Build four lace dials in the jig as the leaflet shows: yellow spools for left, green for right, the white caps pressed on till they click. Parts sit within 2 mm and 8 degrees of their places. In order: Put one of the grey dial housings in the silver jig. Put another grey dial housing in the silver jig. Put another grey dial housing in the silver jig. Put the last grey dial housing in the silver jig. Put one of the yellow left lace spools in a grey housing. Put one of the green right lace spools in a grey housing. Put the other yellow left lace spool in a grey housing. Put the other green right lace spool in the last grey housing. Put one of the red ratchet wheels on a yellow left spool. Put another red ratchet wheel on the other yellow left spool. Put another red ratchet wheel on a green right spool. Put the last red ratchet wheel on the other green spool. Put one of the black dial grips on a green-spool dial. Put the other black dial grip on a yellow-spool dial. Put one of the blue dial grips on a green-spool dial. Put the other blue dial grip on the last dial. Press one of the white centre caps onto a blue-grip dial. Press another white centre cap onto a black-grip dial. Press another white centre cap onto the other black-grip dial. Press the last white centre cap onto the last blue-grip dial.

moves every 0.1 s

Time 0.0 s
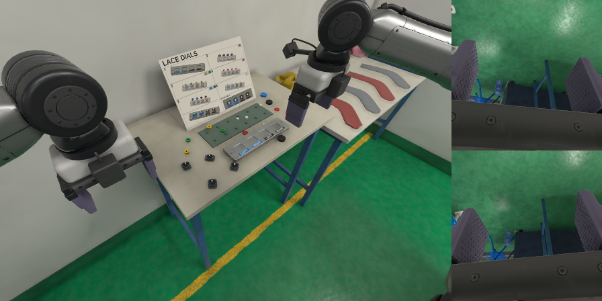C549 R547575344500600500578500562094e620549315 L455579298500600500578500562094e409545232

hold
B504500498
B513500491
B527500482
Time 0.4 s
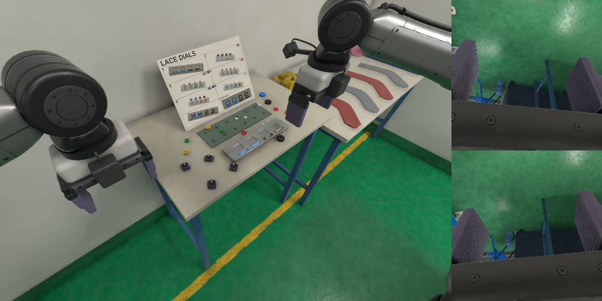C549 R547575345500600500579500562094e620549316 L455579299500600500579500562094e408545232

B540501473
B552502467
B560502461
B564504458
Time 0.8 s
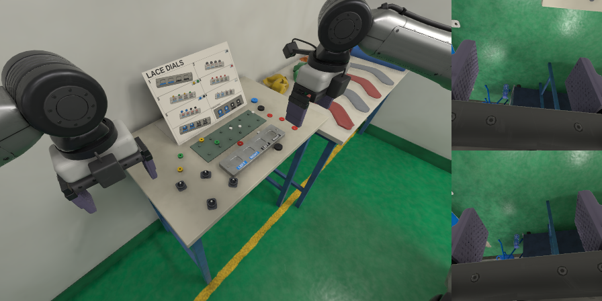C548 R548573346500600500580500560094e621547314 L455577302500600500580500560094e408543233

B565507457
B563509458
B559509461
B550509466
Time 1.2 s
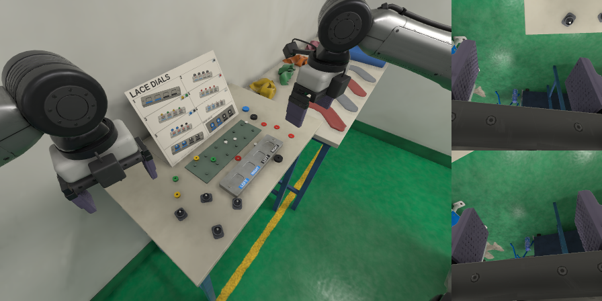C548 R548572344500600500579500561094e622547313 L456576299500600500579500561094e410543231

B539509473
B526507482
B513504491
hold
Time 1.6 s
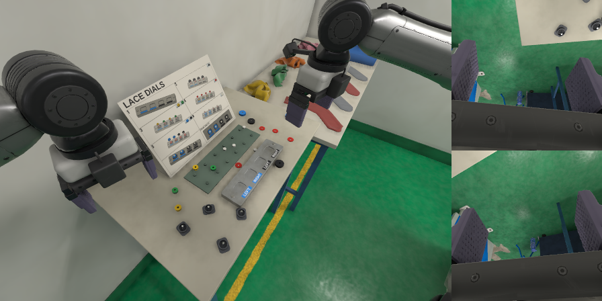C548 R549577347500600500579500561094e623552316 L457581302500600500579500561094e410548236

hold
hold
hold
hold
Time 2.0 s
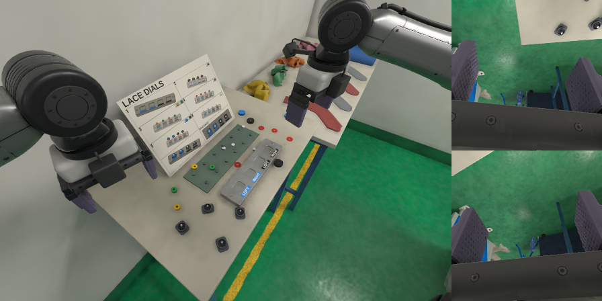C548 R549577347500600500579500561094e622552317 L457581301500600500579500561094e410547236

hold
hold
L495501496
L488503491
L477506482
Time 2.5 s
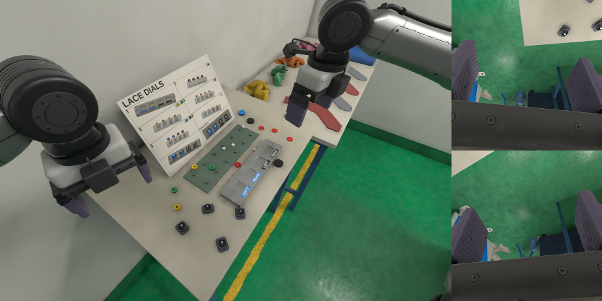C548 R549577347500600500579500561094e622552316 L454582299500600500579500561094e408548234

L469508475
L463510471
L461510470
L462510470e475508462
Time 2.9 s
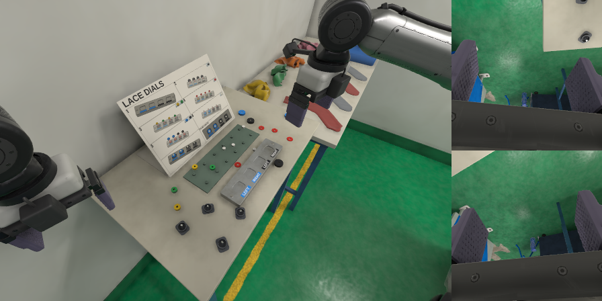C548 R549577347500600500579500561094e623552317 L439586287500600500579500561094e396552221

L465509472e479507464
L473507479e486504473
L483505487e491504482
L492502494
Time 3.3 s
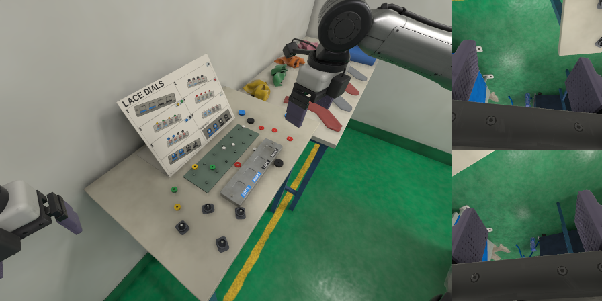C548 R549577347500600500579500561094e623552317 L429589280500600500579500561094e390554209

hold
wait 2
R499500500
R493502499501501499500
R483506497503501499500
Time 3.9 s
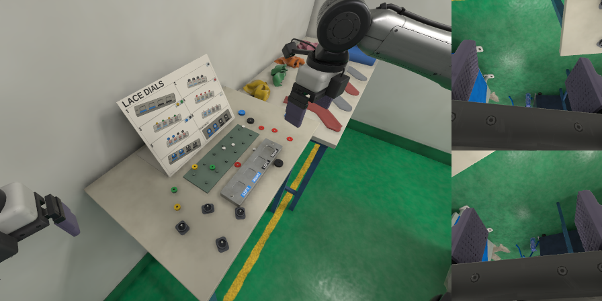C548 R548577347500600501579499561094e622551317 L429589279500600500579500561094e389555209

R470512493504502498500
R459519488505502498500
R450526482506502498500
R445533475506501500500e456477514
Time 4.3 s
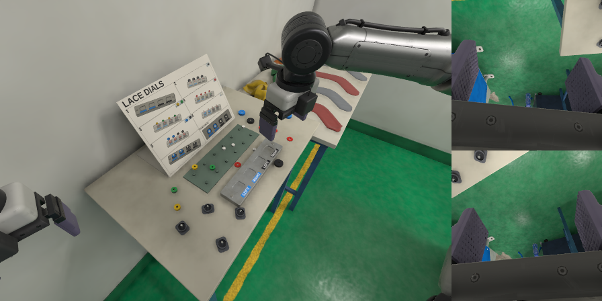C548 R536583343503600506581494559094e611544322 L429589279500600500579500561094e389555209

R443540466504500501500e449479515
R445545458e445484515
R450548450499499502500e442490514
R458548446496498503500e442495511
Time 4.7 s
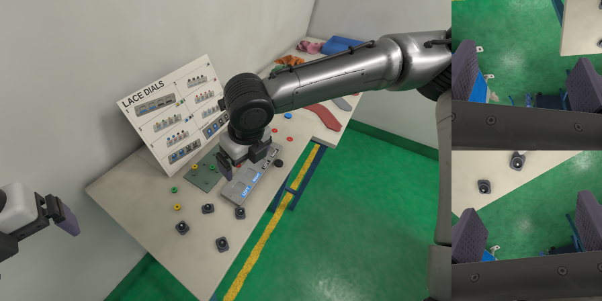C548 R510602326503599511581491558094e588537328 L429589279500600500579500561094e389555209

R468545445494497503500e448499509
R478539449493498502500e455503507
R485530456494499501500e464505505 L500500500
R491521468495499501500e474505503
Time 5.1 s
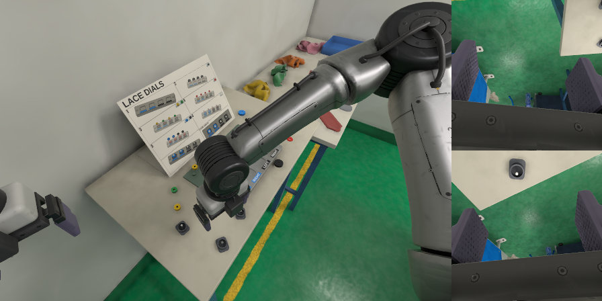C548 R500619306501600503580498560094e569538331 L429589279500600500579500561094e389555209

R496511482497499501500e487503501
Re496501500
hold
R500499500
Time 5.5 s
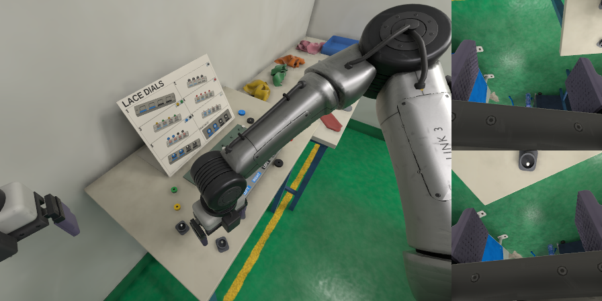C548 R499621301500600500579500561094e565538331 L429589279500600500579500561094e389555209

hold
R500502500500499500460
R500508500500498500460e500513506
R500516500499495500460e500524510
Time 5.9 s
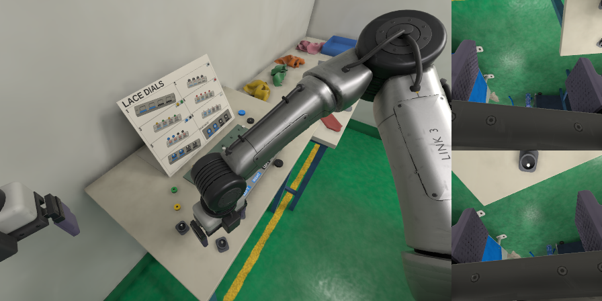C548 R499623301500600500578500563093e565540332 L429589279500600500579500561094e389555209

R501528501499489500500e496526510
R501537501500483500460e491528509
R500542501500481500460e492536511
R500539500500482500500e492536509
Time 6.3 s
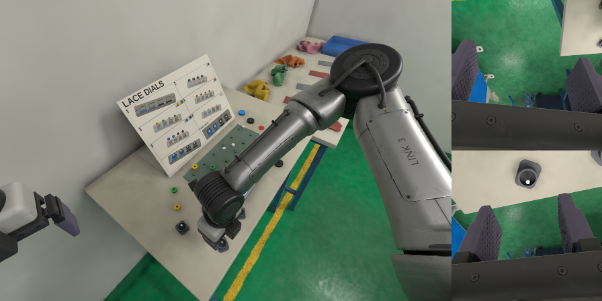C548 R499639302500600499561500579057e563552336 L429589279500600500579500561094e389555209

R501529501500487500500
R501518500500493500500
R500508501
R500503500
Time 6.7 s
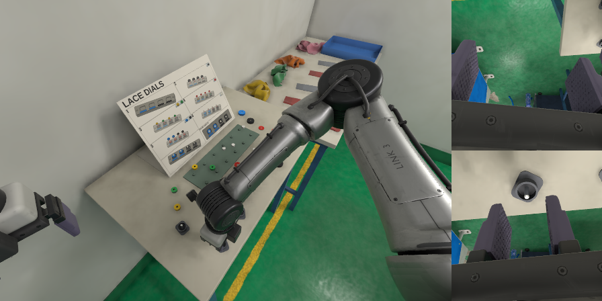C548 R499645302500600499554500584039e561560338 L429589279500600500579500561094e389555209

R500500500
hold
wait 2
R500504500
R500510500
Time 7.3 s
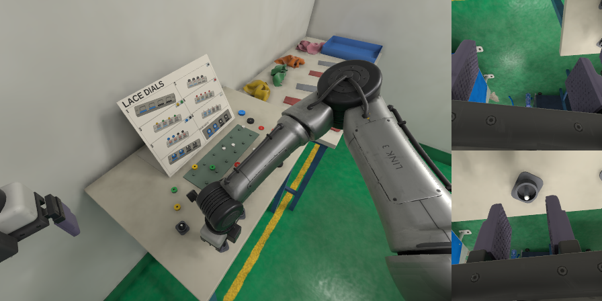C548 R499646302501600499554500584039e561560338 L429589279500600500579500561094e389555209

R501517499e500518503
R501520499501500501500e503525504
R501521499e501523503
R500517500
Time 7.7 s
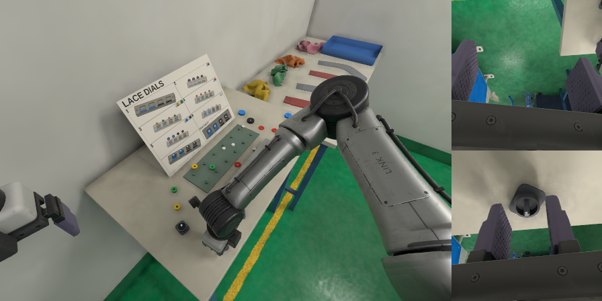C548 R500654301500600500554500584039e561568339 L429589279500600500579500561094e389555209

R499513500
R500509500
R500505500
hold
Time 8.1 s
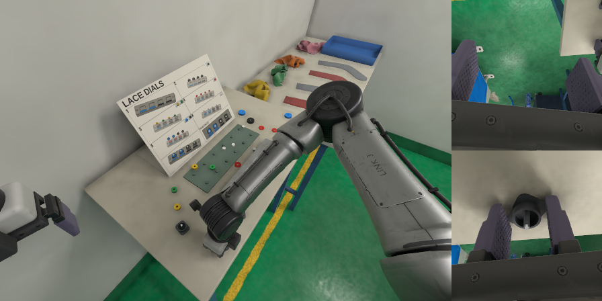C548 R499657301500600500554500584039e560571339 L429589279500600500579500561094e389554209

hold
R500500500500500500483
hold
hold
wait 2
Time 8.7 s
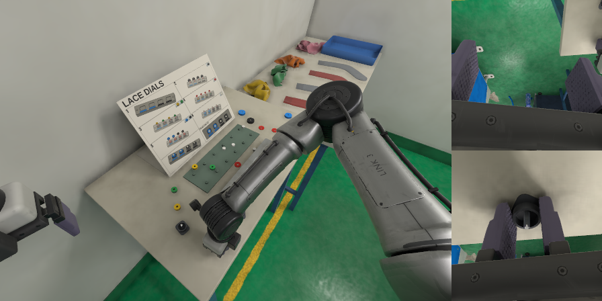C548 R499657301500600500554500584027e560571339 L429589279500600500579500561094e389555209

hold
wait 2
R500493501500501500500
R501484502500503500500
R504473511500508500500
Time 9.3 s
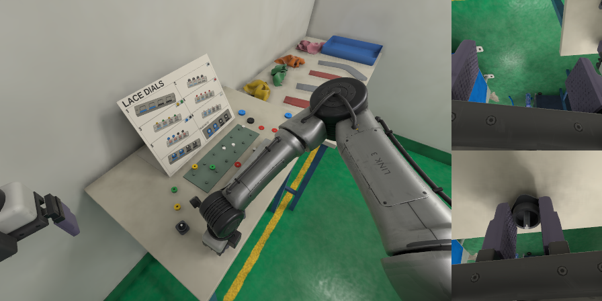C548 R500653302500600500556500583027e561569339 L429589279500600500579500561094e389555209

R509467521500513500500
R514472534500518500500
R518483543500521499500e539490497
R519493549500524499500e537496496
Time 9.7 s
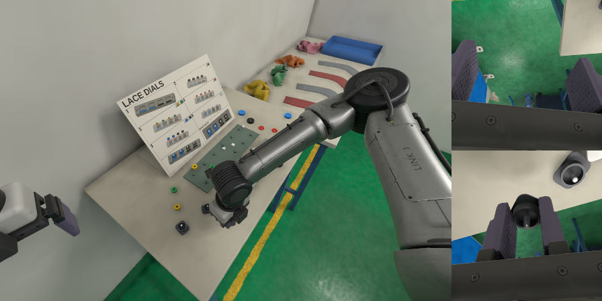C548 R506643317500600500576500565027e575564338 L429589279500600500579500561094e389555209

R520498551500526500500e534500495
R521500551500526500500e532506495
R520500550500526500500e529514496
R520500550500525499500e525515496
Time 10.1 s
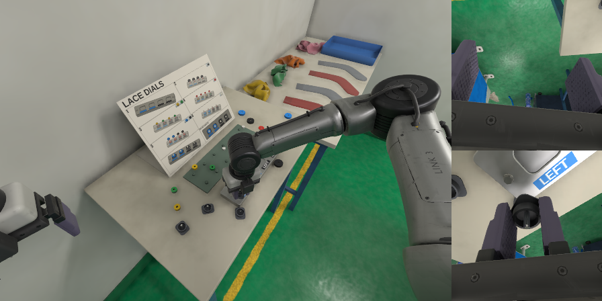C548 R514643337500600499595500532027e589566336 L429589279500600500579500561094e389555209

R520501550501524499500e519510496
R519500548501521500500e515505496
R518500544500517500500e510501497
R514500534500511500500
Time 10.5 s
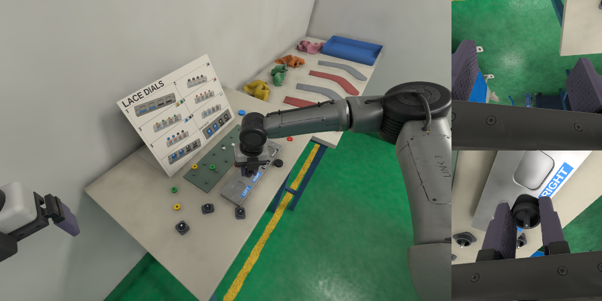C548 R521643355500600499600500507027e595569335 L429589279500600500579500561094e389555209

R509500523501506500500
R504500511501503500500
hold
hold
hold
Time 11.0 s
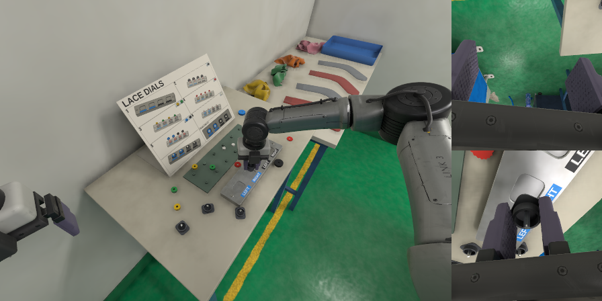C547 R523639359500600500600500502027e595565333 L429585277500600500579500562094e390551206

R500506500
R500514500
R500520499
R499522499
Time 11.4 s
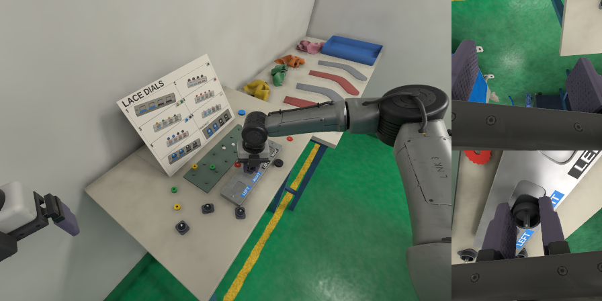C547 R523644358500600500600500502027e594567333 L429585276500600500579500562094e390551206

R500517500
R500511500
hold
R500502500
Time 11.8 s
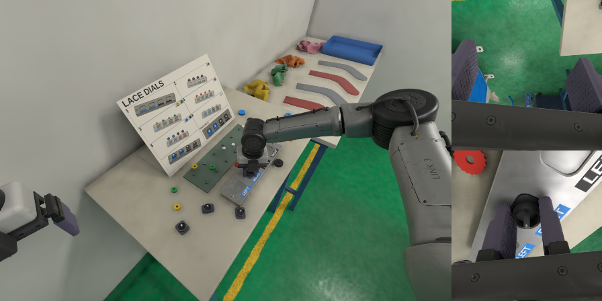C548 R524653360500600500600500501027e594573335 L429588279500600500579500561094e389554209

hold
hold
R500500500500500500510
R500500500500500500509
hold
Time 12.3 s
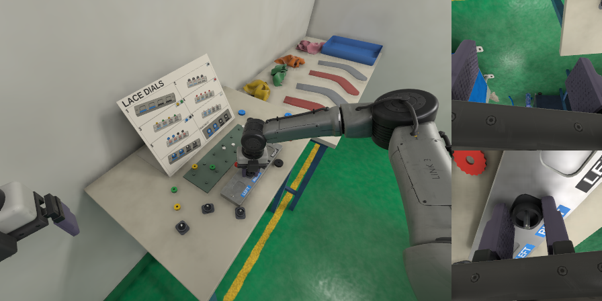C547 R523649358500600500600500502037e593569334 L429585276500600500579500562094e390551206

hold
R500498500
R500492500
R498485499500499500503
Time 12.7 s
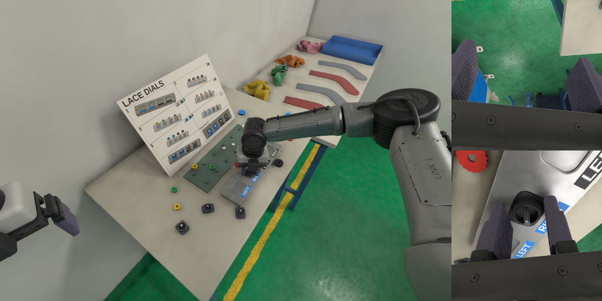C547 R523648358500600500600500502036e594569334 L429585276500600500579500562094e390551206

R491476493500498500500e498488500
R483471485500497500500e493485501
R472475476500497500500e485485503
R466485469500496500500e476490505
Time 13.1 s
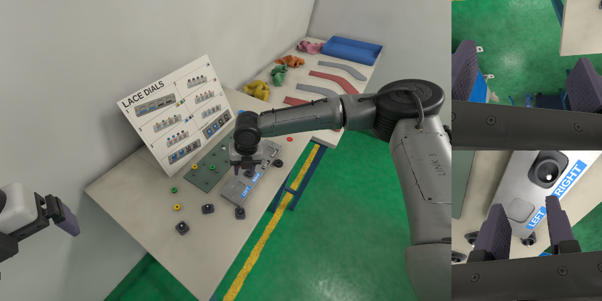C548 R515642353500600500600500505039e592568336 L429589279500600500579500561094e389555209

R462493465500495500500e470492506
R460498464500494500500
R460501465500495500500
R461503465500495500500
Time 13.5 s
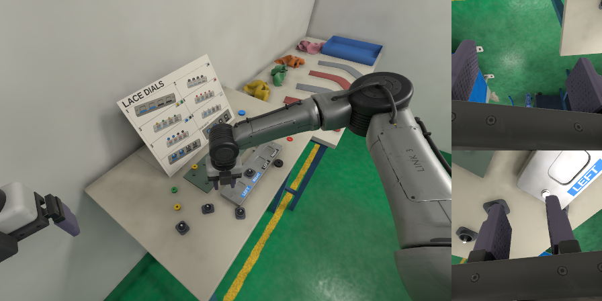C548 R499640339500600501599500513039e578566338 L429589279500600500579500561094e389555209

R465508468499496500500e460500502
R469514471499496501500
R479516482
R490516491500498500500
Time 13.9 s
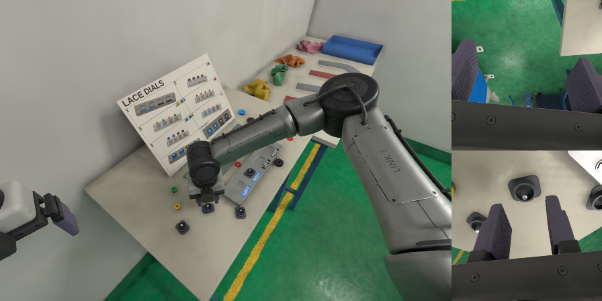C547 R488642327500600500598500518039e563563337 L429584276500600500579500562094e390550206

R497510498
hold
hold
hold
R500506500
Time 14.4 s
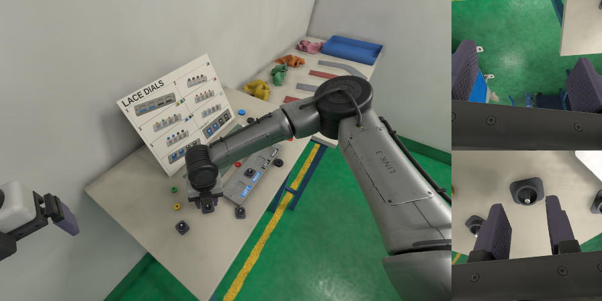C547 R487643327500600500598500519039e561564337 L429584277500600500579500562094e390551206

R500513500
R500519500
R500520500
R500518500
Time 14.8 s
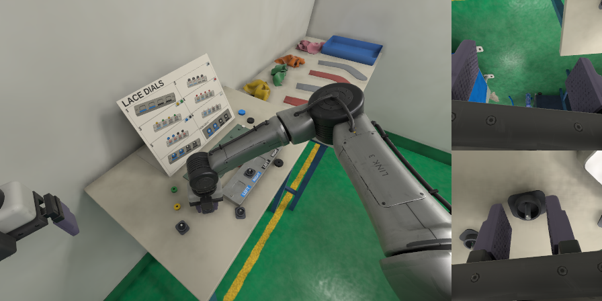C547 R487651327500600500598500519039e560568337 L429584276500600500579500562094e390551206

R501513500
hold
R500502500
hold
R499500500500500500483
hold
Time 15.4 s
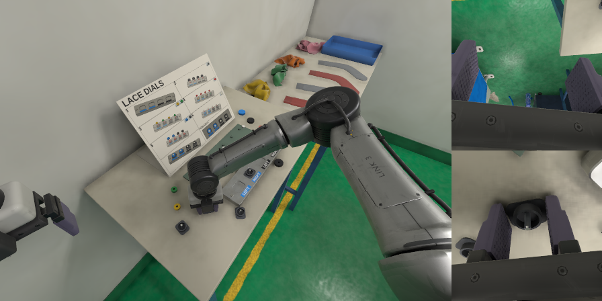C547 R487653327500600500598500518039e559570337 L429584276500600500579500562094e390551206

hold
hold
hold
hold
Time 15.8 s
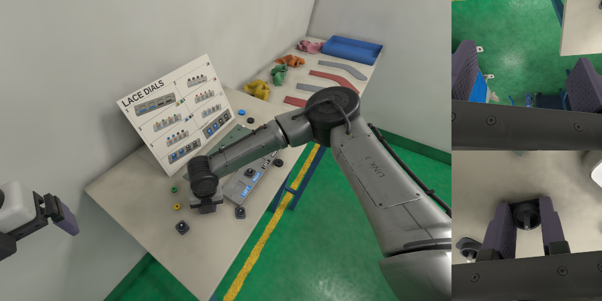C547 R487653327500600500598500518028e559570337 L429584276500600500579500562094e390551206

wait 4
R501492501500498500500
R503483502500495500500
R512474509500487500500e517483500
R523472516500478500500e530483500
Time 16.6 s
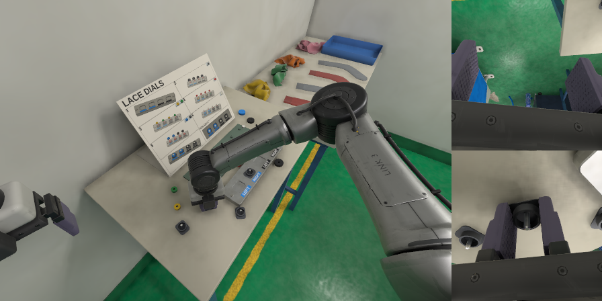C547 R489647328500600500596500527027e563567337 L429584276500600500579500562094e390550206

R532478522500471500500e538487499
R537489525499469499500e538493497
R539497526499469499500
R538498526500472500500
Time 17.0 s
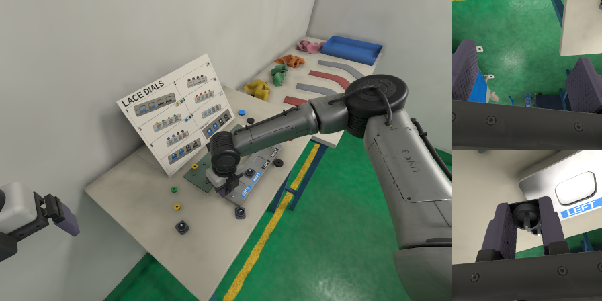C547 R503642338500600499577500564027e578564336 L429585276500600500579500562094e390551206

R530499521500480500500
R521500515500488499500
R510501507500494499500
hold
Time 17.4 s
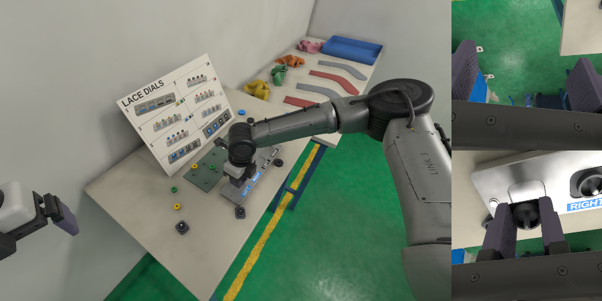C547 R513641344501600499562500579027e588564335 L429584276500600500579500562094e390550206

hold
hold
R500505500
R500511500
R500516500
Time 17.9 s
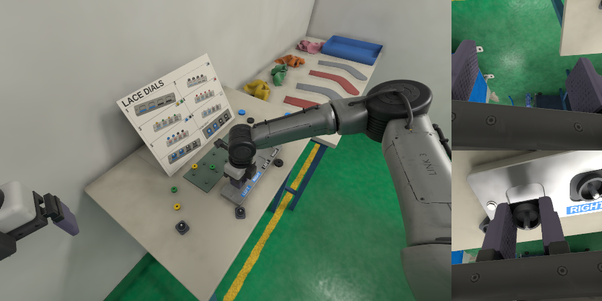C547 R513643344501600499562500579027e587565335 L429584276500600500579500562094e390550206

R500517500500499500500
R500514500
R500509500e496501501
R500504500
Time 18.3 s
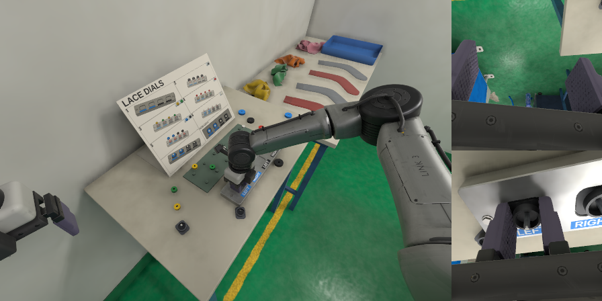C547 R513649344501600499561500579027e586568336 L429584276500600500579500562094e390550206

hold
hold
hold
R500500500500500500510
R500500500500500500509
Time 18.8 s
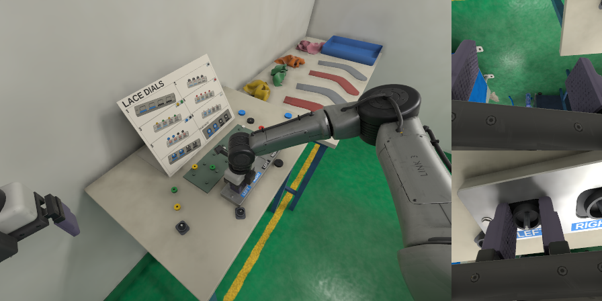C548 R513654346501600499561500579027e586572337 L429589279500600500579500561094e389555209

hold
hold
R500499500
R500492499
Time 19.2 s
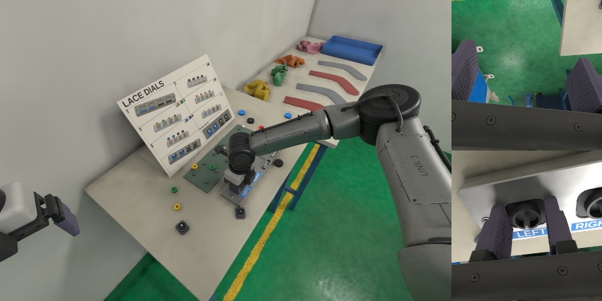C548 R513654346501600499561500579036e586572337 L429589279500600500579500561094e389555209

R497483498500499500503
R488473491500497500500
R477468483500495500500
R465475474500492501500e472485503
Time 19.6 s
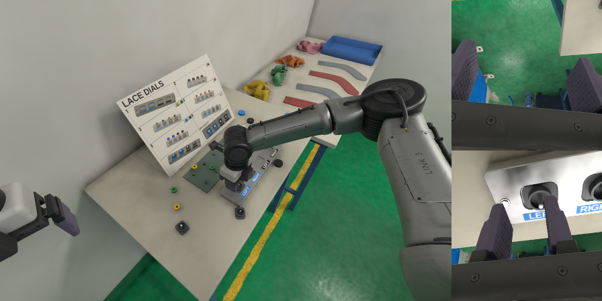C548 R509644343501600500558500581040e584568337 L429589279500600500579500561094e389555209

R458487469500491501500
R454495466500491500500
R453498465500490500500
R454501465500490500500e449499499
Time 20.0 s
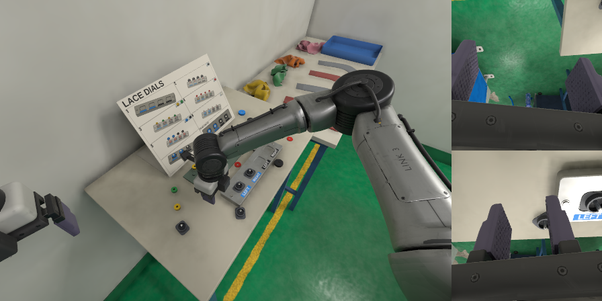C548 R491640330501600500547500588039e566565339 L429589279500600500579500561094e389554209

R455503466500491500500e448499496
R456507468500492501500e451503494
R461513471500493501500e454507492
R474517479500495501500e468511494
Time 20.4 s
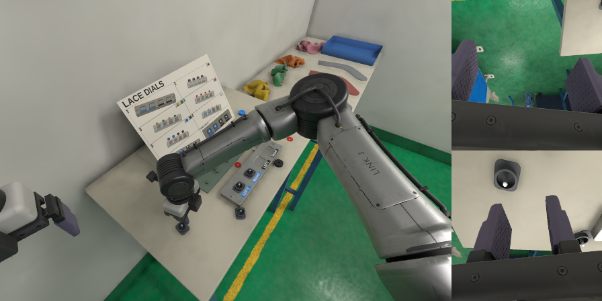C548 R473643316500600500536500593039e546566337 L429589279500600500579500561094e389555209

R487517490500497500500
R496511497
hold
hold
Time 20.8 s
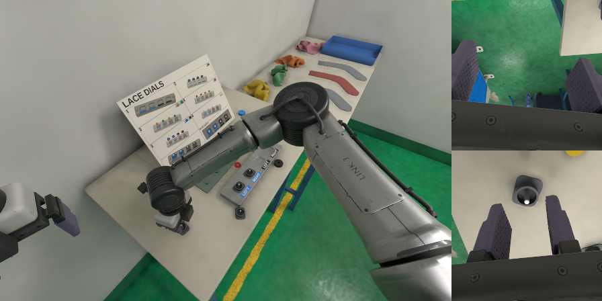C548 R469648314500600500534500594039e541570336 L429589279500600500579500561094e389555209

hold
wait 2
R501506500
R501512500
R501519500
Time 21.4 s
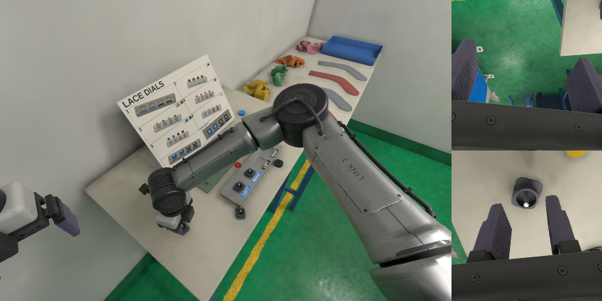C548 R469650314500600500534500594039e541571336 L429589279500600500579500561094e389555209

R500520500
R500518500
R500512500
R500506500
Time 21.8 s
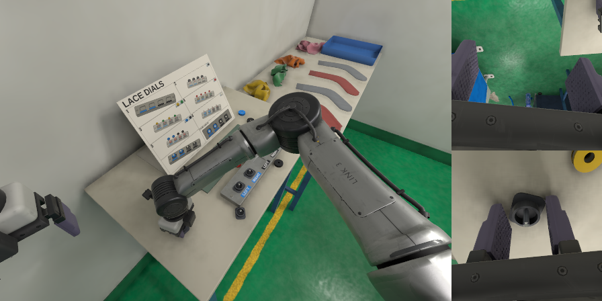C548 R469657314500600500534500594039e540575336 L429589279500600500579500561094e389555209

hold
hold
R500500500500500500483
hold
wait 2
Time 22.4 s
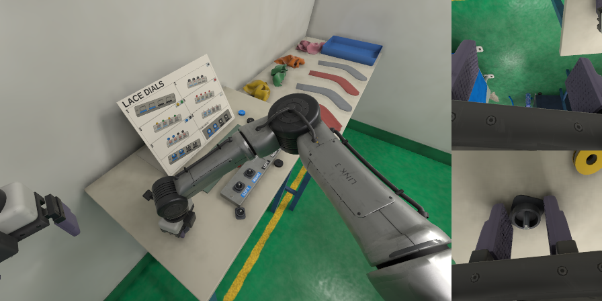C548 R469658314500600500534500594032e540576336 L429589279500600500579500561094e389555209

hold
hold
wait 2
R500492500500501500500
R502484502500503500500e505486501
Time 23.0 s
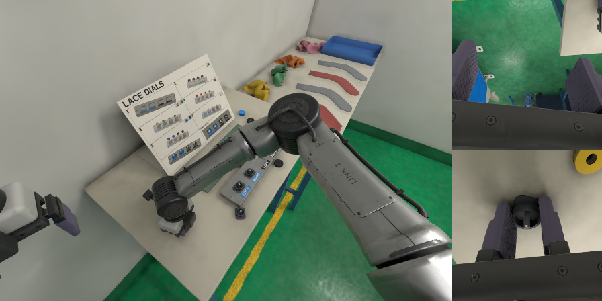C548 R469657314500600500534500594027e540575336 L429589279500600500579500561094e389555209

R510475510500508501500
R520472520500513500500
R531477529500518500500
R537488534500521500500
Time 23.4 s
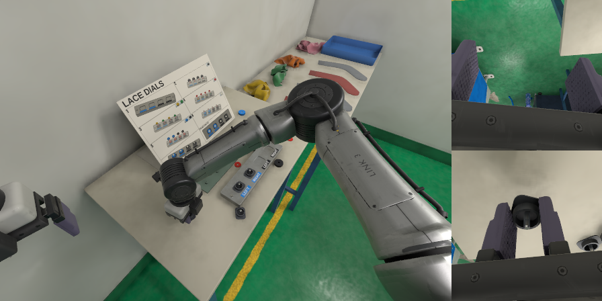C548 R477646321500600500549500587027e550568338 L429588279500600500579500561094e389555209

R539496537499524500500e545496505
R539499538499526499500e544498503
R540500538500527499500e542500501
R540500538500528500500e541501499
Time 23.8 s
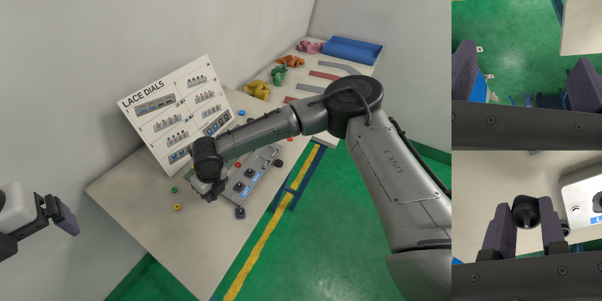C548 R493646336500600499577501564027e569568339 L429589279500600500579500561094e389555209

R540500538500528500500e540500497
R540500538500529500500e537502496
R539500537500528499500e535503495
R539500538500527499500e532502494
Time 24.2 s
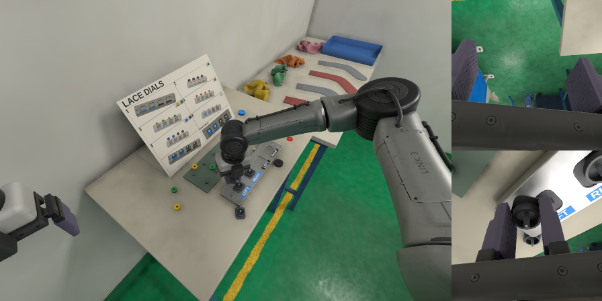C548 R510645351499600499596501528027e584568337 L429588279500600500579500561094e389554209

R539501537500525500500e527502494
R539500537500523500500
R538500536500520500500
R535500534500517500500
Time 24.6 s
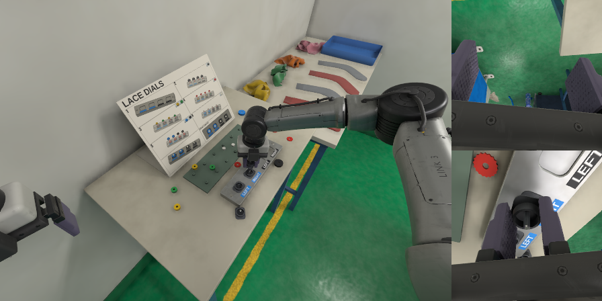C548 R526645367499600499600501495027e595570335 L429589279500600500579500561094e389555209

R527500526500512500500
R517500517500507500500
R508500508
hold
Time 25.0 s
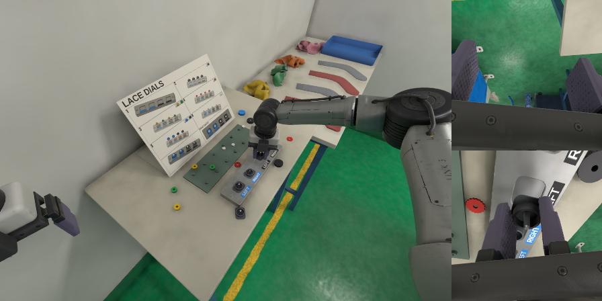C548 R534645374499600499598501483027e599571333 L429589279500600500579500561094e389555209

hold
hold
R500506500
R500511500
R500516500
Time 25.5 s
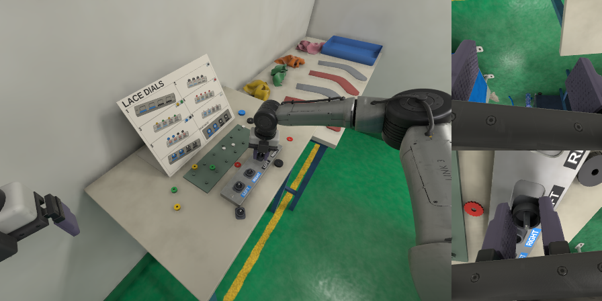C548 R534648375499600499599501483027e599572334 L429589279500600500579500561094e389555209

R500516500e493503503
R500513500
R500508500501500500500
R500505500
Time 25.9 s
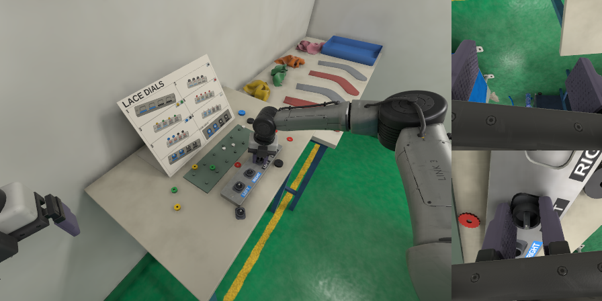C548 R534653375499600499598501483027e597573334 L429589279500600500579500561094e389555209

hold
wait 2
R500499500500500500510
R500500500500500500509
R500500500
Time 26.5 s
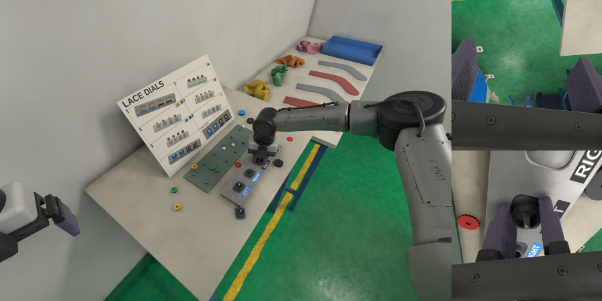C548 R534654375499600499598501483027e597573334 L429589279500600500579500561094e389555209

hold
hold
hold
R500496499
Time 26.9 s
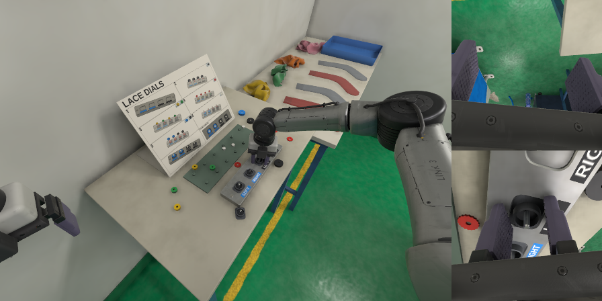C548 R534653375499600499599501483036e597574334 L429589279500600500579500561094e389555209

R499489498500499500500
R496483491500497500503
R491480478500493500500
R486483464500490500500
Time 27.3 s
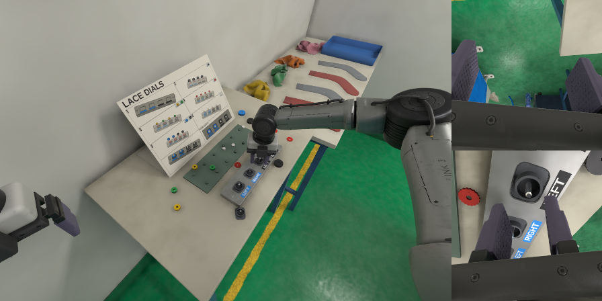C548 R532646368499600500599501489039e599571333 L429589279500600500579500561094e389555209

R482490456500488499500
R480496452500486499500e496494501
R479499451500484500500e493493502
R480500451500484500500
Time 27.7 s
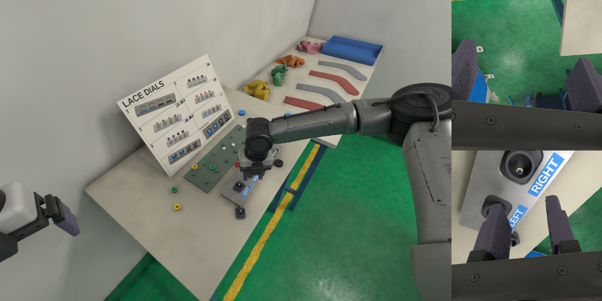C548 R523645349500600500599500510039e599569333 L429589279500600500579500561094e389555209

R481501451499485500500
R481501452499486500500
R482503455500488500500
R485505464500491500500e478498505
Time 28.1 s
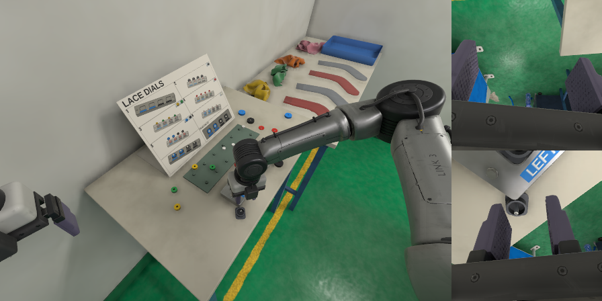C548 R516645330500600500596500528039e592568336 L429589279500600500579500561094e389554209

R489508475500494500500
R495507487
hold
R500501499
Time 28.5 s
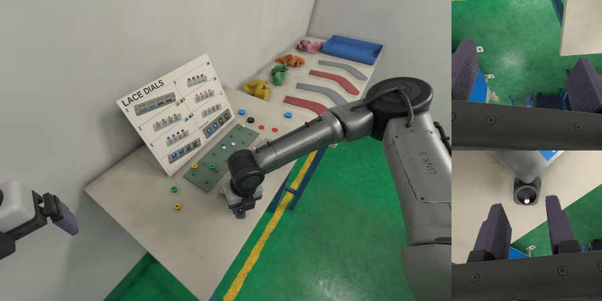C547 R513643323500600501595500532039e587564335 L429584276500600500579500562094e390550206

hold
hold
R500506500
R501512500
R501518500
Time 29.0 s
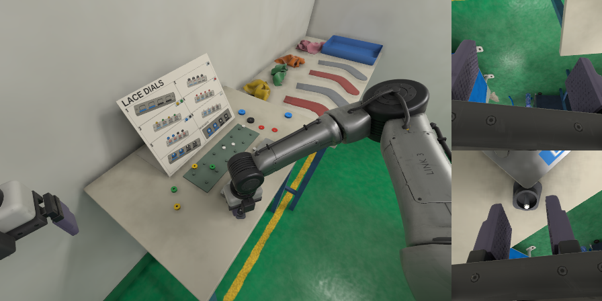C547 R513646323500600500595500532039e586565335 L429584276500600500579500562094e390550206

R500521500
R500518500
R500512500
R500506501
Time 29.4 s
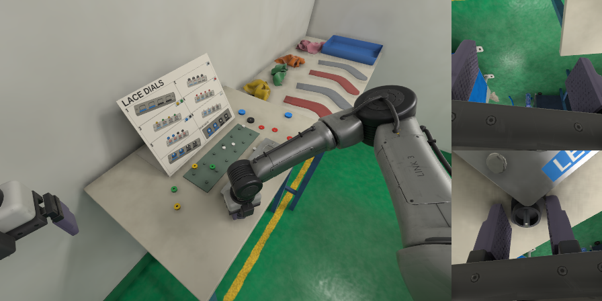C547 R513653323500600500595500532039e585569336 L429584277500600500579500562094e390550206

hold
R500500500
R500500500500500500483
hold
R500500500
hold
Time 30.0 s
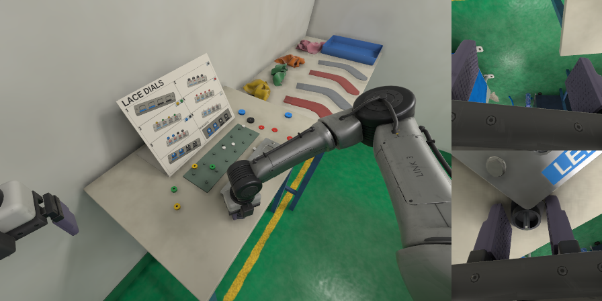C547 R513653323500600500595500532034e584569336 L429584277500600500579500562094e390550206

hold
hold
hold
hold
R500492500
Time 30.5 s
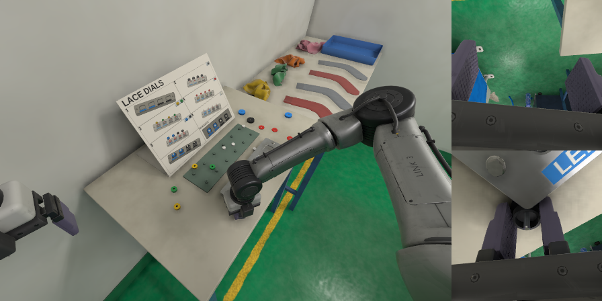C547 R513653323500600500595500532027e584569336 L429584276500600500579500562094e390550206

R501482501500501500500
R503468506500504500500e513482497
R506460514500508500500
R512461527500510500500
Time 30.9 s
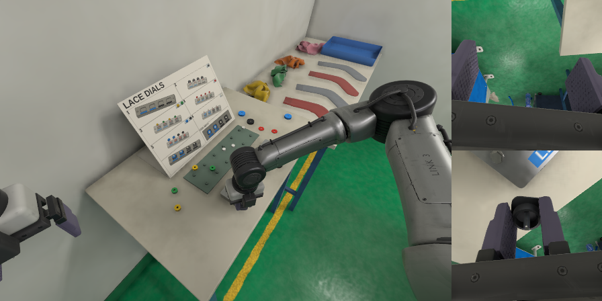C548 R515645329500600501597500525027e590569336 L429590279500600500579500561094e389555209

R518472538499512500500
R522483545500513500500
R523493549500514500500
R524499551500515499500
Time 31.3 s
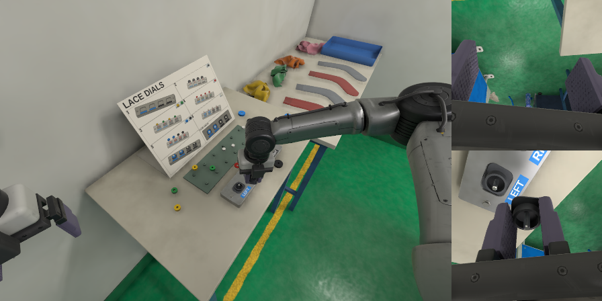C548 R525639347500600499600500506027e600568333 L429590279500600500579500561094e389555209

R524500551500516499500e509501496
R524500551501515500500e506500497
R524500550501515500500e504500498
R524500550500514500500
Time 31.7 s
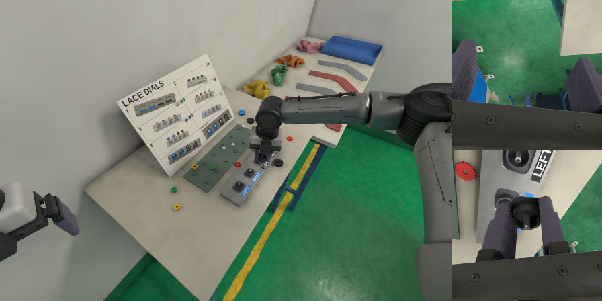C548 R535638368500600499599500484027e604567331 L429588279500600500579500561094e389554209

R523502550500513500500
R522508548500511499500
R520514542501509499500
R513518528501506500500
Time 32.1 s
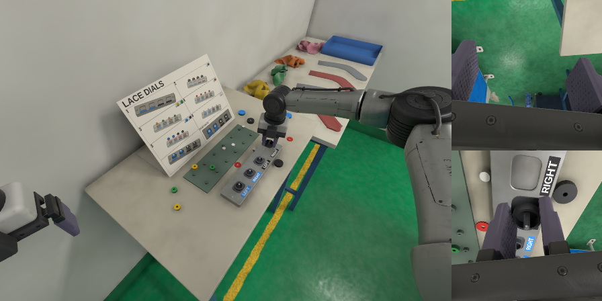C548 R543641385500600499596499470027e600570333 L429589279500600500579500561094e389555209

R506517514501504500500
R501512504
R500505501
hold
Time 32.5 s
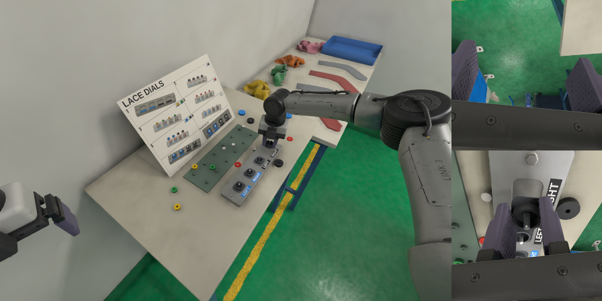C548 R545645389500600499594499467027e599572334 L429589279500600500579500561094e389555209

hold
R500505500501500500500
R499511500502501500500
R500516499502501499500
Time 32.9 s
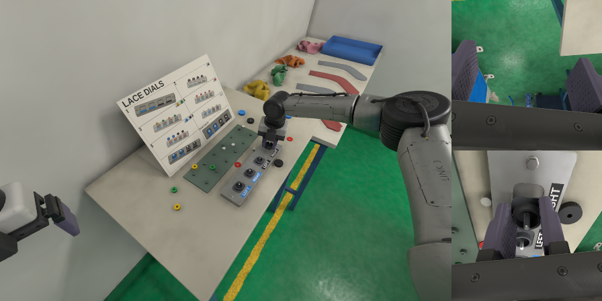C548 R545648389501600501594500466027e598573334 L429589279500600500579500561094e389555209

R499517499e494502502
R500514500501500500500
R499508501
hold
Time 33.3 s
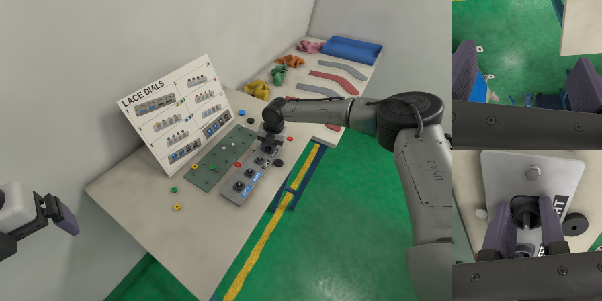C547 R544649387501600502594500467027e596570333 L429585276500600500579500562094e390551206

R500501500
hold
hold
R500500500500500500510
R500500500500500500509
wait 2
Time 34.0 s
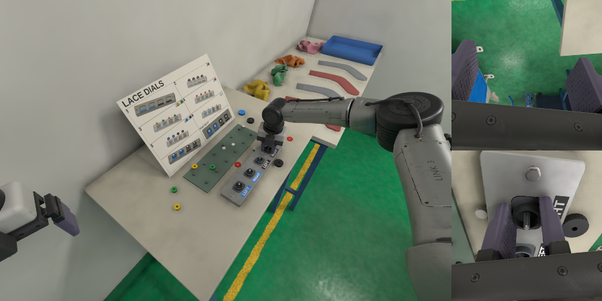C547 R544649387501600502594500467032e596570333 L429585277500600500579500562094e390551206

hold
hold
R500496500
R499488500500499500500
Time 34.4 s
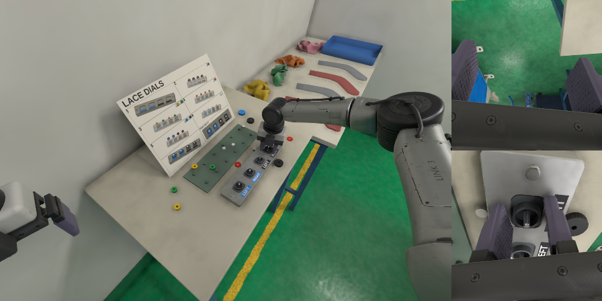C547 R544648387501600502594500467036e596570333 L429585276500600500579500562094e390551206

R493479498500496500500
R482471495500491500500
R468472491500487500496
R456480488499484500500
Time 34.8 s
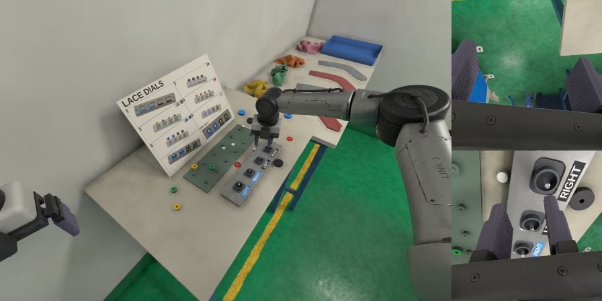C547 R537639385500600503597500477036e595567333 L429585277500600500579500562094e390551206

R450491486499481499500e468493508
R448497485499479499500e463494508
R447499485500478500500e462497507
R447501485500478500500e462500505
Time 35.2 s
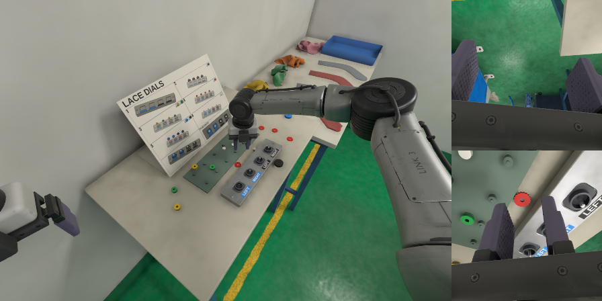C548 R514640380501600502600499509032e582568338 L429589279500600500579500561094e389555209

R447501485499478500500e459501504
R447500485499478500500e457503503
R447500485500479500500e458502500
R448501485500480500500e457504498
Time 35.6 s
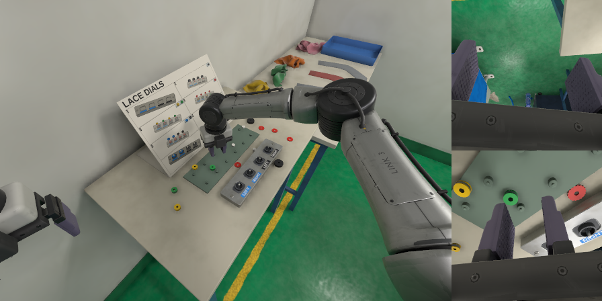C548 R492641374501600501592499539032e564570339 L429589279500600500579500561094e389555209

R450505485500482500500e455507497
R454511487499484500500e457512495
R464516489500488500500e465514495
R479518494500493501500e480512496
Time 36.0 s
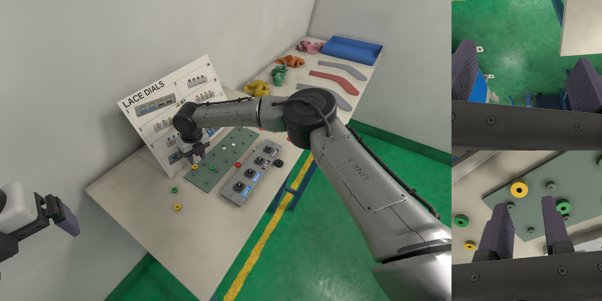C548 R475646369501600501582499557032e547574338 L429589279500600500579500561094e389555209

R492513498500497501500
R499507500
hold
hold
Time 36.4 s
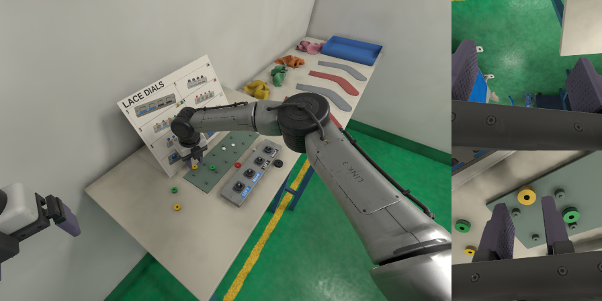C548 R474649369500600501581500558032e545576337 L429589279500600500579500561094e389555209

hold
R500504501
R500509501
R499515500
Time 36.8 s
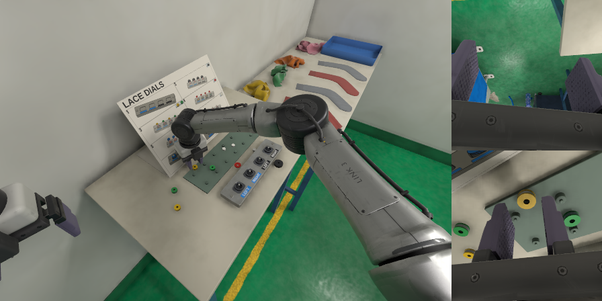C548 R474651369500600501581500558032e544577337 L429589279500600500579500561094e389555209

R499517500
R500515500
R500510500
R500506500
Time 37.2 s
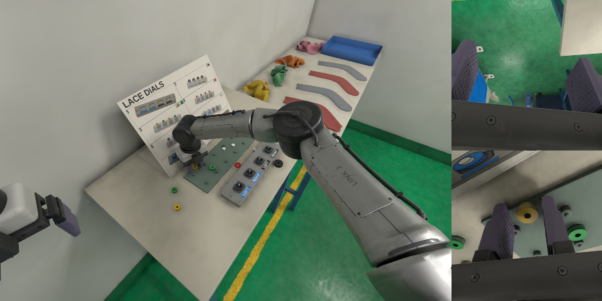C548 R474656369500600501581500558032e543581337 L429589279500600500579500561094e389555209

hold
hold
R500499500499500500484
hold
hold
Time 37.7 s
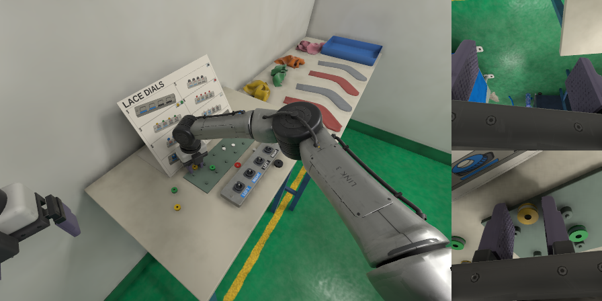C548 R473656369500600500581500558032e543581337 L429589279500600500579500561094e389555209

hold
hold
hold
hold
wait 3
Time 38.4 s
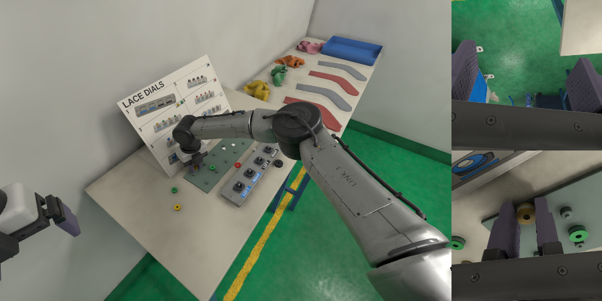C548 R473656369500600500581500558020e543581337 L429589279500600500579500561094e389555209

R501491500
R504482501500499500500
R517472503501498500500
R532469503500497500500e535475507
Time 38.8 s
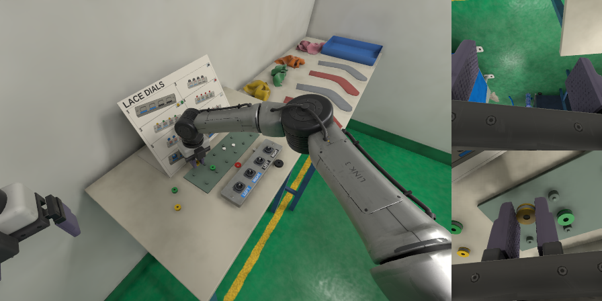C548 R478648370500600501580500560020e547578338 L429589279500600500579500561094e389555209

R546476504500496500500
R555488505499495499500
R559497505499494499500
R559499505499494500500
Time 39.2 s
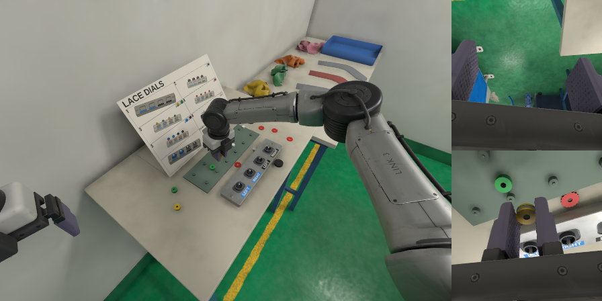C548 R500643372500600500575500566020e568571339 L429589279500600500579500561094e389555209

R559500505500495500500e552497496
R560500506500495500500e551497493
R557500506500495500500e549498490
R554500505499496499500
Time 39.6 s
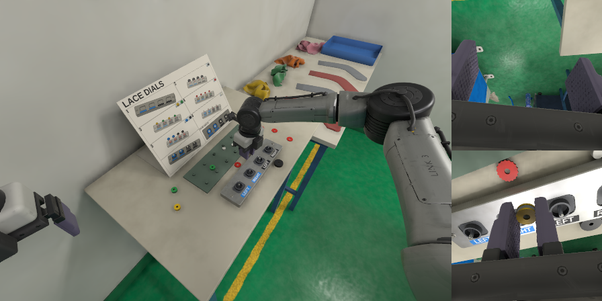C548 R524643374500600500570500571020e590570336 L429589279500600500579500561094e389555209

R542500503
R528500503500499500500
R513500502500499500500
R504500501
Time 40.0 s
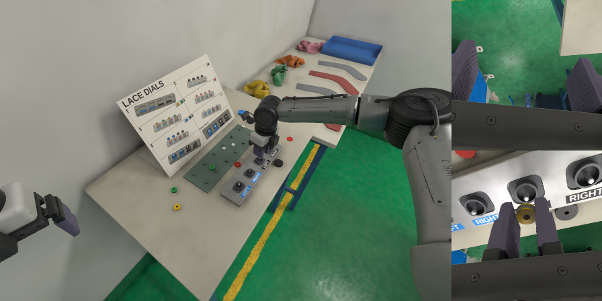C548 R534643375500600500569500572020e600571333 L429589279500600500579500561094e389555209

hold
hold
R500505499
R500510500
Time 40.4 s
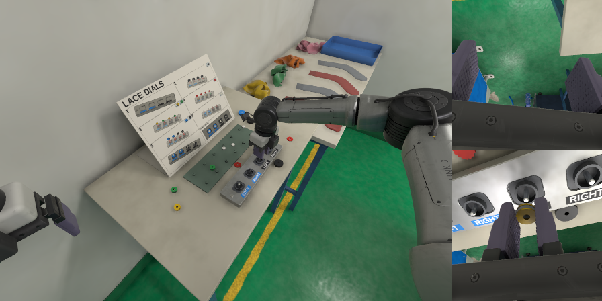C548 R534644375500600500569500572020e600571333 L429589279500600500579500561094e389555209

R500513500
R500512500
R500510500
R500510500
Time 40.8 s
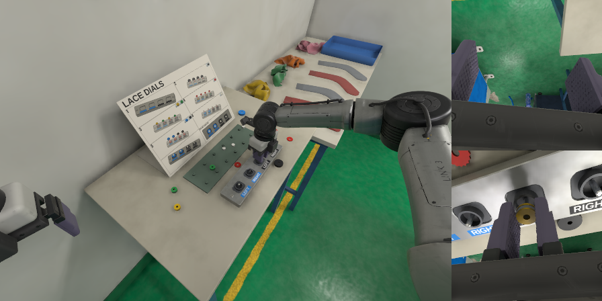C548 R534649375500600500569500572020e599573334 L429589279500600500579500561094e389555209

R500510500
R500509500
R500506500
hold
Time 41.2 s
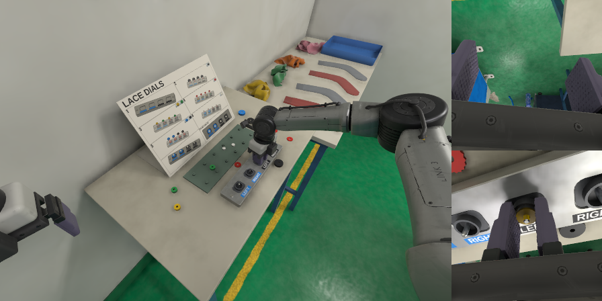C548 R534652375500600500569500572020e598575334 L429589279500600500579500561094e389555209

hold
R500500500500500500510
hold
hold
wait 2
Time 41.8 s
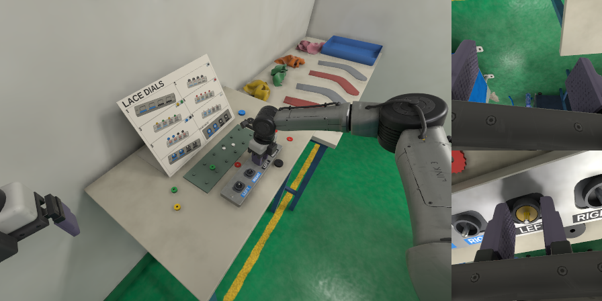C548 R534652375500600500569500572030e598575334 L429589279500600500579500561094e389555209

hold
R500499500
R499492500
R496483500e499491500
R483475498500499500503
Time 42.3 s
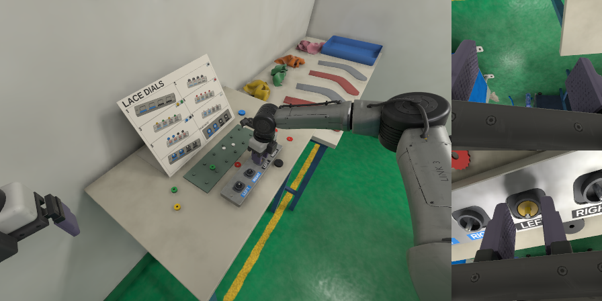C548 R534649374500600500569500572030e598573334 L429589279500600500579500561094e389555209

R467473496
R452480493500499500500
R446490492500498500500
R444498492e452496509
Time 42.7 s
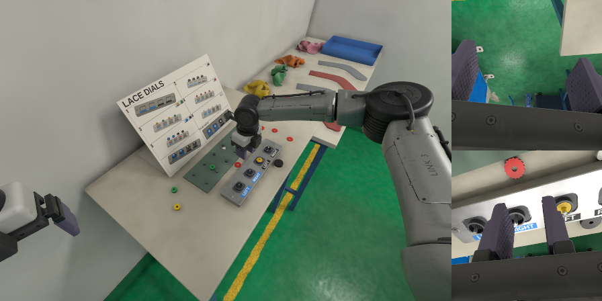C548 R517640372500600500568500574033e586570337 L429589279500600500579500561094e389555209

R443502492500498500500e449499507
R446507492e451502504
R452513492501499500500
R468517495
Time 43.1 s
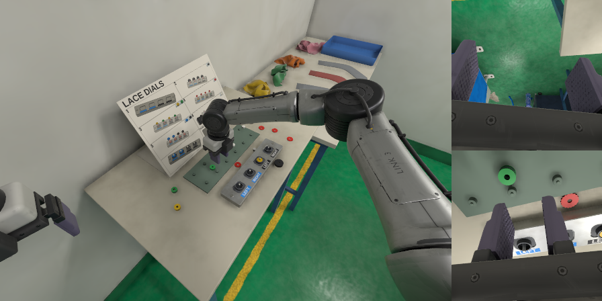C548 R495643369501600500566500575033e566570339 L429589279500600500579500561094e389555209

R483517498
R495511500500500501500
R499504500
hold
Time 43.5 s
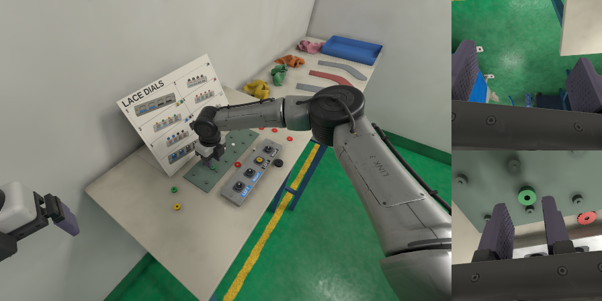C548 R490648369500600500566500575033e561573339 L429588279500600500579500561094e389554209

hold
R500504500
R500509500
R500515500
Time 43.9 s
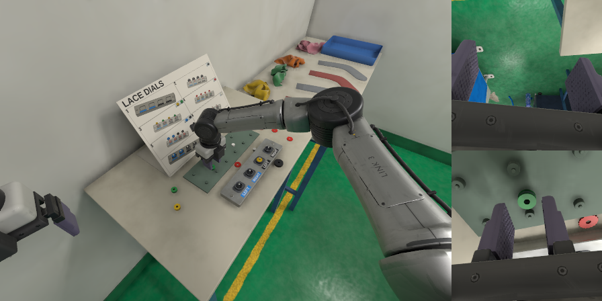C548 R490650369500600500566500575033e561574339 L429588279500600500579500561094e389554209

R500517501
R501515501
R500511500
hold
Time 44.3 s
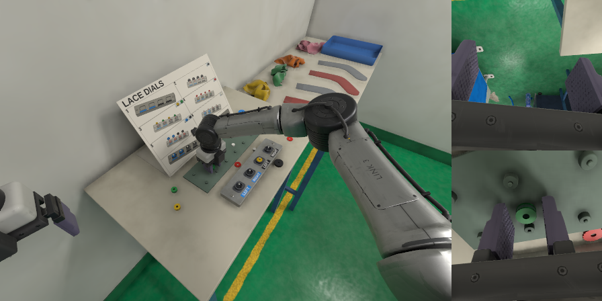C548 R490655369500600500566500575033e560578339 L429588279500600500579500561094e389554209

R500502500
hold
R500500500500500500483
R500500500
hold
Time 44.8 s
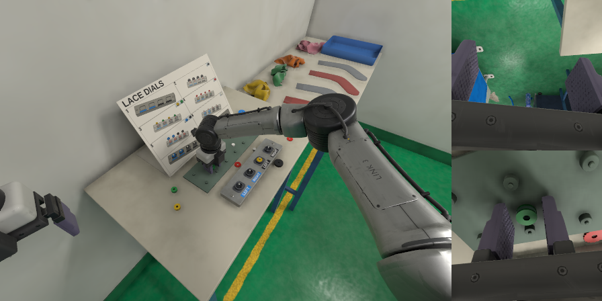C548 R490656369500600500566500575030e560578339 L429588279500600500579500561094e389554209

hold
hold
hold
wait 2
R501492500
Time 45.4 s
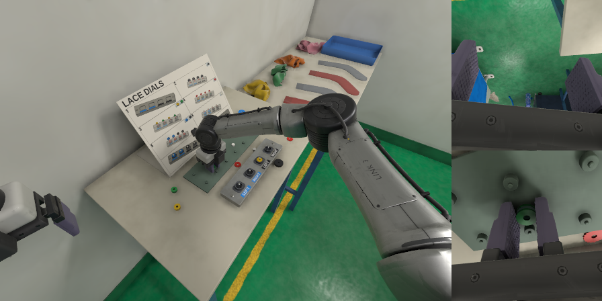C548 R490656369500600500566500575020e560578339 L429588279500600500579500561094e389554209

R503482499e506487500
R514472497500499500500e520480500
R528469494500498500500e533478500
R543477490
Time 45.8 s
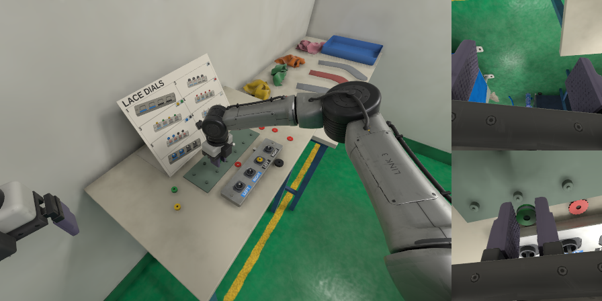C547 R497640365499600501564500577020e567567338 L429584276500600500579500562094e390551206

R552487487500498499500
R555496486499498499500
R551499487499498499500
R539500491
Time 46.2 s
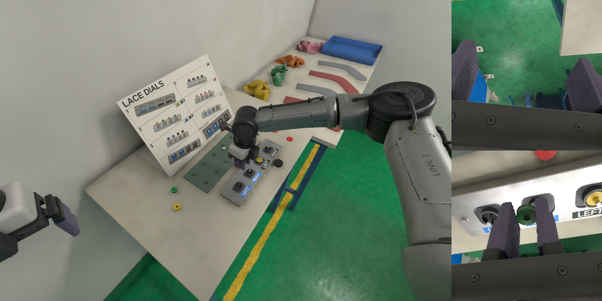C548 R517643362500600501563499578020e590570336 L429589279500600500579500561094e389555209

R526500494500499500500
R512500497
hold
R500500500
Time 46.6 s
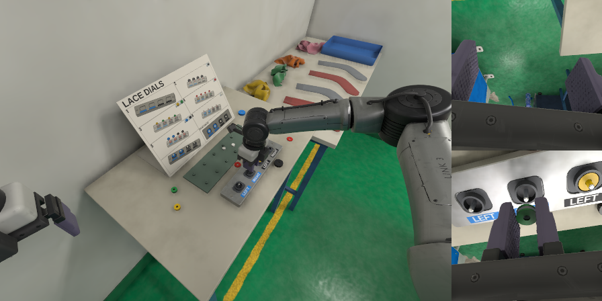C548 R524643361500600501562499578020e597570334 L429589279500600500579500561094e389555209

hold
R500501500
R500505500
R499510499e497500501
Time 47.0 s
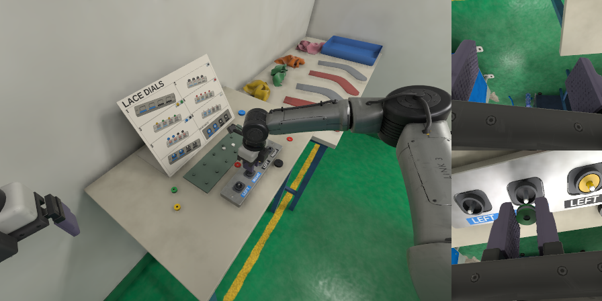C548 R524644360500600501562499578020e597570334 L429589279500600500579500561094e389555209

R499512499
R500511500
R500510500
R500510500
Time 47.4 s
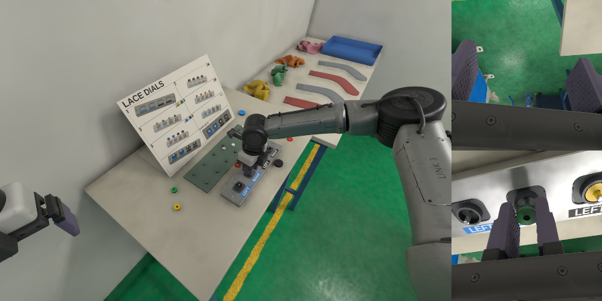C548 R524649360500600500562500578020e595571335 L429589279500600500579500561094e389555209

R500510500
R500509500
R500506500
hold
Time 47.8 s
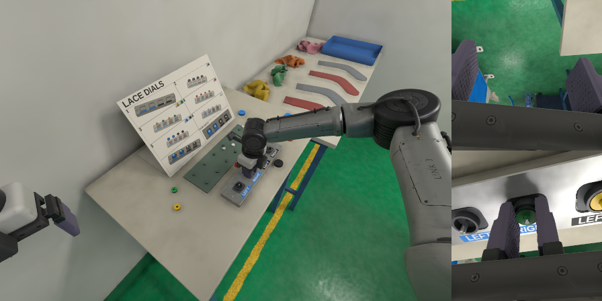C548 R524652360500600501562499578020e594573335 L429589279500600500579500561094e389555209

hold
R500500500500500500510
R500500500500500500509
hold
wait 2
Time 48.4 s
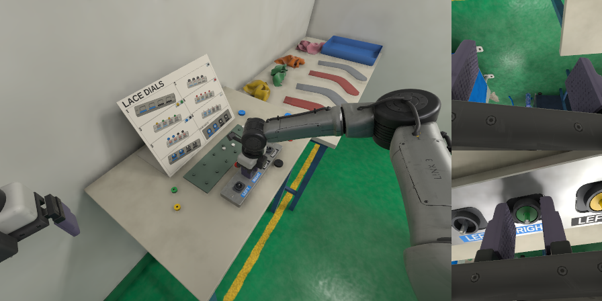C548 R524652360500600501562500578029e594573335 L429589279500600500579500561094e389555209

hold
R500499500
R499492500
R496484498500500500503
R483478492
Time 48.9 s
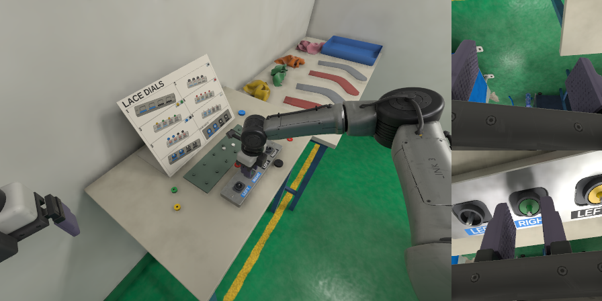C548 R523648360500600501562499578029e595572335 L429589279500600500579500561094e389555209

R469477484500499500500e478487505
R456484478e467487507
R451493475
R450498474
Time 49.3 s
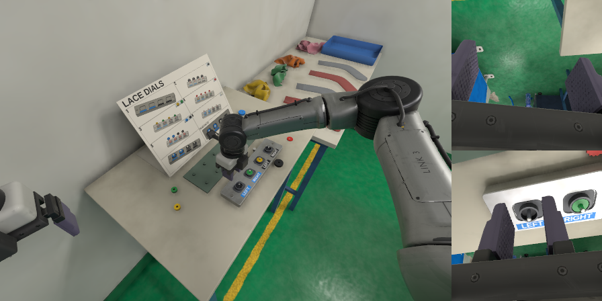C547 R504638348500600501561499579032e582564336 L429585277500600500579500562094e390551206

R450499474500499500500
R450500474e452497502
R450501474499499500500
R450500475
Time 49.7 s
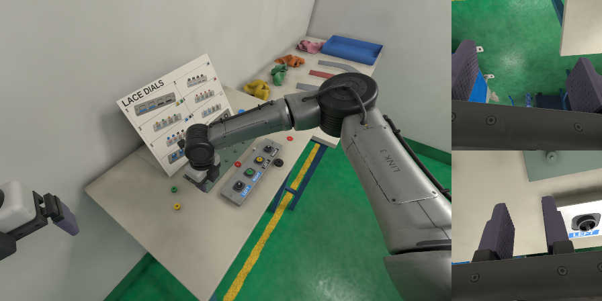C547 R483638338501600500560500580032e562563337 L429584277500600500579500562094e390550206

R450502474
R452507475e453506493
R458514478500499501500e455507491
R472517486e469509493
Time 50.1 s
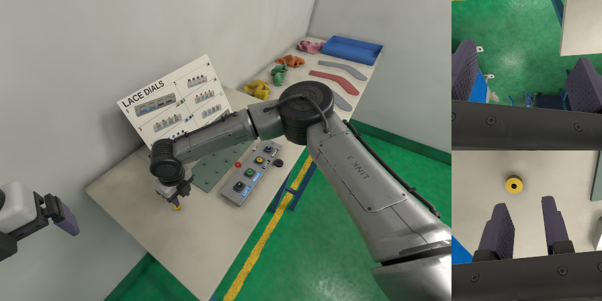C548 R465646331500600500560500580032e543569336 L429589279500600500579500561094e389554209

R487517493
R497510498
R499504500
hold
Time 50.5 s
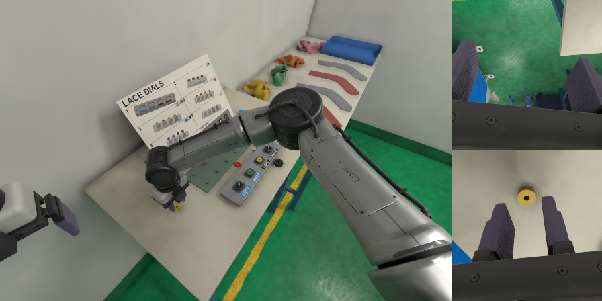C548 R463649330500600500560500580032e539572335 L429588279500600500579500561094e389554209

hold
R500504500
R500509501
R500515500
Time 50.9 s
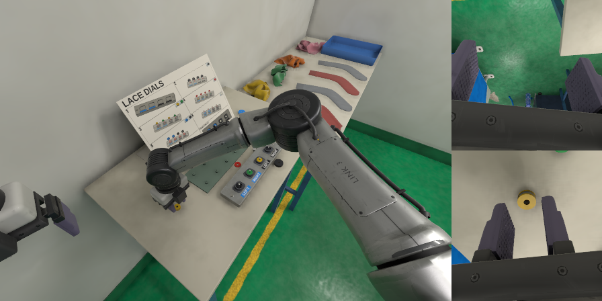C548 R463652330500600500560500580032e539573335 L429588279500600500579500561094e389554209

R499517500
R500515500
R500511501
R500505501
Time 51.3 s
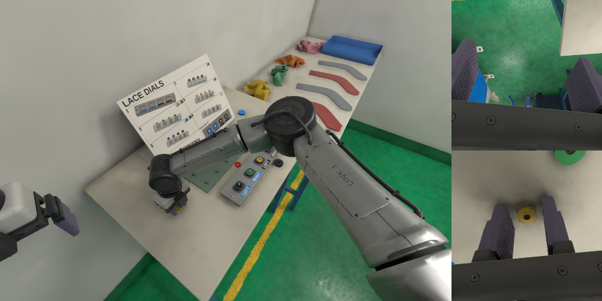C548 R463657330500600500560500580032e538577335 L429588279500600500579500561094e389554209

hold
hold
R500500500500500500483
hold
hold
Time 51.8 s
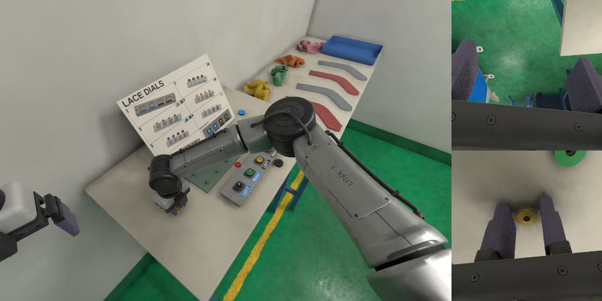C548 R463657330500600500560500580025e537577335 L429588279500600500579500561094e389554209

hold
hold
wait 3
R501493500
R502484500
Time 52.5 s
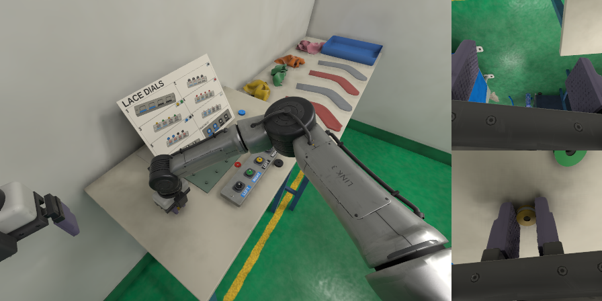C548 R463657330500600500560500580020e538577335 L429588279500600500579500561094e389554209

R510472504
R521466508e525477506
R535471512e538479508
R545483515e546486508
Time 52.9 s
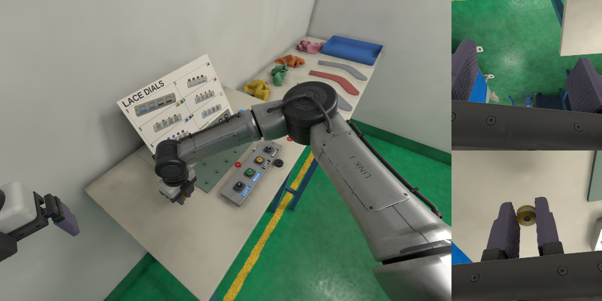C548 R471645333499600500560500580020e548569337 L429588279500600500579500561094e389554209

R551493516e549492506
R551498517e551496504
R552500517e551498501
R551500517
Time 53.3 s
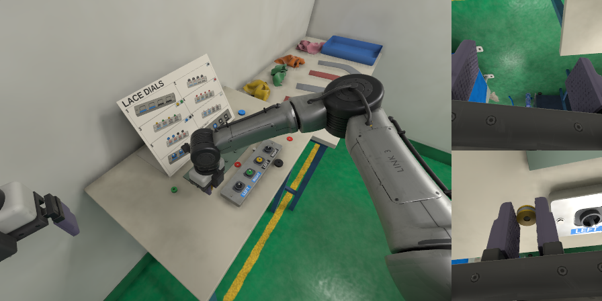C548 R492643340499600500560500580020e569567339 L429588279500600500579500561094e389554209

R549501516
R546500515
R535500512
R523500508
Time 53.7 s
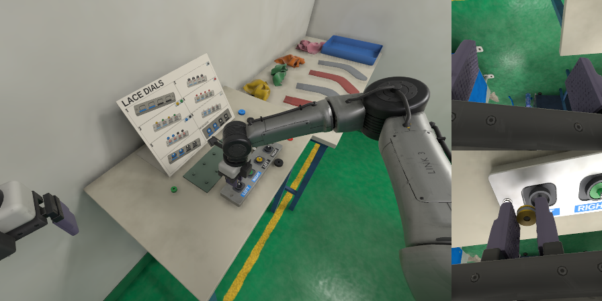C547 R510639343499600500560500580020e586564335 L429584277500600500579500562094e390550206

R511500504
hold
hold
hold
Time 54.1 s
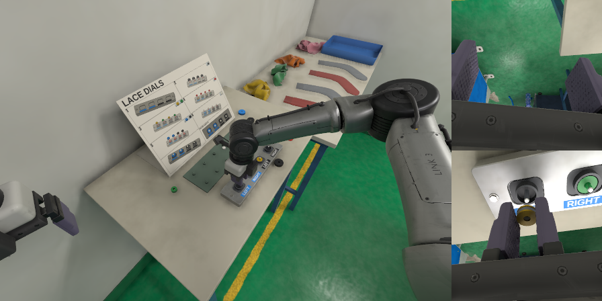C547 R513639344500600500559500580020e589564334 L429584276500600500579500562094e390550206

R500505500
R500510500
R500512500e497501501
R500511500
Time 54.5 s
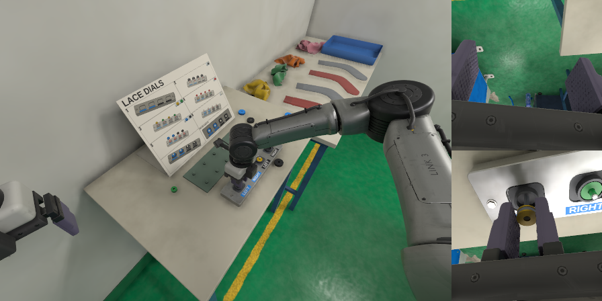C547 R513642344500600500559500580020e588565335 L429584276500600500579500562094e390550206

R500510501
R500510500
R500510500
R500509500
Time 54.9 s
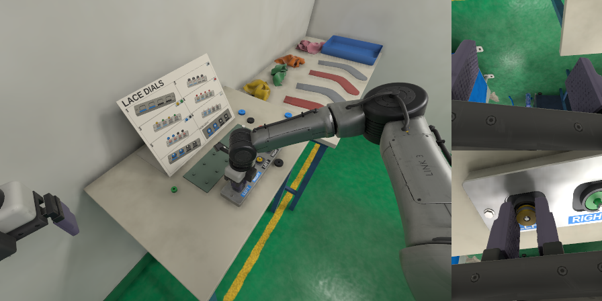C547 R513647344500600500559500580020e587567335 L429584276500600500579500562094e390550206

R500506500
R500502500
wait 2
R500500500500500500510
R500500500500500500509
hold
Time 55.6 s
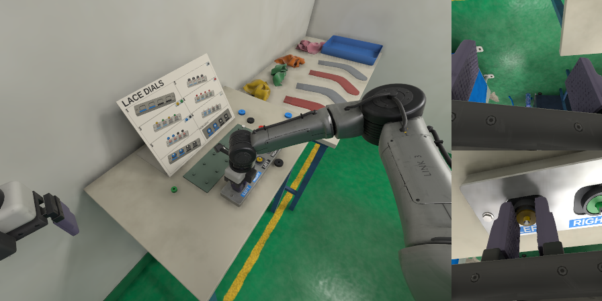C547 R513647344500600500559500580020e587567335 L429584276500600500579500562094e390550206

hold
hold
hold
R500496500
R499488500
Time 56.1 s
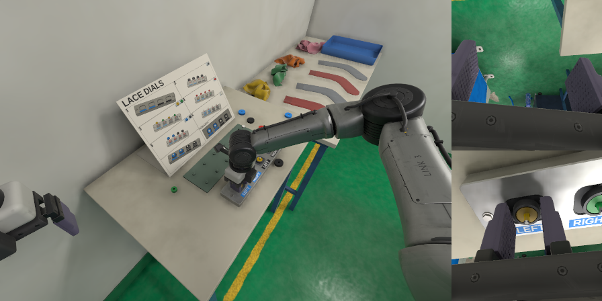C547 R513647344500600500559500580029e587567335 L429584276500600500579500562094e390550206

R489481500500500500503
R473477500
R458480499
R448488499e452491505
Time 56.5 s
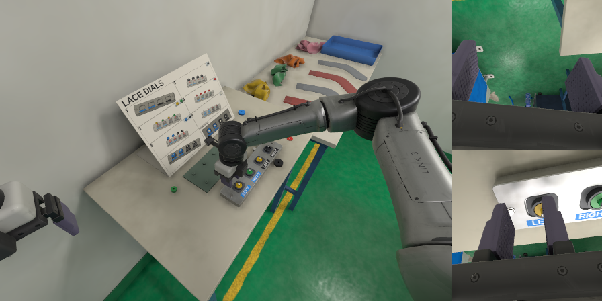C547 R503639344500600500560500580032e580564336 L429584277500600500579500562094e390550206

R445496499
R444499499
R444500498
R444501498
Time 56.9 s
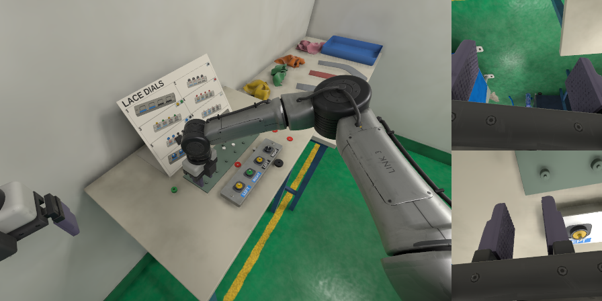C547 R480638344500600500559500580032e557564337 L429585276500600500579500562094e390551206

R446505499e446509492
R449511499e448512489
R460516499e458513489
R477519499
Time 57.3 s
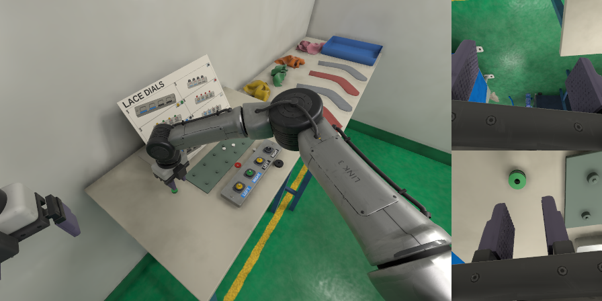C548 R460646346500600499560500580032e537574335 L429589279500600500579500561094e389555209

R491513501
R499508501
R500502501
hold
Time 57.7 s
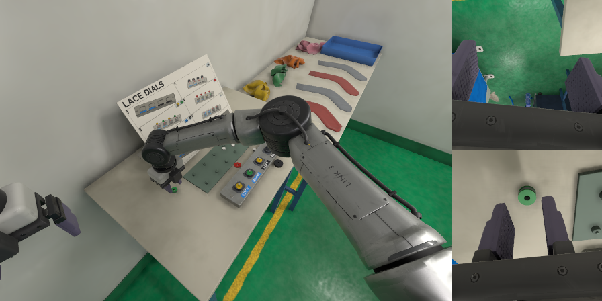C548 R458650346500600500560500580032e534576334 L429589279500600500579500561094e389555209

hold
R500504500
R500509501
R500515500
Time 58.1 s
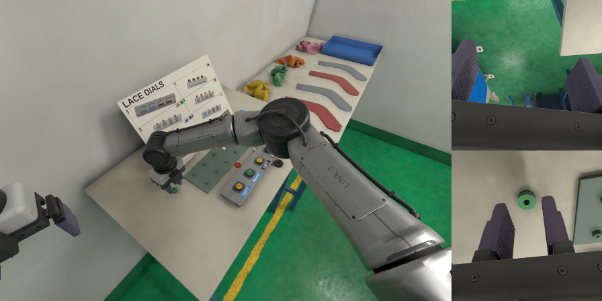C548 R458652346500600500560500580032e534577334 L429589279500600500579500561094e389555209

R500518500
R500515500
R500510500
R500505500
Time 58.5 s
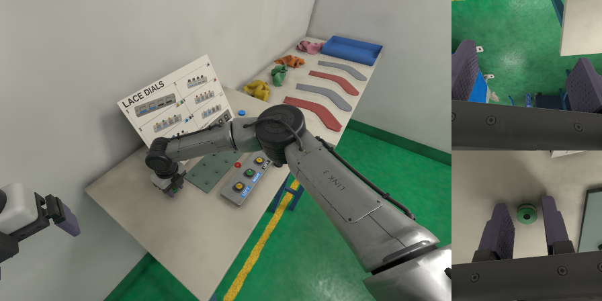C548 R458657346500600500560500580032e533581333 L429589279500600500579500561094e389555209

hold
hold
R500500500500500500483
hold
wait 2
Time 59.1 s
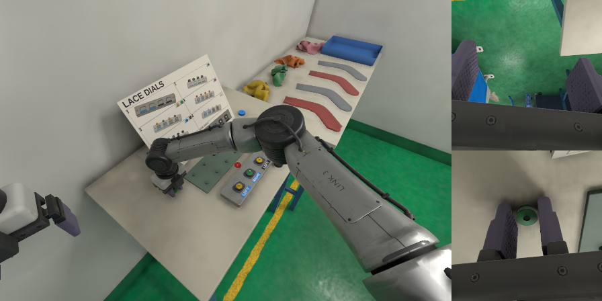C548 R458658346500600500560500580025e533581333 L429589279500600500579500561094e389555209

hold
hold
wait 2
R501491501
R503481502
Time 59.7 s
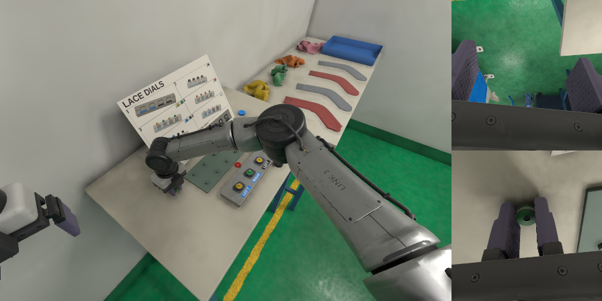C548 R458656346500600500560500580020e533581334 L429589279500600500579500561094e389555209

R513469507e516478506 Le500501500
R525466513e526476509
R539473520e538481511
R549486524e547487510
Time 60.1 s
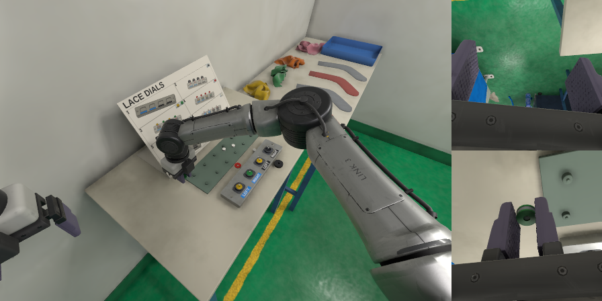C548 R470645352500600500560500580020e544573337 L429590279500600500579500561094e389555209

R553496525
R553497526
R553500527
R553500527e545498501
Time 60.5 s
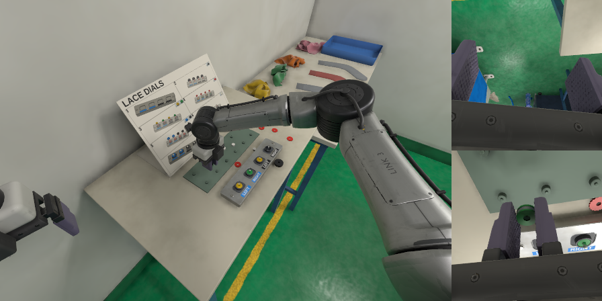C547 R491639360500600500559500580019e563566337 L429584277500600500579500562094e390551206

R553501527
R552500526
R553500526
R553500527e538501494
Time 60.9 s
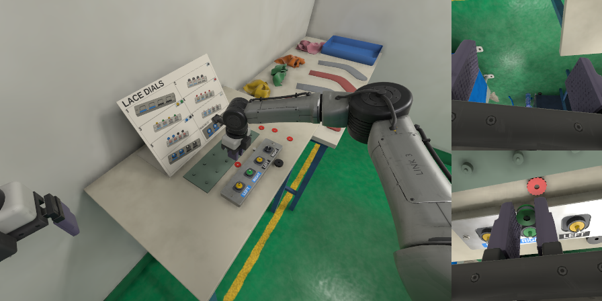C547 R513639371500600500559500580019e581567336 L429585276500600500579500562094e390551206

R553500527e535501493
R552500527e530500493
R551500526
R548500524
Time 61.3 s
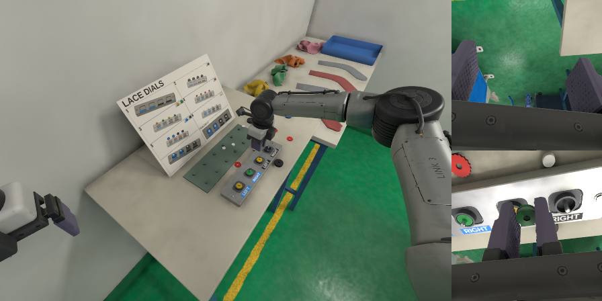C547 R534639382500600500559500580019e594568334 L429585276500600500579500562094e390551206

R538500519
R526500513
R512500506
hold
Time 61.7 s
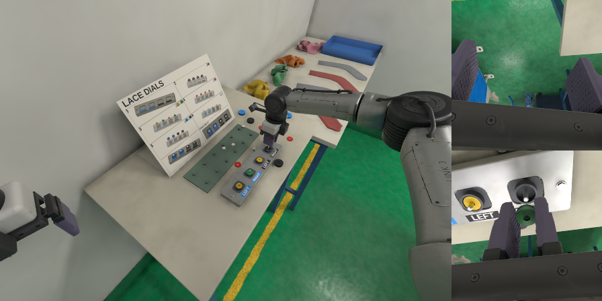C547 R544639387500600500559500580019e599569332 L429585277500600500579500562094e390551206

hold
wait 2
R499505500
R499509499
R499512499
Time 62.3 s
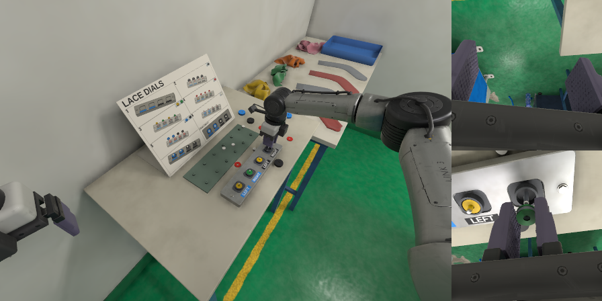C547 R543641387500600500559500580019e599570332 L429585277500600500579500562094e390551206

R500511500
R500511500
R500509500
R500509500
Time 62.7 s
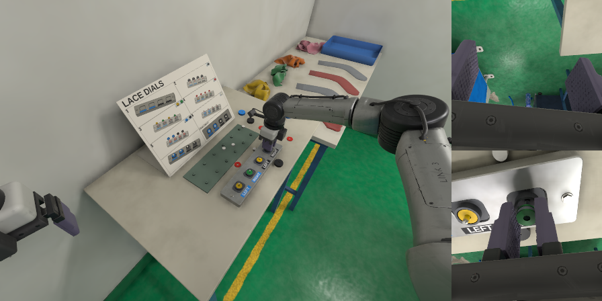C547 R543645386500600500559500580019e598572332 L429585276500600500579500562094e390551206

R500508500
R500506500
hold
hold
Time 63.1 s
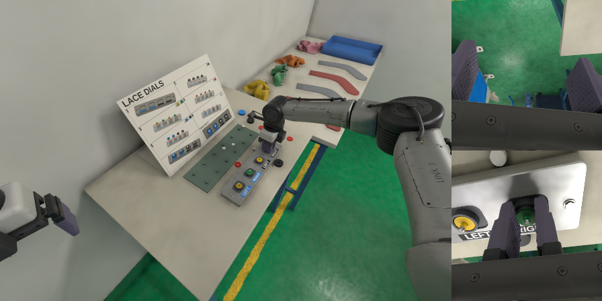C547 R543648386500600500559500580019e597573332 L429585277500600500579500562094e390551206

hold
R500500500500500500510
hold
hold
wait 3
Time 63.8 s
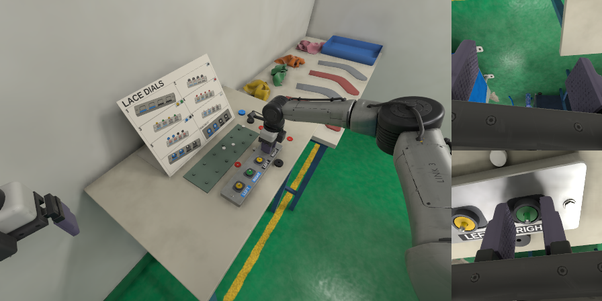C547 R543648386500600500559500580029e597573332 L429585276500600500579500562094e390551206

R501495501
R502488502e502493499
R511482508500500500509e505491498
R525481518e508494497
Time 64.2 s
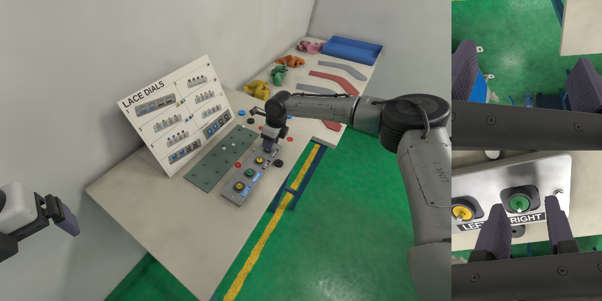C548 R547647391500600500560500580038e599575334 L429589279500600500579500561094e389555209

R537485527e507500498
R543491532e503501499
R544501533
R542510531
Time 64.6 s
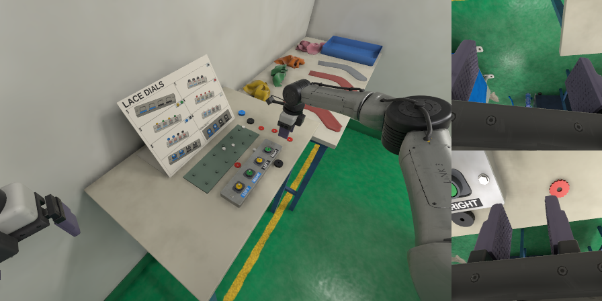C548 R565645403500600500560501580038e600575333 L429589279500600500579500561094e389555209

R532516524
R518519514
R507516506
hold
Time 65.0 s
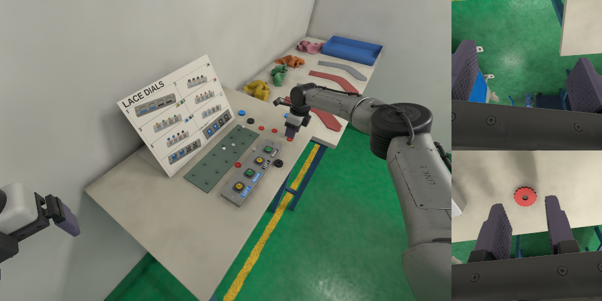C548 R572651409500600500560501580038e597581335 L429589279500600500579500561094e389555209

hold
hold
hold
R500504499
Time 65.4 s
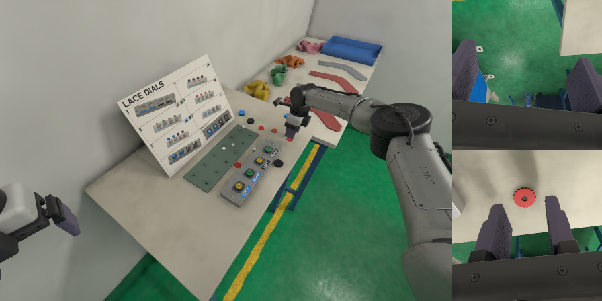C548 R572651409500600500560500580038e596581335 L429589279500600500579500561094e389555209

R499509499
R499514499
R499516499
R500514499
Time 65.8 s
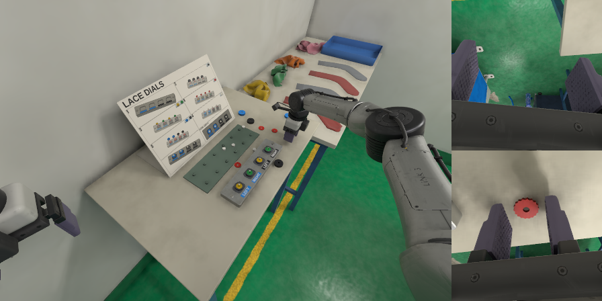C548 R571657408500600500560500580038e595583335 L429589279500600500579500561094e389555209

R500510500
R500505500
hold
R500500500
R500500500500500500483
hold
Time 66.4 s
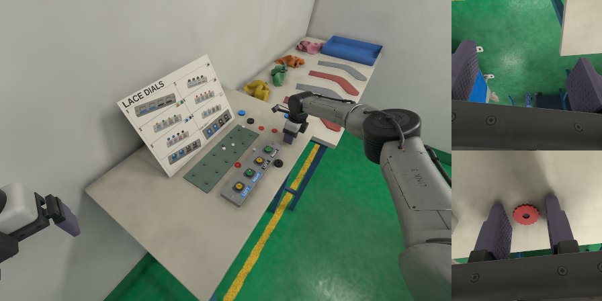C548 R572659408500600500560500580038e595585335 L429589279500600500579500561094e389555209

hold
hold
hold
hold
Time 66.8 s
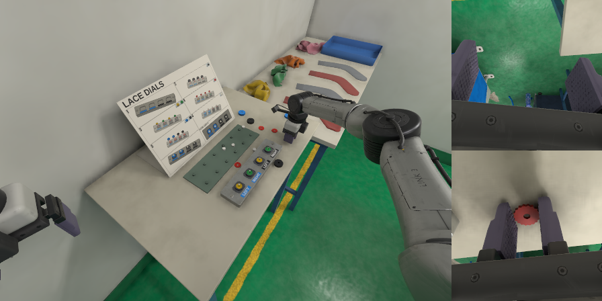C548 R571659408500600500560500580026e595585335 L429589279500600500579500561094e389555209

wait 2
R500493500
R499484499
R493472495e511481497
R486466488500501500500e516477496
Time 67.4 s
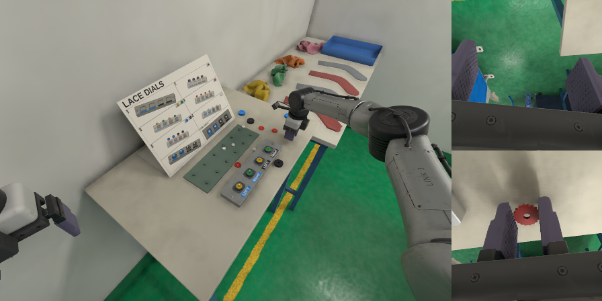C548 R570653407500600500560500580026e597581334 L429589279500600500579500561094e389555209

R476470478500502500500e516479495
R469480470499502500500
R463491465499502500500
R461497464
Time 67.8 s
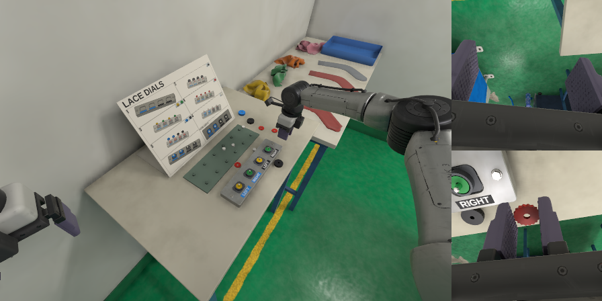C548 R558643397500600500562500578026e603574332 L429589279500600500579500561094e389555209

R460500464499502501500
R460500464e495494502
R462500466
R466500469500501500500
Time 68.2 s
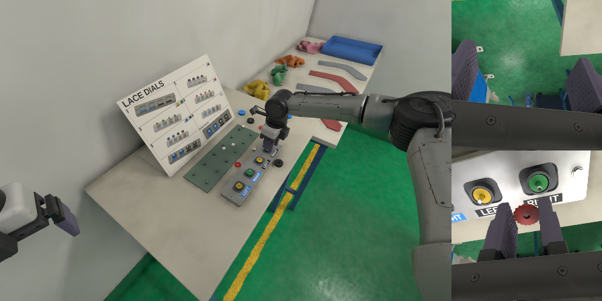C548 R542643382499600500564500577026e602572332 L429589279500600500579500561094e389555209

R474500476
R482500483
R492500492
hold
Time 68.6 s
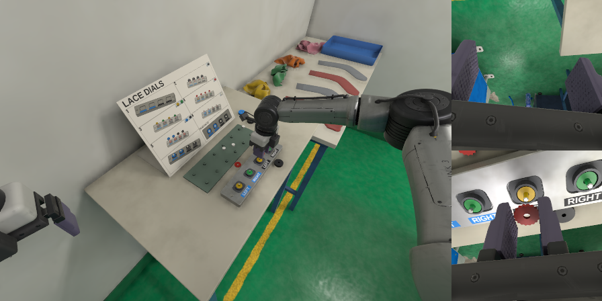C548 R534643375500600500564500577026e600572333 L429589279500600500579500561094e389555209

R500500500
hold
R500501500
R500505500
R500509501
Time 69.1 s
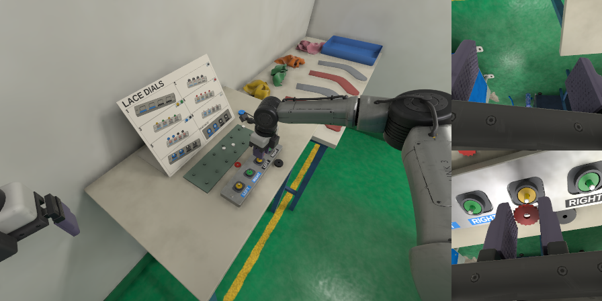C548 R534644375500600500564500577026e600572333 L429589279500600500579500561094e389555209

R500513500
R499514500
R500512500
R500508500
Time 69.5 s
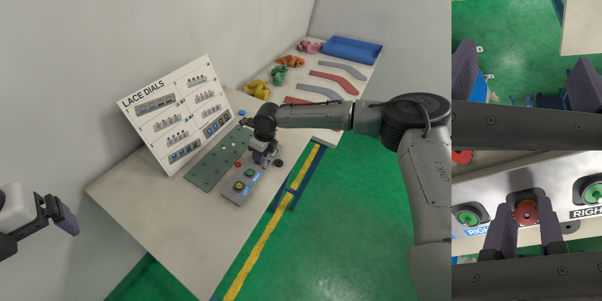C548 R534649375500600500564500577026e599574334 L429589279500600500579500561094e389555209

R500507501
R500508501
hold
hold
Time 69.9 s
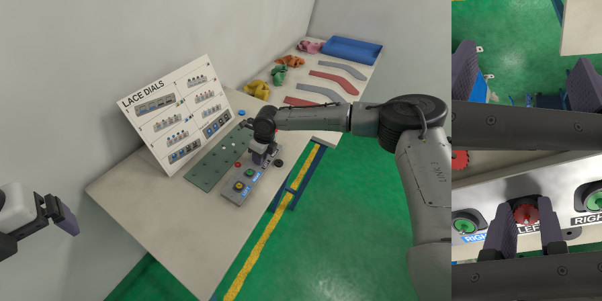C548 R534652375500600500564500577026e598575334 L429589279500600500579500561094e389555209

hold
R500500500500501500510
R500500500500501500509
R500500500500500500500
hold
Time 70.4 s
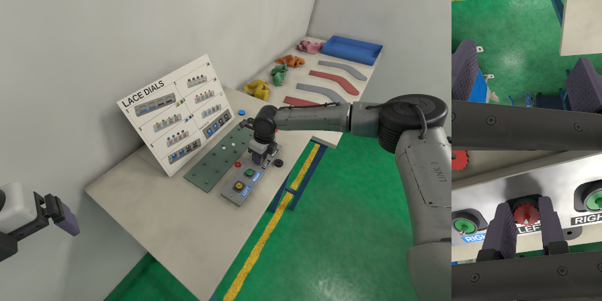C548 R534652375500600500565500576032e598575334 L429589279500600500579500561094e389555209

hold
hold
R500499500
R499492500e501493499
R496484499501499501503
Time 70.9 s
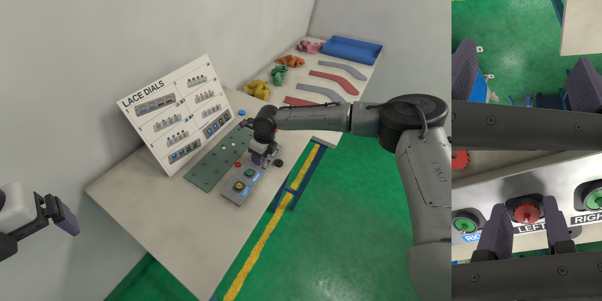C548 R534651375500600500565501576035e598574334 L429589279500600500579500561094e389555209

R482477499503498504500
R468478498505498506500
R457491496506497507500
R456506496505497507500
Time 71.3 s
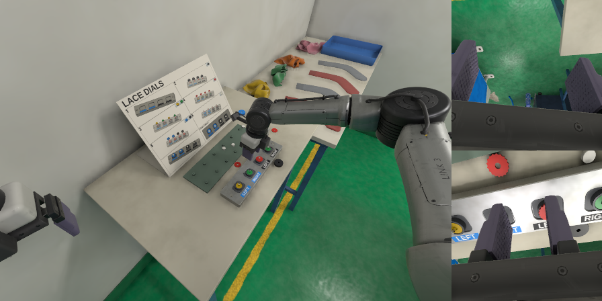C548 R523643374492600506562500578038e595572335 L429588279500600500579500561094e389555209

R470517497504497505500
R486518499503498503500
R498512500e496501501
R500504500500500501500e500500500
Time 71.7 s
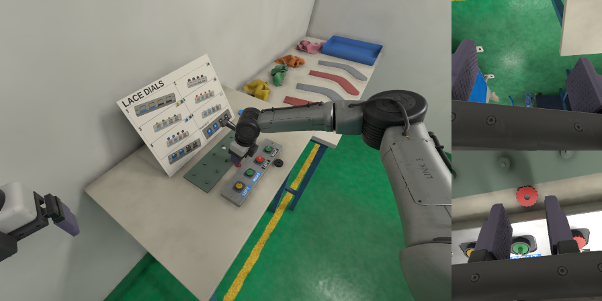C548 R515649373487599510560500580038e590574337 L429588279500600500579500561094e389555209

Re500499500
hold
hold
R499503501502500502500
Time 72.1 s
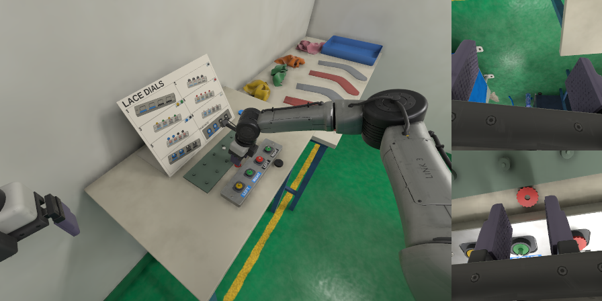C548 R515649373487599509560500580038e590574337 L429589279500600500579500561094e389555209

R498505502504500505500
R497507502506500508500
R495508503507500510500
R494510504508500511500
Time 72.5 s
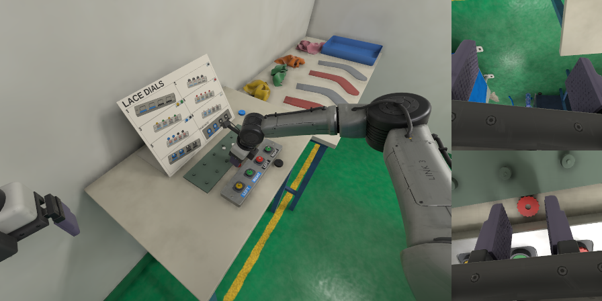C548 R513652374477596517560500580038e593576336 L429589279500600500579500561094e389555209

R494511504507500510500
R495511503504500506500
R496510503
hold
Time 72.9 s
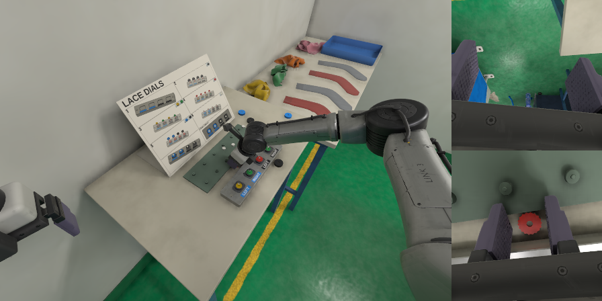C548 R511656376469592523560500580038e593579336 L429589279500600500579500561094e389555209

hold
R500500500500500500483
hold
hold
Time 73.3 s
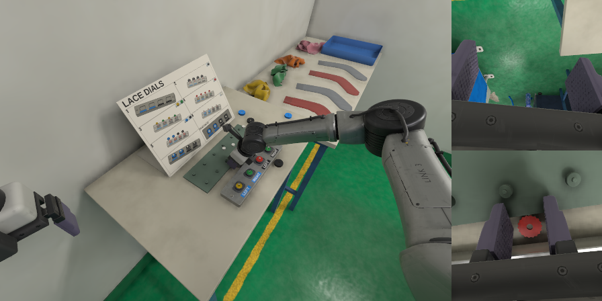C548 R511657376469592523560500580031e593579336 L429589279500600500579500561094e389555209

hold
hold
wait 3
R500493500
R500484498500501500500
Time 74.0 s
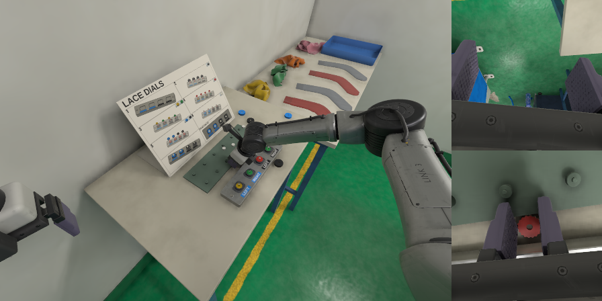C548 R511656376469592523560500580025e593579336 L429589279500600500579500561094e389555209

R500472492500502500500e509486497 Le500500500
R500466482500502500500e512484496
R500469468499503500500e517486494
R501480457499504500500e516491494
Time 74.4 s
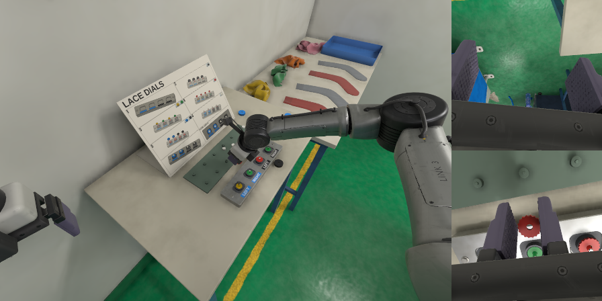C548 R511645371469592524562500579025e598574334 L429589279500600500579500561094e389555209

R500493451499504500500
R500500454499503500500
R500506466
R500509480
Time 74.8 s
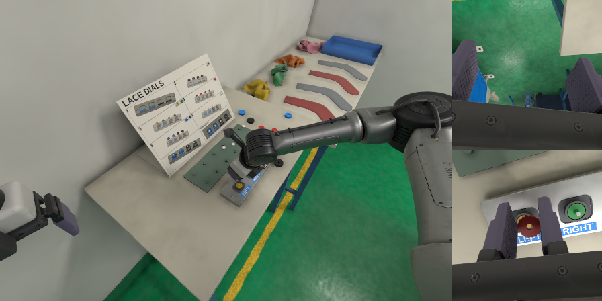C547 R510638349470592524565501576025e601569331 L429585276500600500579500562094e390551206

R500508491500501500500
hold
hold
hold
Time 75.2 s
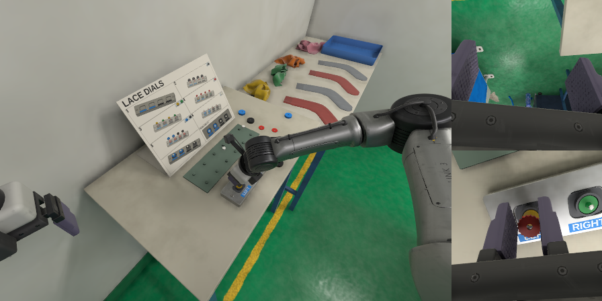C547 R510640347470592525566501575025e601570331 L429585277500600500579500562094e390551206

R500504500500501500500
R500508500500503499500
R500510500
R500509500
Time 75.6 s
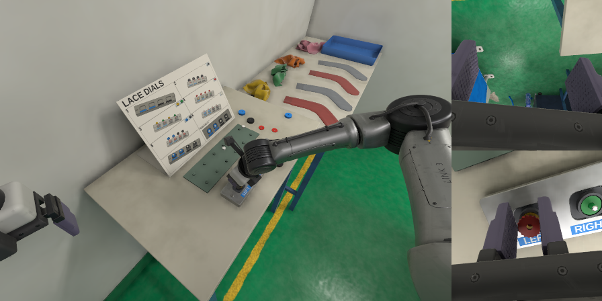C547 R510643347472592526568501573025e600571332 L429585277500600500579500562094e390551206

R500509500
R500509500
hold
R500502500501500500500
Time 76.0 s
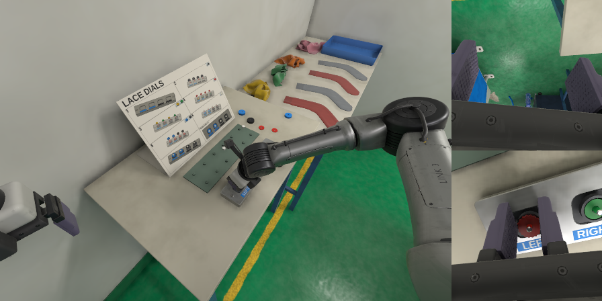C547 R510646347472592526568501573025e599573332 L429585277500600500579500562094e390551206

hold
hold
R500501499500500500510
hold
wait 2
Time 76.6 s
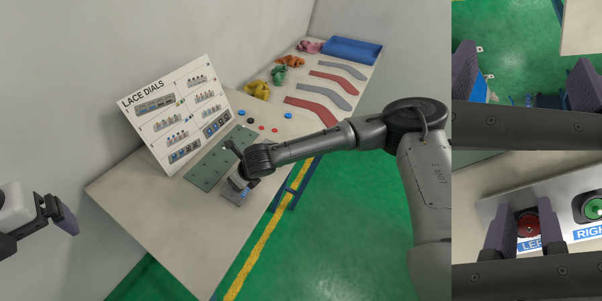C547 R510646347472592526568500573028e599573332 L429585277500600500579500562094e390551206

hold
hold
R499498501 L500500499
R500492501499500500500 L500500492
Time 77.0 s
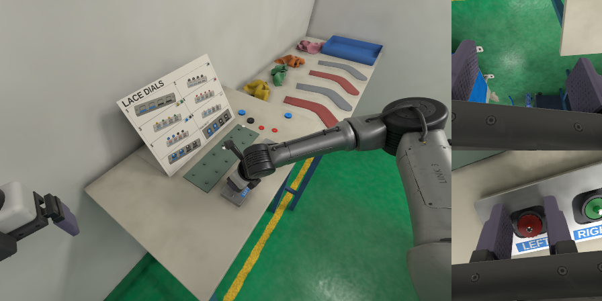C547 R510646347472592526568500573035e599573332 L429585276500600500579500562094e390551206

R501483501 L499500483
R508472505498500498503e509485496 L499500469
R516465511498500497500 L499501456
R528469520497500496500 L498500448
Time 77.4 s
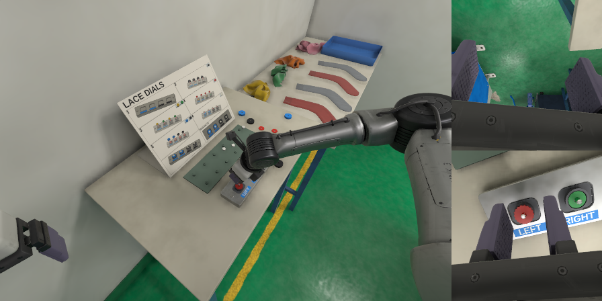C548 R513642350473593525569501573035e604573332 L428589270500600500579500561094e386555199

R537481526496500495500 L498502446
R543490530495500495500 L499501446
R544496532495500495500 L499501450
R545500532495500494500 L499500461
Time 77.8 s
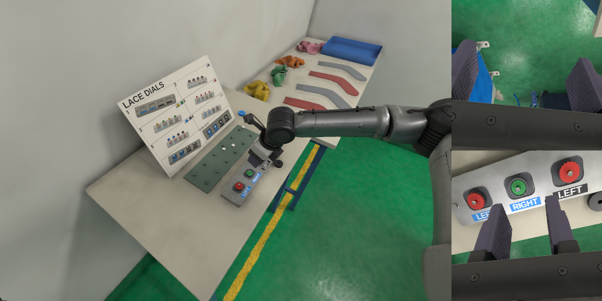C548 R531635363480596518568501573038e615573326 L428590246500600501579500561094e382558179

R544501532495501494500 L499500474
R545501533495501494500 L499500488
R545501533495500493500 L499500496
R545500532495500493500e503498497
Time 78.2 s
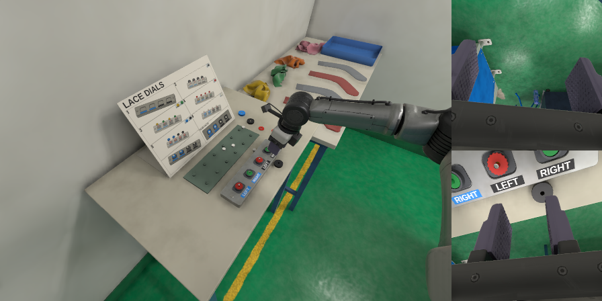C548 R549636376488599511569500573038e619574323 L427590239500600500579500561094e381559173

R544500532495500494500e499496500
R544499532495500495500 Le501498500
R544500532496500495500
R543500530496500495500
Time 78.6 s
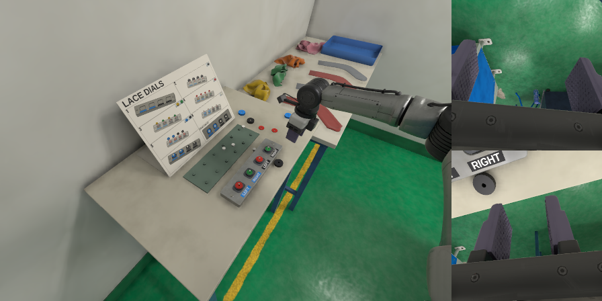C548 R567634389495600503569501573038e618572324 L427589239500600500579500561094e382558173

R539501528497500496500
R530500522498500497500
R520500515
R509500507
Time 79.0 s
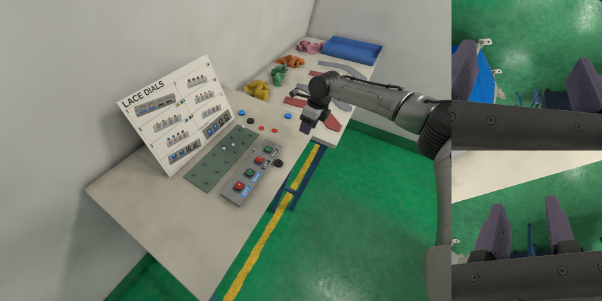C548 R581635398499600500569501573038e615573326 L427589239500600500579500561094e382558173

hold
hold
hold
B503500500
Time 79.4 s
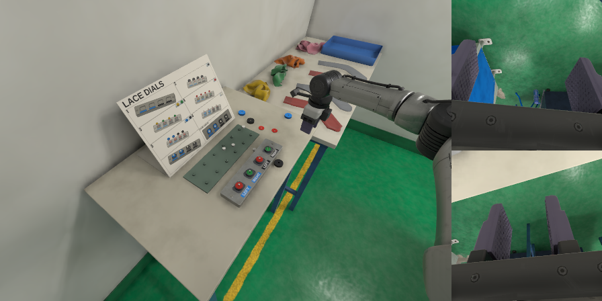C548 R581635398500600500569500573038e615573326 L427589239500600500579500561094e382558173

B513503501
B527508501
B542513501
B553515501
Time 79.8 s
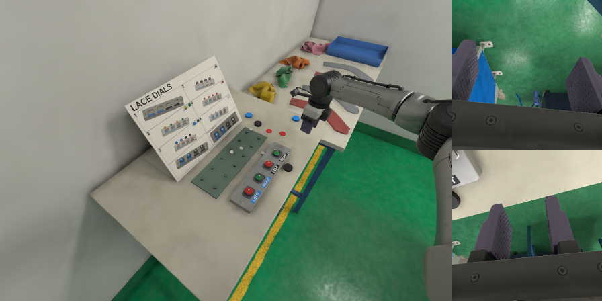C548 R574630400500600500569500573038e611568326 L420584241500600500579500561094e377553173

B559516502
B561517502
B557516501
B550514501
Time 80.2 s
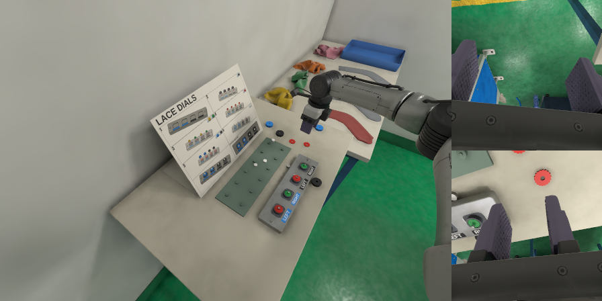C548 R574628398499600500568500573038e611566323 L421582236500600500578500562094e379551168

B538511501
B524507501
B510503500
hold
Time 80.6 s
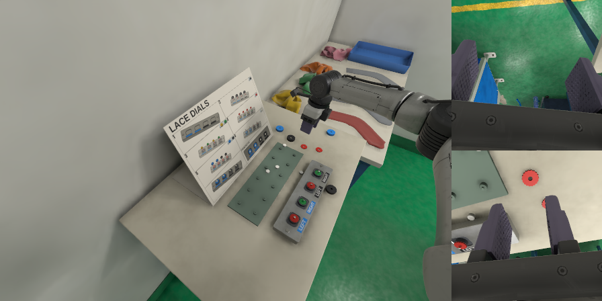C548 R583626394500600500568500573038e617564321 L429580234500600500579500561094e384549167

R503501499
hold
hold
hold
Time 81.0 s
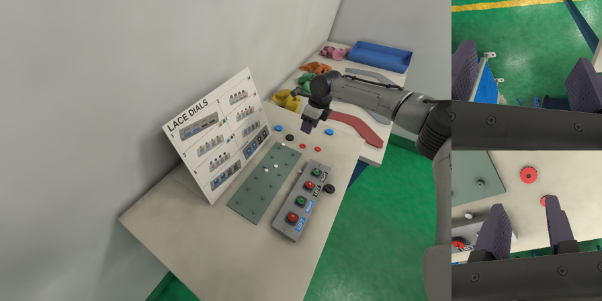C548 R583626394500600500568500573038e617564321 L429580234500600500579500562094e384549167

hold
R500501500
R501507500
R501516500500499500500
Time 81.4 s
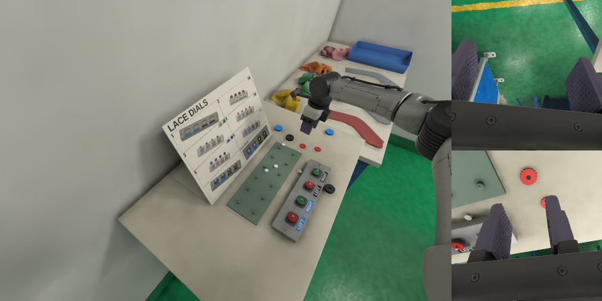C548 R583628394500600500568500573038e617564321 L429580234500600500579500562094e384549167

R503528499500498500500
R503536499500498500500
R504533499500498500500
R502523500
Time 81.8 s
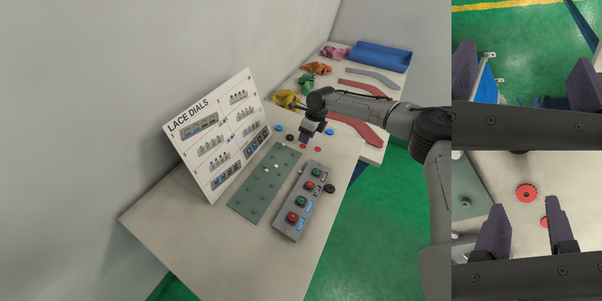C548 R584640394500600500566500575038e615568322 L429580234500600500579500562094e384549167

R501511500
hold
hold
hold
R500504500
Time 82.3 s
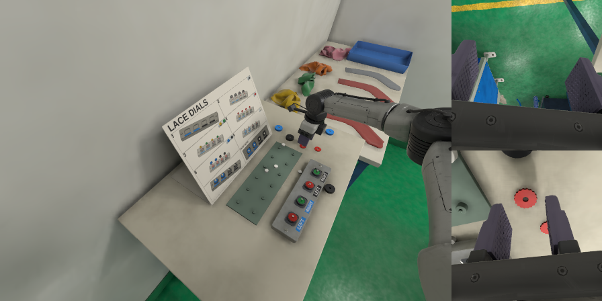C548 R584642394500600500566500575038e615569323 L429580234500600500579500562094e384549167

R500508500
R500514499
R499516499
R500514499
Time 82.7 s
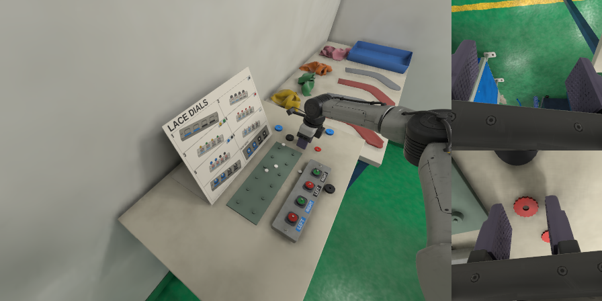C548 R584647393500600500566500575038e614571323 L429580234500600500579500562094e384549167

R500510500
hold
R500502500
hold
R500500500500500500482
hold
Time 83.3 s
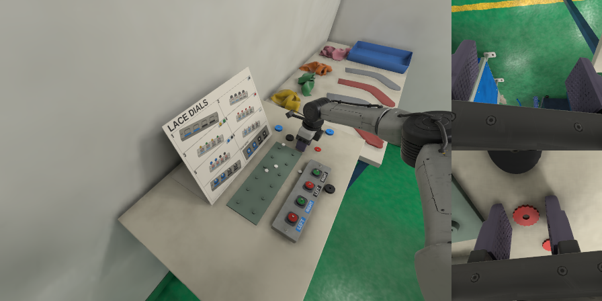C548 R584650393500600500566500575038e613572324 L429580234500600500579500562094e384549167

hold
hold
hold
hold
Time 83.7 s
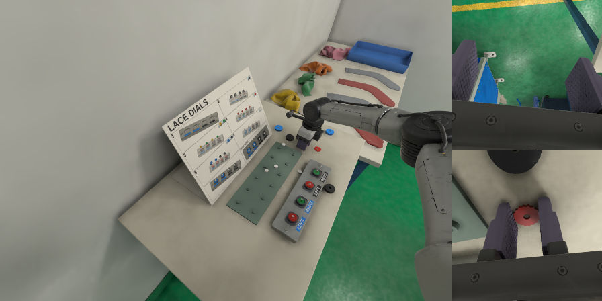C548 R584650394500600500566500575025e613572324 L429580234500600500579500562094e384549167

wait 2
R500494499
R500485498e506491497
R500474492500499500500e515487492
R501467484e522488486
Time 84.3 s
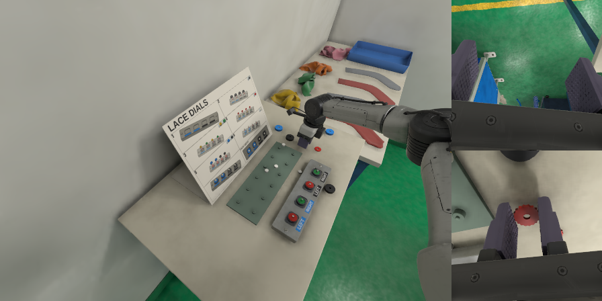C548 R584644392500600500566500575025e616569322 L429580234500600500579500562094e384549167

R502470470
R502479458499499500500
R502489450499498500500
R501496449
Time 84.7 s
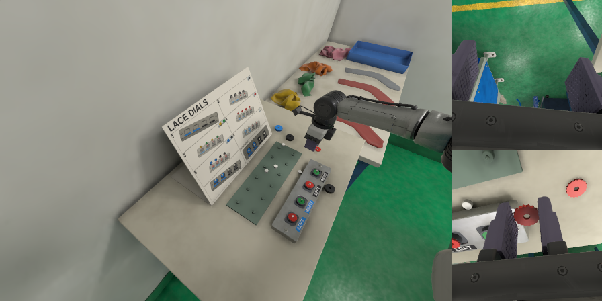C548 R585635377500600500564500577025e630568312 L429580234500600500579500562094e384549167

R501500450500499501500
R501501455500499501500
R501500465499499500500
R501500477
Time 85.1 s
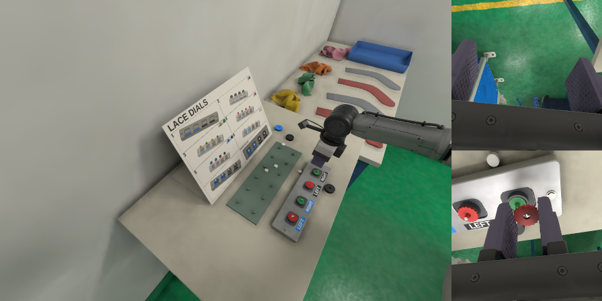C548 R585634359499600501563500577025e641571301 L429580234500600500579500562094e384549167

R500501489
hold
hold
hold
R500504500
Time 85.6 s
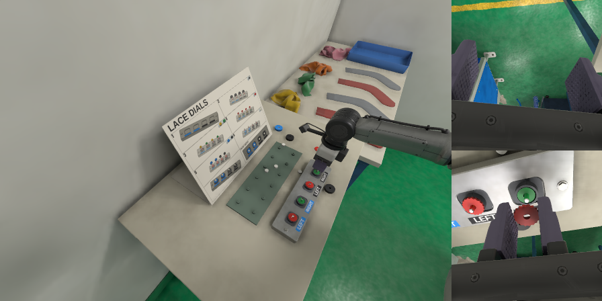C548 R585635356499600500563500578025e642571299 L429580234500600500579500562094e384549167

R500509500
R500513499
R500514499
R500512500
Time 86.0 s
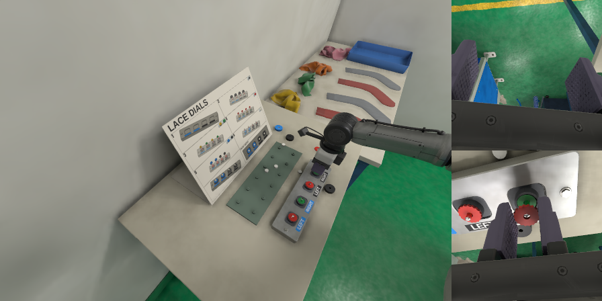C548 R585639356499600500563501578025e641571300 L429580234500600500579500562094e384549167

R500508500
R500507501
R500508500
hold
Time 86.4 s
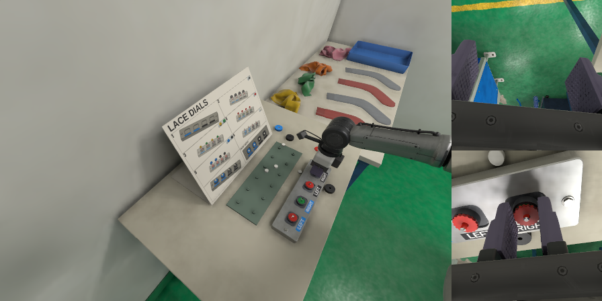C548 R585643356499600500563500578025e641571301 L429580234500600500579500562094e384549167

hold
hold
hold
R500500500500500500510
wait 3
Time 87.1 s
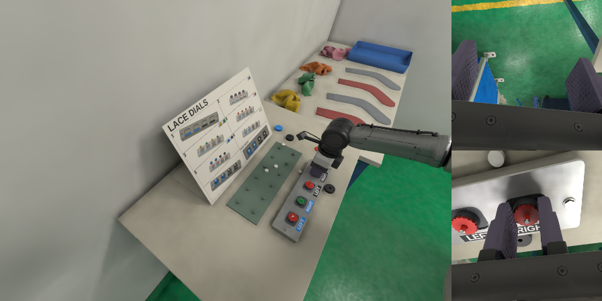C548 R585643356499600500563500578027e641571301 L429580234500600500579500562094e384549167

hold
hold
R500496501
R501488503
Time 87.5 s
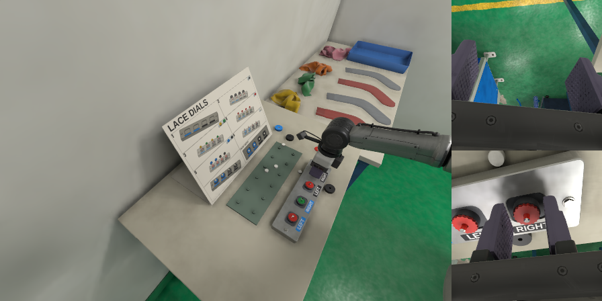C548 R585643356500600500563500578035e641571301 L429580234500600500579500562094e384549167

R506482514500500500503
R512480531500499500500
R517485545
R520491553500498500500
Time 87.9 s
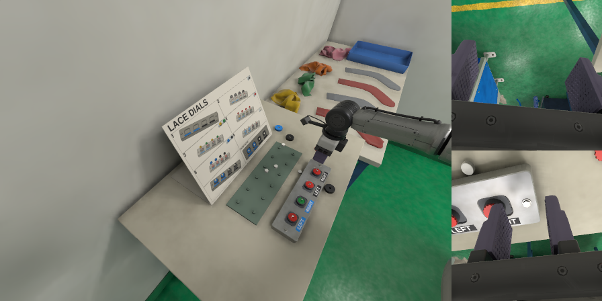C548 R590635369499600500562501578038e638570304 L429580234500600500579500562094e384549167

R521501553
R520509551501498500500e470493528 Le500500500
R516516540
R510518525501499499500
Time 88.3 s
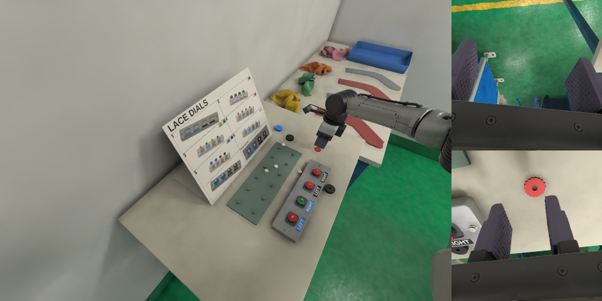C548 R598639388499600500560501580038e627568314 L429580234500600500579500562094e384549167

R505517510
hold
R500503500
hold
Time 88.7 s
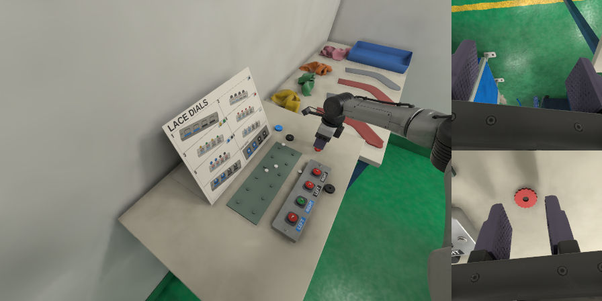C548 R599642389500600500560500580038e624569317 L429580234500600500579500562094e384549167

hold
R500500500
hold
R500504500
R500508499
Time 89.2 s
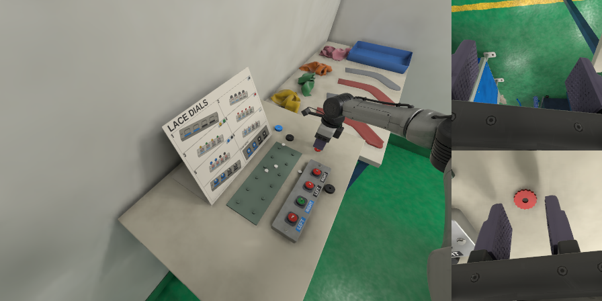C548 R598643389500600500560500580038e624569317 L429580234500600500579500562094e384549167

R500514499
R500517499
R500514500
R499510500
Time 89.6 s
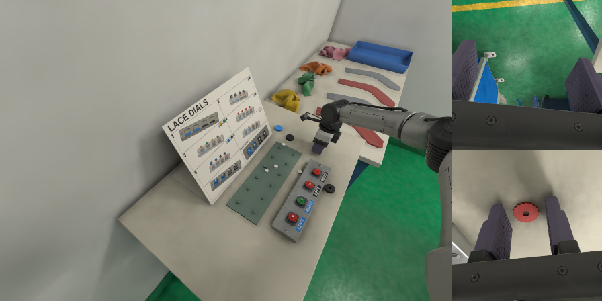C548 R599649389500600500560500580038e623570318 L429580234500600500579500562094e384549167

R499505500
R500502500
hold
R500501500500500500483
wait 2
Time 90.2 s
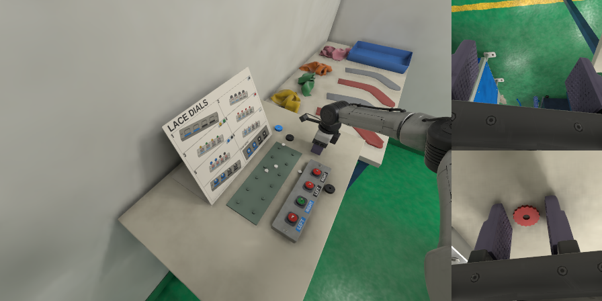C548 R598650389500600500560500580037e622571318 L429580234500600500579500562094e384549167

hold
hold
hold
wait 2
R499492499
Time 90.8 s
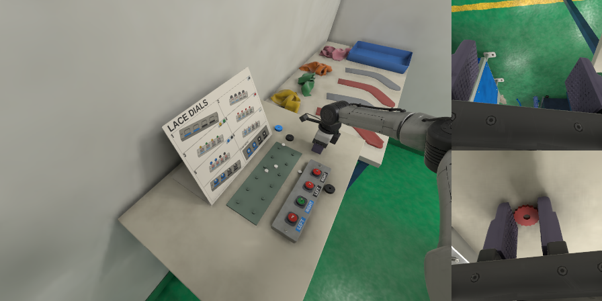C548 R598650389500600500560500580025e622571318 L429580234500600500579500562094e384549167

R498482497
R494470489
R489464479500501500500
R481470465500502500500
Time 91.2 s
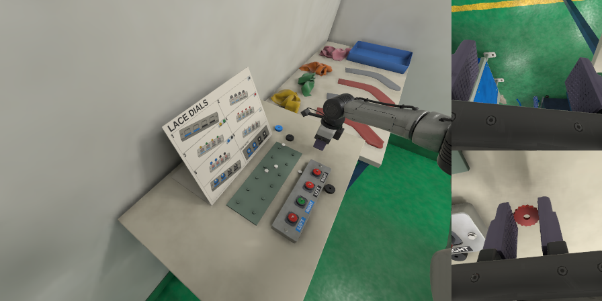C548 R596639385500600501561500580025e628569313 L429580234500600500579500562094e384549167

R475482455499502500500
R472493449499502500500
R472498448499502500500
R472500448499503500500
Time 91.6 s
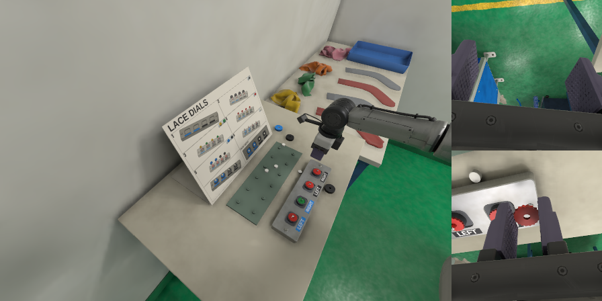C548 R585634366500600501563499578025e637570305 L429580234500600500579500562094e384549167

R471500448
R471501448499502501500
R471501447499502501500
R472501449499502500500
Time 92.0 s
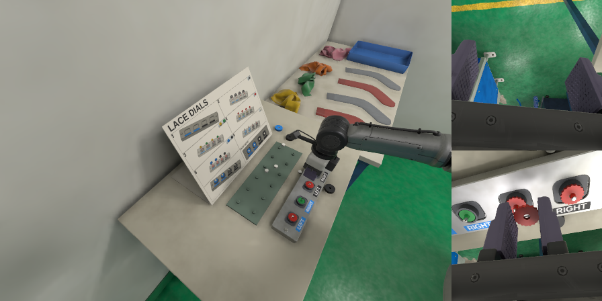C548 R573634344500600500565500576025e641571301 L429580234500600500579500562094e384549167

R474501452499502500500
R480500463
R487500475
R494500487
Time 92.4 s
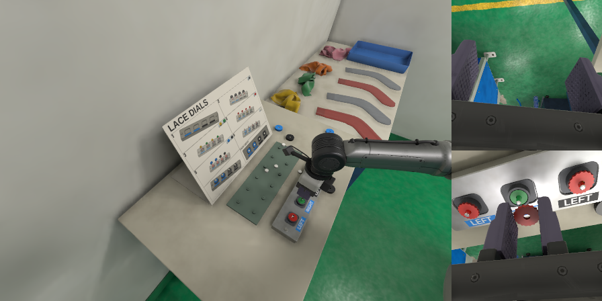C548 R565634329500600500567500574025e640571302 L429580234500600500579500562094e384549167

hold
hold
hold
R499505500
R499510499
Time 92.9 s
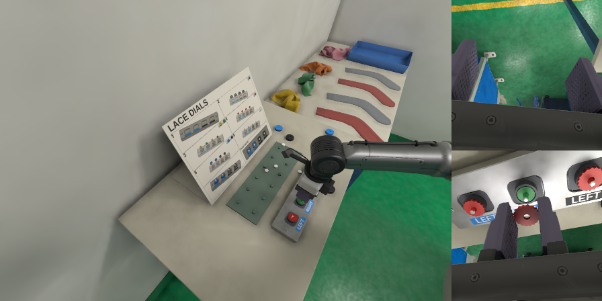C548 R565635328500600499567501574025e640571302 L429580234500600500579500562094e384549167

R499513499
R499514499
R500512500
R500508500
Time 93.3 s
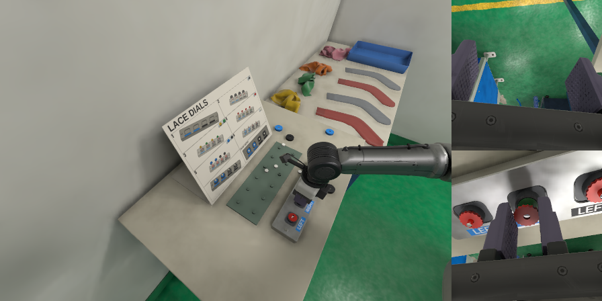C548 R564640327500600499567501574025e639571303 L429580234500600500579500562094e384549167

R500507500
R500508500
hold
hold
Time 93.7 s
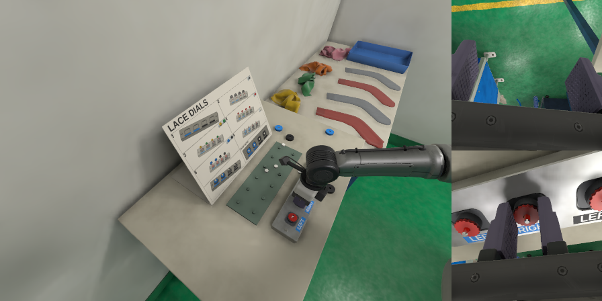C548 R564643327500600499567501574025e638571304 L429580234500600500579500562094e384549167

hold
R500500500500500500510
hold
hold
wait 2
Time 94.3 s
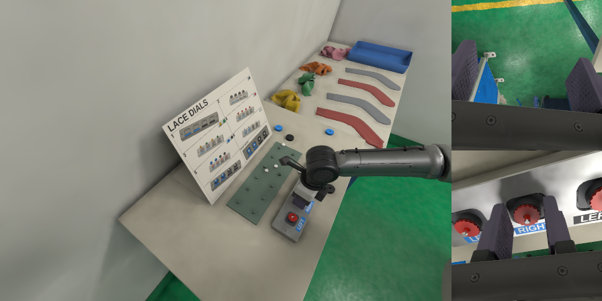C548 R564643327500600499567501574035e638571304 L429580234500600500579500562094e384549167

hold
R500499500
R500492501
R501484504500500500510
R502478518
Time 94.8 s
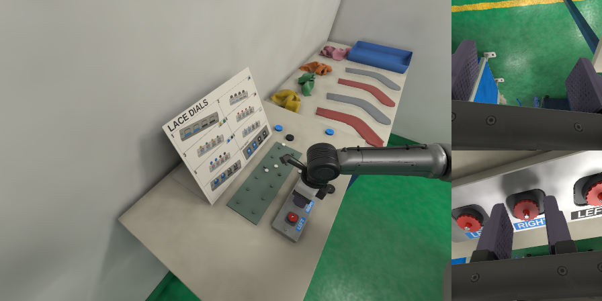C548 R564640328500600499567501575035e639571303 L429580234500600500579500562094e384549167

R504477534
R504484547
R505492553
R506497555
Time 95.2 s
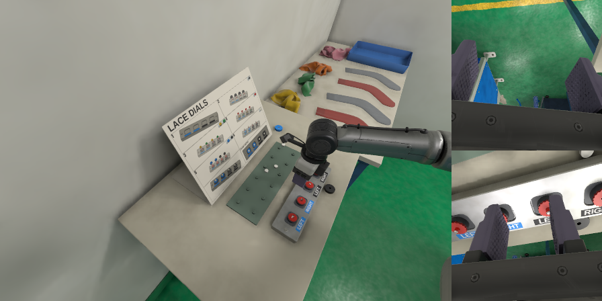C548 R566633345500600499567501574045e636570306 L429580234500600500579500562094e384549167

R507499556
R506500557
R506501556501499500500
R506501556e473495522 Le500500500
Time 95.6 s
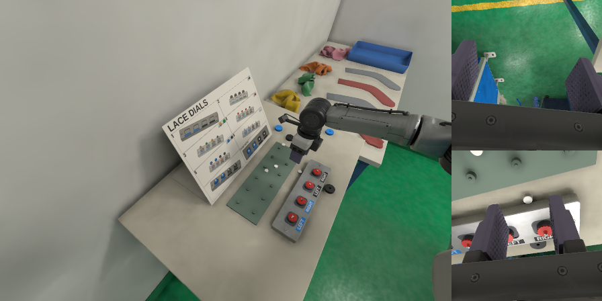C548 R568633365499600499567501575045e628569314 L429580234500600500579500562094e384549167

R506501556
R506500557
R506503556
R506508553
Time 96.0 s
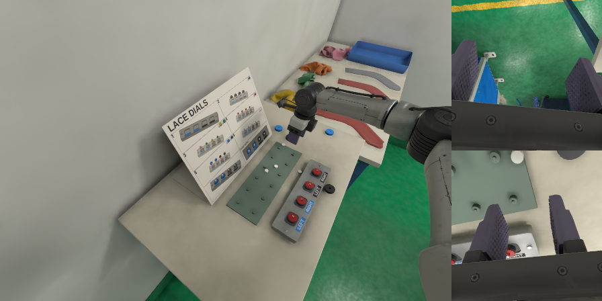C548 R571633391499600499566501575045e613568323 L429580234500600500579500562094e384549167

R505514547
R503518531
R501518516
R502512505
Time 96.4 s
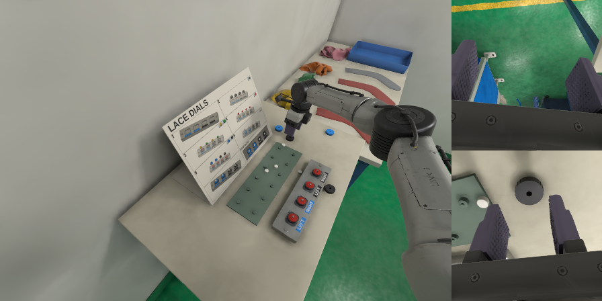C548 R573639405499600499566501575045e599573330 L429580234500600500579500562094e384549167

R501505501
hold
hold
R500506500
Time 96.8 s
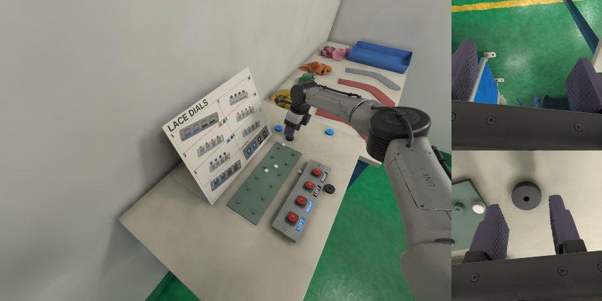C548 R573641405499600500566501575045e598574330 L429580234500600500579500562094e384549167

R500511500
R500516500
R500518500
R500516500
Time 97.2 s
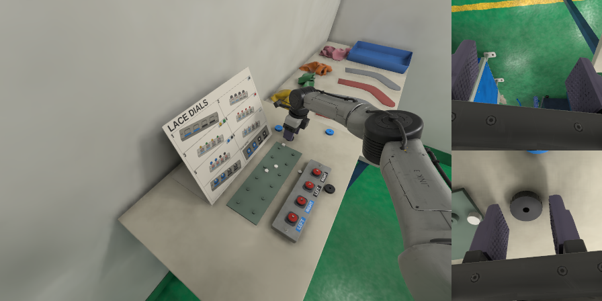C548 R573646405499600500566501575045e596577330 L429580234500600500579500562094e384549167

R500511500
hold
hold
R500500500
R500501500500500500483
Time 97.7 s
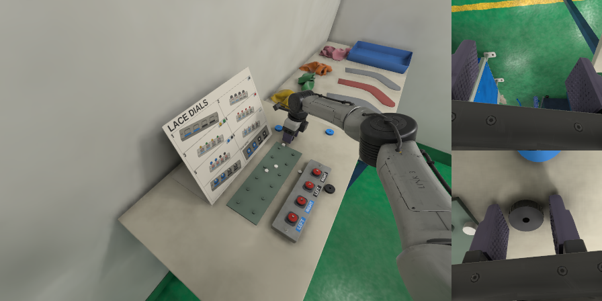C548 R573649405499600500566501575045e595578330 L429580234500600500579500562094e384549167

hold
R500500500
hold
hold
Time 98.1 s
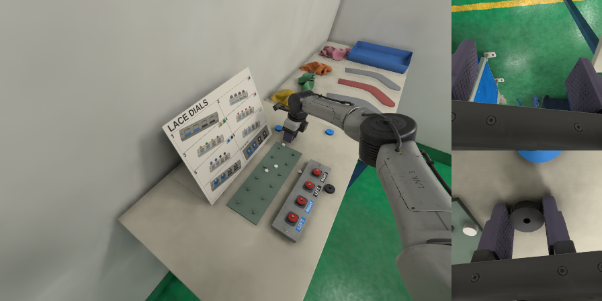C548 R573649405499600500566501575033e595579330 L429580234500600500579500562094e384549167

hold
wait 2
R500492500e501492501
R501483498
R502471493500499500500
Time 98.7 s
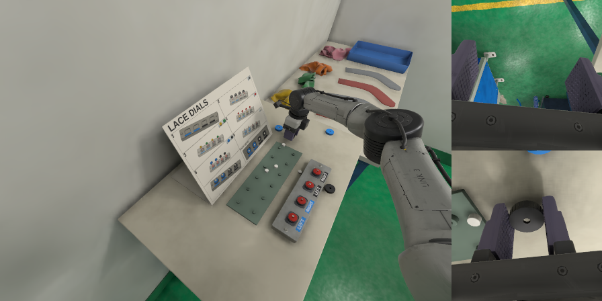C548 R573645405500600500566500575033e597576330 L429580234500600500579500562094e384549167

R505464484
R508467470500499500500
R511477458500499500500
R513489449
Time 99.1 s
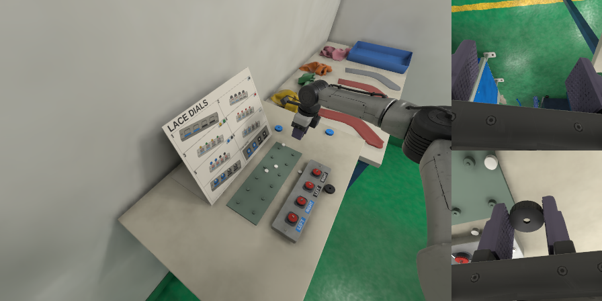C548 R577633391500600501565499576033e614569323 L429580234500600500579500562094e384549167

R513496447499498501500
R513500447
R513500447
R512500449499499500500
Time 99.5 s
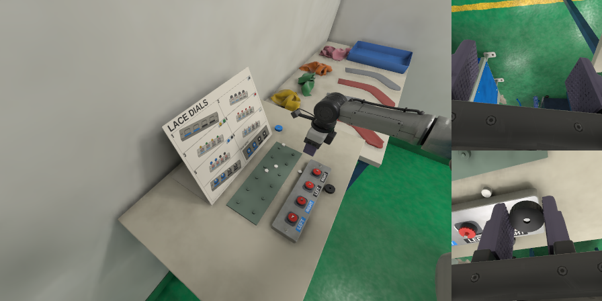C548 R582632370499600501563500577033e632569310 L429580234500600500579500562094e384549167

R511500453
R509500464499499500500
R506500476
R503501488
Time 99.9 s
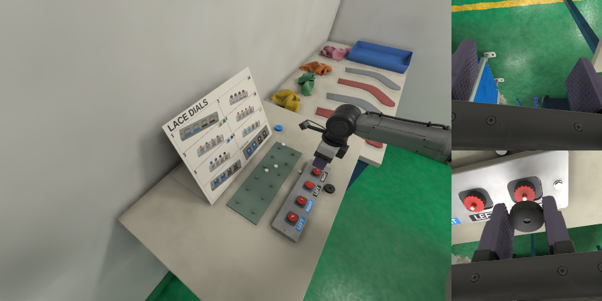C548 R585632357499600500563500578033e642570300 L429580234500600500579500562094e384549167

hold
hold
hold
R500505500
R500511500
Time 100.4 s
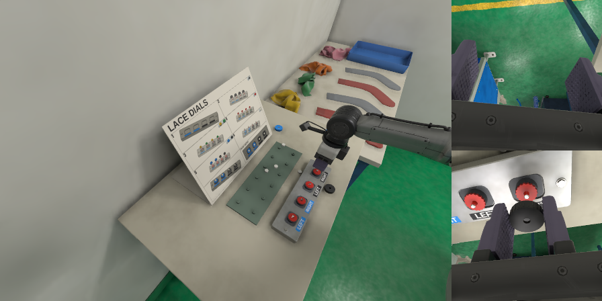C548 R585633356499600500562501578033e642570299 L429580234500600500579500562094e384549167

R500517499
R500520499
R500518499
R500513500
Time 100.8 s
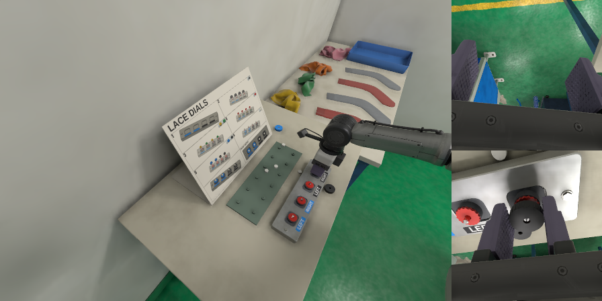C548 R585641355499600499562501578033e641571301 L429580234500600500579500562094e384549167

R500508500
R500507500
R500505500
hold
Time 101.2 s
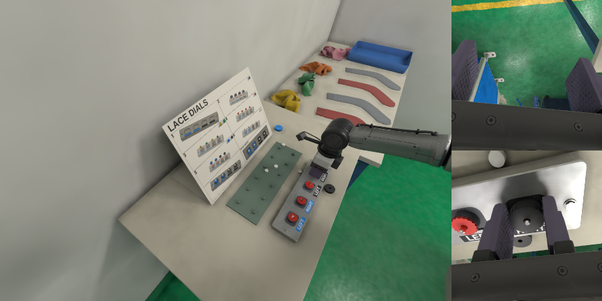C548 R585644356499600500563501578033e640571301 L429580234500600500579500562094e384549167

hold
hold
R500500500500499500510
R500500500500499500509
hold
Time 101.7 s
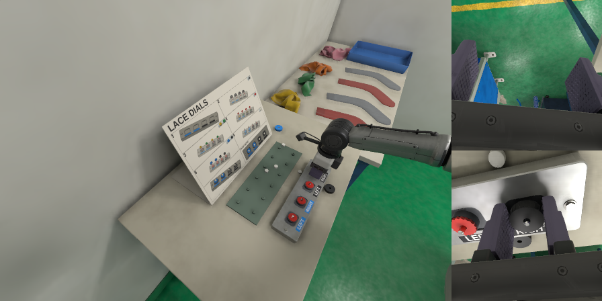C548 R585644356499600500562501579033e640571301 L429580234500600500579500562094e384549167

hold
hold
hold
R500497499
R501491499
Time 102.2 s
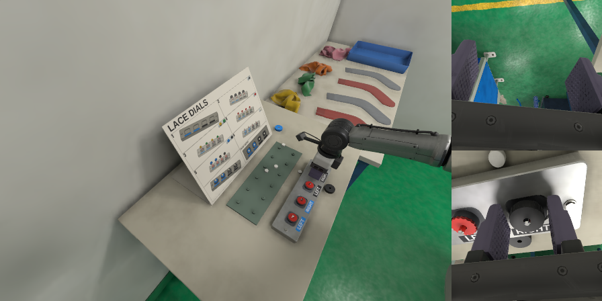C548 R585643355499600500562501579042e640571301 L429580234500600500579500562094e384549167

R505487493500500500503
R511485483e515503479
R517489473500499500500e521505470
R520497468500498500500e522506467
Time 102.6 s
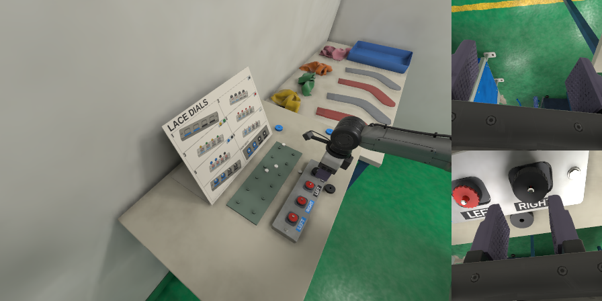C548 R584638352499600500561500579045e641572297 L424581236500600500578500562094e380550169

R517504473
R511508483500499499500
R505507492
hold
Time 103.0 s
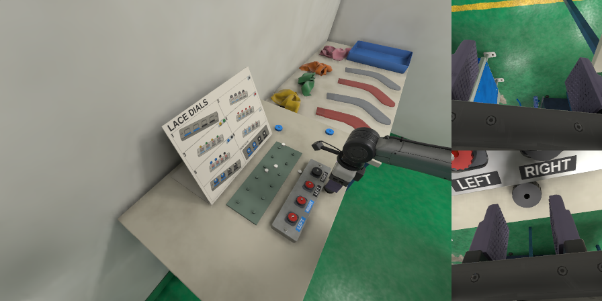C548 R594640341500600500560500580045e651572286 L429580234500600500579500562094e384549167

hold
hold
R500506500
R501512500
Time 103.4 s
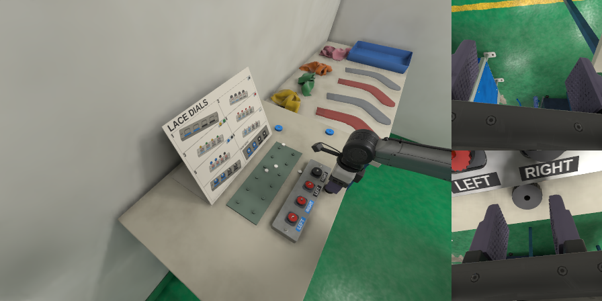C548 R594642341500600500560500580045e651572286 L429580234500600500579500562094e384549167

R501517500
R501518500
R500515500
R500511500
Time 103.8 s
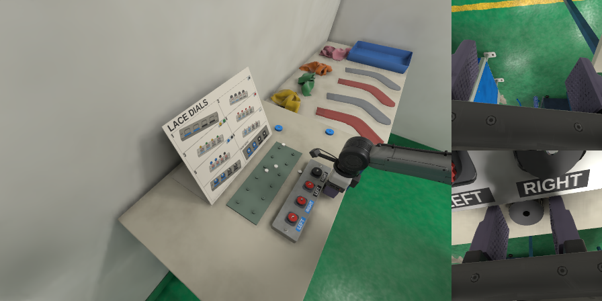C548 R595648341500600500560500580045e650572288 L429580234500600500579500562094e384549167

R500506500
hold
hold
R500500500500500501483
hold
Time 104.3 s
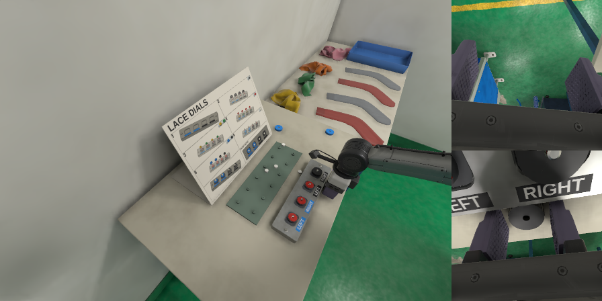C548 R595649341500600500560500580045e649572289 L429580234500600500579500562094e384549167

R500500500500500500500
hold
hold
hold
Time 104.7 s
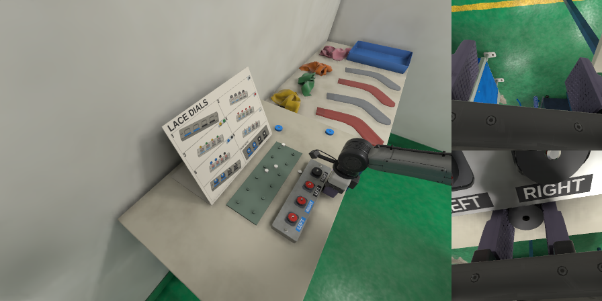C548 R595649341500600500560500580033e649572289 L429580234500600500579500562094e384549167

hold
hold
R500491500
R498481500
R492468500
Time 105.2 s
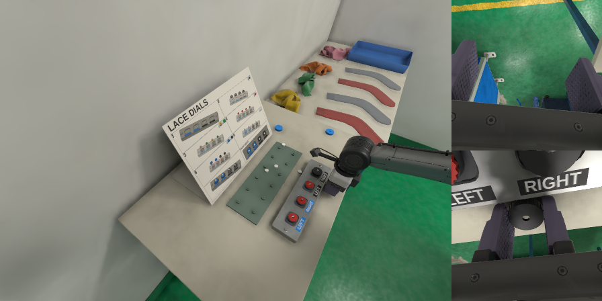C548 R594646341500600500560500580033e650572288 L429580234500600500579500562094e384549167

R483461501e499502501
R468468501e491501515
R458481501
R461493500
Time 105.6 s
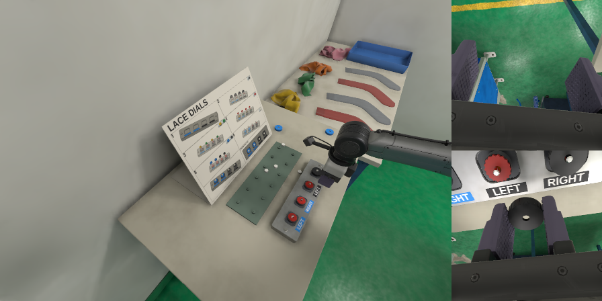C548 R583634341500600500560500580033e647572293 L429580234500600500579500562094e384549167

R472497500499500500500
R487500499
hold
hold
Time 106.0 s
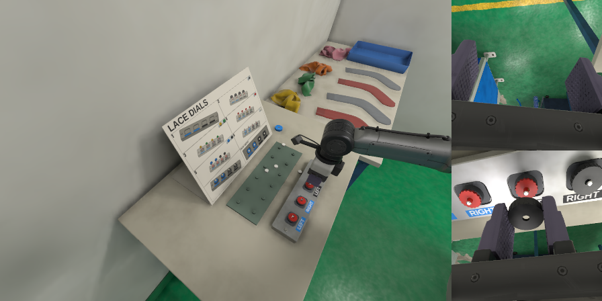C548 R576633341500600499560501580033e643571298 L429580234500600500579500562094e384549167

R500500500
R499501500
R499505500
R500510500
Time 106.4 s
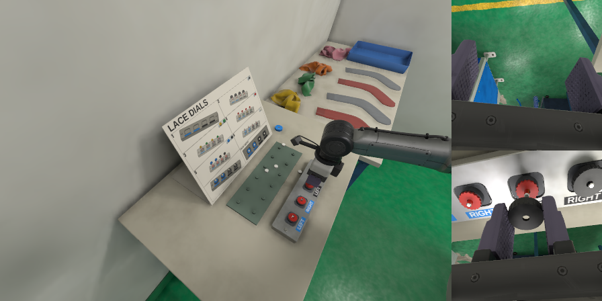C548 R576634341500600499560501580033e643571298 L429580234500600500579500562094e384549167

R501516500
R501519500
R500517500
R500512500
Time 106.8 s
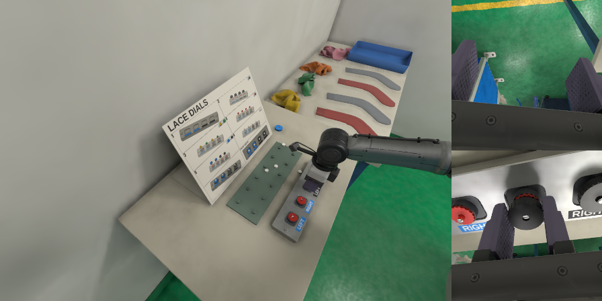C548 R576641341500600499560501580033e642571300 L429580234500600500579500562094e384549167

R500508501
R500507500
R500505500
hold
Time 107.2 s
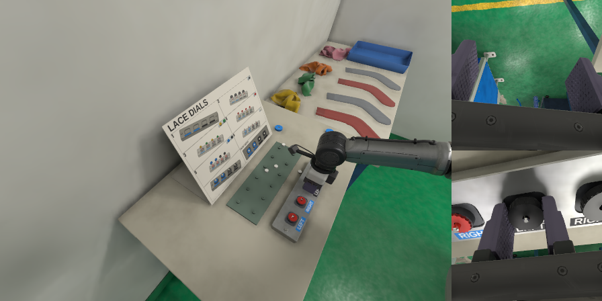C548 R576644341500600499560501580033e641571300 L429580234500600500579500562094e384549167

hold
hold
R500500500500500500510
hold
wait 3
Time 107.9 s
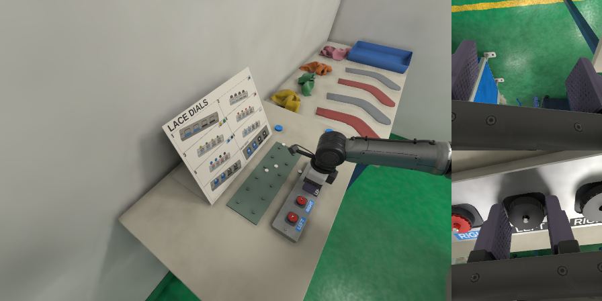C548 R576644341500600499560501580043e641571300 L429580234500600500579500562094e384549167

hold
R500495500
R501487501501501500500
R506480510502505501500
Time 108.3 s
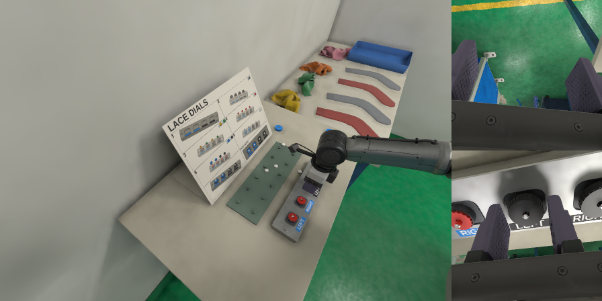C548 R576641341500600500560500580043e642571300 L429580234500600500579500562094e384549167

R514477525503509501503
R523480538504514502500
R527488546505517502500
R529495549506520502500
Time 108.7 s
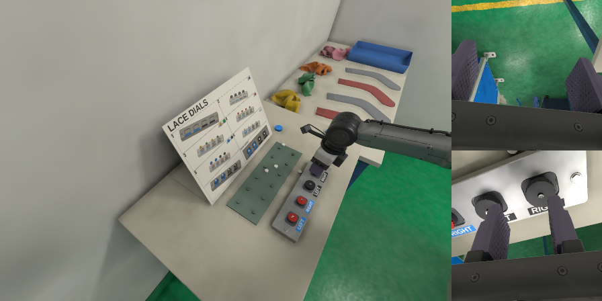C548 R584634355498600505574498568043e643570298 L429580234500600500579500562094e384549167

R530499551507522503500
R531500552508523503500
R531500551508524503500
R530500551508524503500
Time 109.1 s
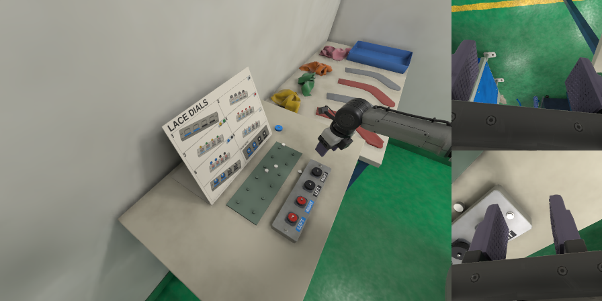C548 R597633376497599516591496540046e641570301 L429580234500600500579500562094e384549167

R530500551508524503500
R531500552508523502500
R531500551507522502500e477498523
R530504549507520502500e472498526 Le501498500
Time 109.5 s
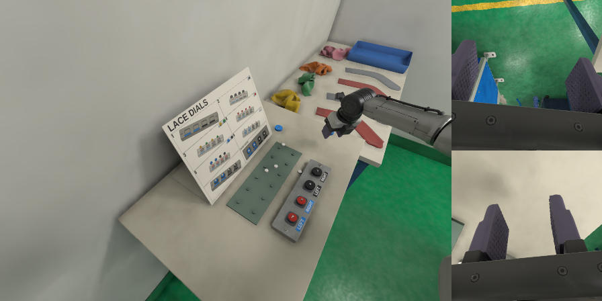C548 R609633397500597526600498508046e633570309 L429580234500600500579500562094e384549167

R528510547506517501500
R522514537505513501500
R513518522503508500500
R506516510502504500500
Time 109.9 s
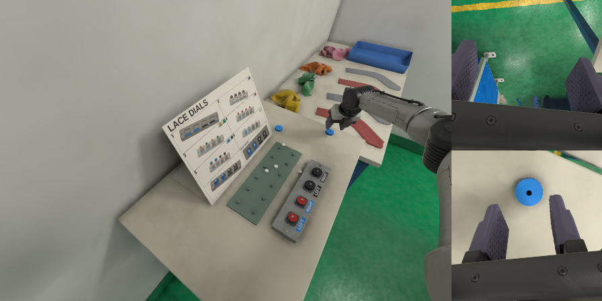C548 R618638412503595531599500489046e621572318 L429580234500600500579500562094e384549167

hold
hold
R500500500
hold
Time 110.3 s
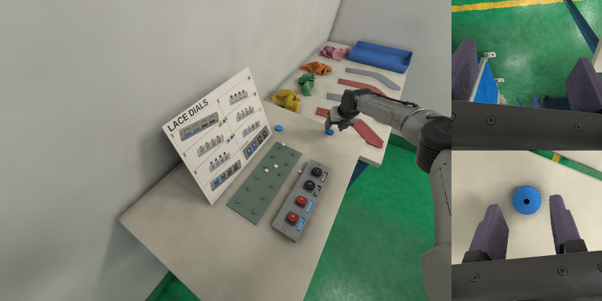C548 R619640412504595532599500488046e620573319 L429580234500600500579500562094e384549167

hold
R500505501
R500509503
R499514504
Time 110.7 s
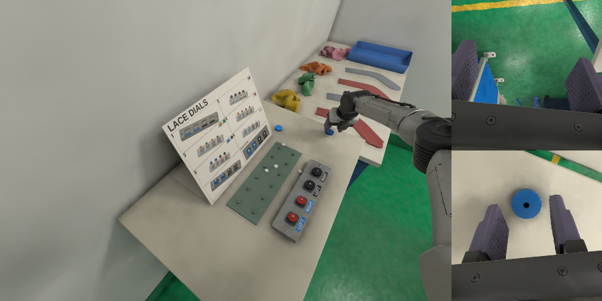C548 R619643413504595532599500488046e619573320 L429580234500600500579500562094e384549167

R499516505
R500514504
R501510503
hold
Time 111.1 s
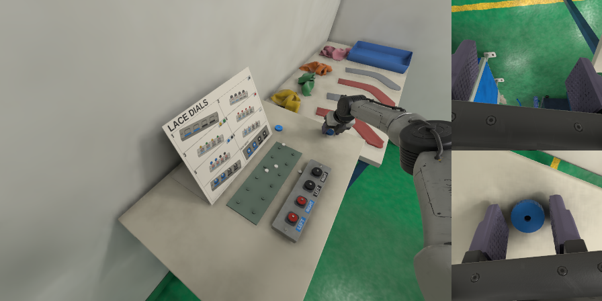C548 R619648415504595532599500488046e615577322 L429580234500600500579500562094e384549167

hold
hold
R500500500500500500482
hold
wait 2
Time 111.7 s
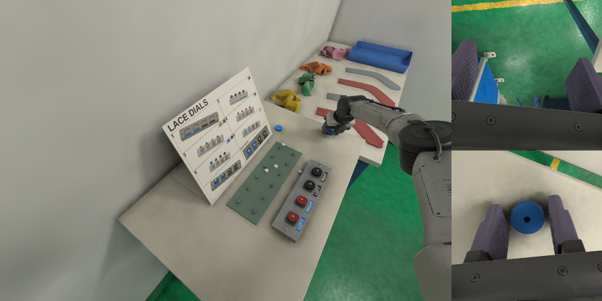C548 R619648415504595532599500488039e614577323 L429580234500600500579500562094e384549167

hold
hold
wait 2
R500492500500499500500
R498483498500498500500
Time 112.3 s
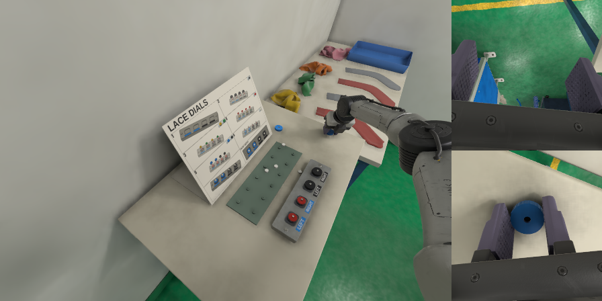C548 R619647415504595532599500489033e615577322 L429580234500600500579500562094e384549167

R493473489500494500500
R486469478500490500500
R479475466500487500500
R473486458500485500500
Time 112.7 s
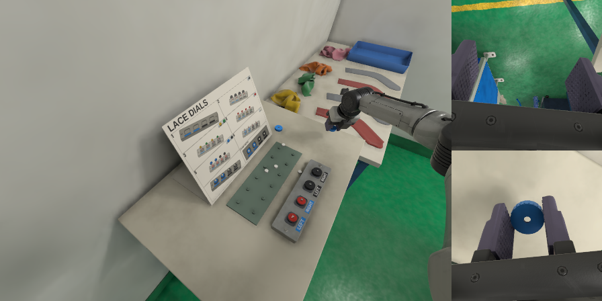C548 R614636407500594533600500501033e628571314 L429580234500600500579500562094e384549167

R470495453500482501500
R469499452499480501500
R469501452499479500500
R469501452499479500500
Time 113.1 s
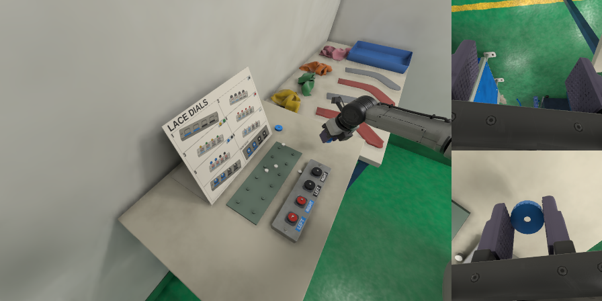C548 R601634388491594532596500527033e640570302 L429580234500600500579500562094e384549167

R469501451499478501500e517503477
R469501451499477501500e515505478
R469501451499477500500
R469501452500478500500
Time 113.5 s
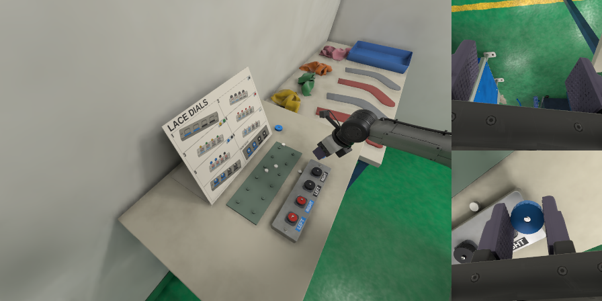C548 R589634368482594528583500555033e647572293 L429580234500600500579500562094e384548167

R469501451499479500500
R469501451499479501500
R470501452499480501500e505502491
R470501452500482500500e504504493
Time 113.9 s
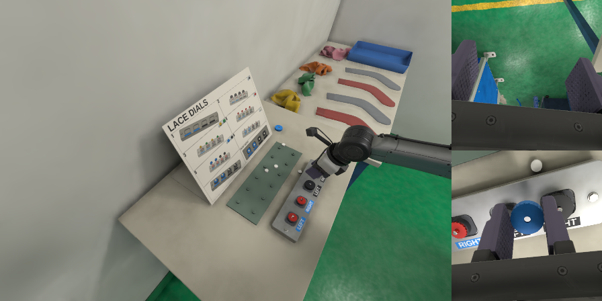C548 R576635348475594521564500577033e650572288 L429580234500600500579500562094e384549167

R471500453500485500500
R473501456499487500500
R480501467499491500500
R486501478499495500500
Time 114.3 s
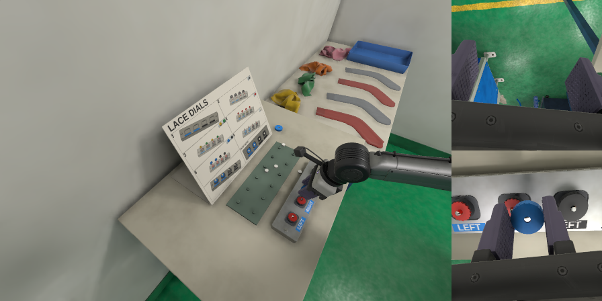C548 R565635331471594516549500587033e650572288 L429580234500600500579500562094e384549167

R493500489
R498500496500499500500
R500500500500499500500
hold
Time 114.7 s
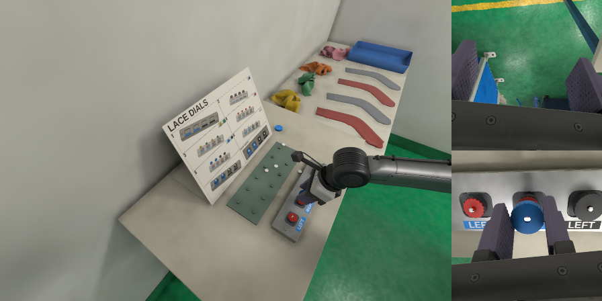C548 R564635328471594515547500588033e650572288 L429580234500600500579500562094e384549167

hold
R500506500
R500512499
R500514499500499500500
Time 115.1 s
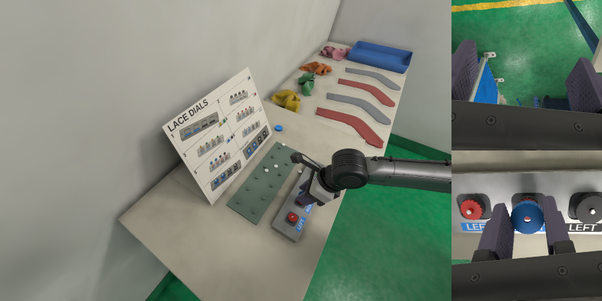C548 R564637328471595515547500588033e649572289 L429580234500600500579500562094e384549167

R500513500
R500511500
R500509500
R500505500
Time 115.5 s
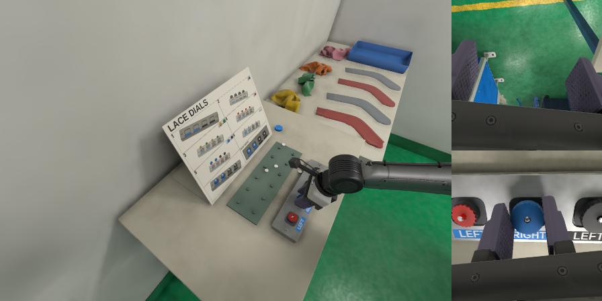C548 R564642328471595515546500589033e648572291 L429580234500600500579500562094e384549167

hold
hold
R500500500
R500500500500500500510
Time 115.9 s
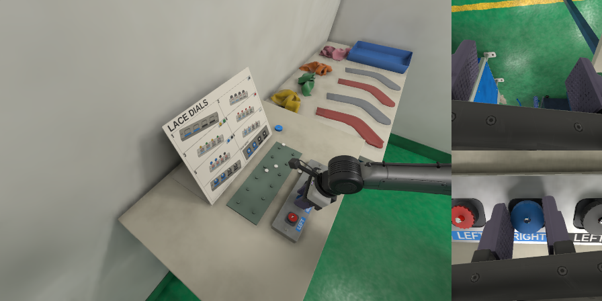C548 R564642328471594515546500589033e648572291 L429580234500600500579500562094e384549167

R500500500500500500509
hold
hold
hold
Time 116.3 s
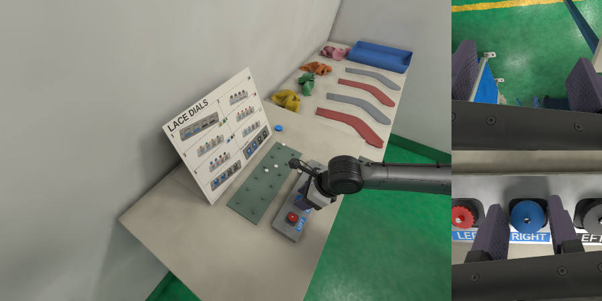C548 R564642328471594515546500589042e648572291 L429580234500600500579500562094e384549167

hold
R500499500
R500492502500501500500
R500485506500502500503
R499479520500505500500
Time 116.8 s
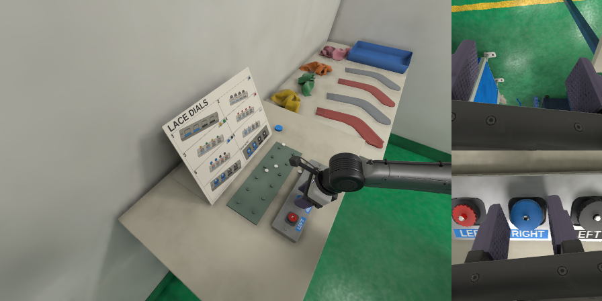C548 R564639329471594515548500588042e648572290 L429580234500600500579500562094e384549167

R500479535500508500500
R499485548500511500500
R500493554500513500500
R499498557500515500500
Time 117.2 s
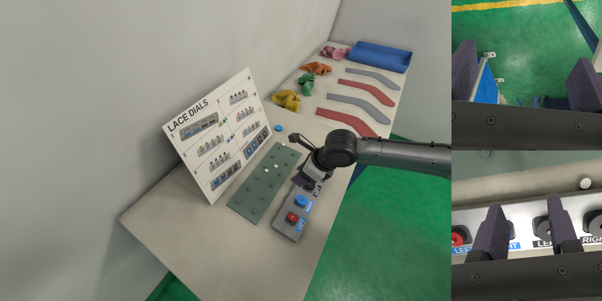C548 R564633347473595519560501580043e644571297 L429580234500600500579500562094e384549167

R500500557500517500500
R500500557501518500500
R501500556501518500500
R501500556501518499500
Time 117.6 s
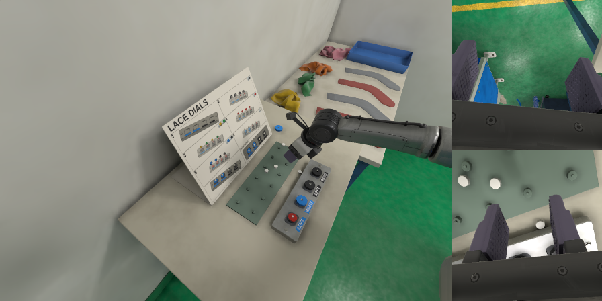C548 R564633370479594525577501563045e635570308 L429580234500600500579500562094e384549167

R500500557500518499500e469494528 Le500500500
R500500557500517500500
R501499558501517500500
R501502556501516499500
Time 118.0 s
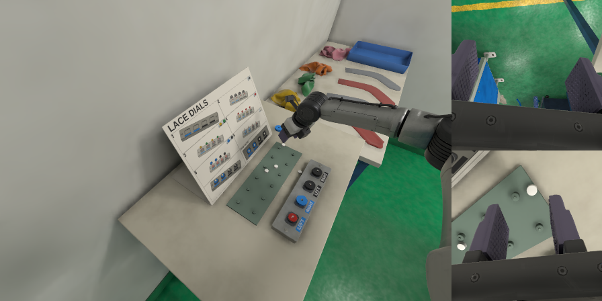C548 R564633393485595529591501543045e621568319 L429580234500600500579500562094e384549167

R500503555501515499500
R500508553501513500500
R501514547501511500500
R501518531501508499500
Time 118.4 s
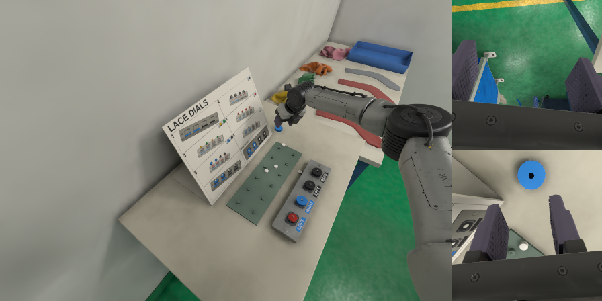C548 R564636415491595531597501525045e602571329 L429580234500600500579500562094e384549167

R500518516501505499500
R501512506
hold
R501500501500500500500
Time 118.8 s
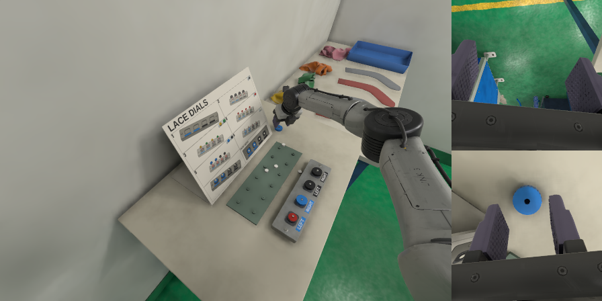C548 R564641419493594532598500521045e596575331 L429580234500600500579500562094e384549167

R500500500
hold
hold
hold
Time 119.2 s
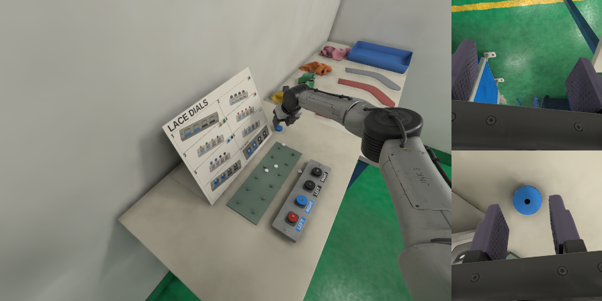C548 R564641419493595532598500521045e596575331 L429580234500600500579500562094e384549167

R500504501
R499509502
R498514503e489506503
R498516505e486506502
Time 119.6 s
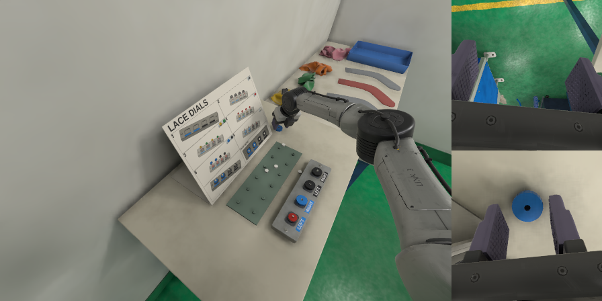C548 R564645420493595532598500521045e593577331 L429580234500600500579500562094e384549167

R498514505e487509502
R499510503e492508501
R500505501
hold
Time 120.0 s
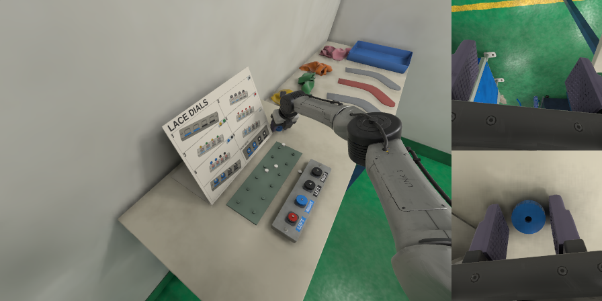C548 R563648421493595532598500521045e589579332 L429580234500600500579500562094e384549167

R500500500
R500500500500500500483
hold
R500500500
hold
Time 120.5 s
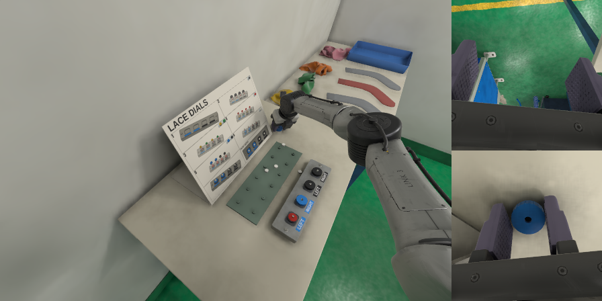C548 R563648421493595532598500521034e589579332 L429580234500600500579500562094e384549167

hold
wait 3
R500492499500499500500
R499482497500496500500
R499472486500491500500
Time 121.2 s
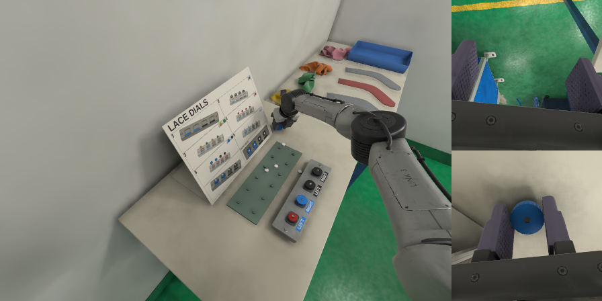C548 R563645420492595532597500523033e592577332 L429580234500600500579500562094e384549167

R497468472500486500500
R497476457500482500500
R495487447499479500500
R494496441499476500500
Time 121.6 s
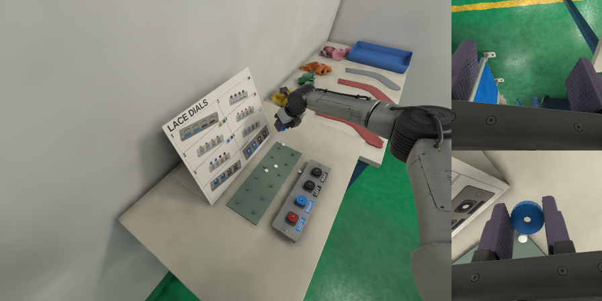C548 R562635405486594530589499545033e611570325 L429580234500600500579500562094e384549167

R493499440499473501500
R494500440499471501500
R494501440499470500500
R494501440499469500500
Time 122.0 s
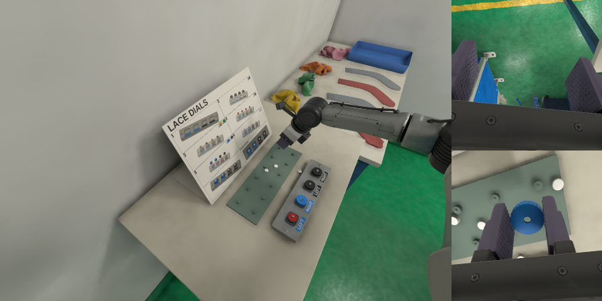C548 R559635381475594522565500576033e626570315 L429580234500600500579500562094e384549167

R494501440499469500500
R494500440499469500500
R494501440499469500500
R495501440499470500500
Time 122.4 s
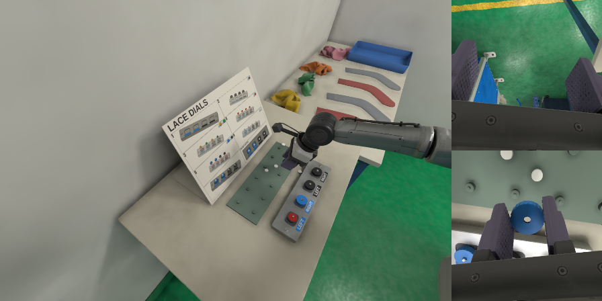C548 R556635356469595509527500596033e636570307 L429580234500600500579500562094e384549167

R495501440499472501500
R496500440499474501500
R496501440499475500500
R496501442499478500500
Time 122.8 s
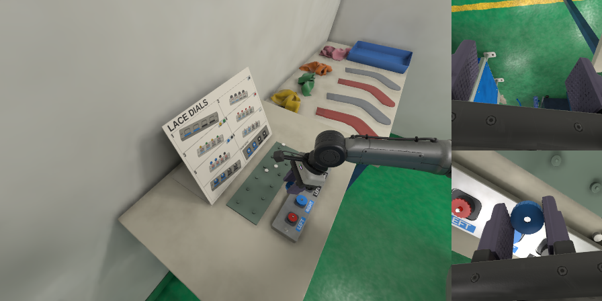C548 R555635335467594498494500600033e641570300 L429580234500600500579500562094e384549167

R495501446499482500500e508504490 Le500499500
R497500458499487500500
R497500472500492500500
R500501486
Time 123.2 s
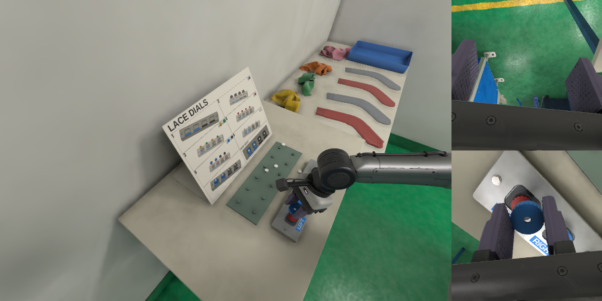C548 R553635316468594491472500596033e644571297 L429580234500600500579500562094e384549167

hold
hold
hold
R500506500
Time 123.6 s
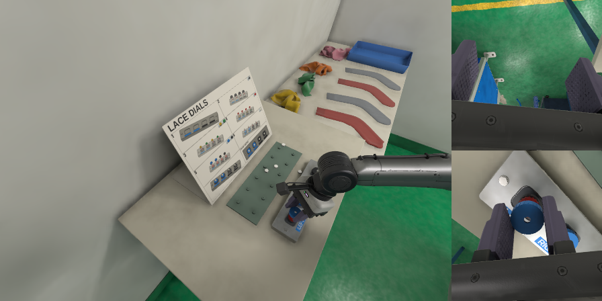C548 R553635313469594490470500595033e644571297 L429580234500600500579500562094e384549167

R500512499500499500500
R500515499
R500513499
R500511500
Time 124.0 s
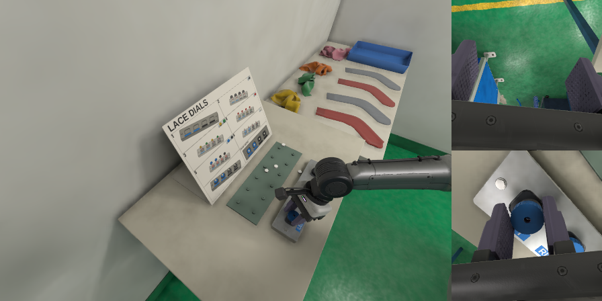C548 R553641313469594490469500595033e643571298 L429580234500600500579500562094e384549167

R500509500
hold
R500502500
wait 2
R500500500499500500510
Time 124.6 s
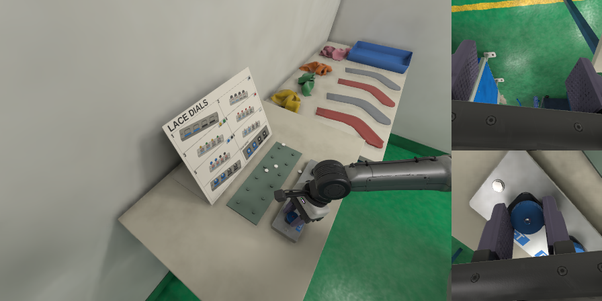C548 R553643313469594490469500595033e642572299 L429580234500600500579500562094e384549167

R500500500499500500509
R500500500500500500500
hold
hold
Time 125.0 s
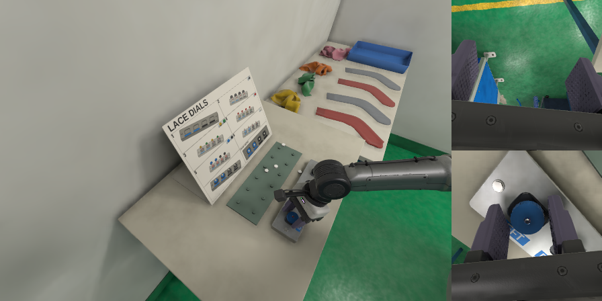C548 R553643313469594489469501595042e642572299 L429580234500600500579500562094e384549167

hold
R500496501500501500500
R500488502500503499500
R498480510499510497500
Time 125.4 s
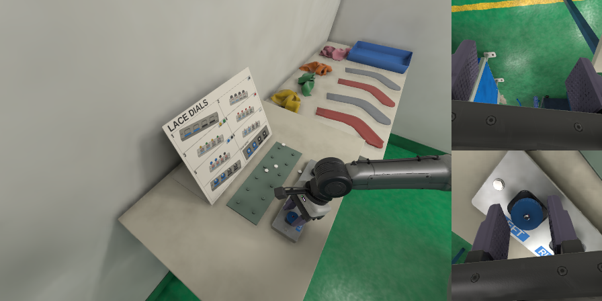C548 R553639314469595490472501596042e643571298 L429580234500600500579500562094e384549167

R494476524498518495500
R491479537498525493483
R490487543498529491500
R490495543498531490500
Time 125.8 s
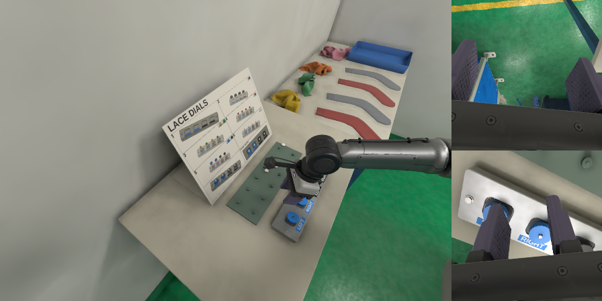C548 R550632328478597497509505599036e638570304 L429580234500600500579500562094e384549167

R491499541498532491500
R491500541498532491500
R491501542498532491500
R490505543498531491500e468495526
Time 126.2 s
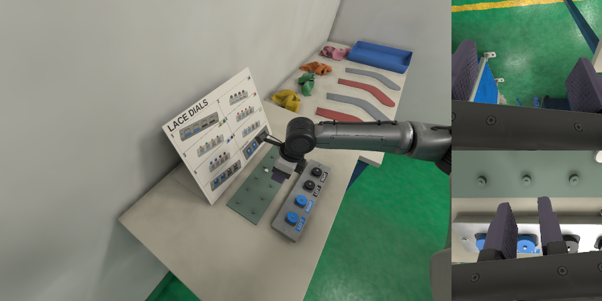C548 R547632344488599501548505588025e627569315 L429580234500600500579500562094e384548167

R490511543498529491500e465496525
R492515535498524493500e470499520
R496518521499516495500e479503513
R499515508500508497500
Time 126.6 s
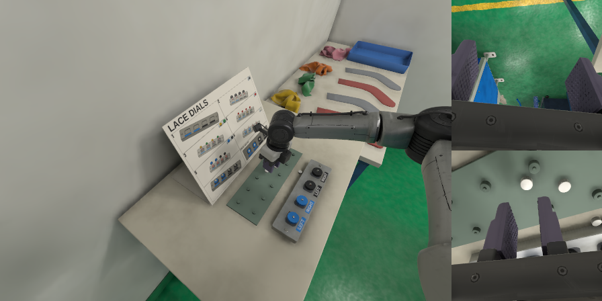C548 R544638358499600500575501566025e615569323 L429580234500600500579500562094e384549167

hold
hold
hold
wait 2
R500505500
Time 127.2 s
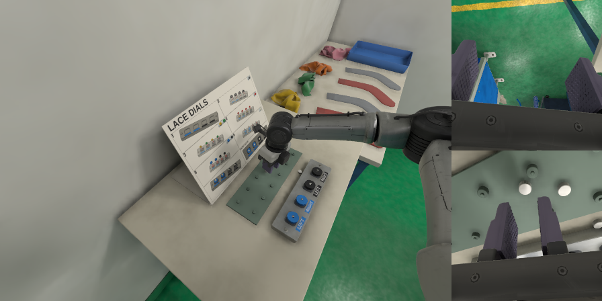C548 R543639358500600500576500565025e614569323 L429580234500600500579500562094e384548167

R500510501
R500515501
R500517500
R500515500
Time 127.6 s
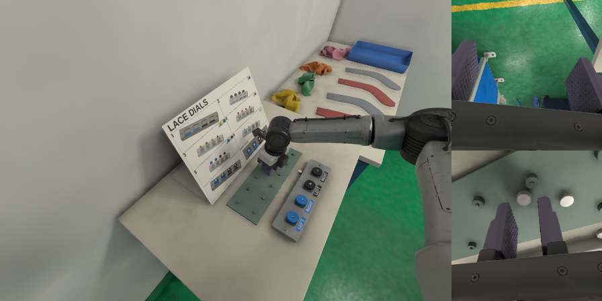C548 R544645358500600500576500565025e612571324 L429580234500600500579500562094e384548167

R500510500
R500505500
hold
hold
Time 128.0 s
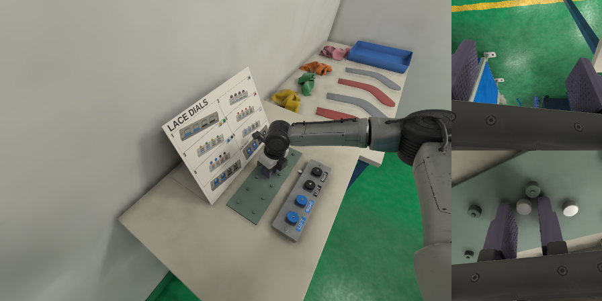C548 R544648358500600500576500565025e612571324 L429580234500600500579500562094e384548167

R500500500500500500482
hold
hold
hold
hold
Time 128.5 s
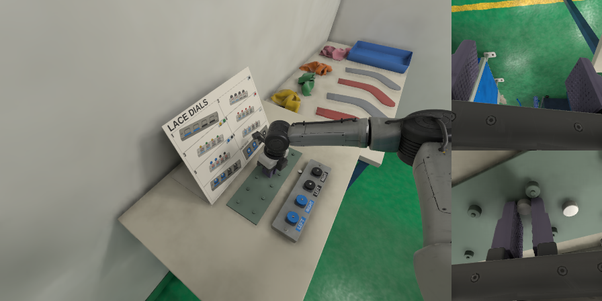C548 R544648358500600500576500565013e612571324 L429580234500600500579500562094e384548167

hold
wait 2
R500492500
R501483499
R505470494500499500500
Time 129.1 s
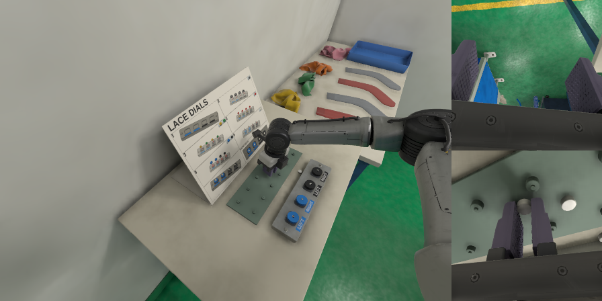C548 R544646358500600500576500565013e613571324 L429580234500600500579500562094e384548167

R510464486499497500500
R518466474499496500500
R526476464499495499500
R530487458499495499500
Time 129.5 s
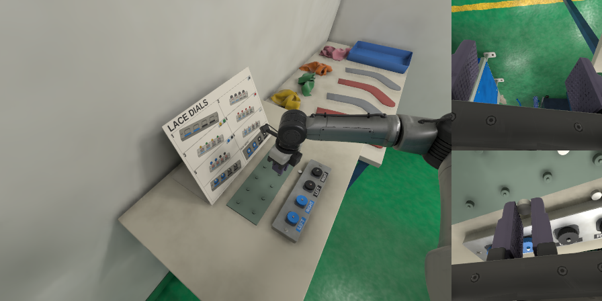C548 R550631349500600500573500569013e624568317 L429580234500600500579500562094e384548167

R531495456499495499500
R531500457499495500500
R529501459499496500500
R522501469
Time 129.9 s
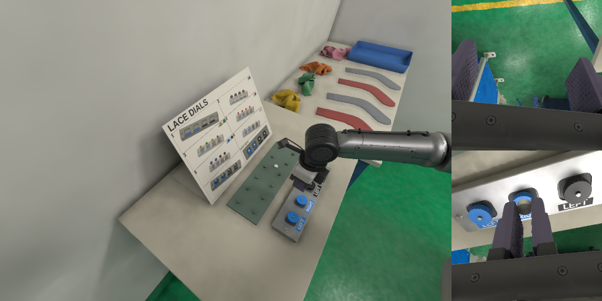C548 R563630331500600499568500573013e638570304 L429580234500600500579500562094e384548167

R514501480499499499500
R507500490
hold
hold
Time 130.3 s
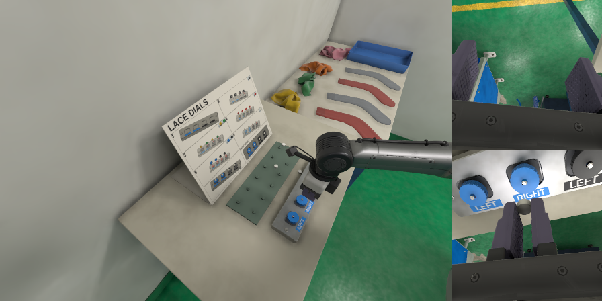C548 R567630326501600498567500574013e642570299 L429580234500600500579500562094e384548167

hold
R500504500
R500509500500500501500
R500516499501500501500
R500519499502499501500
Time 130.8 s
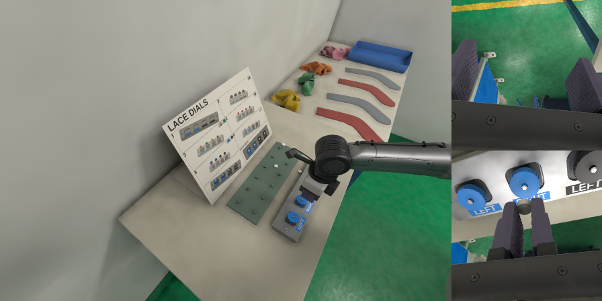C548 R567633326500600498567501574013e642570299 L429580234500600500579500562094e384548167

R500518499
R500514499
R500509500
R500506500
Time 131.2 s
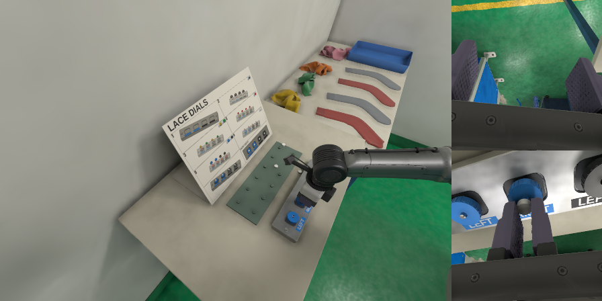C548 R567640325500600500567500575013e641571300 L429580234500600500579500562094e384548167

hold
hold
hold
hold
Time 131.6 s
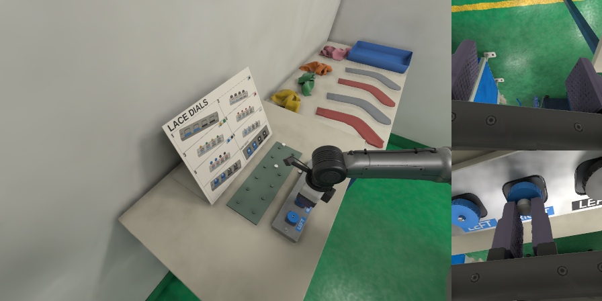C548 R567640325500600500567500575013e641571301 L429580234500600500579500562094e384548167

R500503500
R500507500
R500509500
R500510499
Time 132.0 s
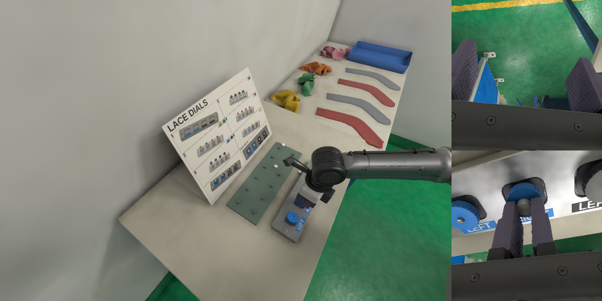C548 R566641326499600501566500575013e641571301 L429580234500600500579500562094e384548167

R500510499
R500509499
R500505499
R501501498
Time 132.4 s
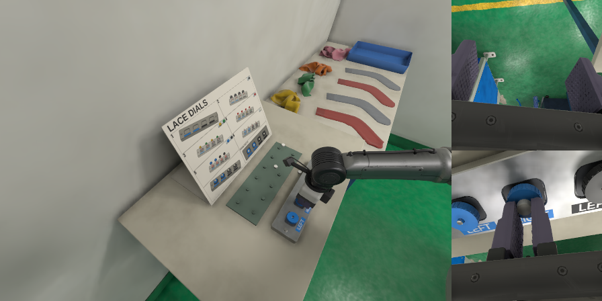C548 R566641326499600501566500575013e641571301 L429580234500600500579500562094e384549167

R500499498
R500499499
hold
hold
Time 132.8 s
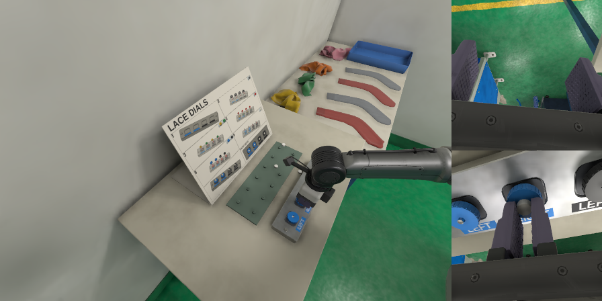C548 R567641326500600500567500575013e641571301 L429580234500600500579500562094e384548167

R500500499500500500510
R500500499500500500509
hold
hold
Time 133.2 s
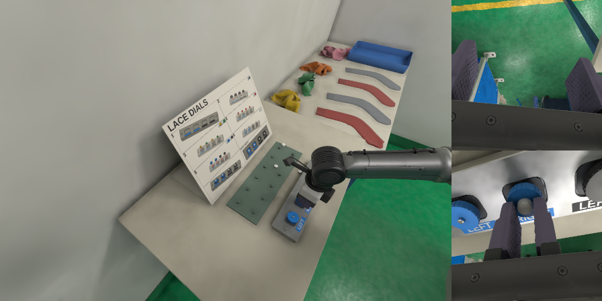C548 R567641325500600500567500575022e641571301 L429580234500600500579500562094e384548167

R500498500
R501491502
R501484507500500501503
R503480523501499501500
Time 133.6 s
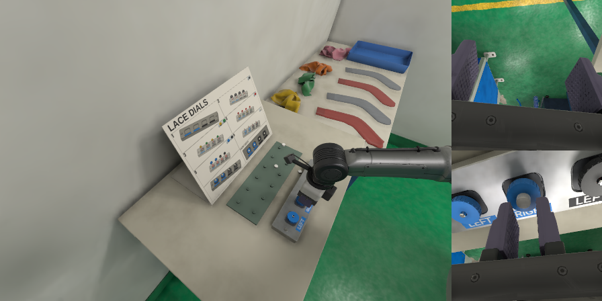C548 R567638326499600500567500575022e642570300 L429580234500600500579500562094e384548167

R505481540501497502500
R507487552502496502500
R508495557503496503500
R508506555503496503500
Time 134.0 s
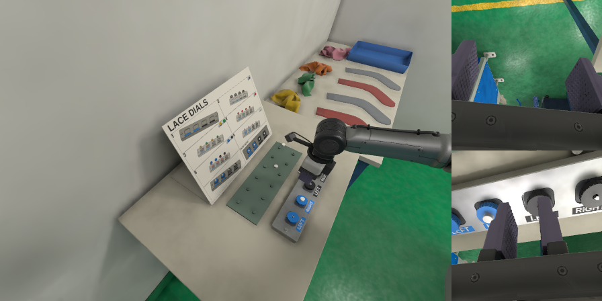C548 R569632345496600503563500578025e640570302 L429580234500600500579500562094e384548167

R507513550502497502500
R505518534502498501500
R502519518
R501513505501499500500
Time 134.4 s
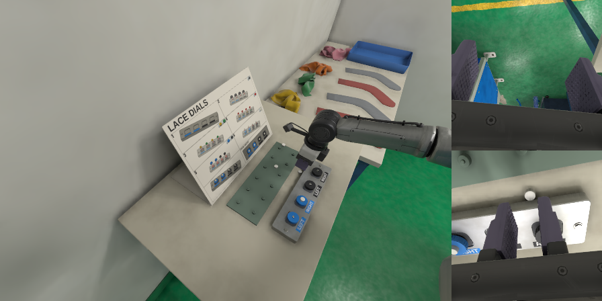C548 R572638360494600505560500580025e635571307 L429580234500600500579500562094e384548167

hold
hold
hold
R499505501502500503500
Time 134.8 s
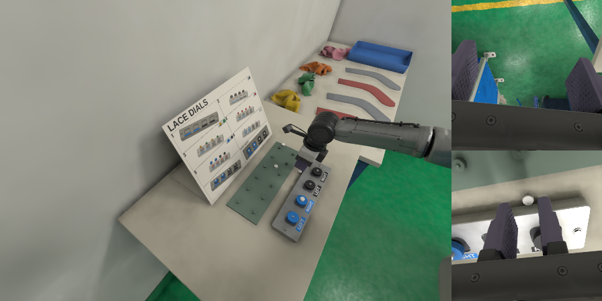C548 R572639361494600505560500580025e635571308 L429580234500600500579500562094e384548167

R498510502503500505500
R497516503505500507500
R496519504505500507500
R497517503503500505500
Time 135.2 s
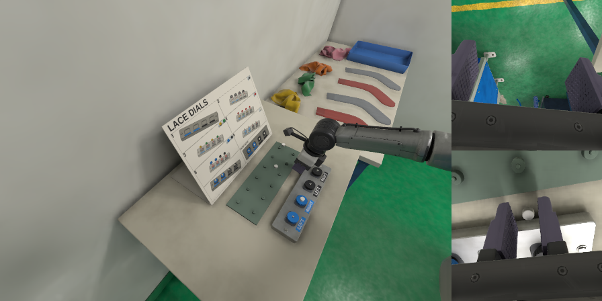C548 R571645362485598511560500580025e635571307 L429580234500600500579500562094e384548167

R498511502
R499506501
hold
hold
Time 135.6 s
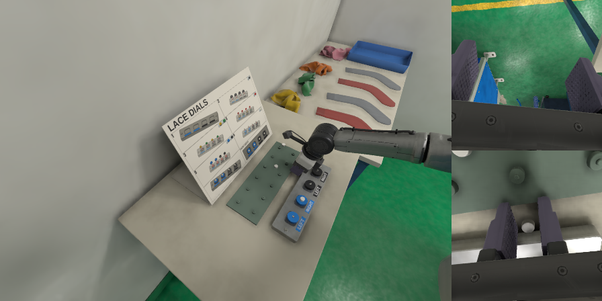C548 R570648362484598512560501580025e635572308 L429580234500600500579500562094e384548167

R500499500500500500482
hold
hold
hold
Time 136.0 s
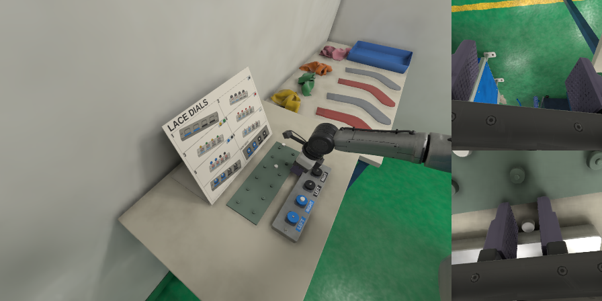C548 R570648362484598512560501580020e635572308 L429580234500600500579500562094e384548167

hold
hold
hold
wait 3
R500494500
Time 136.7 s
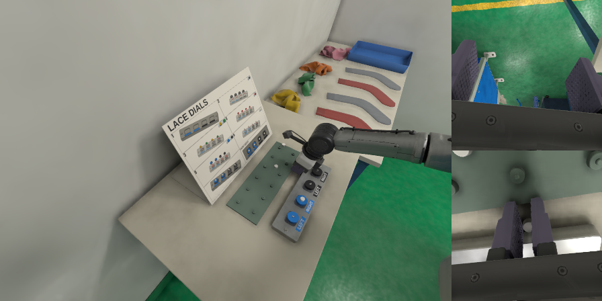C548 R570648362484598512560501580013e635572308 L429580234500600500579500562094e384548167

R500486500
R502474499
R505465498
R512460496
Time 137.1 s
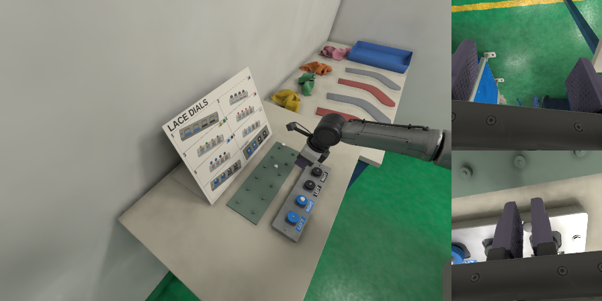C548 R571636362483598512560500580013e638570305 L429580234500600500579500562094e384548167

R520464494
R526485491
R527507491
R519518493
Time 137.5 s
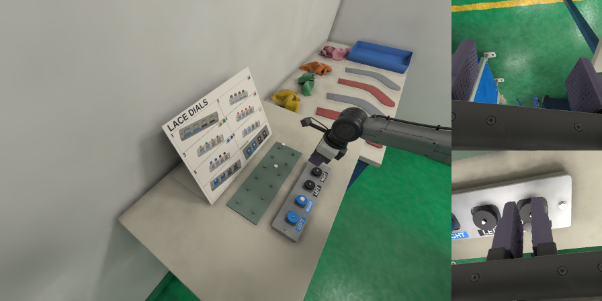C548 R581632358483598512560501580013e644569297 L429580234500600500579500562094e384548167

R508516497
R501510500
hold
hold
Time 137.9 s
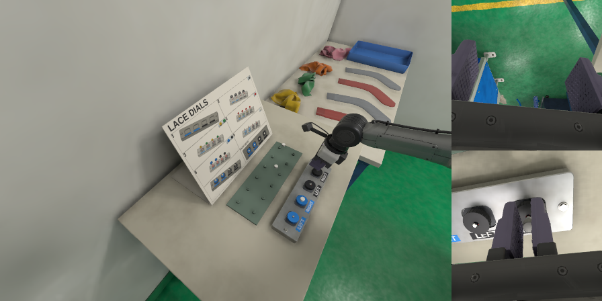C548 R582636358484598512560501580013e645569296 L429580234500600500579500562094e384548167

hold
R500505500
R499509499500499499500
R499511499
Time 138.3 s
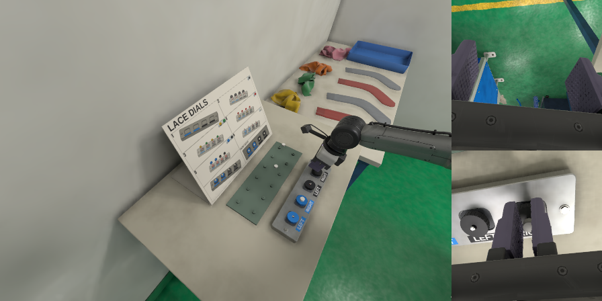C548 R582638358484598511559500581013e644569296 L429580234500600500579500562094e384548167

R500508499
R501505500
hold
hold
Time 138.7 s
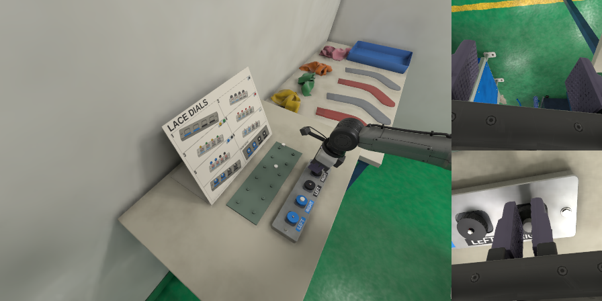C548 R582640358484598511559500581013e644569297 L429580234500600500579500562094e384548167

R499501500
hold
R499504500
R500508500
R500510500
R500512500
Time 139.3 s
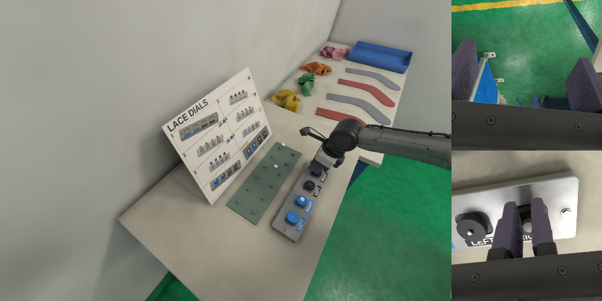C548 R582640358484598511559500581013e644569297 L429580234500600500579500562094e384548167

hold
hold
R500506499
R500502499
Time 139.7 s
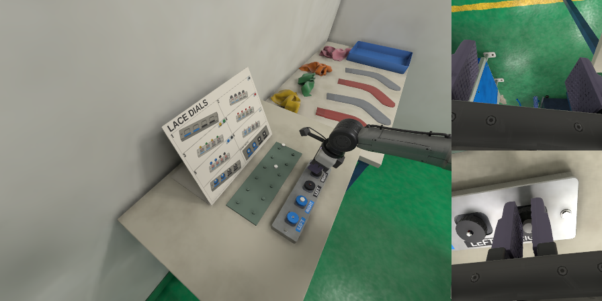C548 R582640358484598511559500581013e644569297 L429580234500600500579500562094e384549167

R500501499
R500500499
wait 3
R500500500500500500510
R500500500500500500509
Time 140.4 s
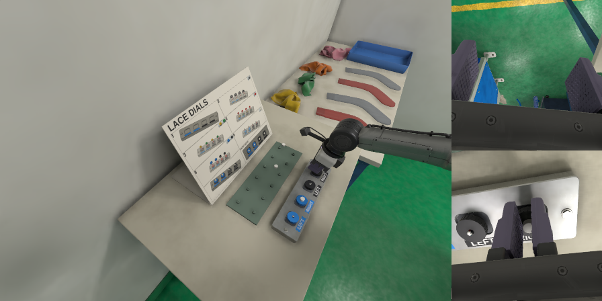C548 R582640358484598511559500581013e644569297 L429580234500600500579500562094e384548167

hold
hold
hold
hold
R500499500
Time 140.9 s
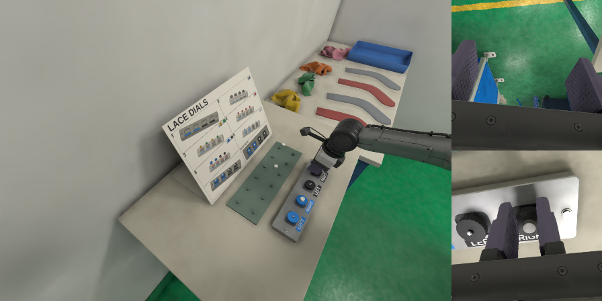C548 R582640358484598511559500581022e644569297 L429580234500600500579500562094e384548167

R499493501499499500500
R498487504499497499503
R492482516499492498500
R486482529499486496500
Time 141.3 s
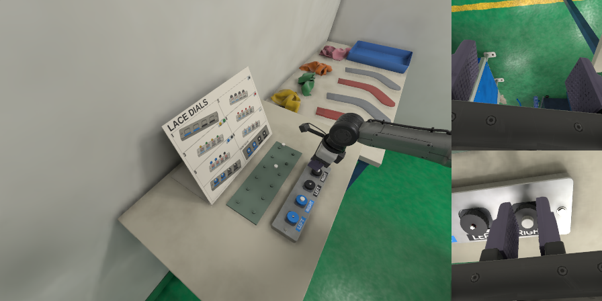C548 R581636360485598510555500584022e643569299 L429580234500600500579500562094e384548167

R481486539499480494500
R479493544498477493500
R478499546498475493500e455501540 Le500500500
R478503546498475493500e451500538
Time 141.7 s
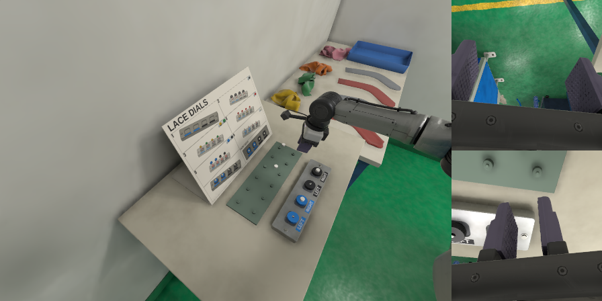C548 R574632375491599504531499595025e628571314 L429580234500600500579500562094e384548167

R480508543499477494500e451501534
R484515536499481494500
R490517524500487496500
R495517512500493497500
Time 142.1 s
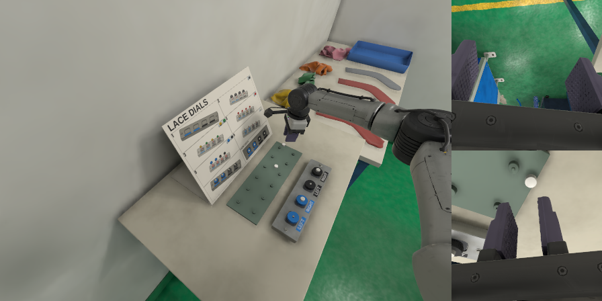C548 R566636392499600500499500600025e610572325 L429580234500600500579500562094e384548167

R500511504
R501505501
hold
hold
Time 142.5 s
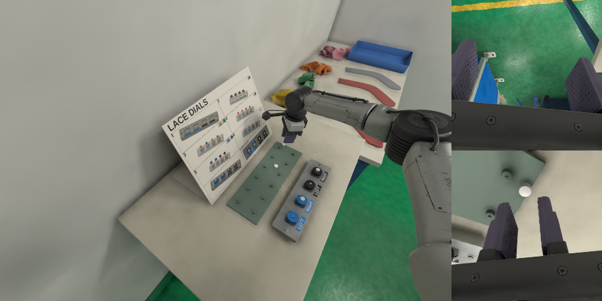C548 R566639393500600500497500600025e608573326 L429580234500600500579500562094e384548167

R500505500
R500510500
R500515500
R500517500
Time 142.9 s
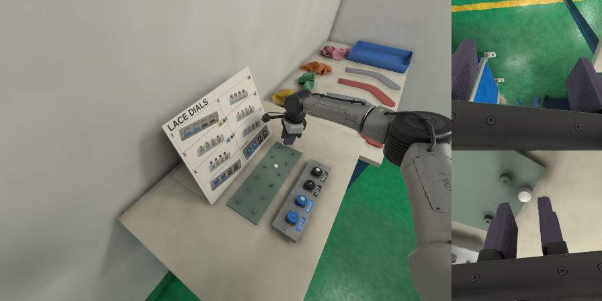C548 R566643393500600500497500600025e607574326 L429580234500600500579500562094e384548167

R500515500
R500510500
R500505500
hold
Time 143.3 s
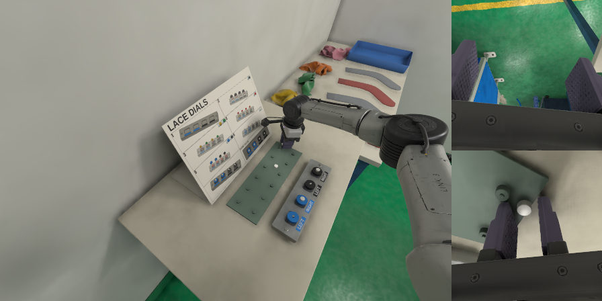C548 R566647393500600500497500600025e606576327 L429580234500600500579500562094e384548167

hold
R500500500500499500482
hold
R500500500500500500500
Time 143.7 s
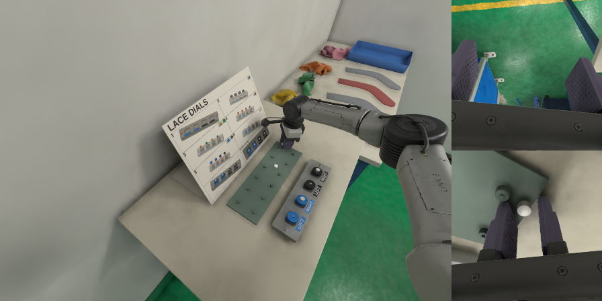C548 R566648393500600500497500600025e606576327 L429580234500600500579500562094e384548167

hold
hold
hold
hold
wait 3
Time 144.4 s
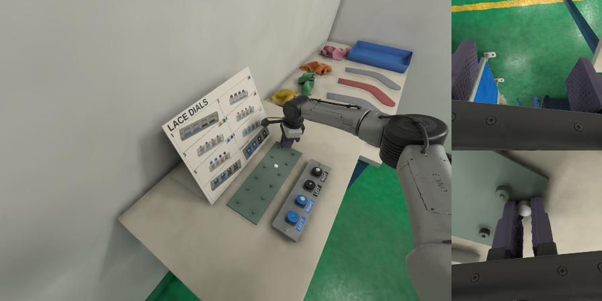C548 R566648393500600500497500600013e606576327 L429580234500600500579500562094e384548167

R500492500
R501482498500502500500
R502469492500504500500
R504462482500507500500
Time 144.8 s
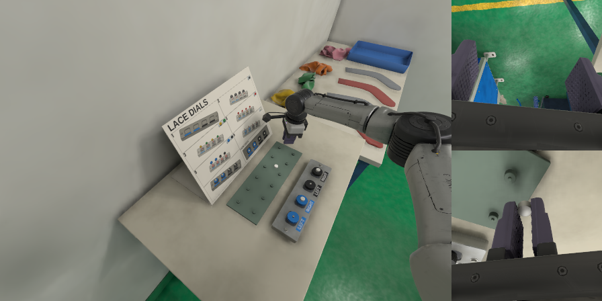C548 R566641392500600500500500600013e609574325 L429580234500600500579500562094e384548167

R507466467500509500500
R510477455499511499500
R512488447499512499500
R512496445499513500500
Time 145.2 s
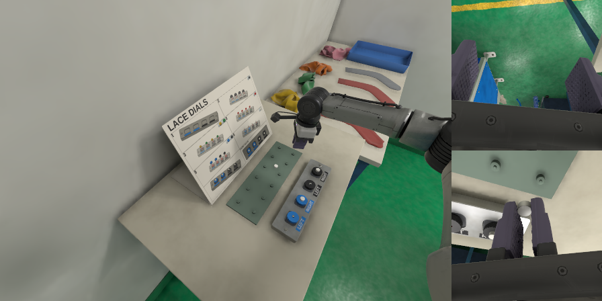C548 R570630373501600501516499599013e624570317 L429580234500600500579500562094e384548167

R512500443499513500500
R512501443499512500500
R511500445500510500500
R511501449500509500500
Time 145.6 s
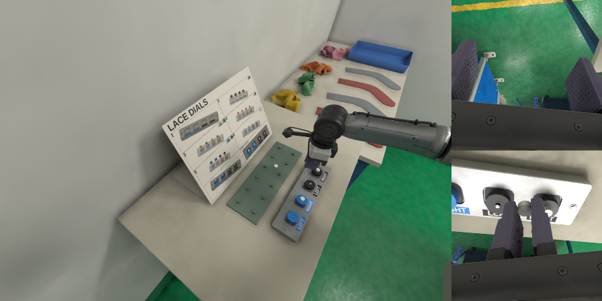C548 R575630350501600501532499595013e638570304 L429580234500600500579500562094e384548167

R508501460499506500500
R506501474499504500500
R502500487
hold
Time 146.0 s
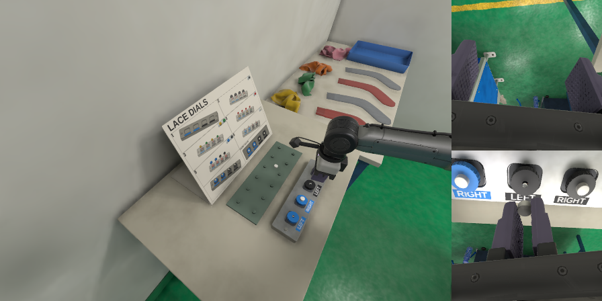C548 R577630341501600500537499593013e644569297 L429580234500600500579500562094e384548167

hold
hold
R501505500
R501510500
R500515499500500501500
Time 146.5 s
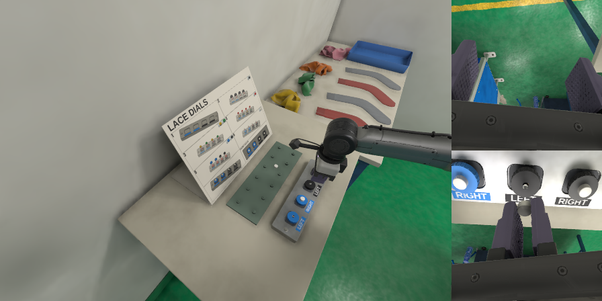C548 R577632341501600500537500593013e644569297 L429580234500600500579500562094e384548167

R499518499500500502500
R500518500
R500514500
R500509500
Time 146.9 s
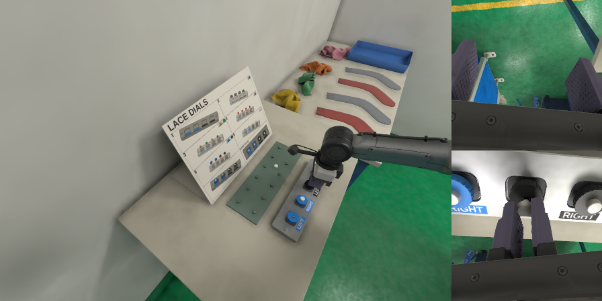C548 R577639341500600500537500593013e643569298 L429580234500600500579500562094e384548167

R500506500
R500503500
hold
hold
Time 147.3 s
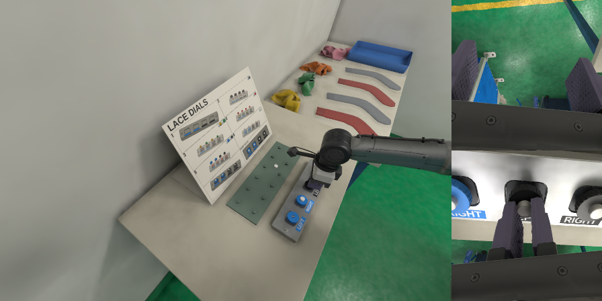C548 R577640341500600500537500593013e643569298 L429580234500600500579500562094e384548167

R500500500
hold
R500503500
R500507500
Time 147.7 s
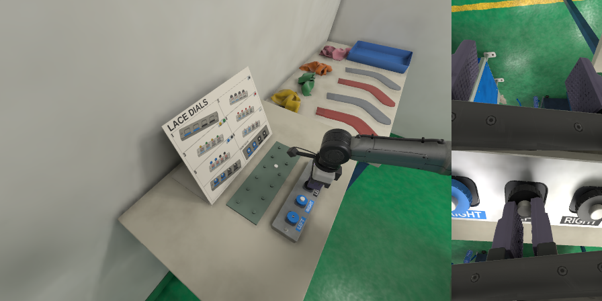C548 R577641341500600500537500593013e643569298 L429580234500600500579500562094e384548167

R500509500
R500511499
hold
R501509499
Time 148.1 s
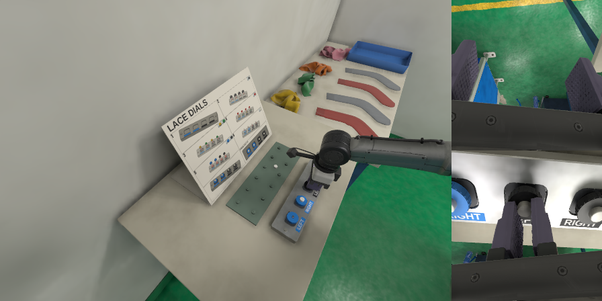C548 R577641341499600500536500593013e643570298 L429580234500600500579500562094e384548167

R501505499
R501501499
R500499499
hold
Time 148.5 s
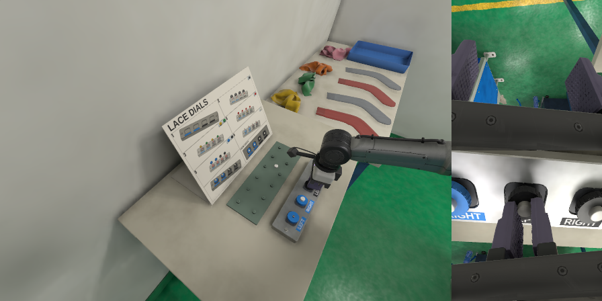C548 R572642344499600500536500593013e638570302 L424581236500600500578500562094e380549169

hold
hold
R500500500500499500510
R500500500500499500509
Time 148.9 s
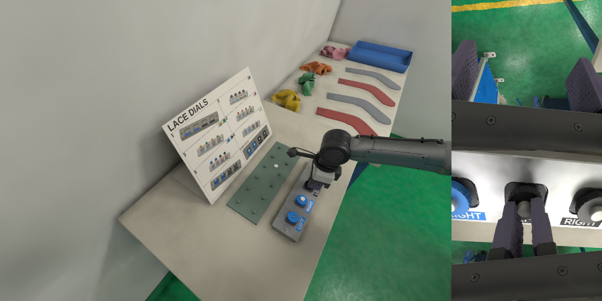C548 R577641341500600500536500593013e643569299 L429580234500600500579500562094e384548167

hold
hold
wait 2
R499497501500501500500
R497491503500502500500
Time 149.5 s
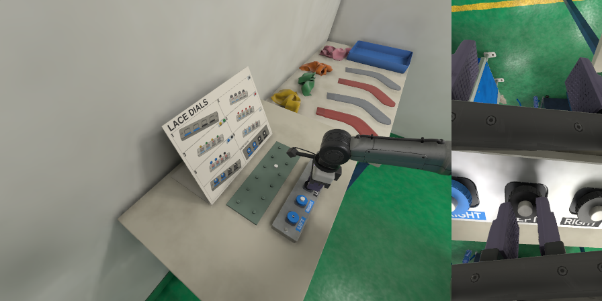C548 R577640341500600500536500593022e643569299 L429580234500600500579500562094e384548167

R488488511500504500503
R476490523500508500500
R466494532500512500500
R462497536500516500500
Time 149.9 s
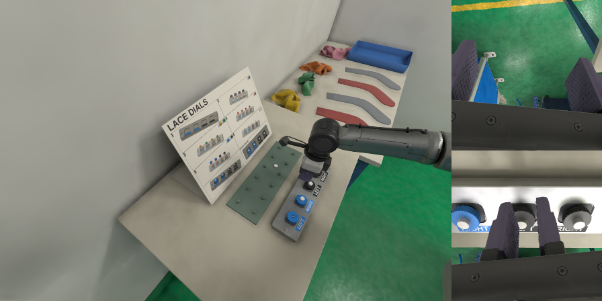C548 R563637352500600500546500589022e630572310 L424581236500600500578500562094e380549169

R462500536500516500500
R464503535500515500500
R470505528500512500500
R479508519501507500500
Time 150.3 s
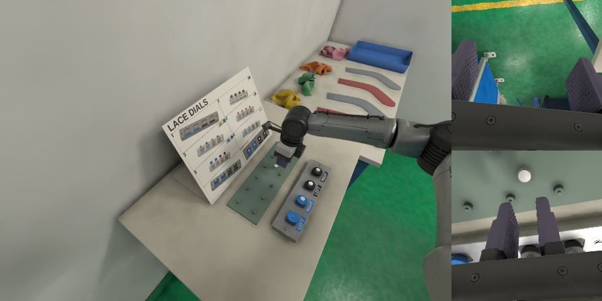C548 R554637363500600499564501577024e621574319 L429580234500600500579500562094e384548167

R490508510501503500500e486500509
R497505504
hold
hold
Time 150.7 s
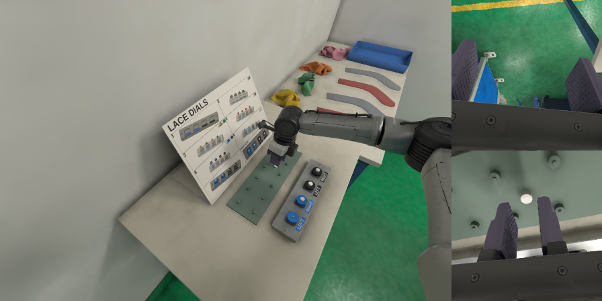C548 R551640365500600500566500575025e617574321 L429580234500600500579500562094e384548167

hold
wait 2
R500505500
R500510500
R500515499
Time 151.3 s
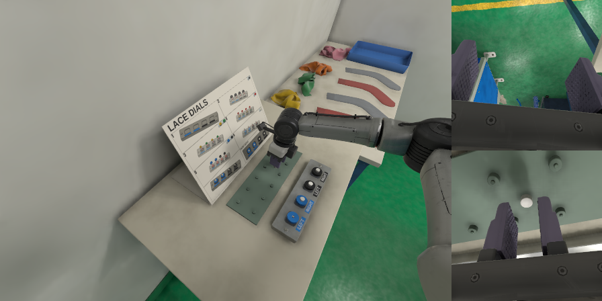C548 R551642365500600500566500575025e617574321 L429580234500600500579500562094e384548167

R500517499
R500515500
R500510500
R500505500
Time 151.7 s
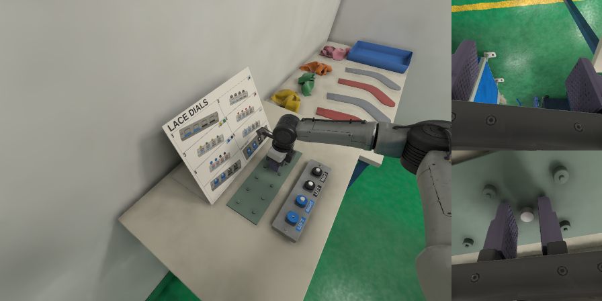C548 R551648365500600500566500575025e616576322 L429580234500600500579500562094e384548167

hold
hold
R500499500500500500482
hold
hold
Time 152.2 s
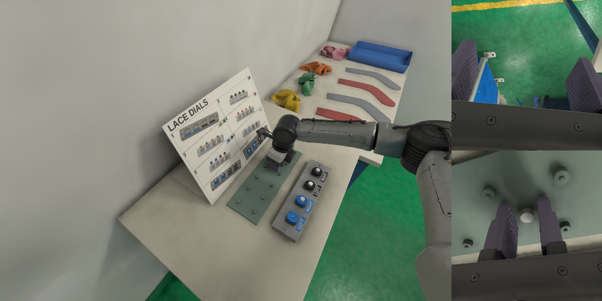C548 R551648365500600500566500575020e616576322 L429580234500600500579500562094e384548167

hold
hold
hold
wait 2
R500493500
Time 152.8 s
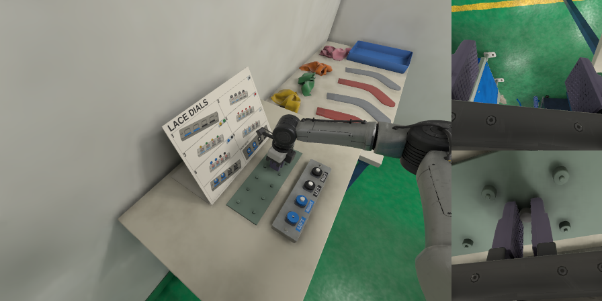C548 R551648365500600500566500575013e616576322 L429580234500600500579500562094e384548167

R500484498
R501472491
R502466481
R502470466500499499500
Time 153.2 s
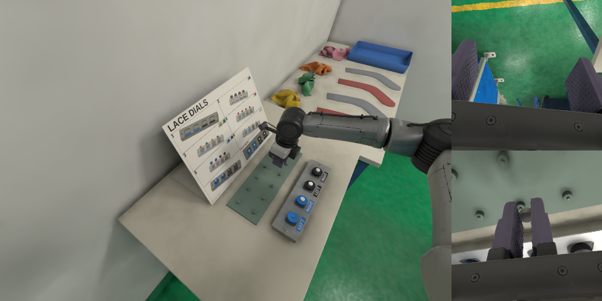C548 R552636360500600501566500575013e620574319 L429580234500600500579500562094e384548167

R502480455
R503491447499498499500
R504497446
R504500446499498499500
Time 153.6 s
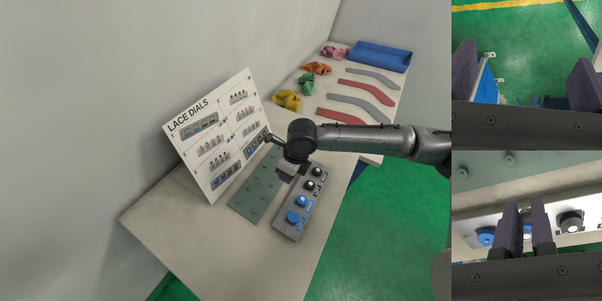C548 R553632339501600501564499577013e628572314 L429580234500600500579500562094e384548167

R503501446
R502501447
R503500451500499500500
R503500462
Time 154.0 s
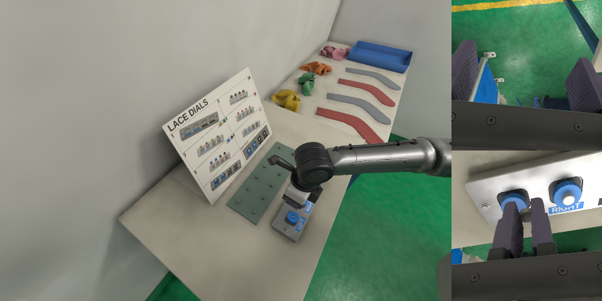C548 R554632318501600501562498578013e633571309 L429580234500600500579500562094e384548167

R502501475
R500501488
hold
hold
hold
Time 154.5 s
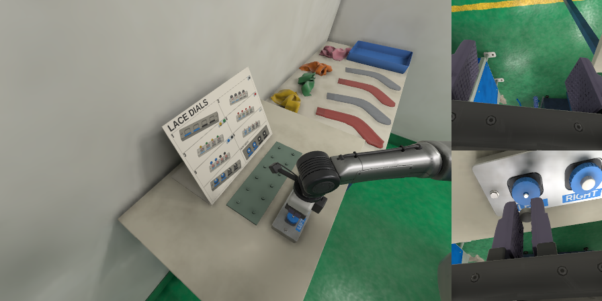C548 R554632314501600501562499578013e634571308 L429580234500600500579500562094e384548167

R500506499
R500512499499500501500
R500517499
R500517500500499502500
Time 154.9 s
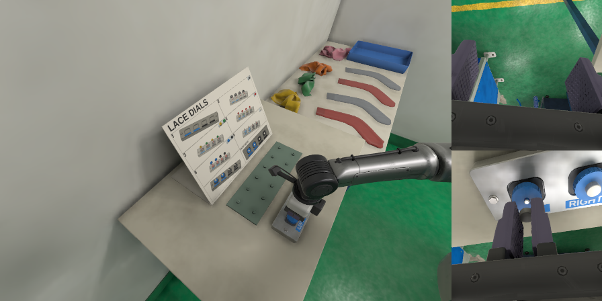C548 R554636313501600500562500578013e634572309 L429580234500600500579500562094e384548167

R500514499
R500509500
hold
hold
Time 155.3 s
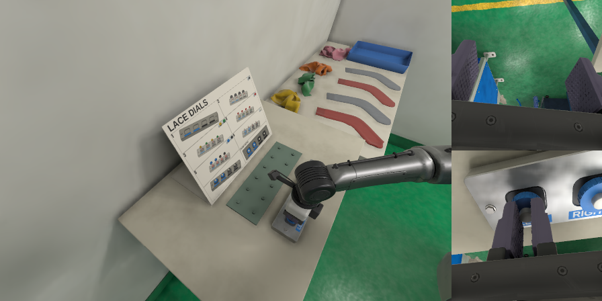C548 R554640313499600500562500579013e633573309 L429580234500600500579500562094e384548167

hold
R500500500
R500501500
R500504500
R500506500
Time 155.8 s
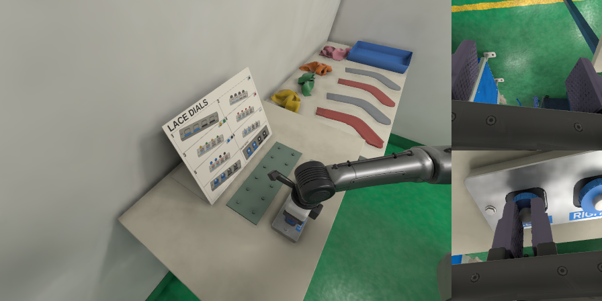C548 R554641313499600500562500579013e633573309 L429580234500600500579500562094e384548167

R500509500
R500511500
hold
hold
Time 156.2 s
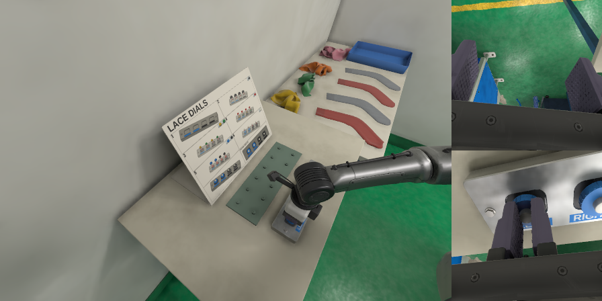C548 R554641313499600500562501579013e633573309 L429581234500600500579500562094e384549167

R500505499
R500501499
R500500499
R500499499
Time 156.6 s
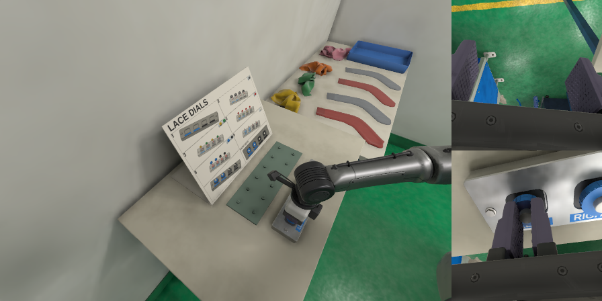C548 R554641313499600500562500579013e633573309 L429580234500600500579500562094e384548167

hold
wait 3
R500500500500500500510
R500500500500500500509
hold
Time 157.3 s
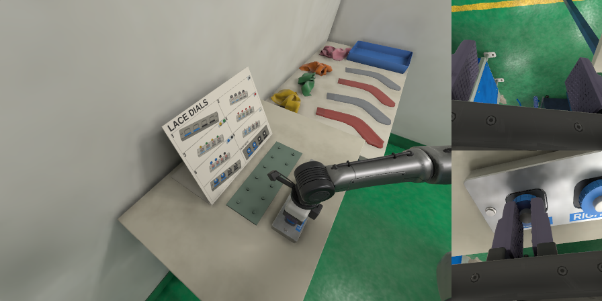C548 R554641313499600500562500579013e633573309 L429580234500600500579500562094e384548167

hold
hold
hold
R500499500
R500492500
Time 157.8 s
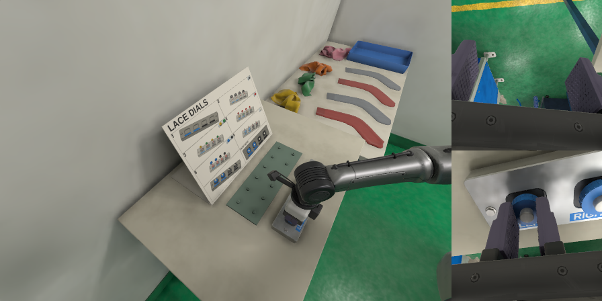C548 R554641313499600500562500579022e633573309 L429580234500600500579500562094e384548167

R501483500500500500533
R503469501
R506458502
R514452506
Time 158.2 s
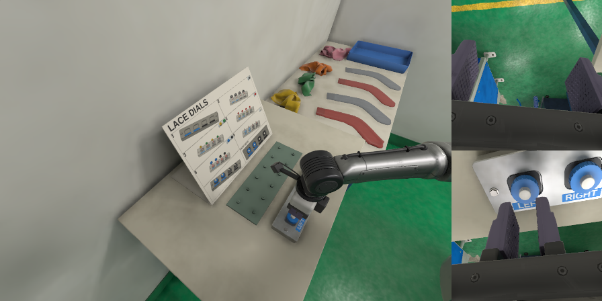C548 R555629314499600500562500579022e636570306 L429580234500600500579500562094e384548167

R524456509
R535470513e527497468 Le500500500
R541485515
R535495513
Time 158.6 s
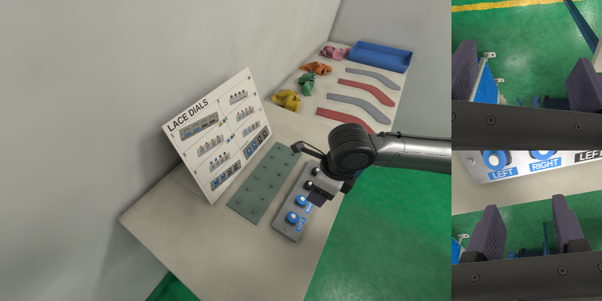C548 R568616319499600500562500579055e646568294 L429580234500600500579500562094e384548167

R524499509
R511500505
R504500502
hold
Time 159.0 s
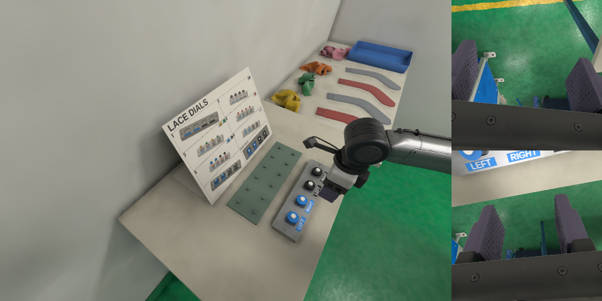C548 R574615321499600500562500579055e650568288 L429580234500600500579500562094e384548167

hold
hold
hold
hold
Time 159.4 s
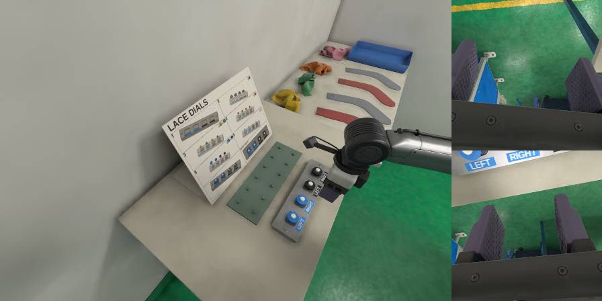C548 R574615321499600500562500579055e650568288 L429580234500600500579500562094e384548167

hold
hold
hold
hold
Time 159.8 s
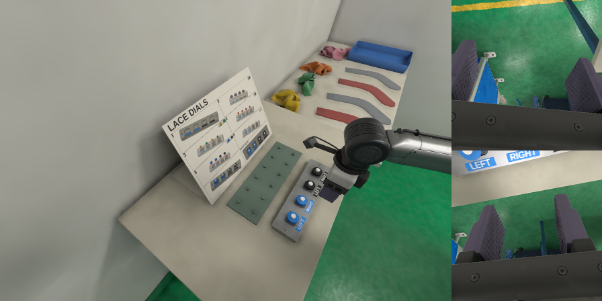C548 R574615321499600500562500579055e650568288 L429580234500600500579500562094e384548167

done
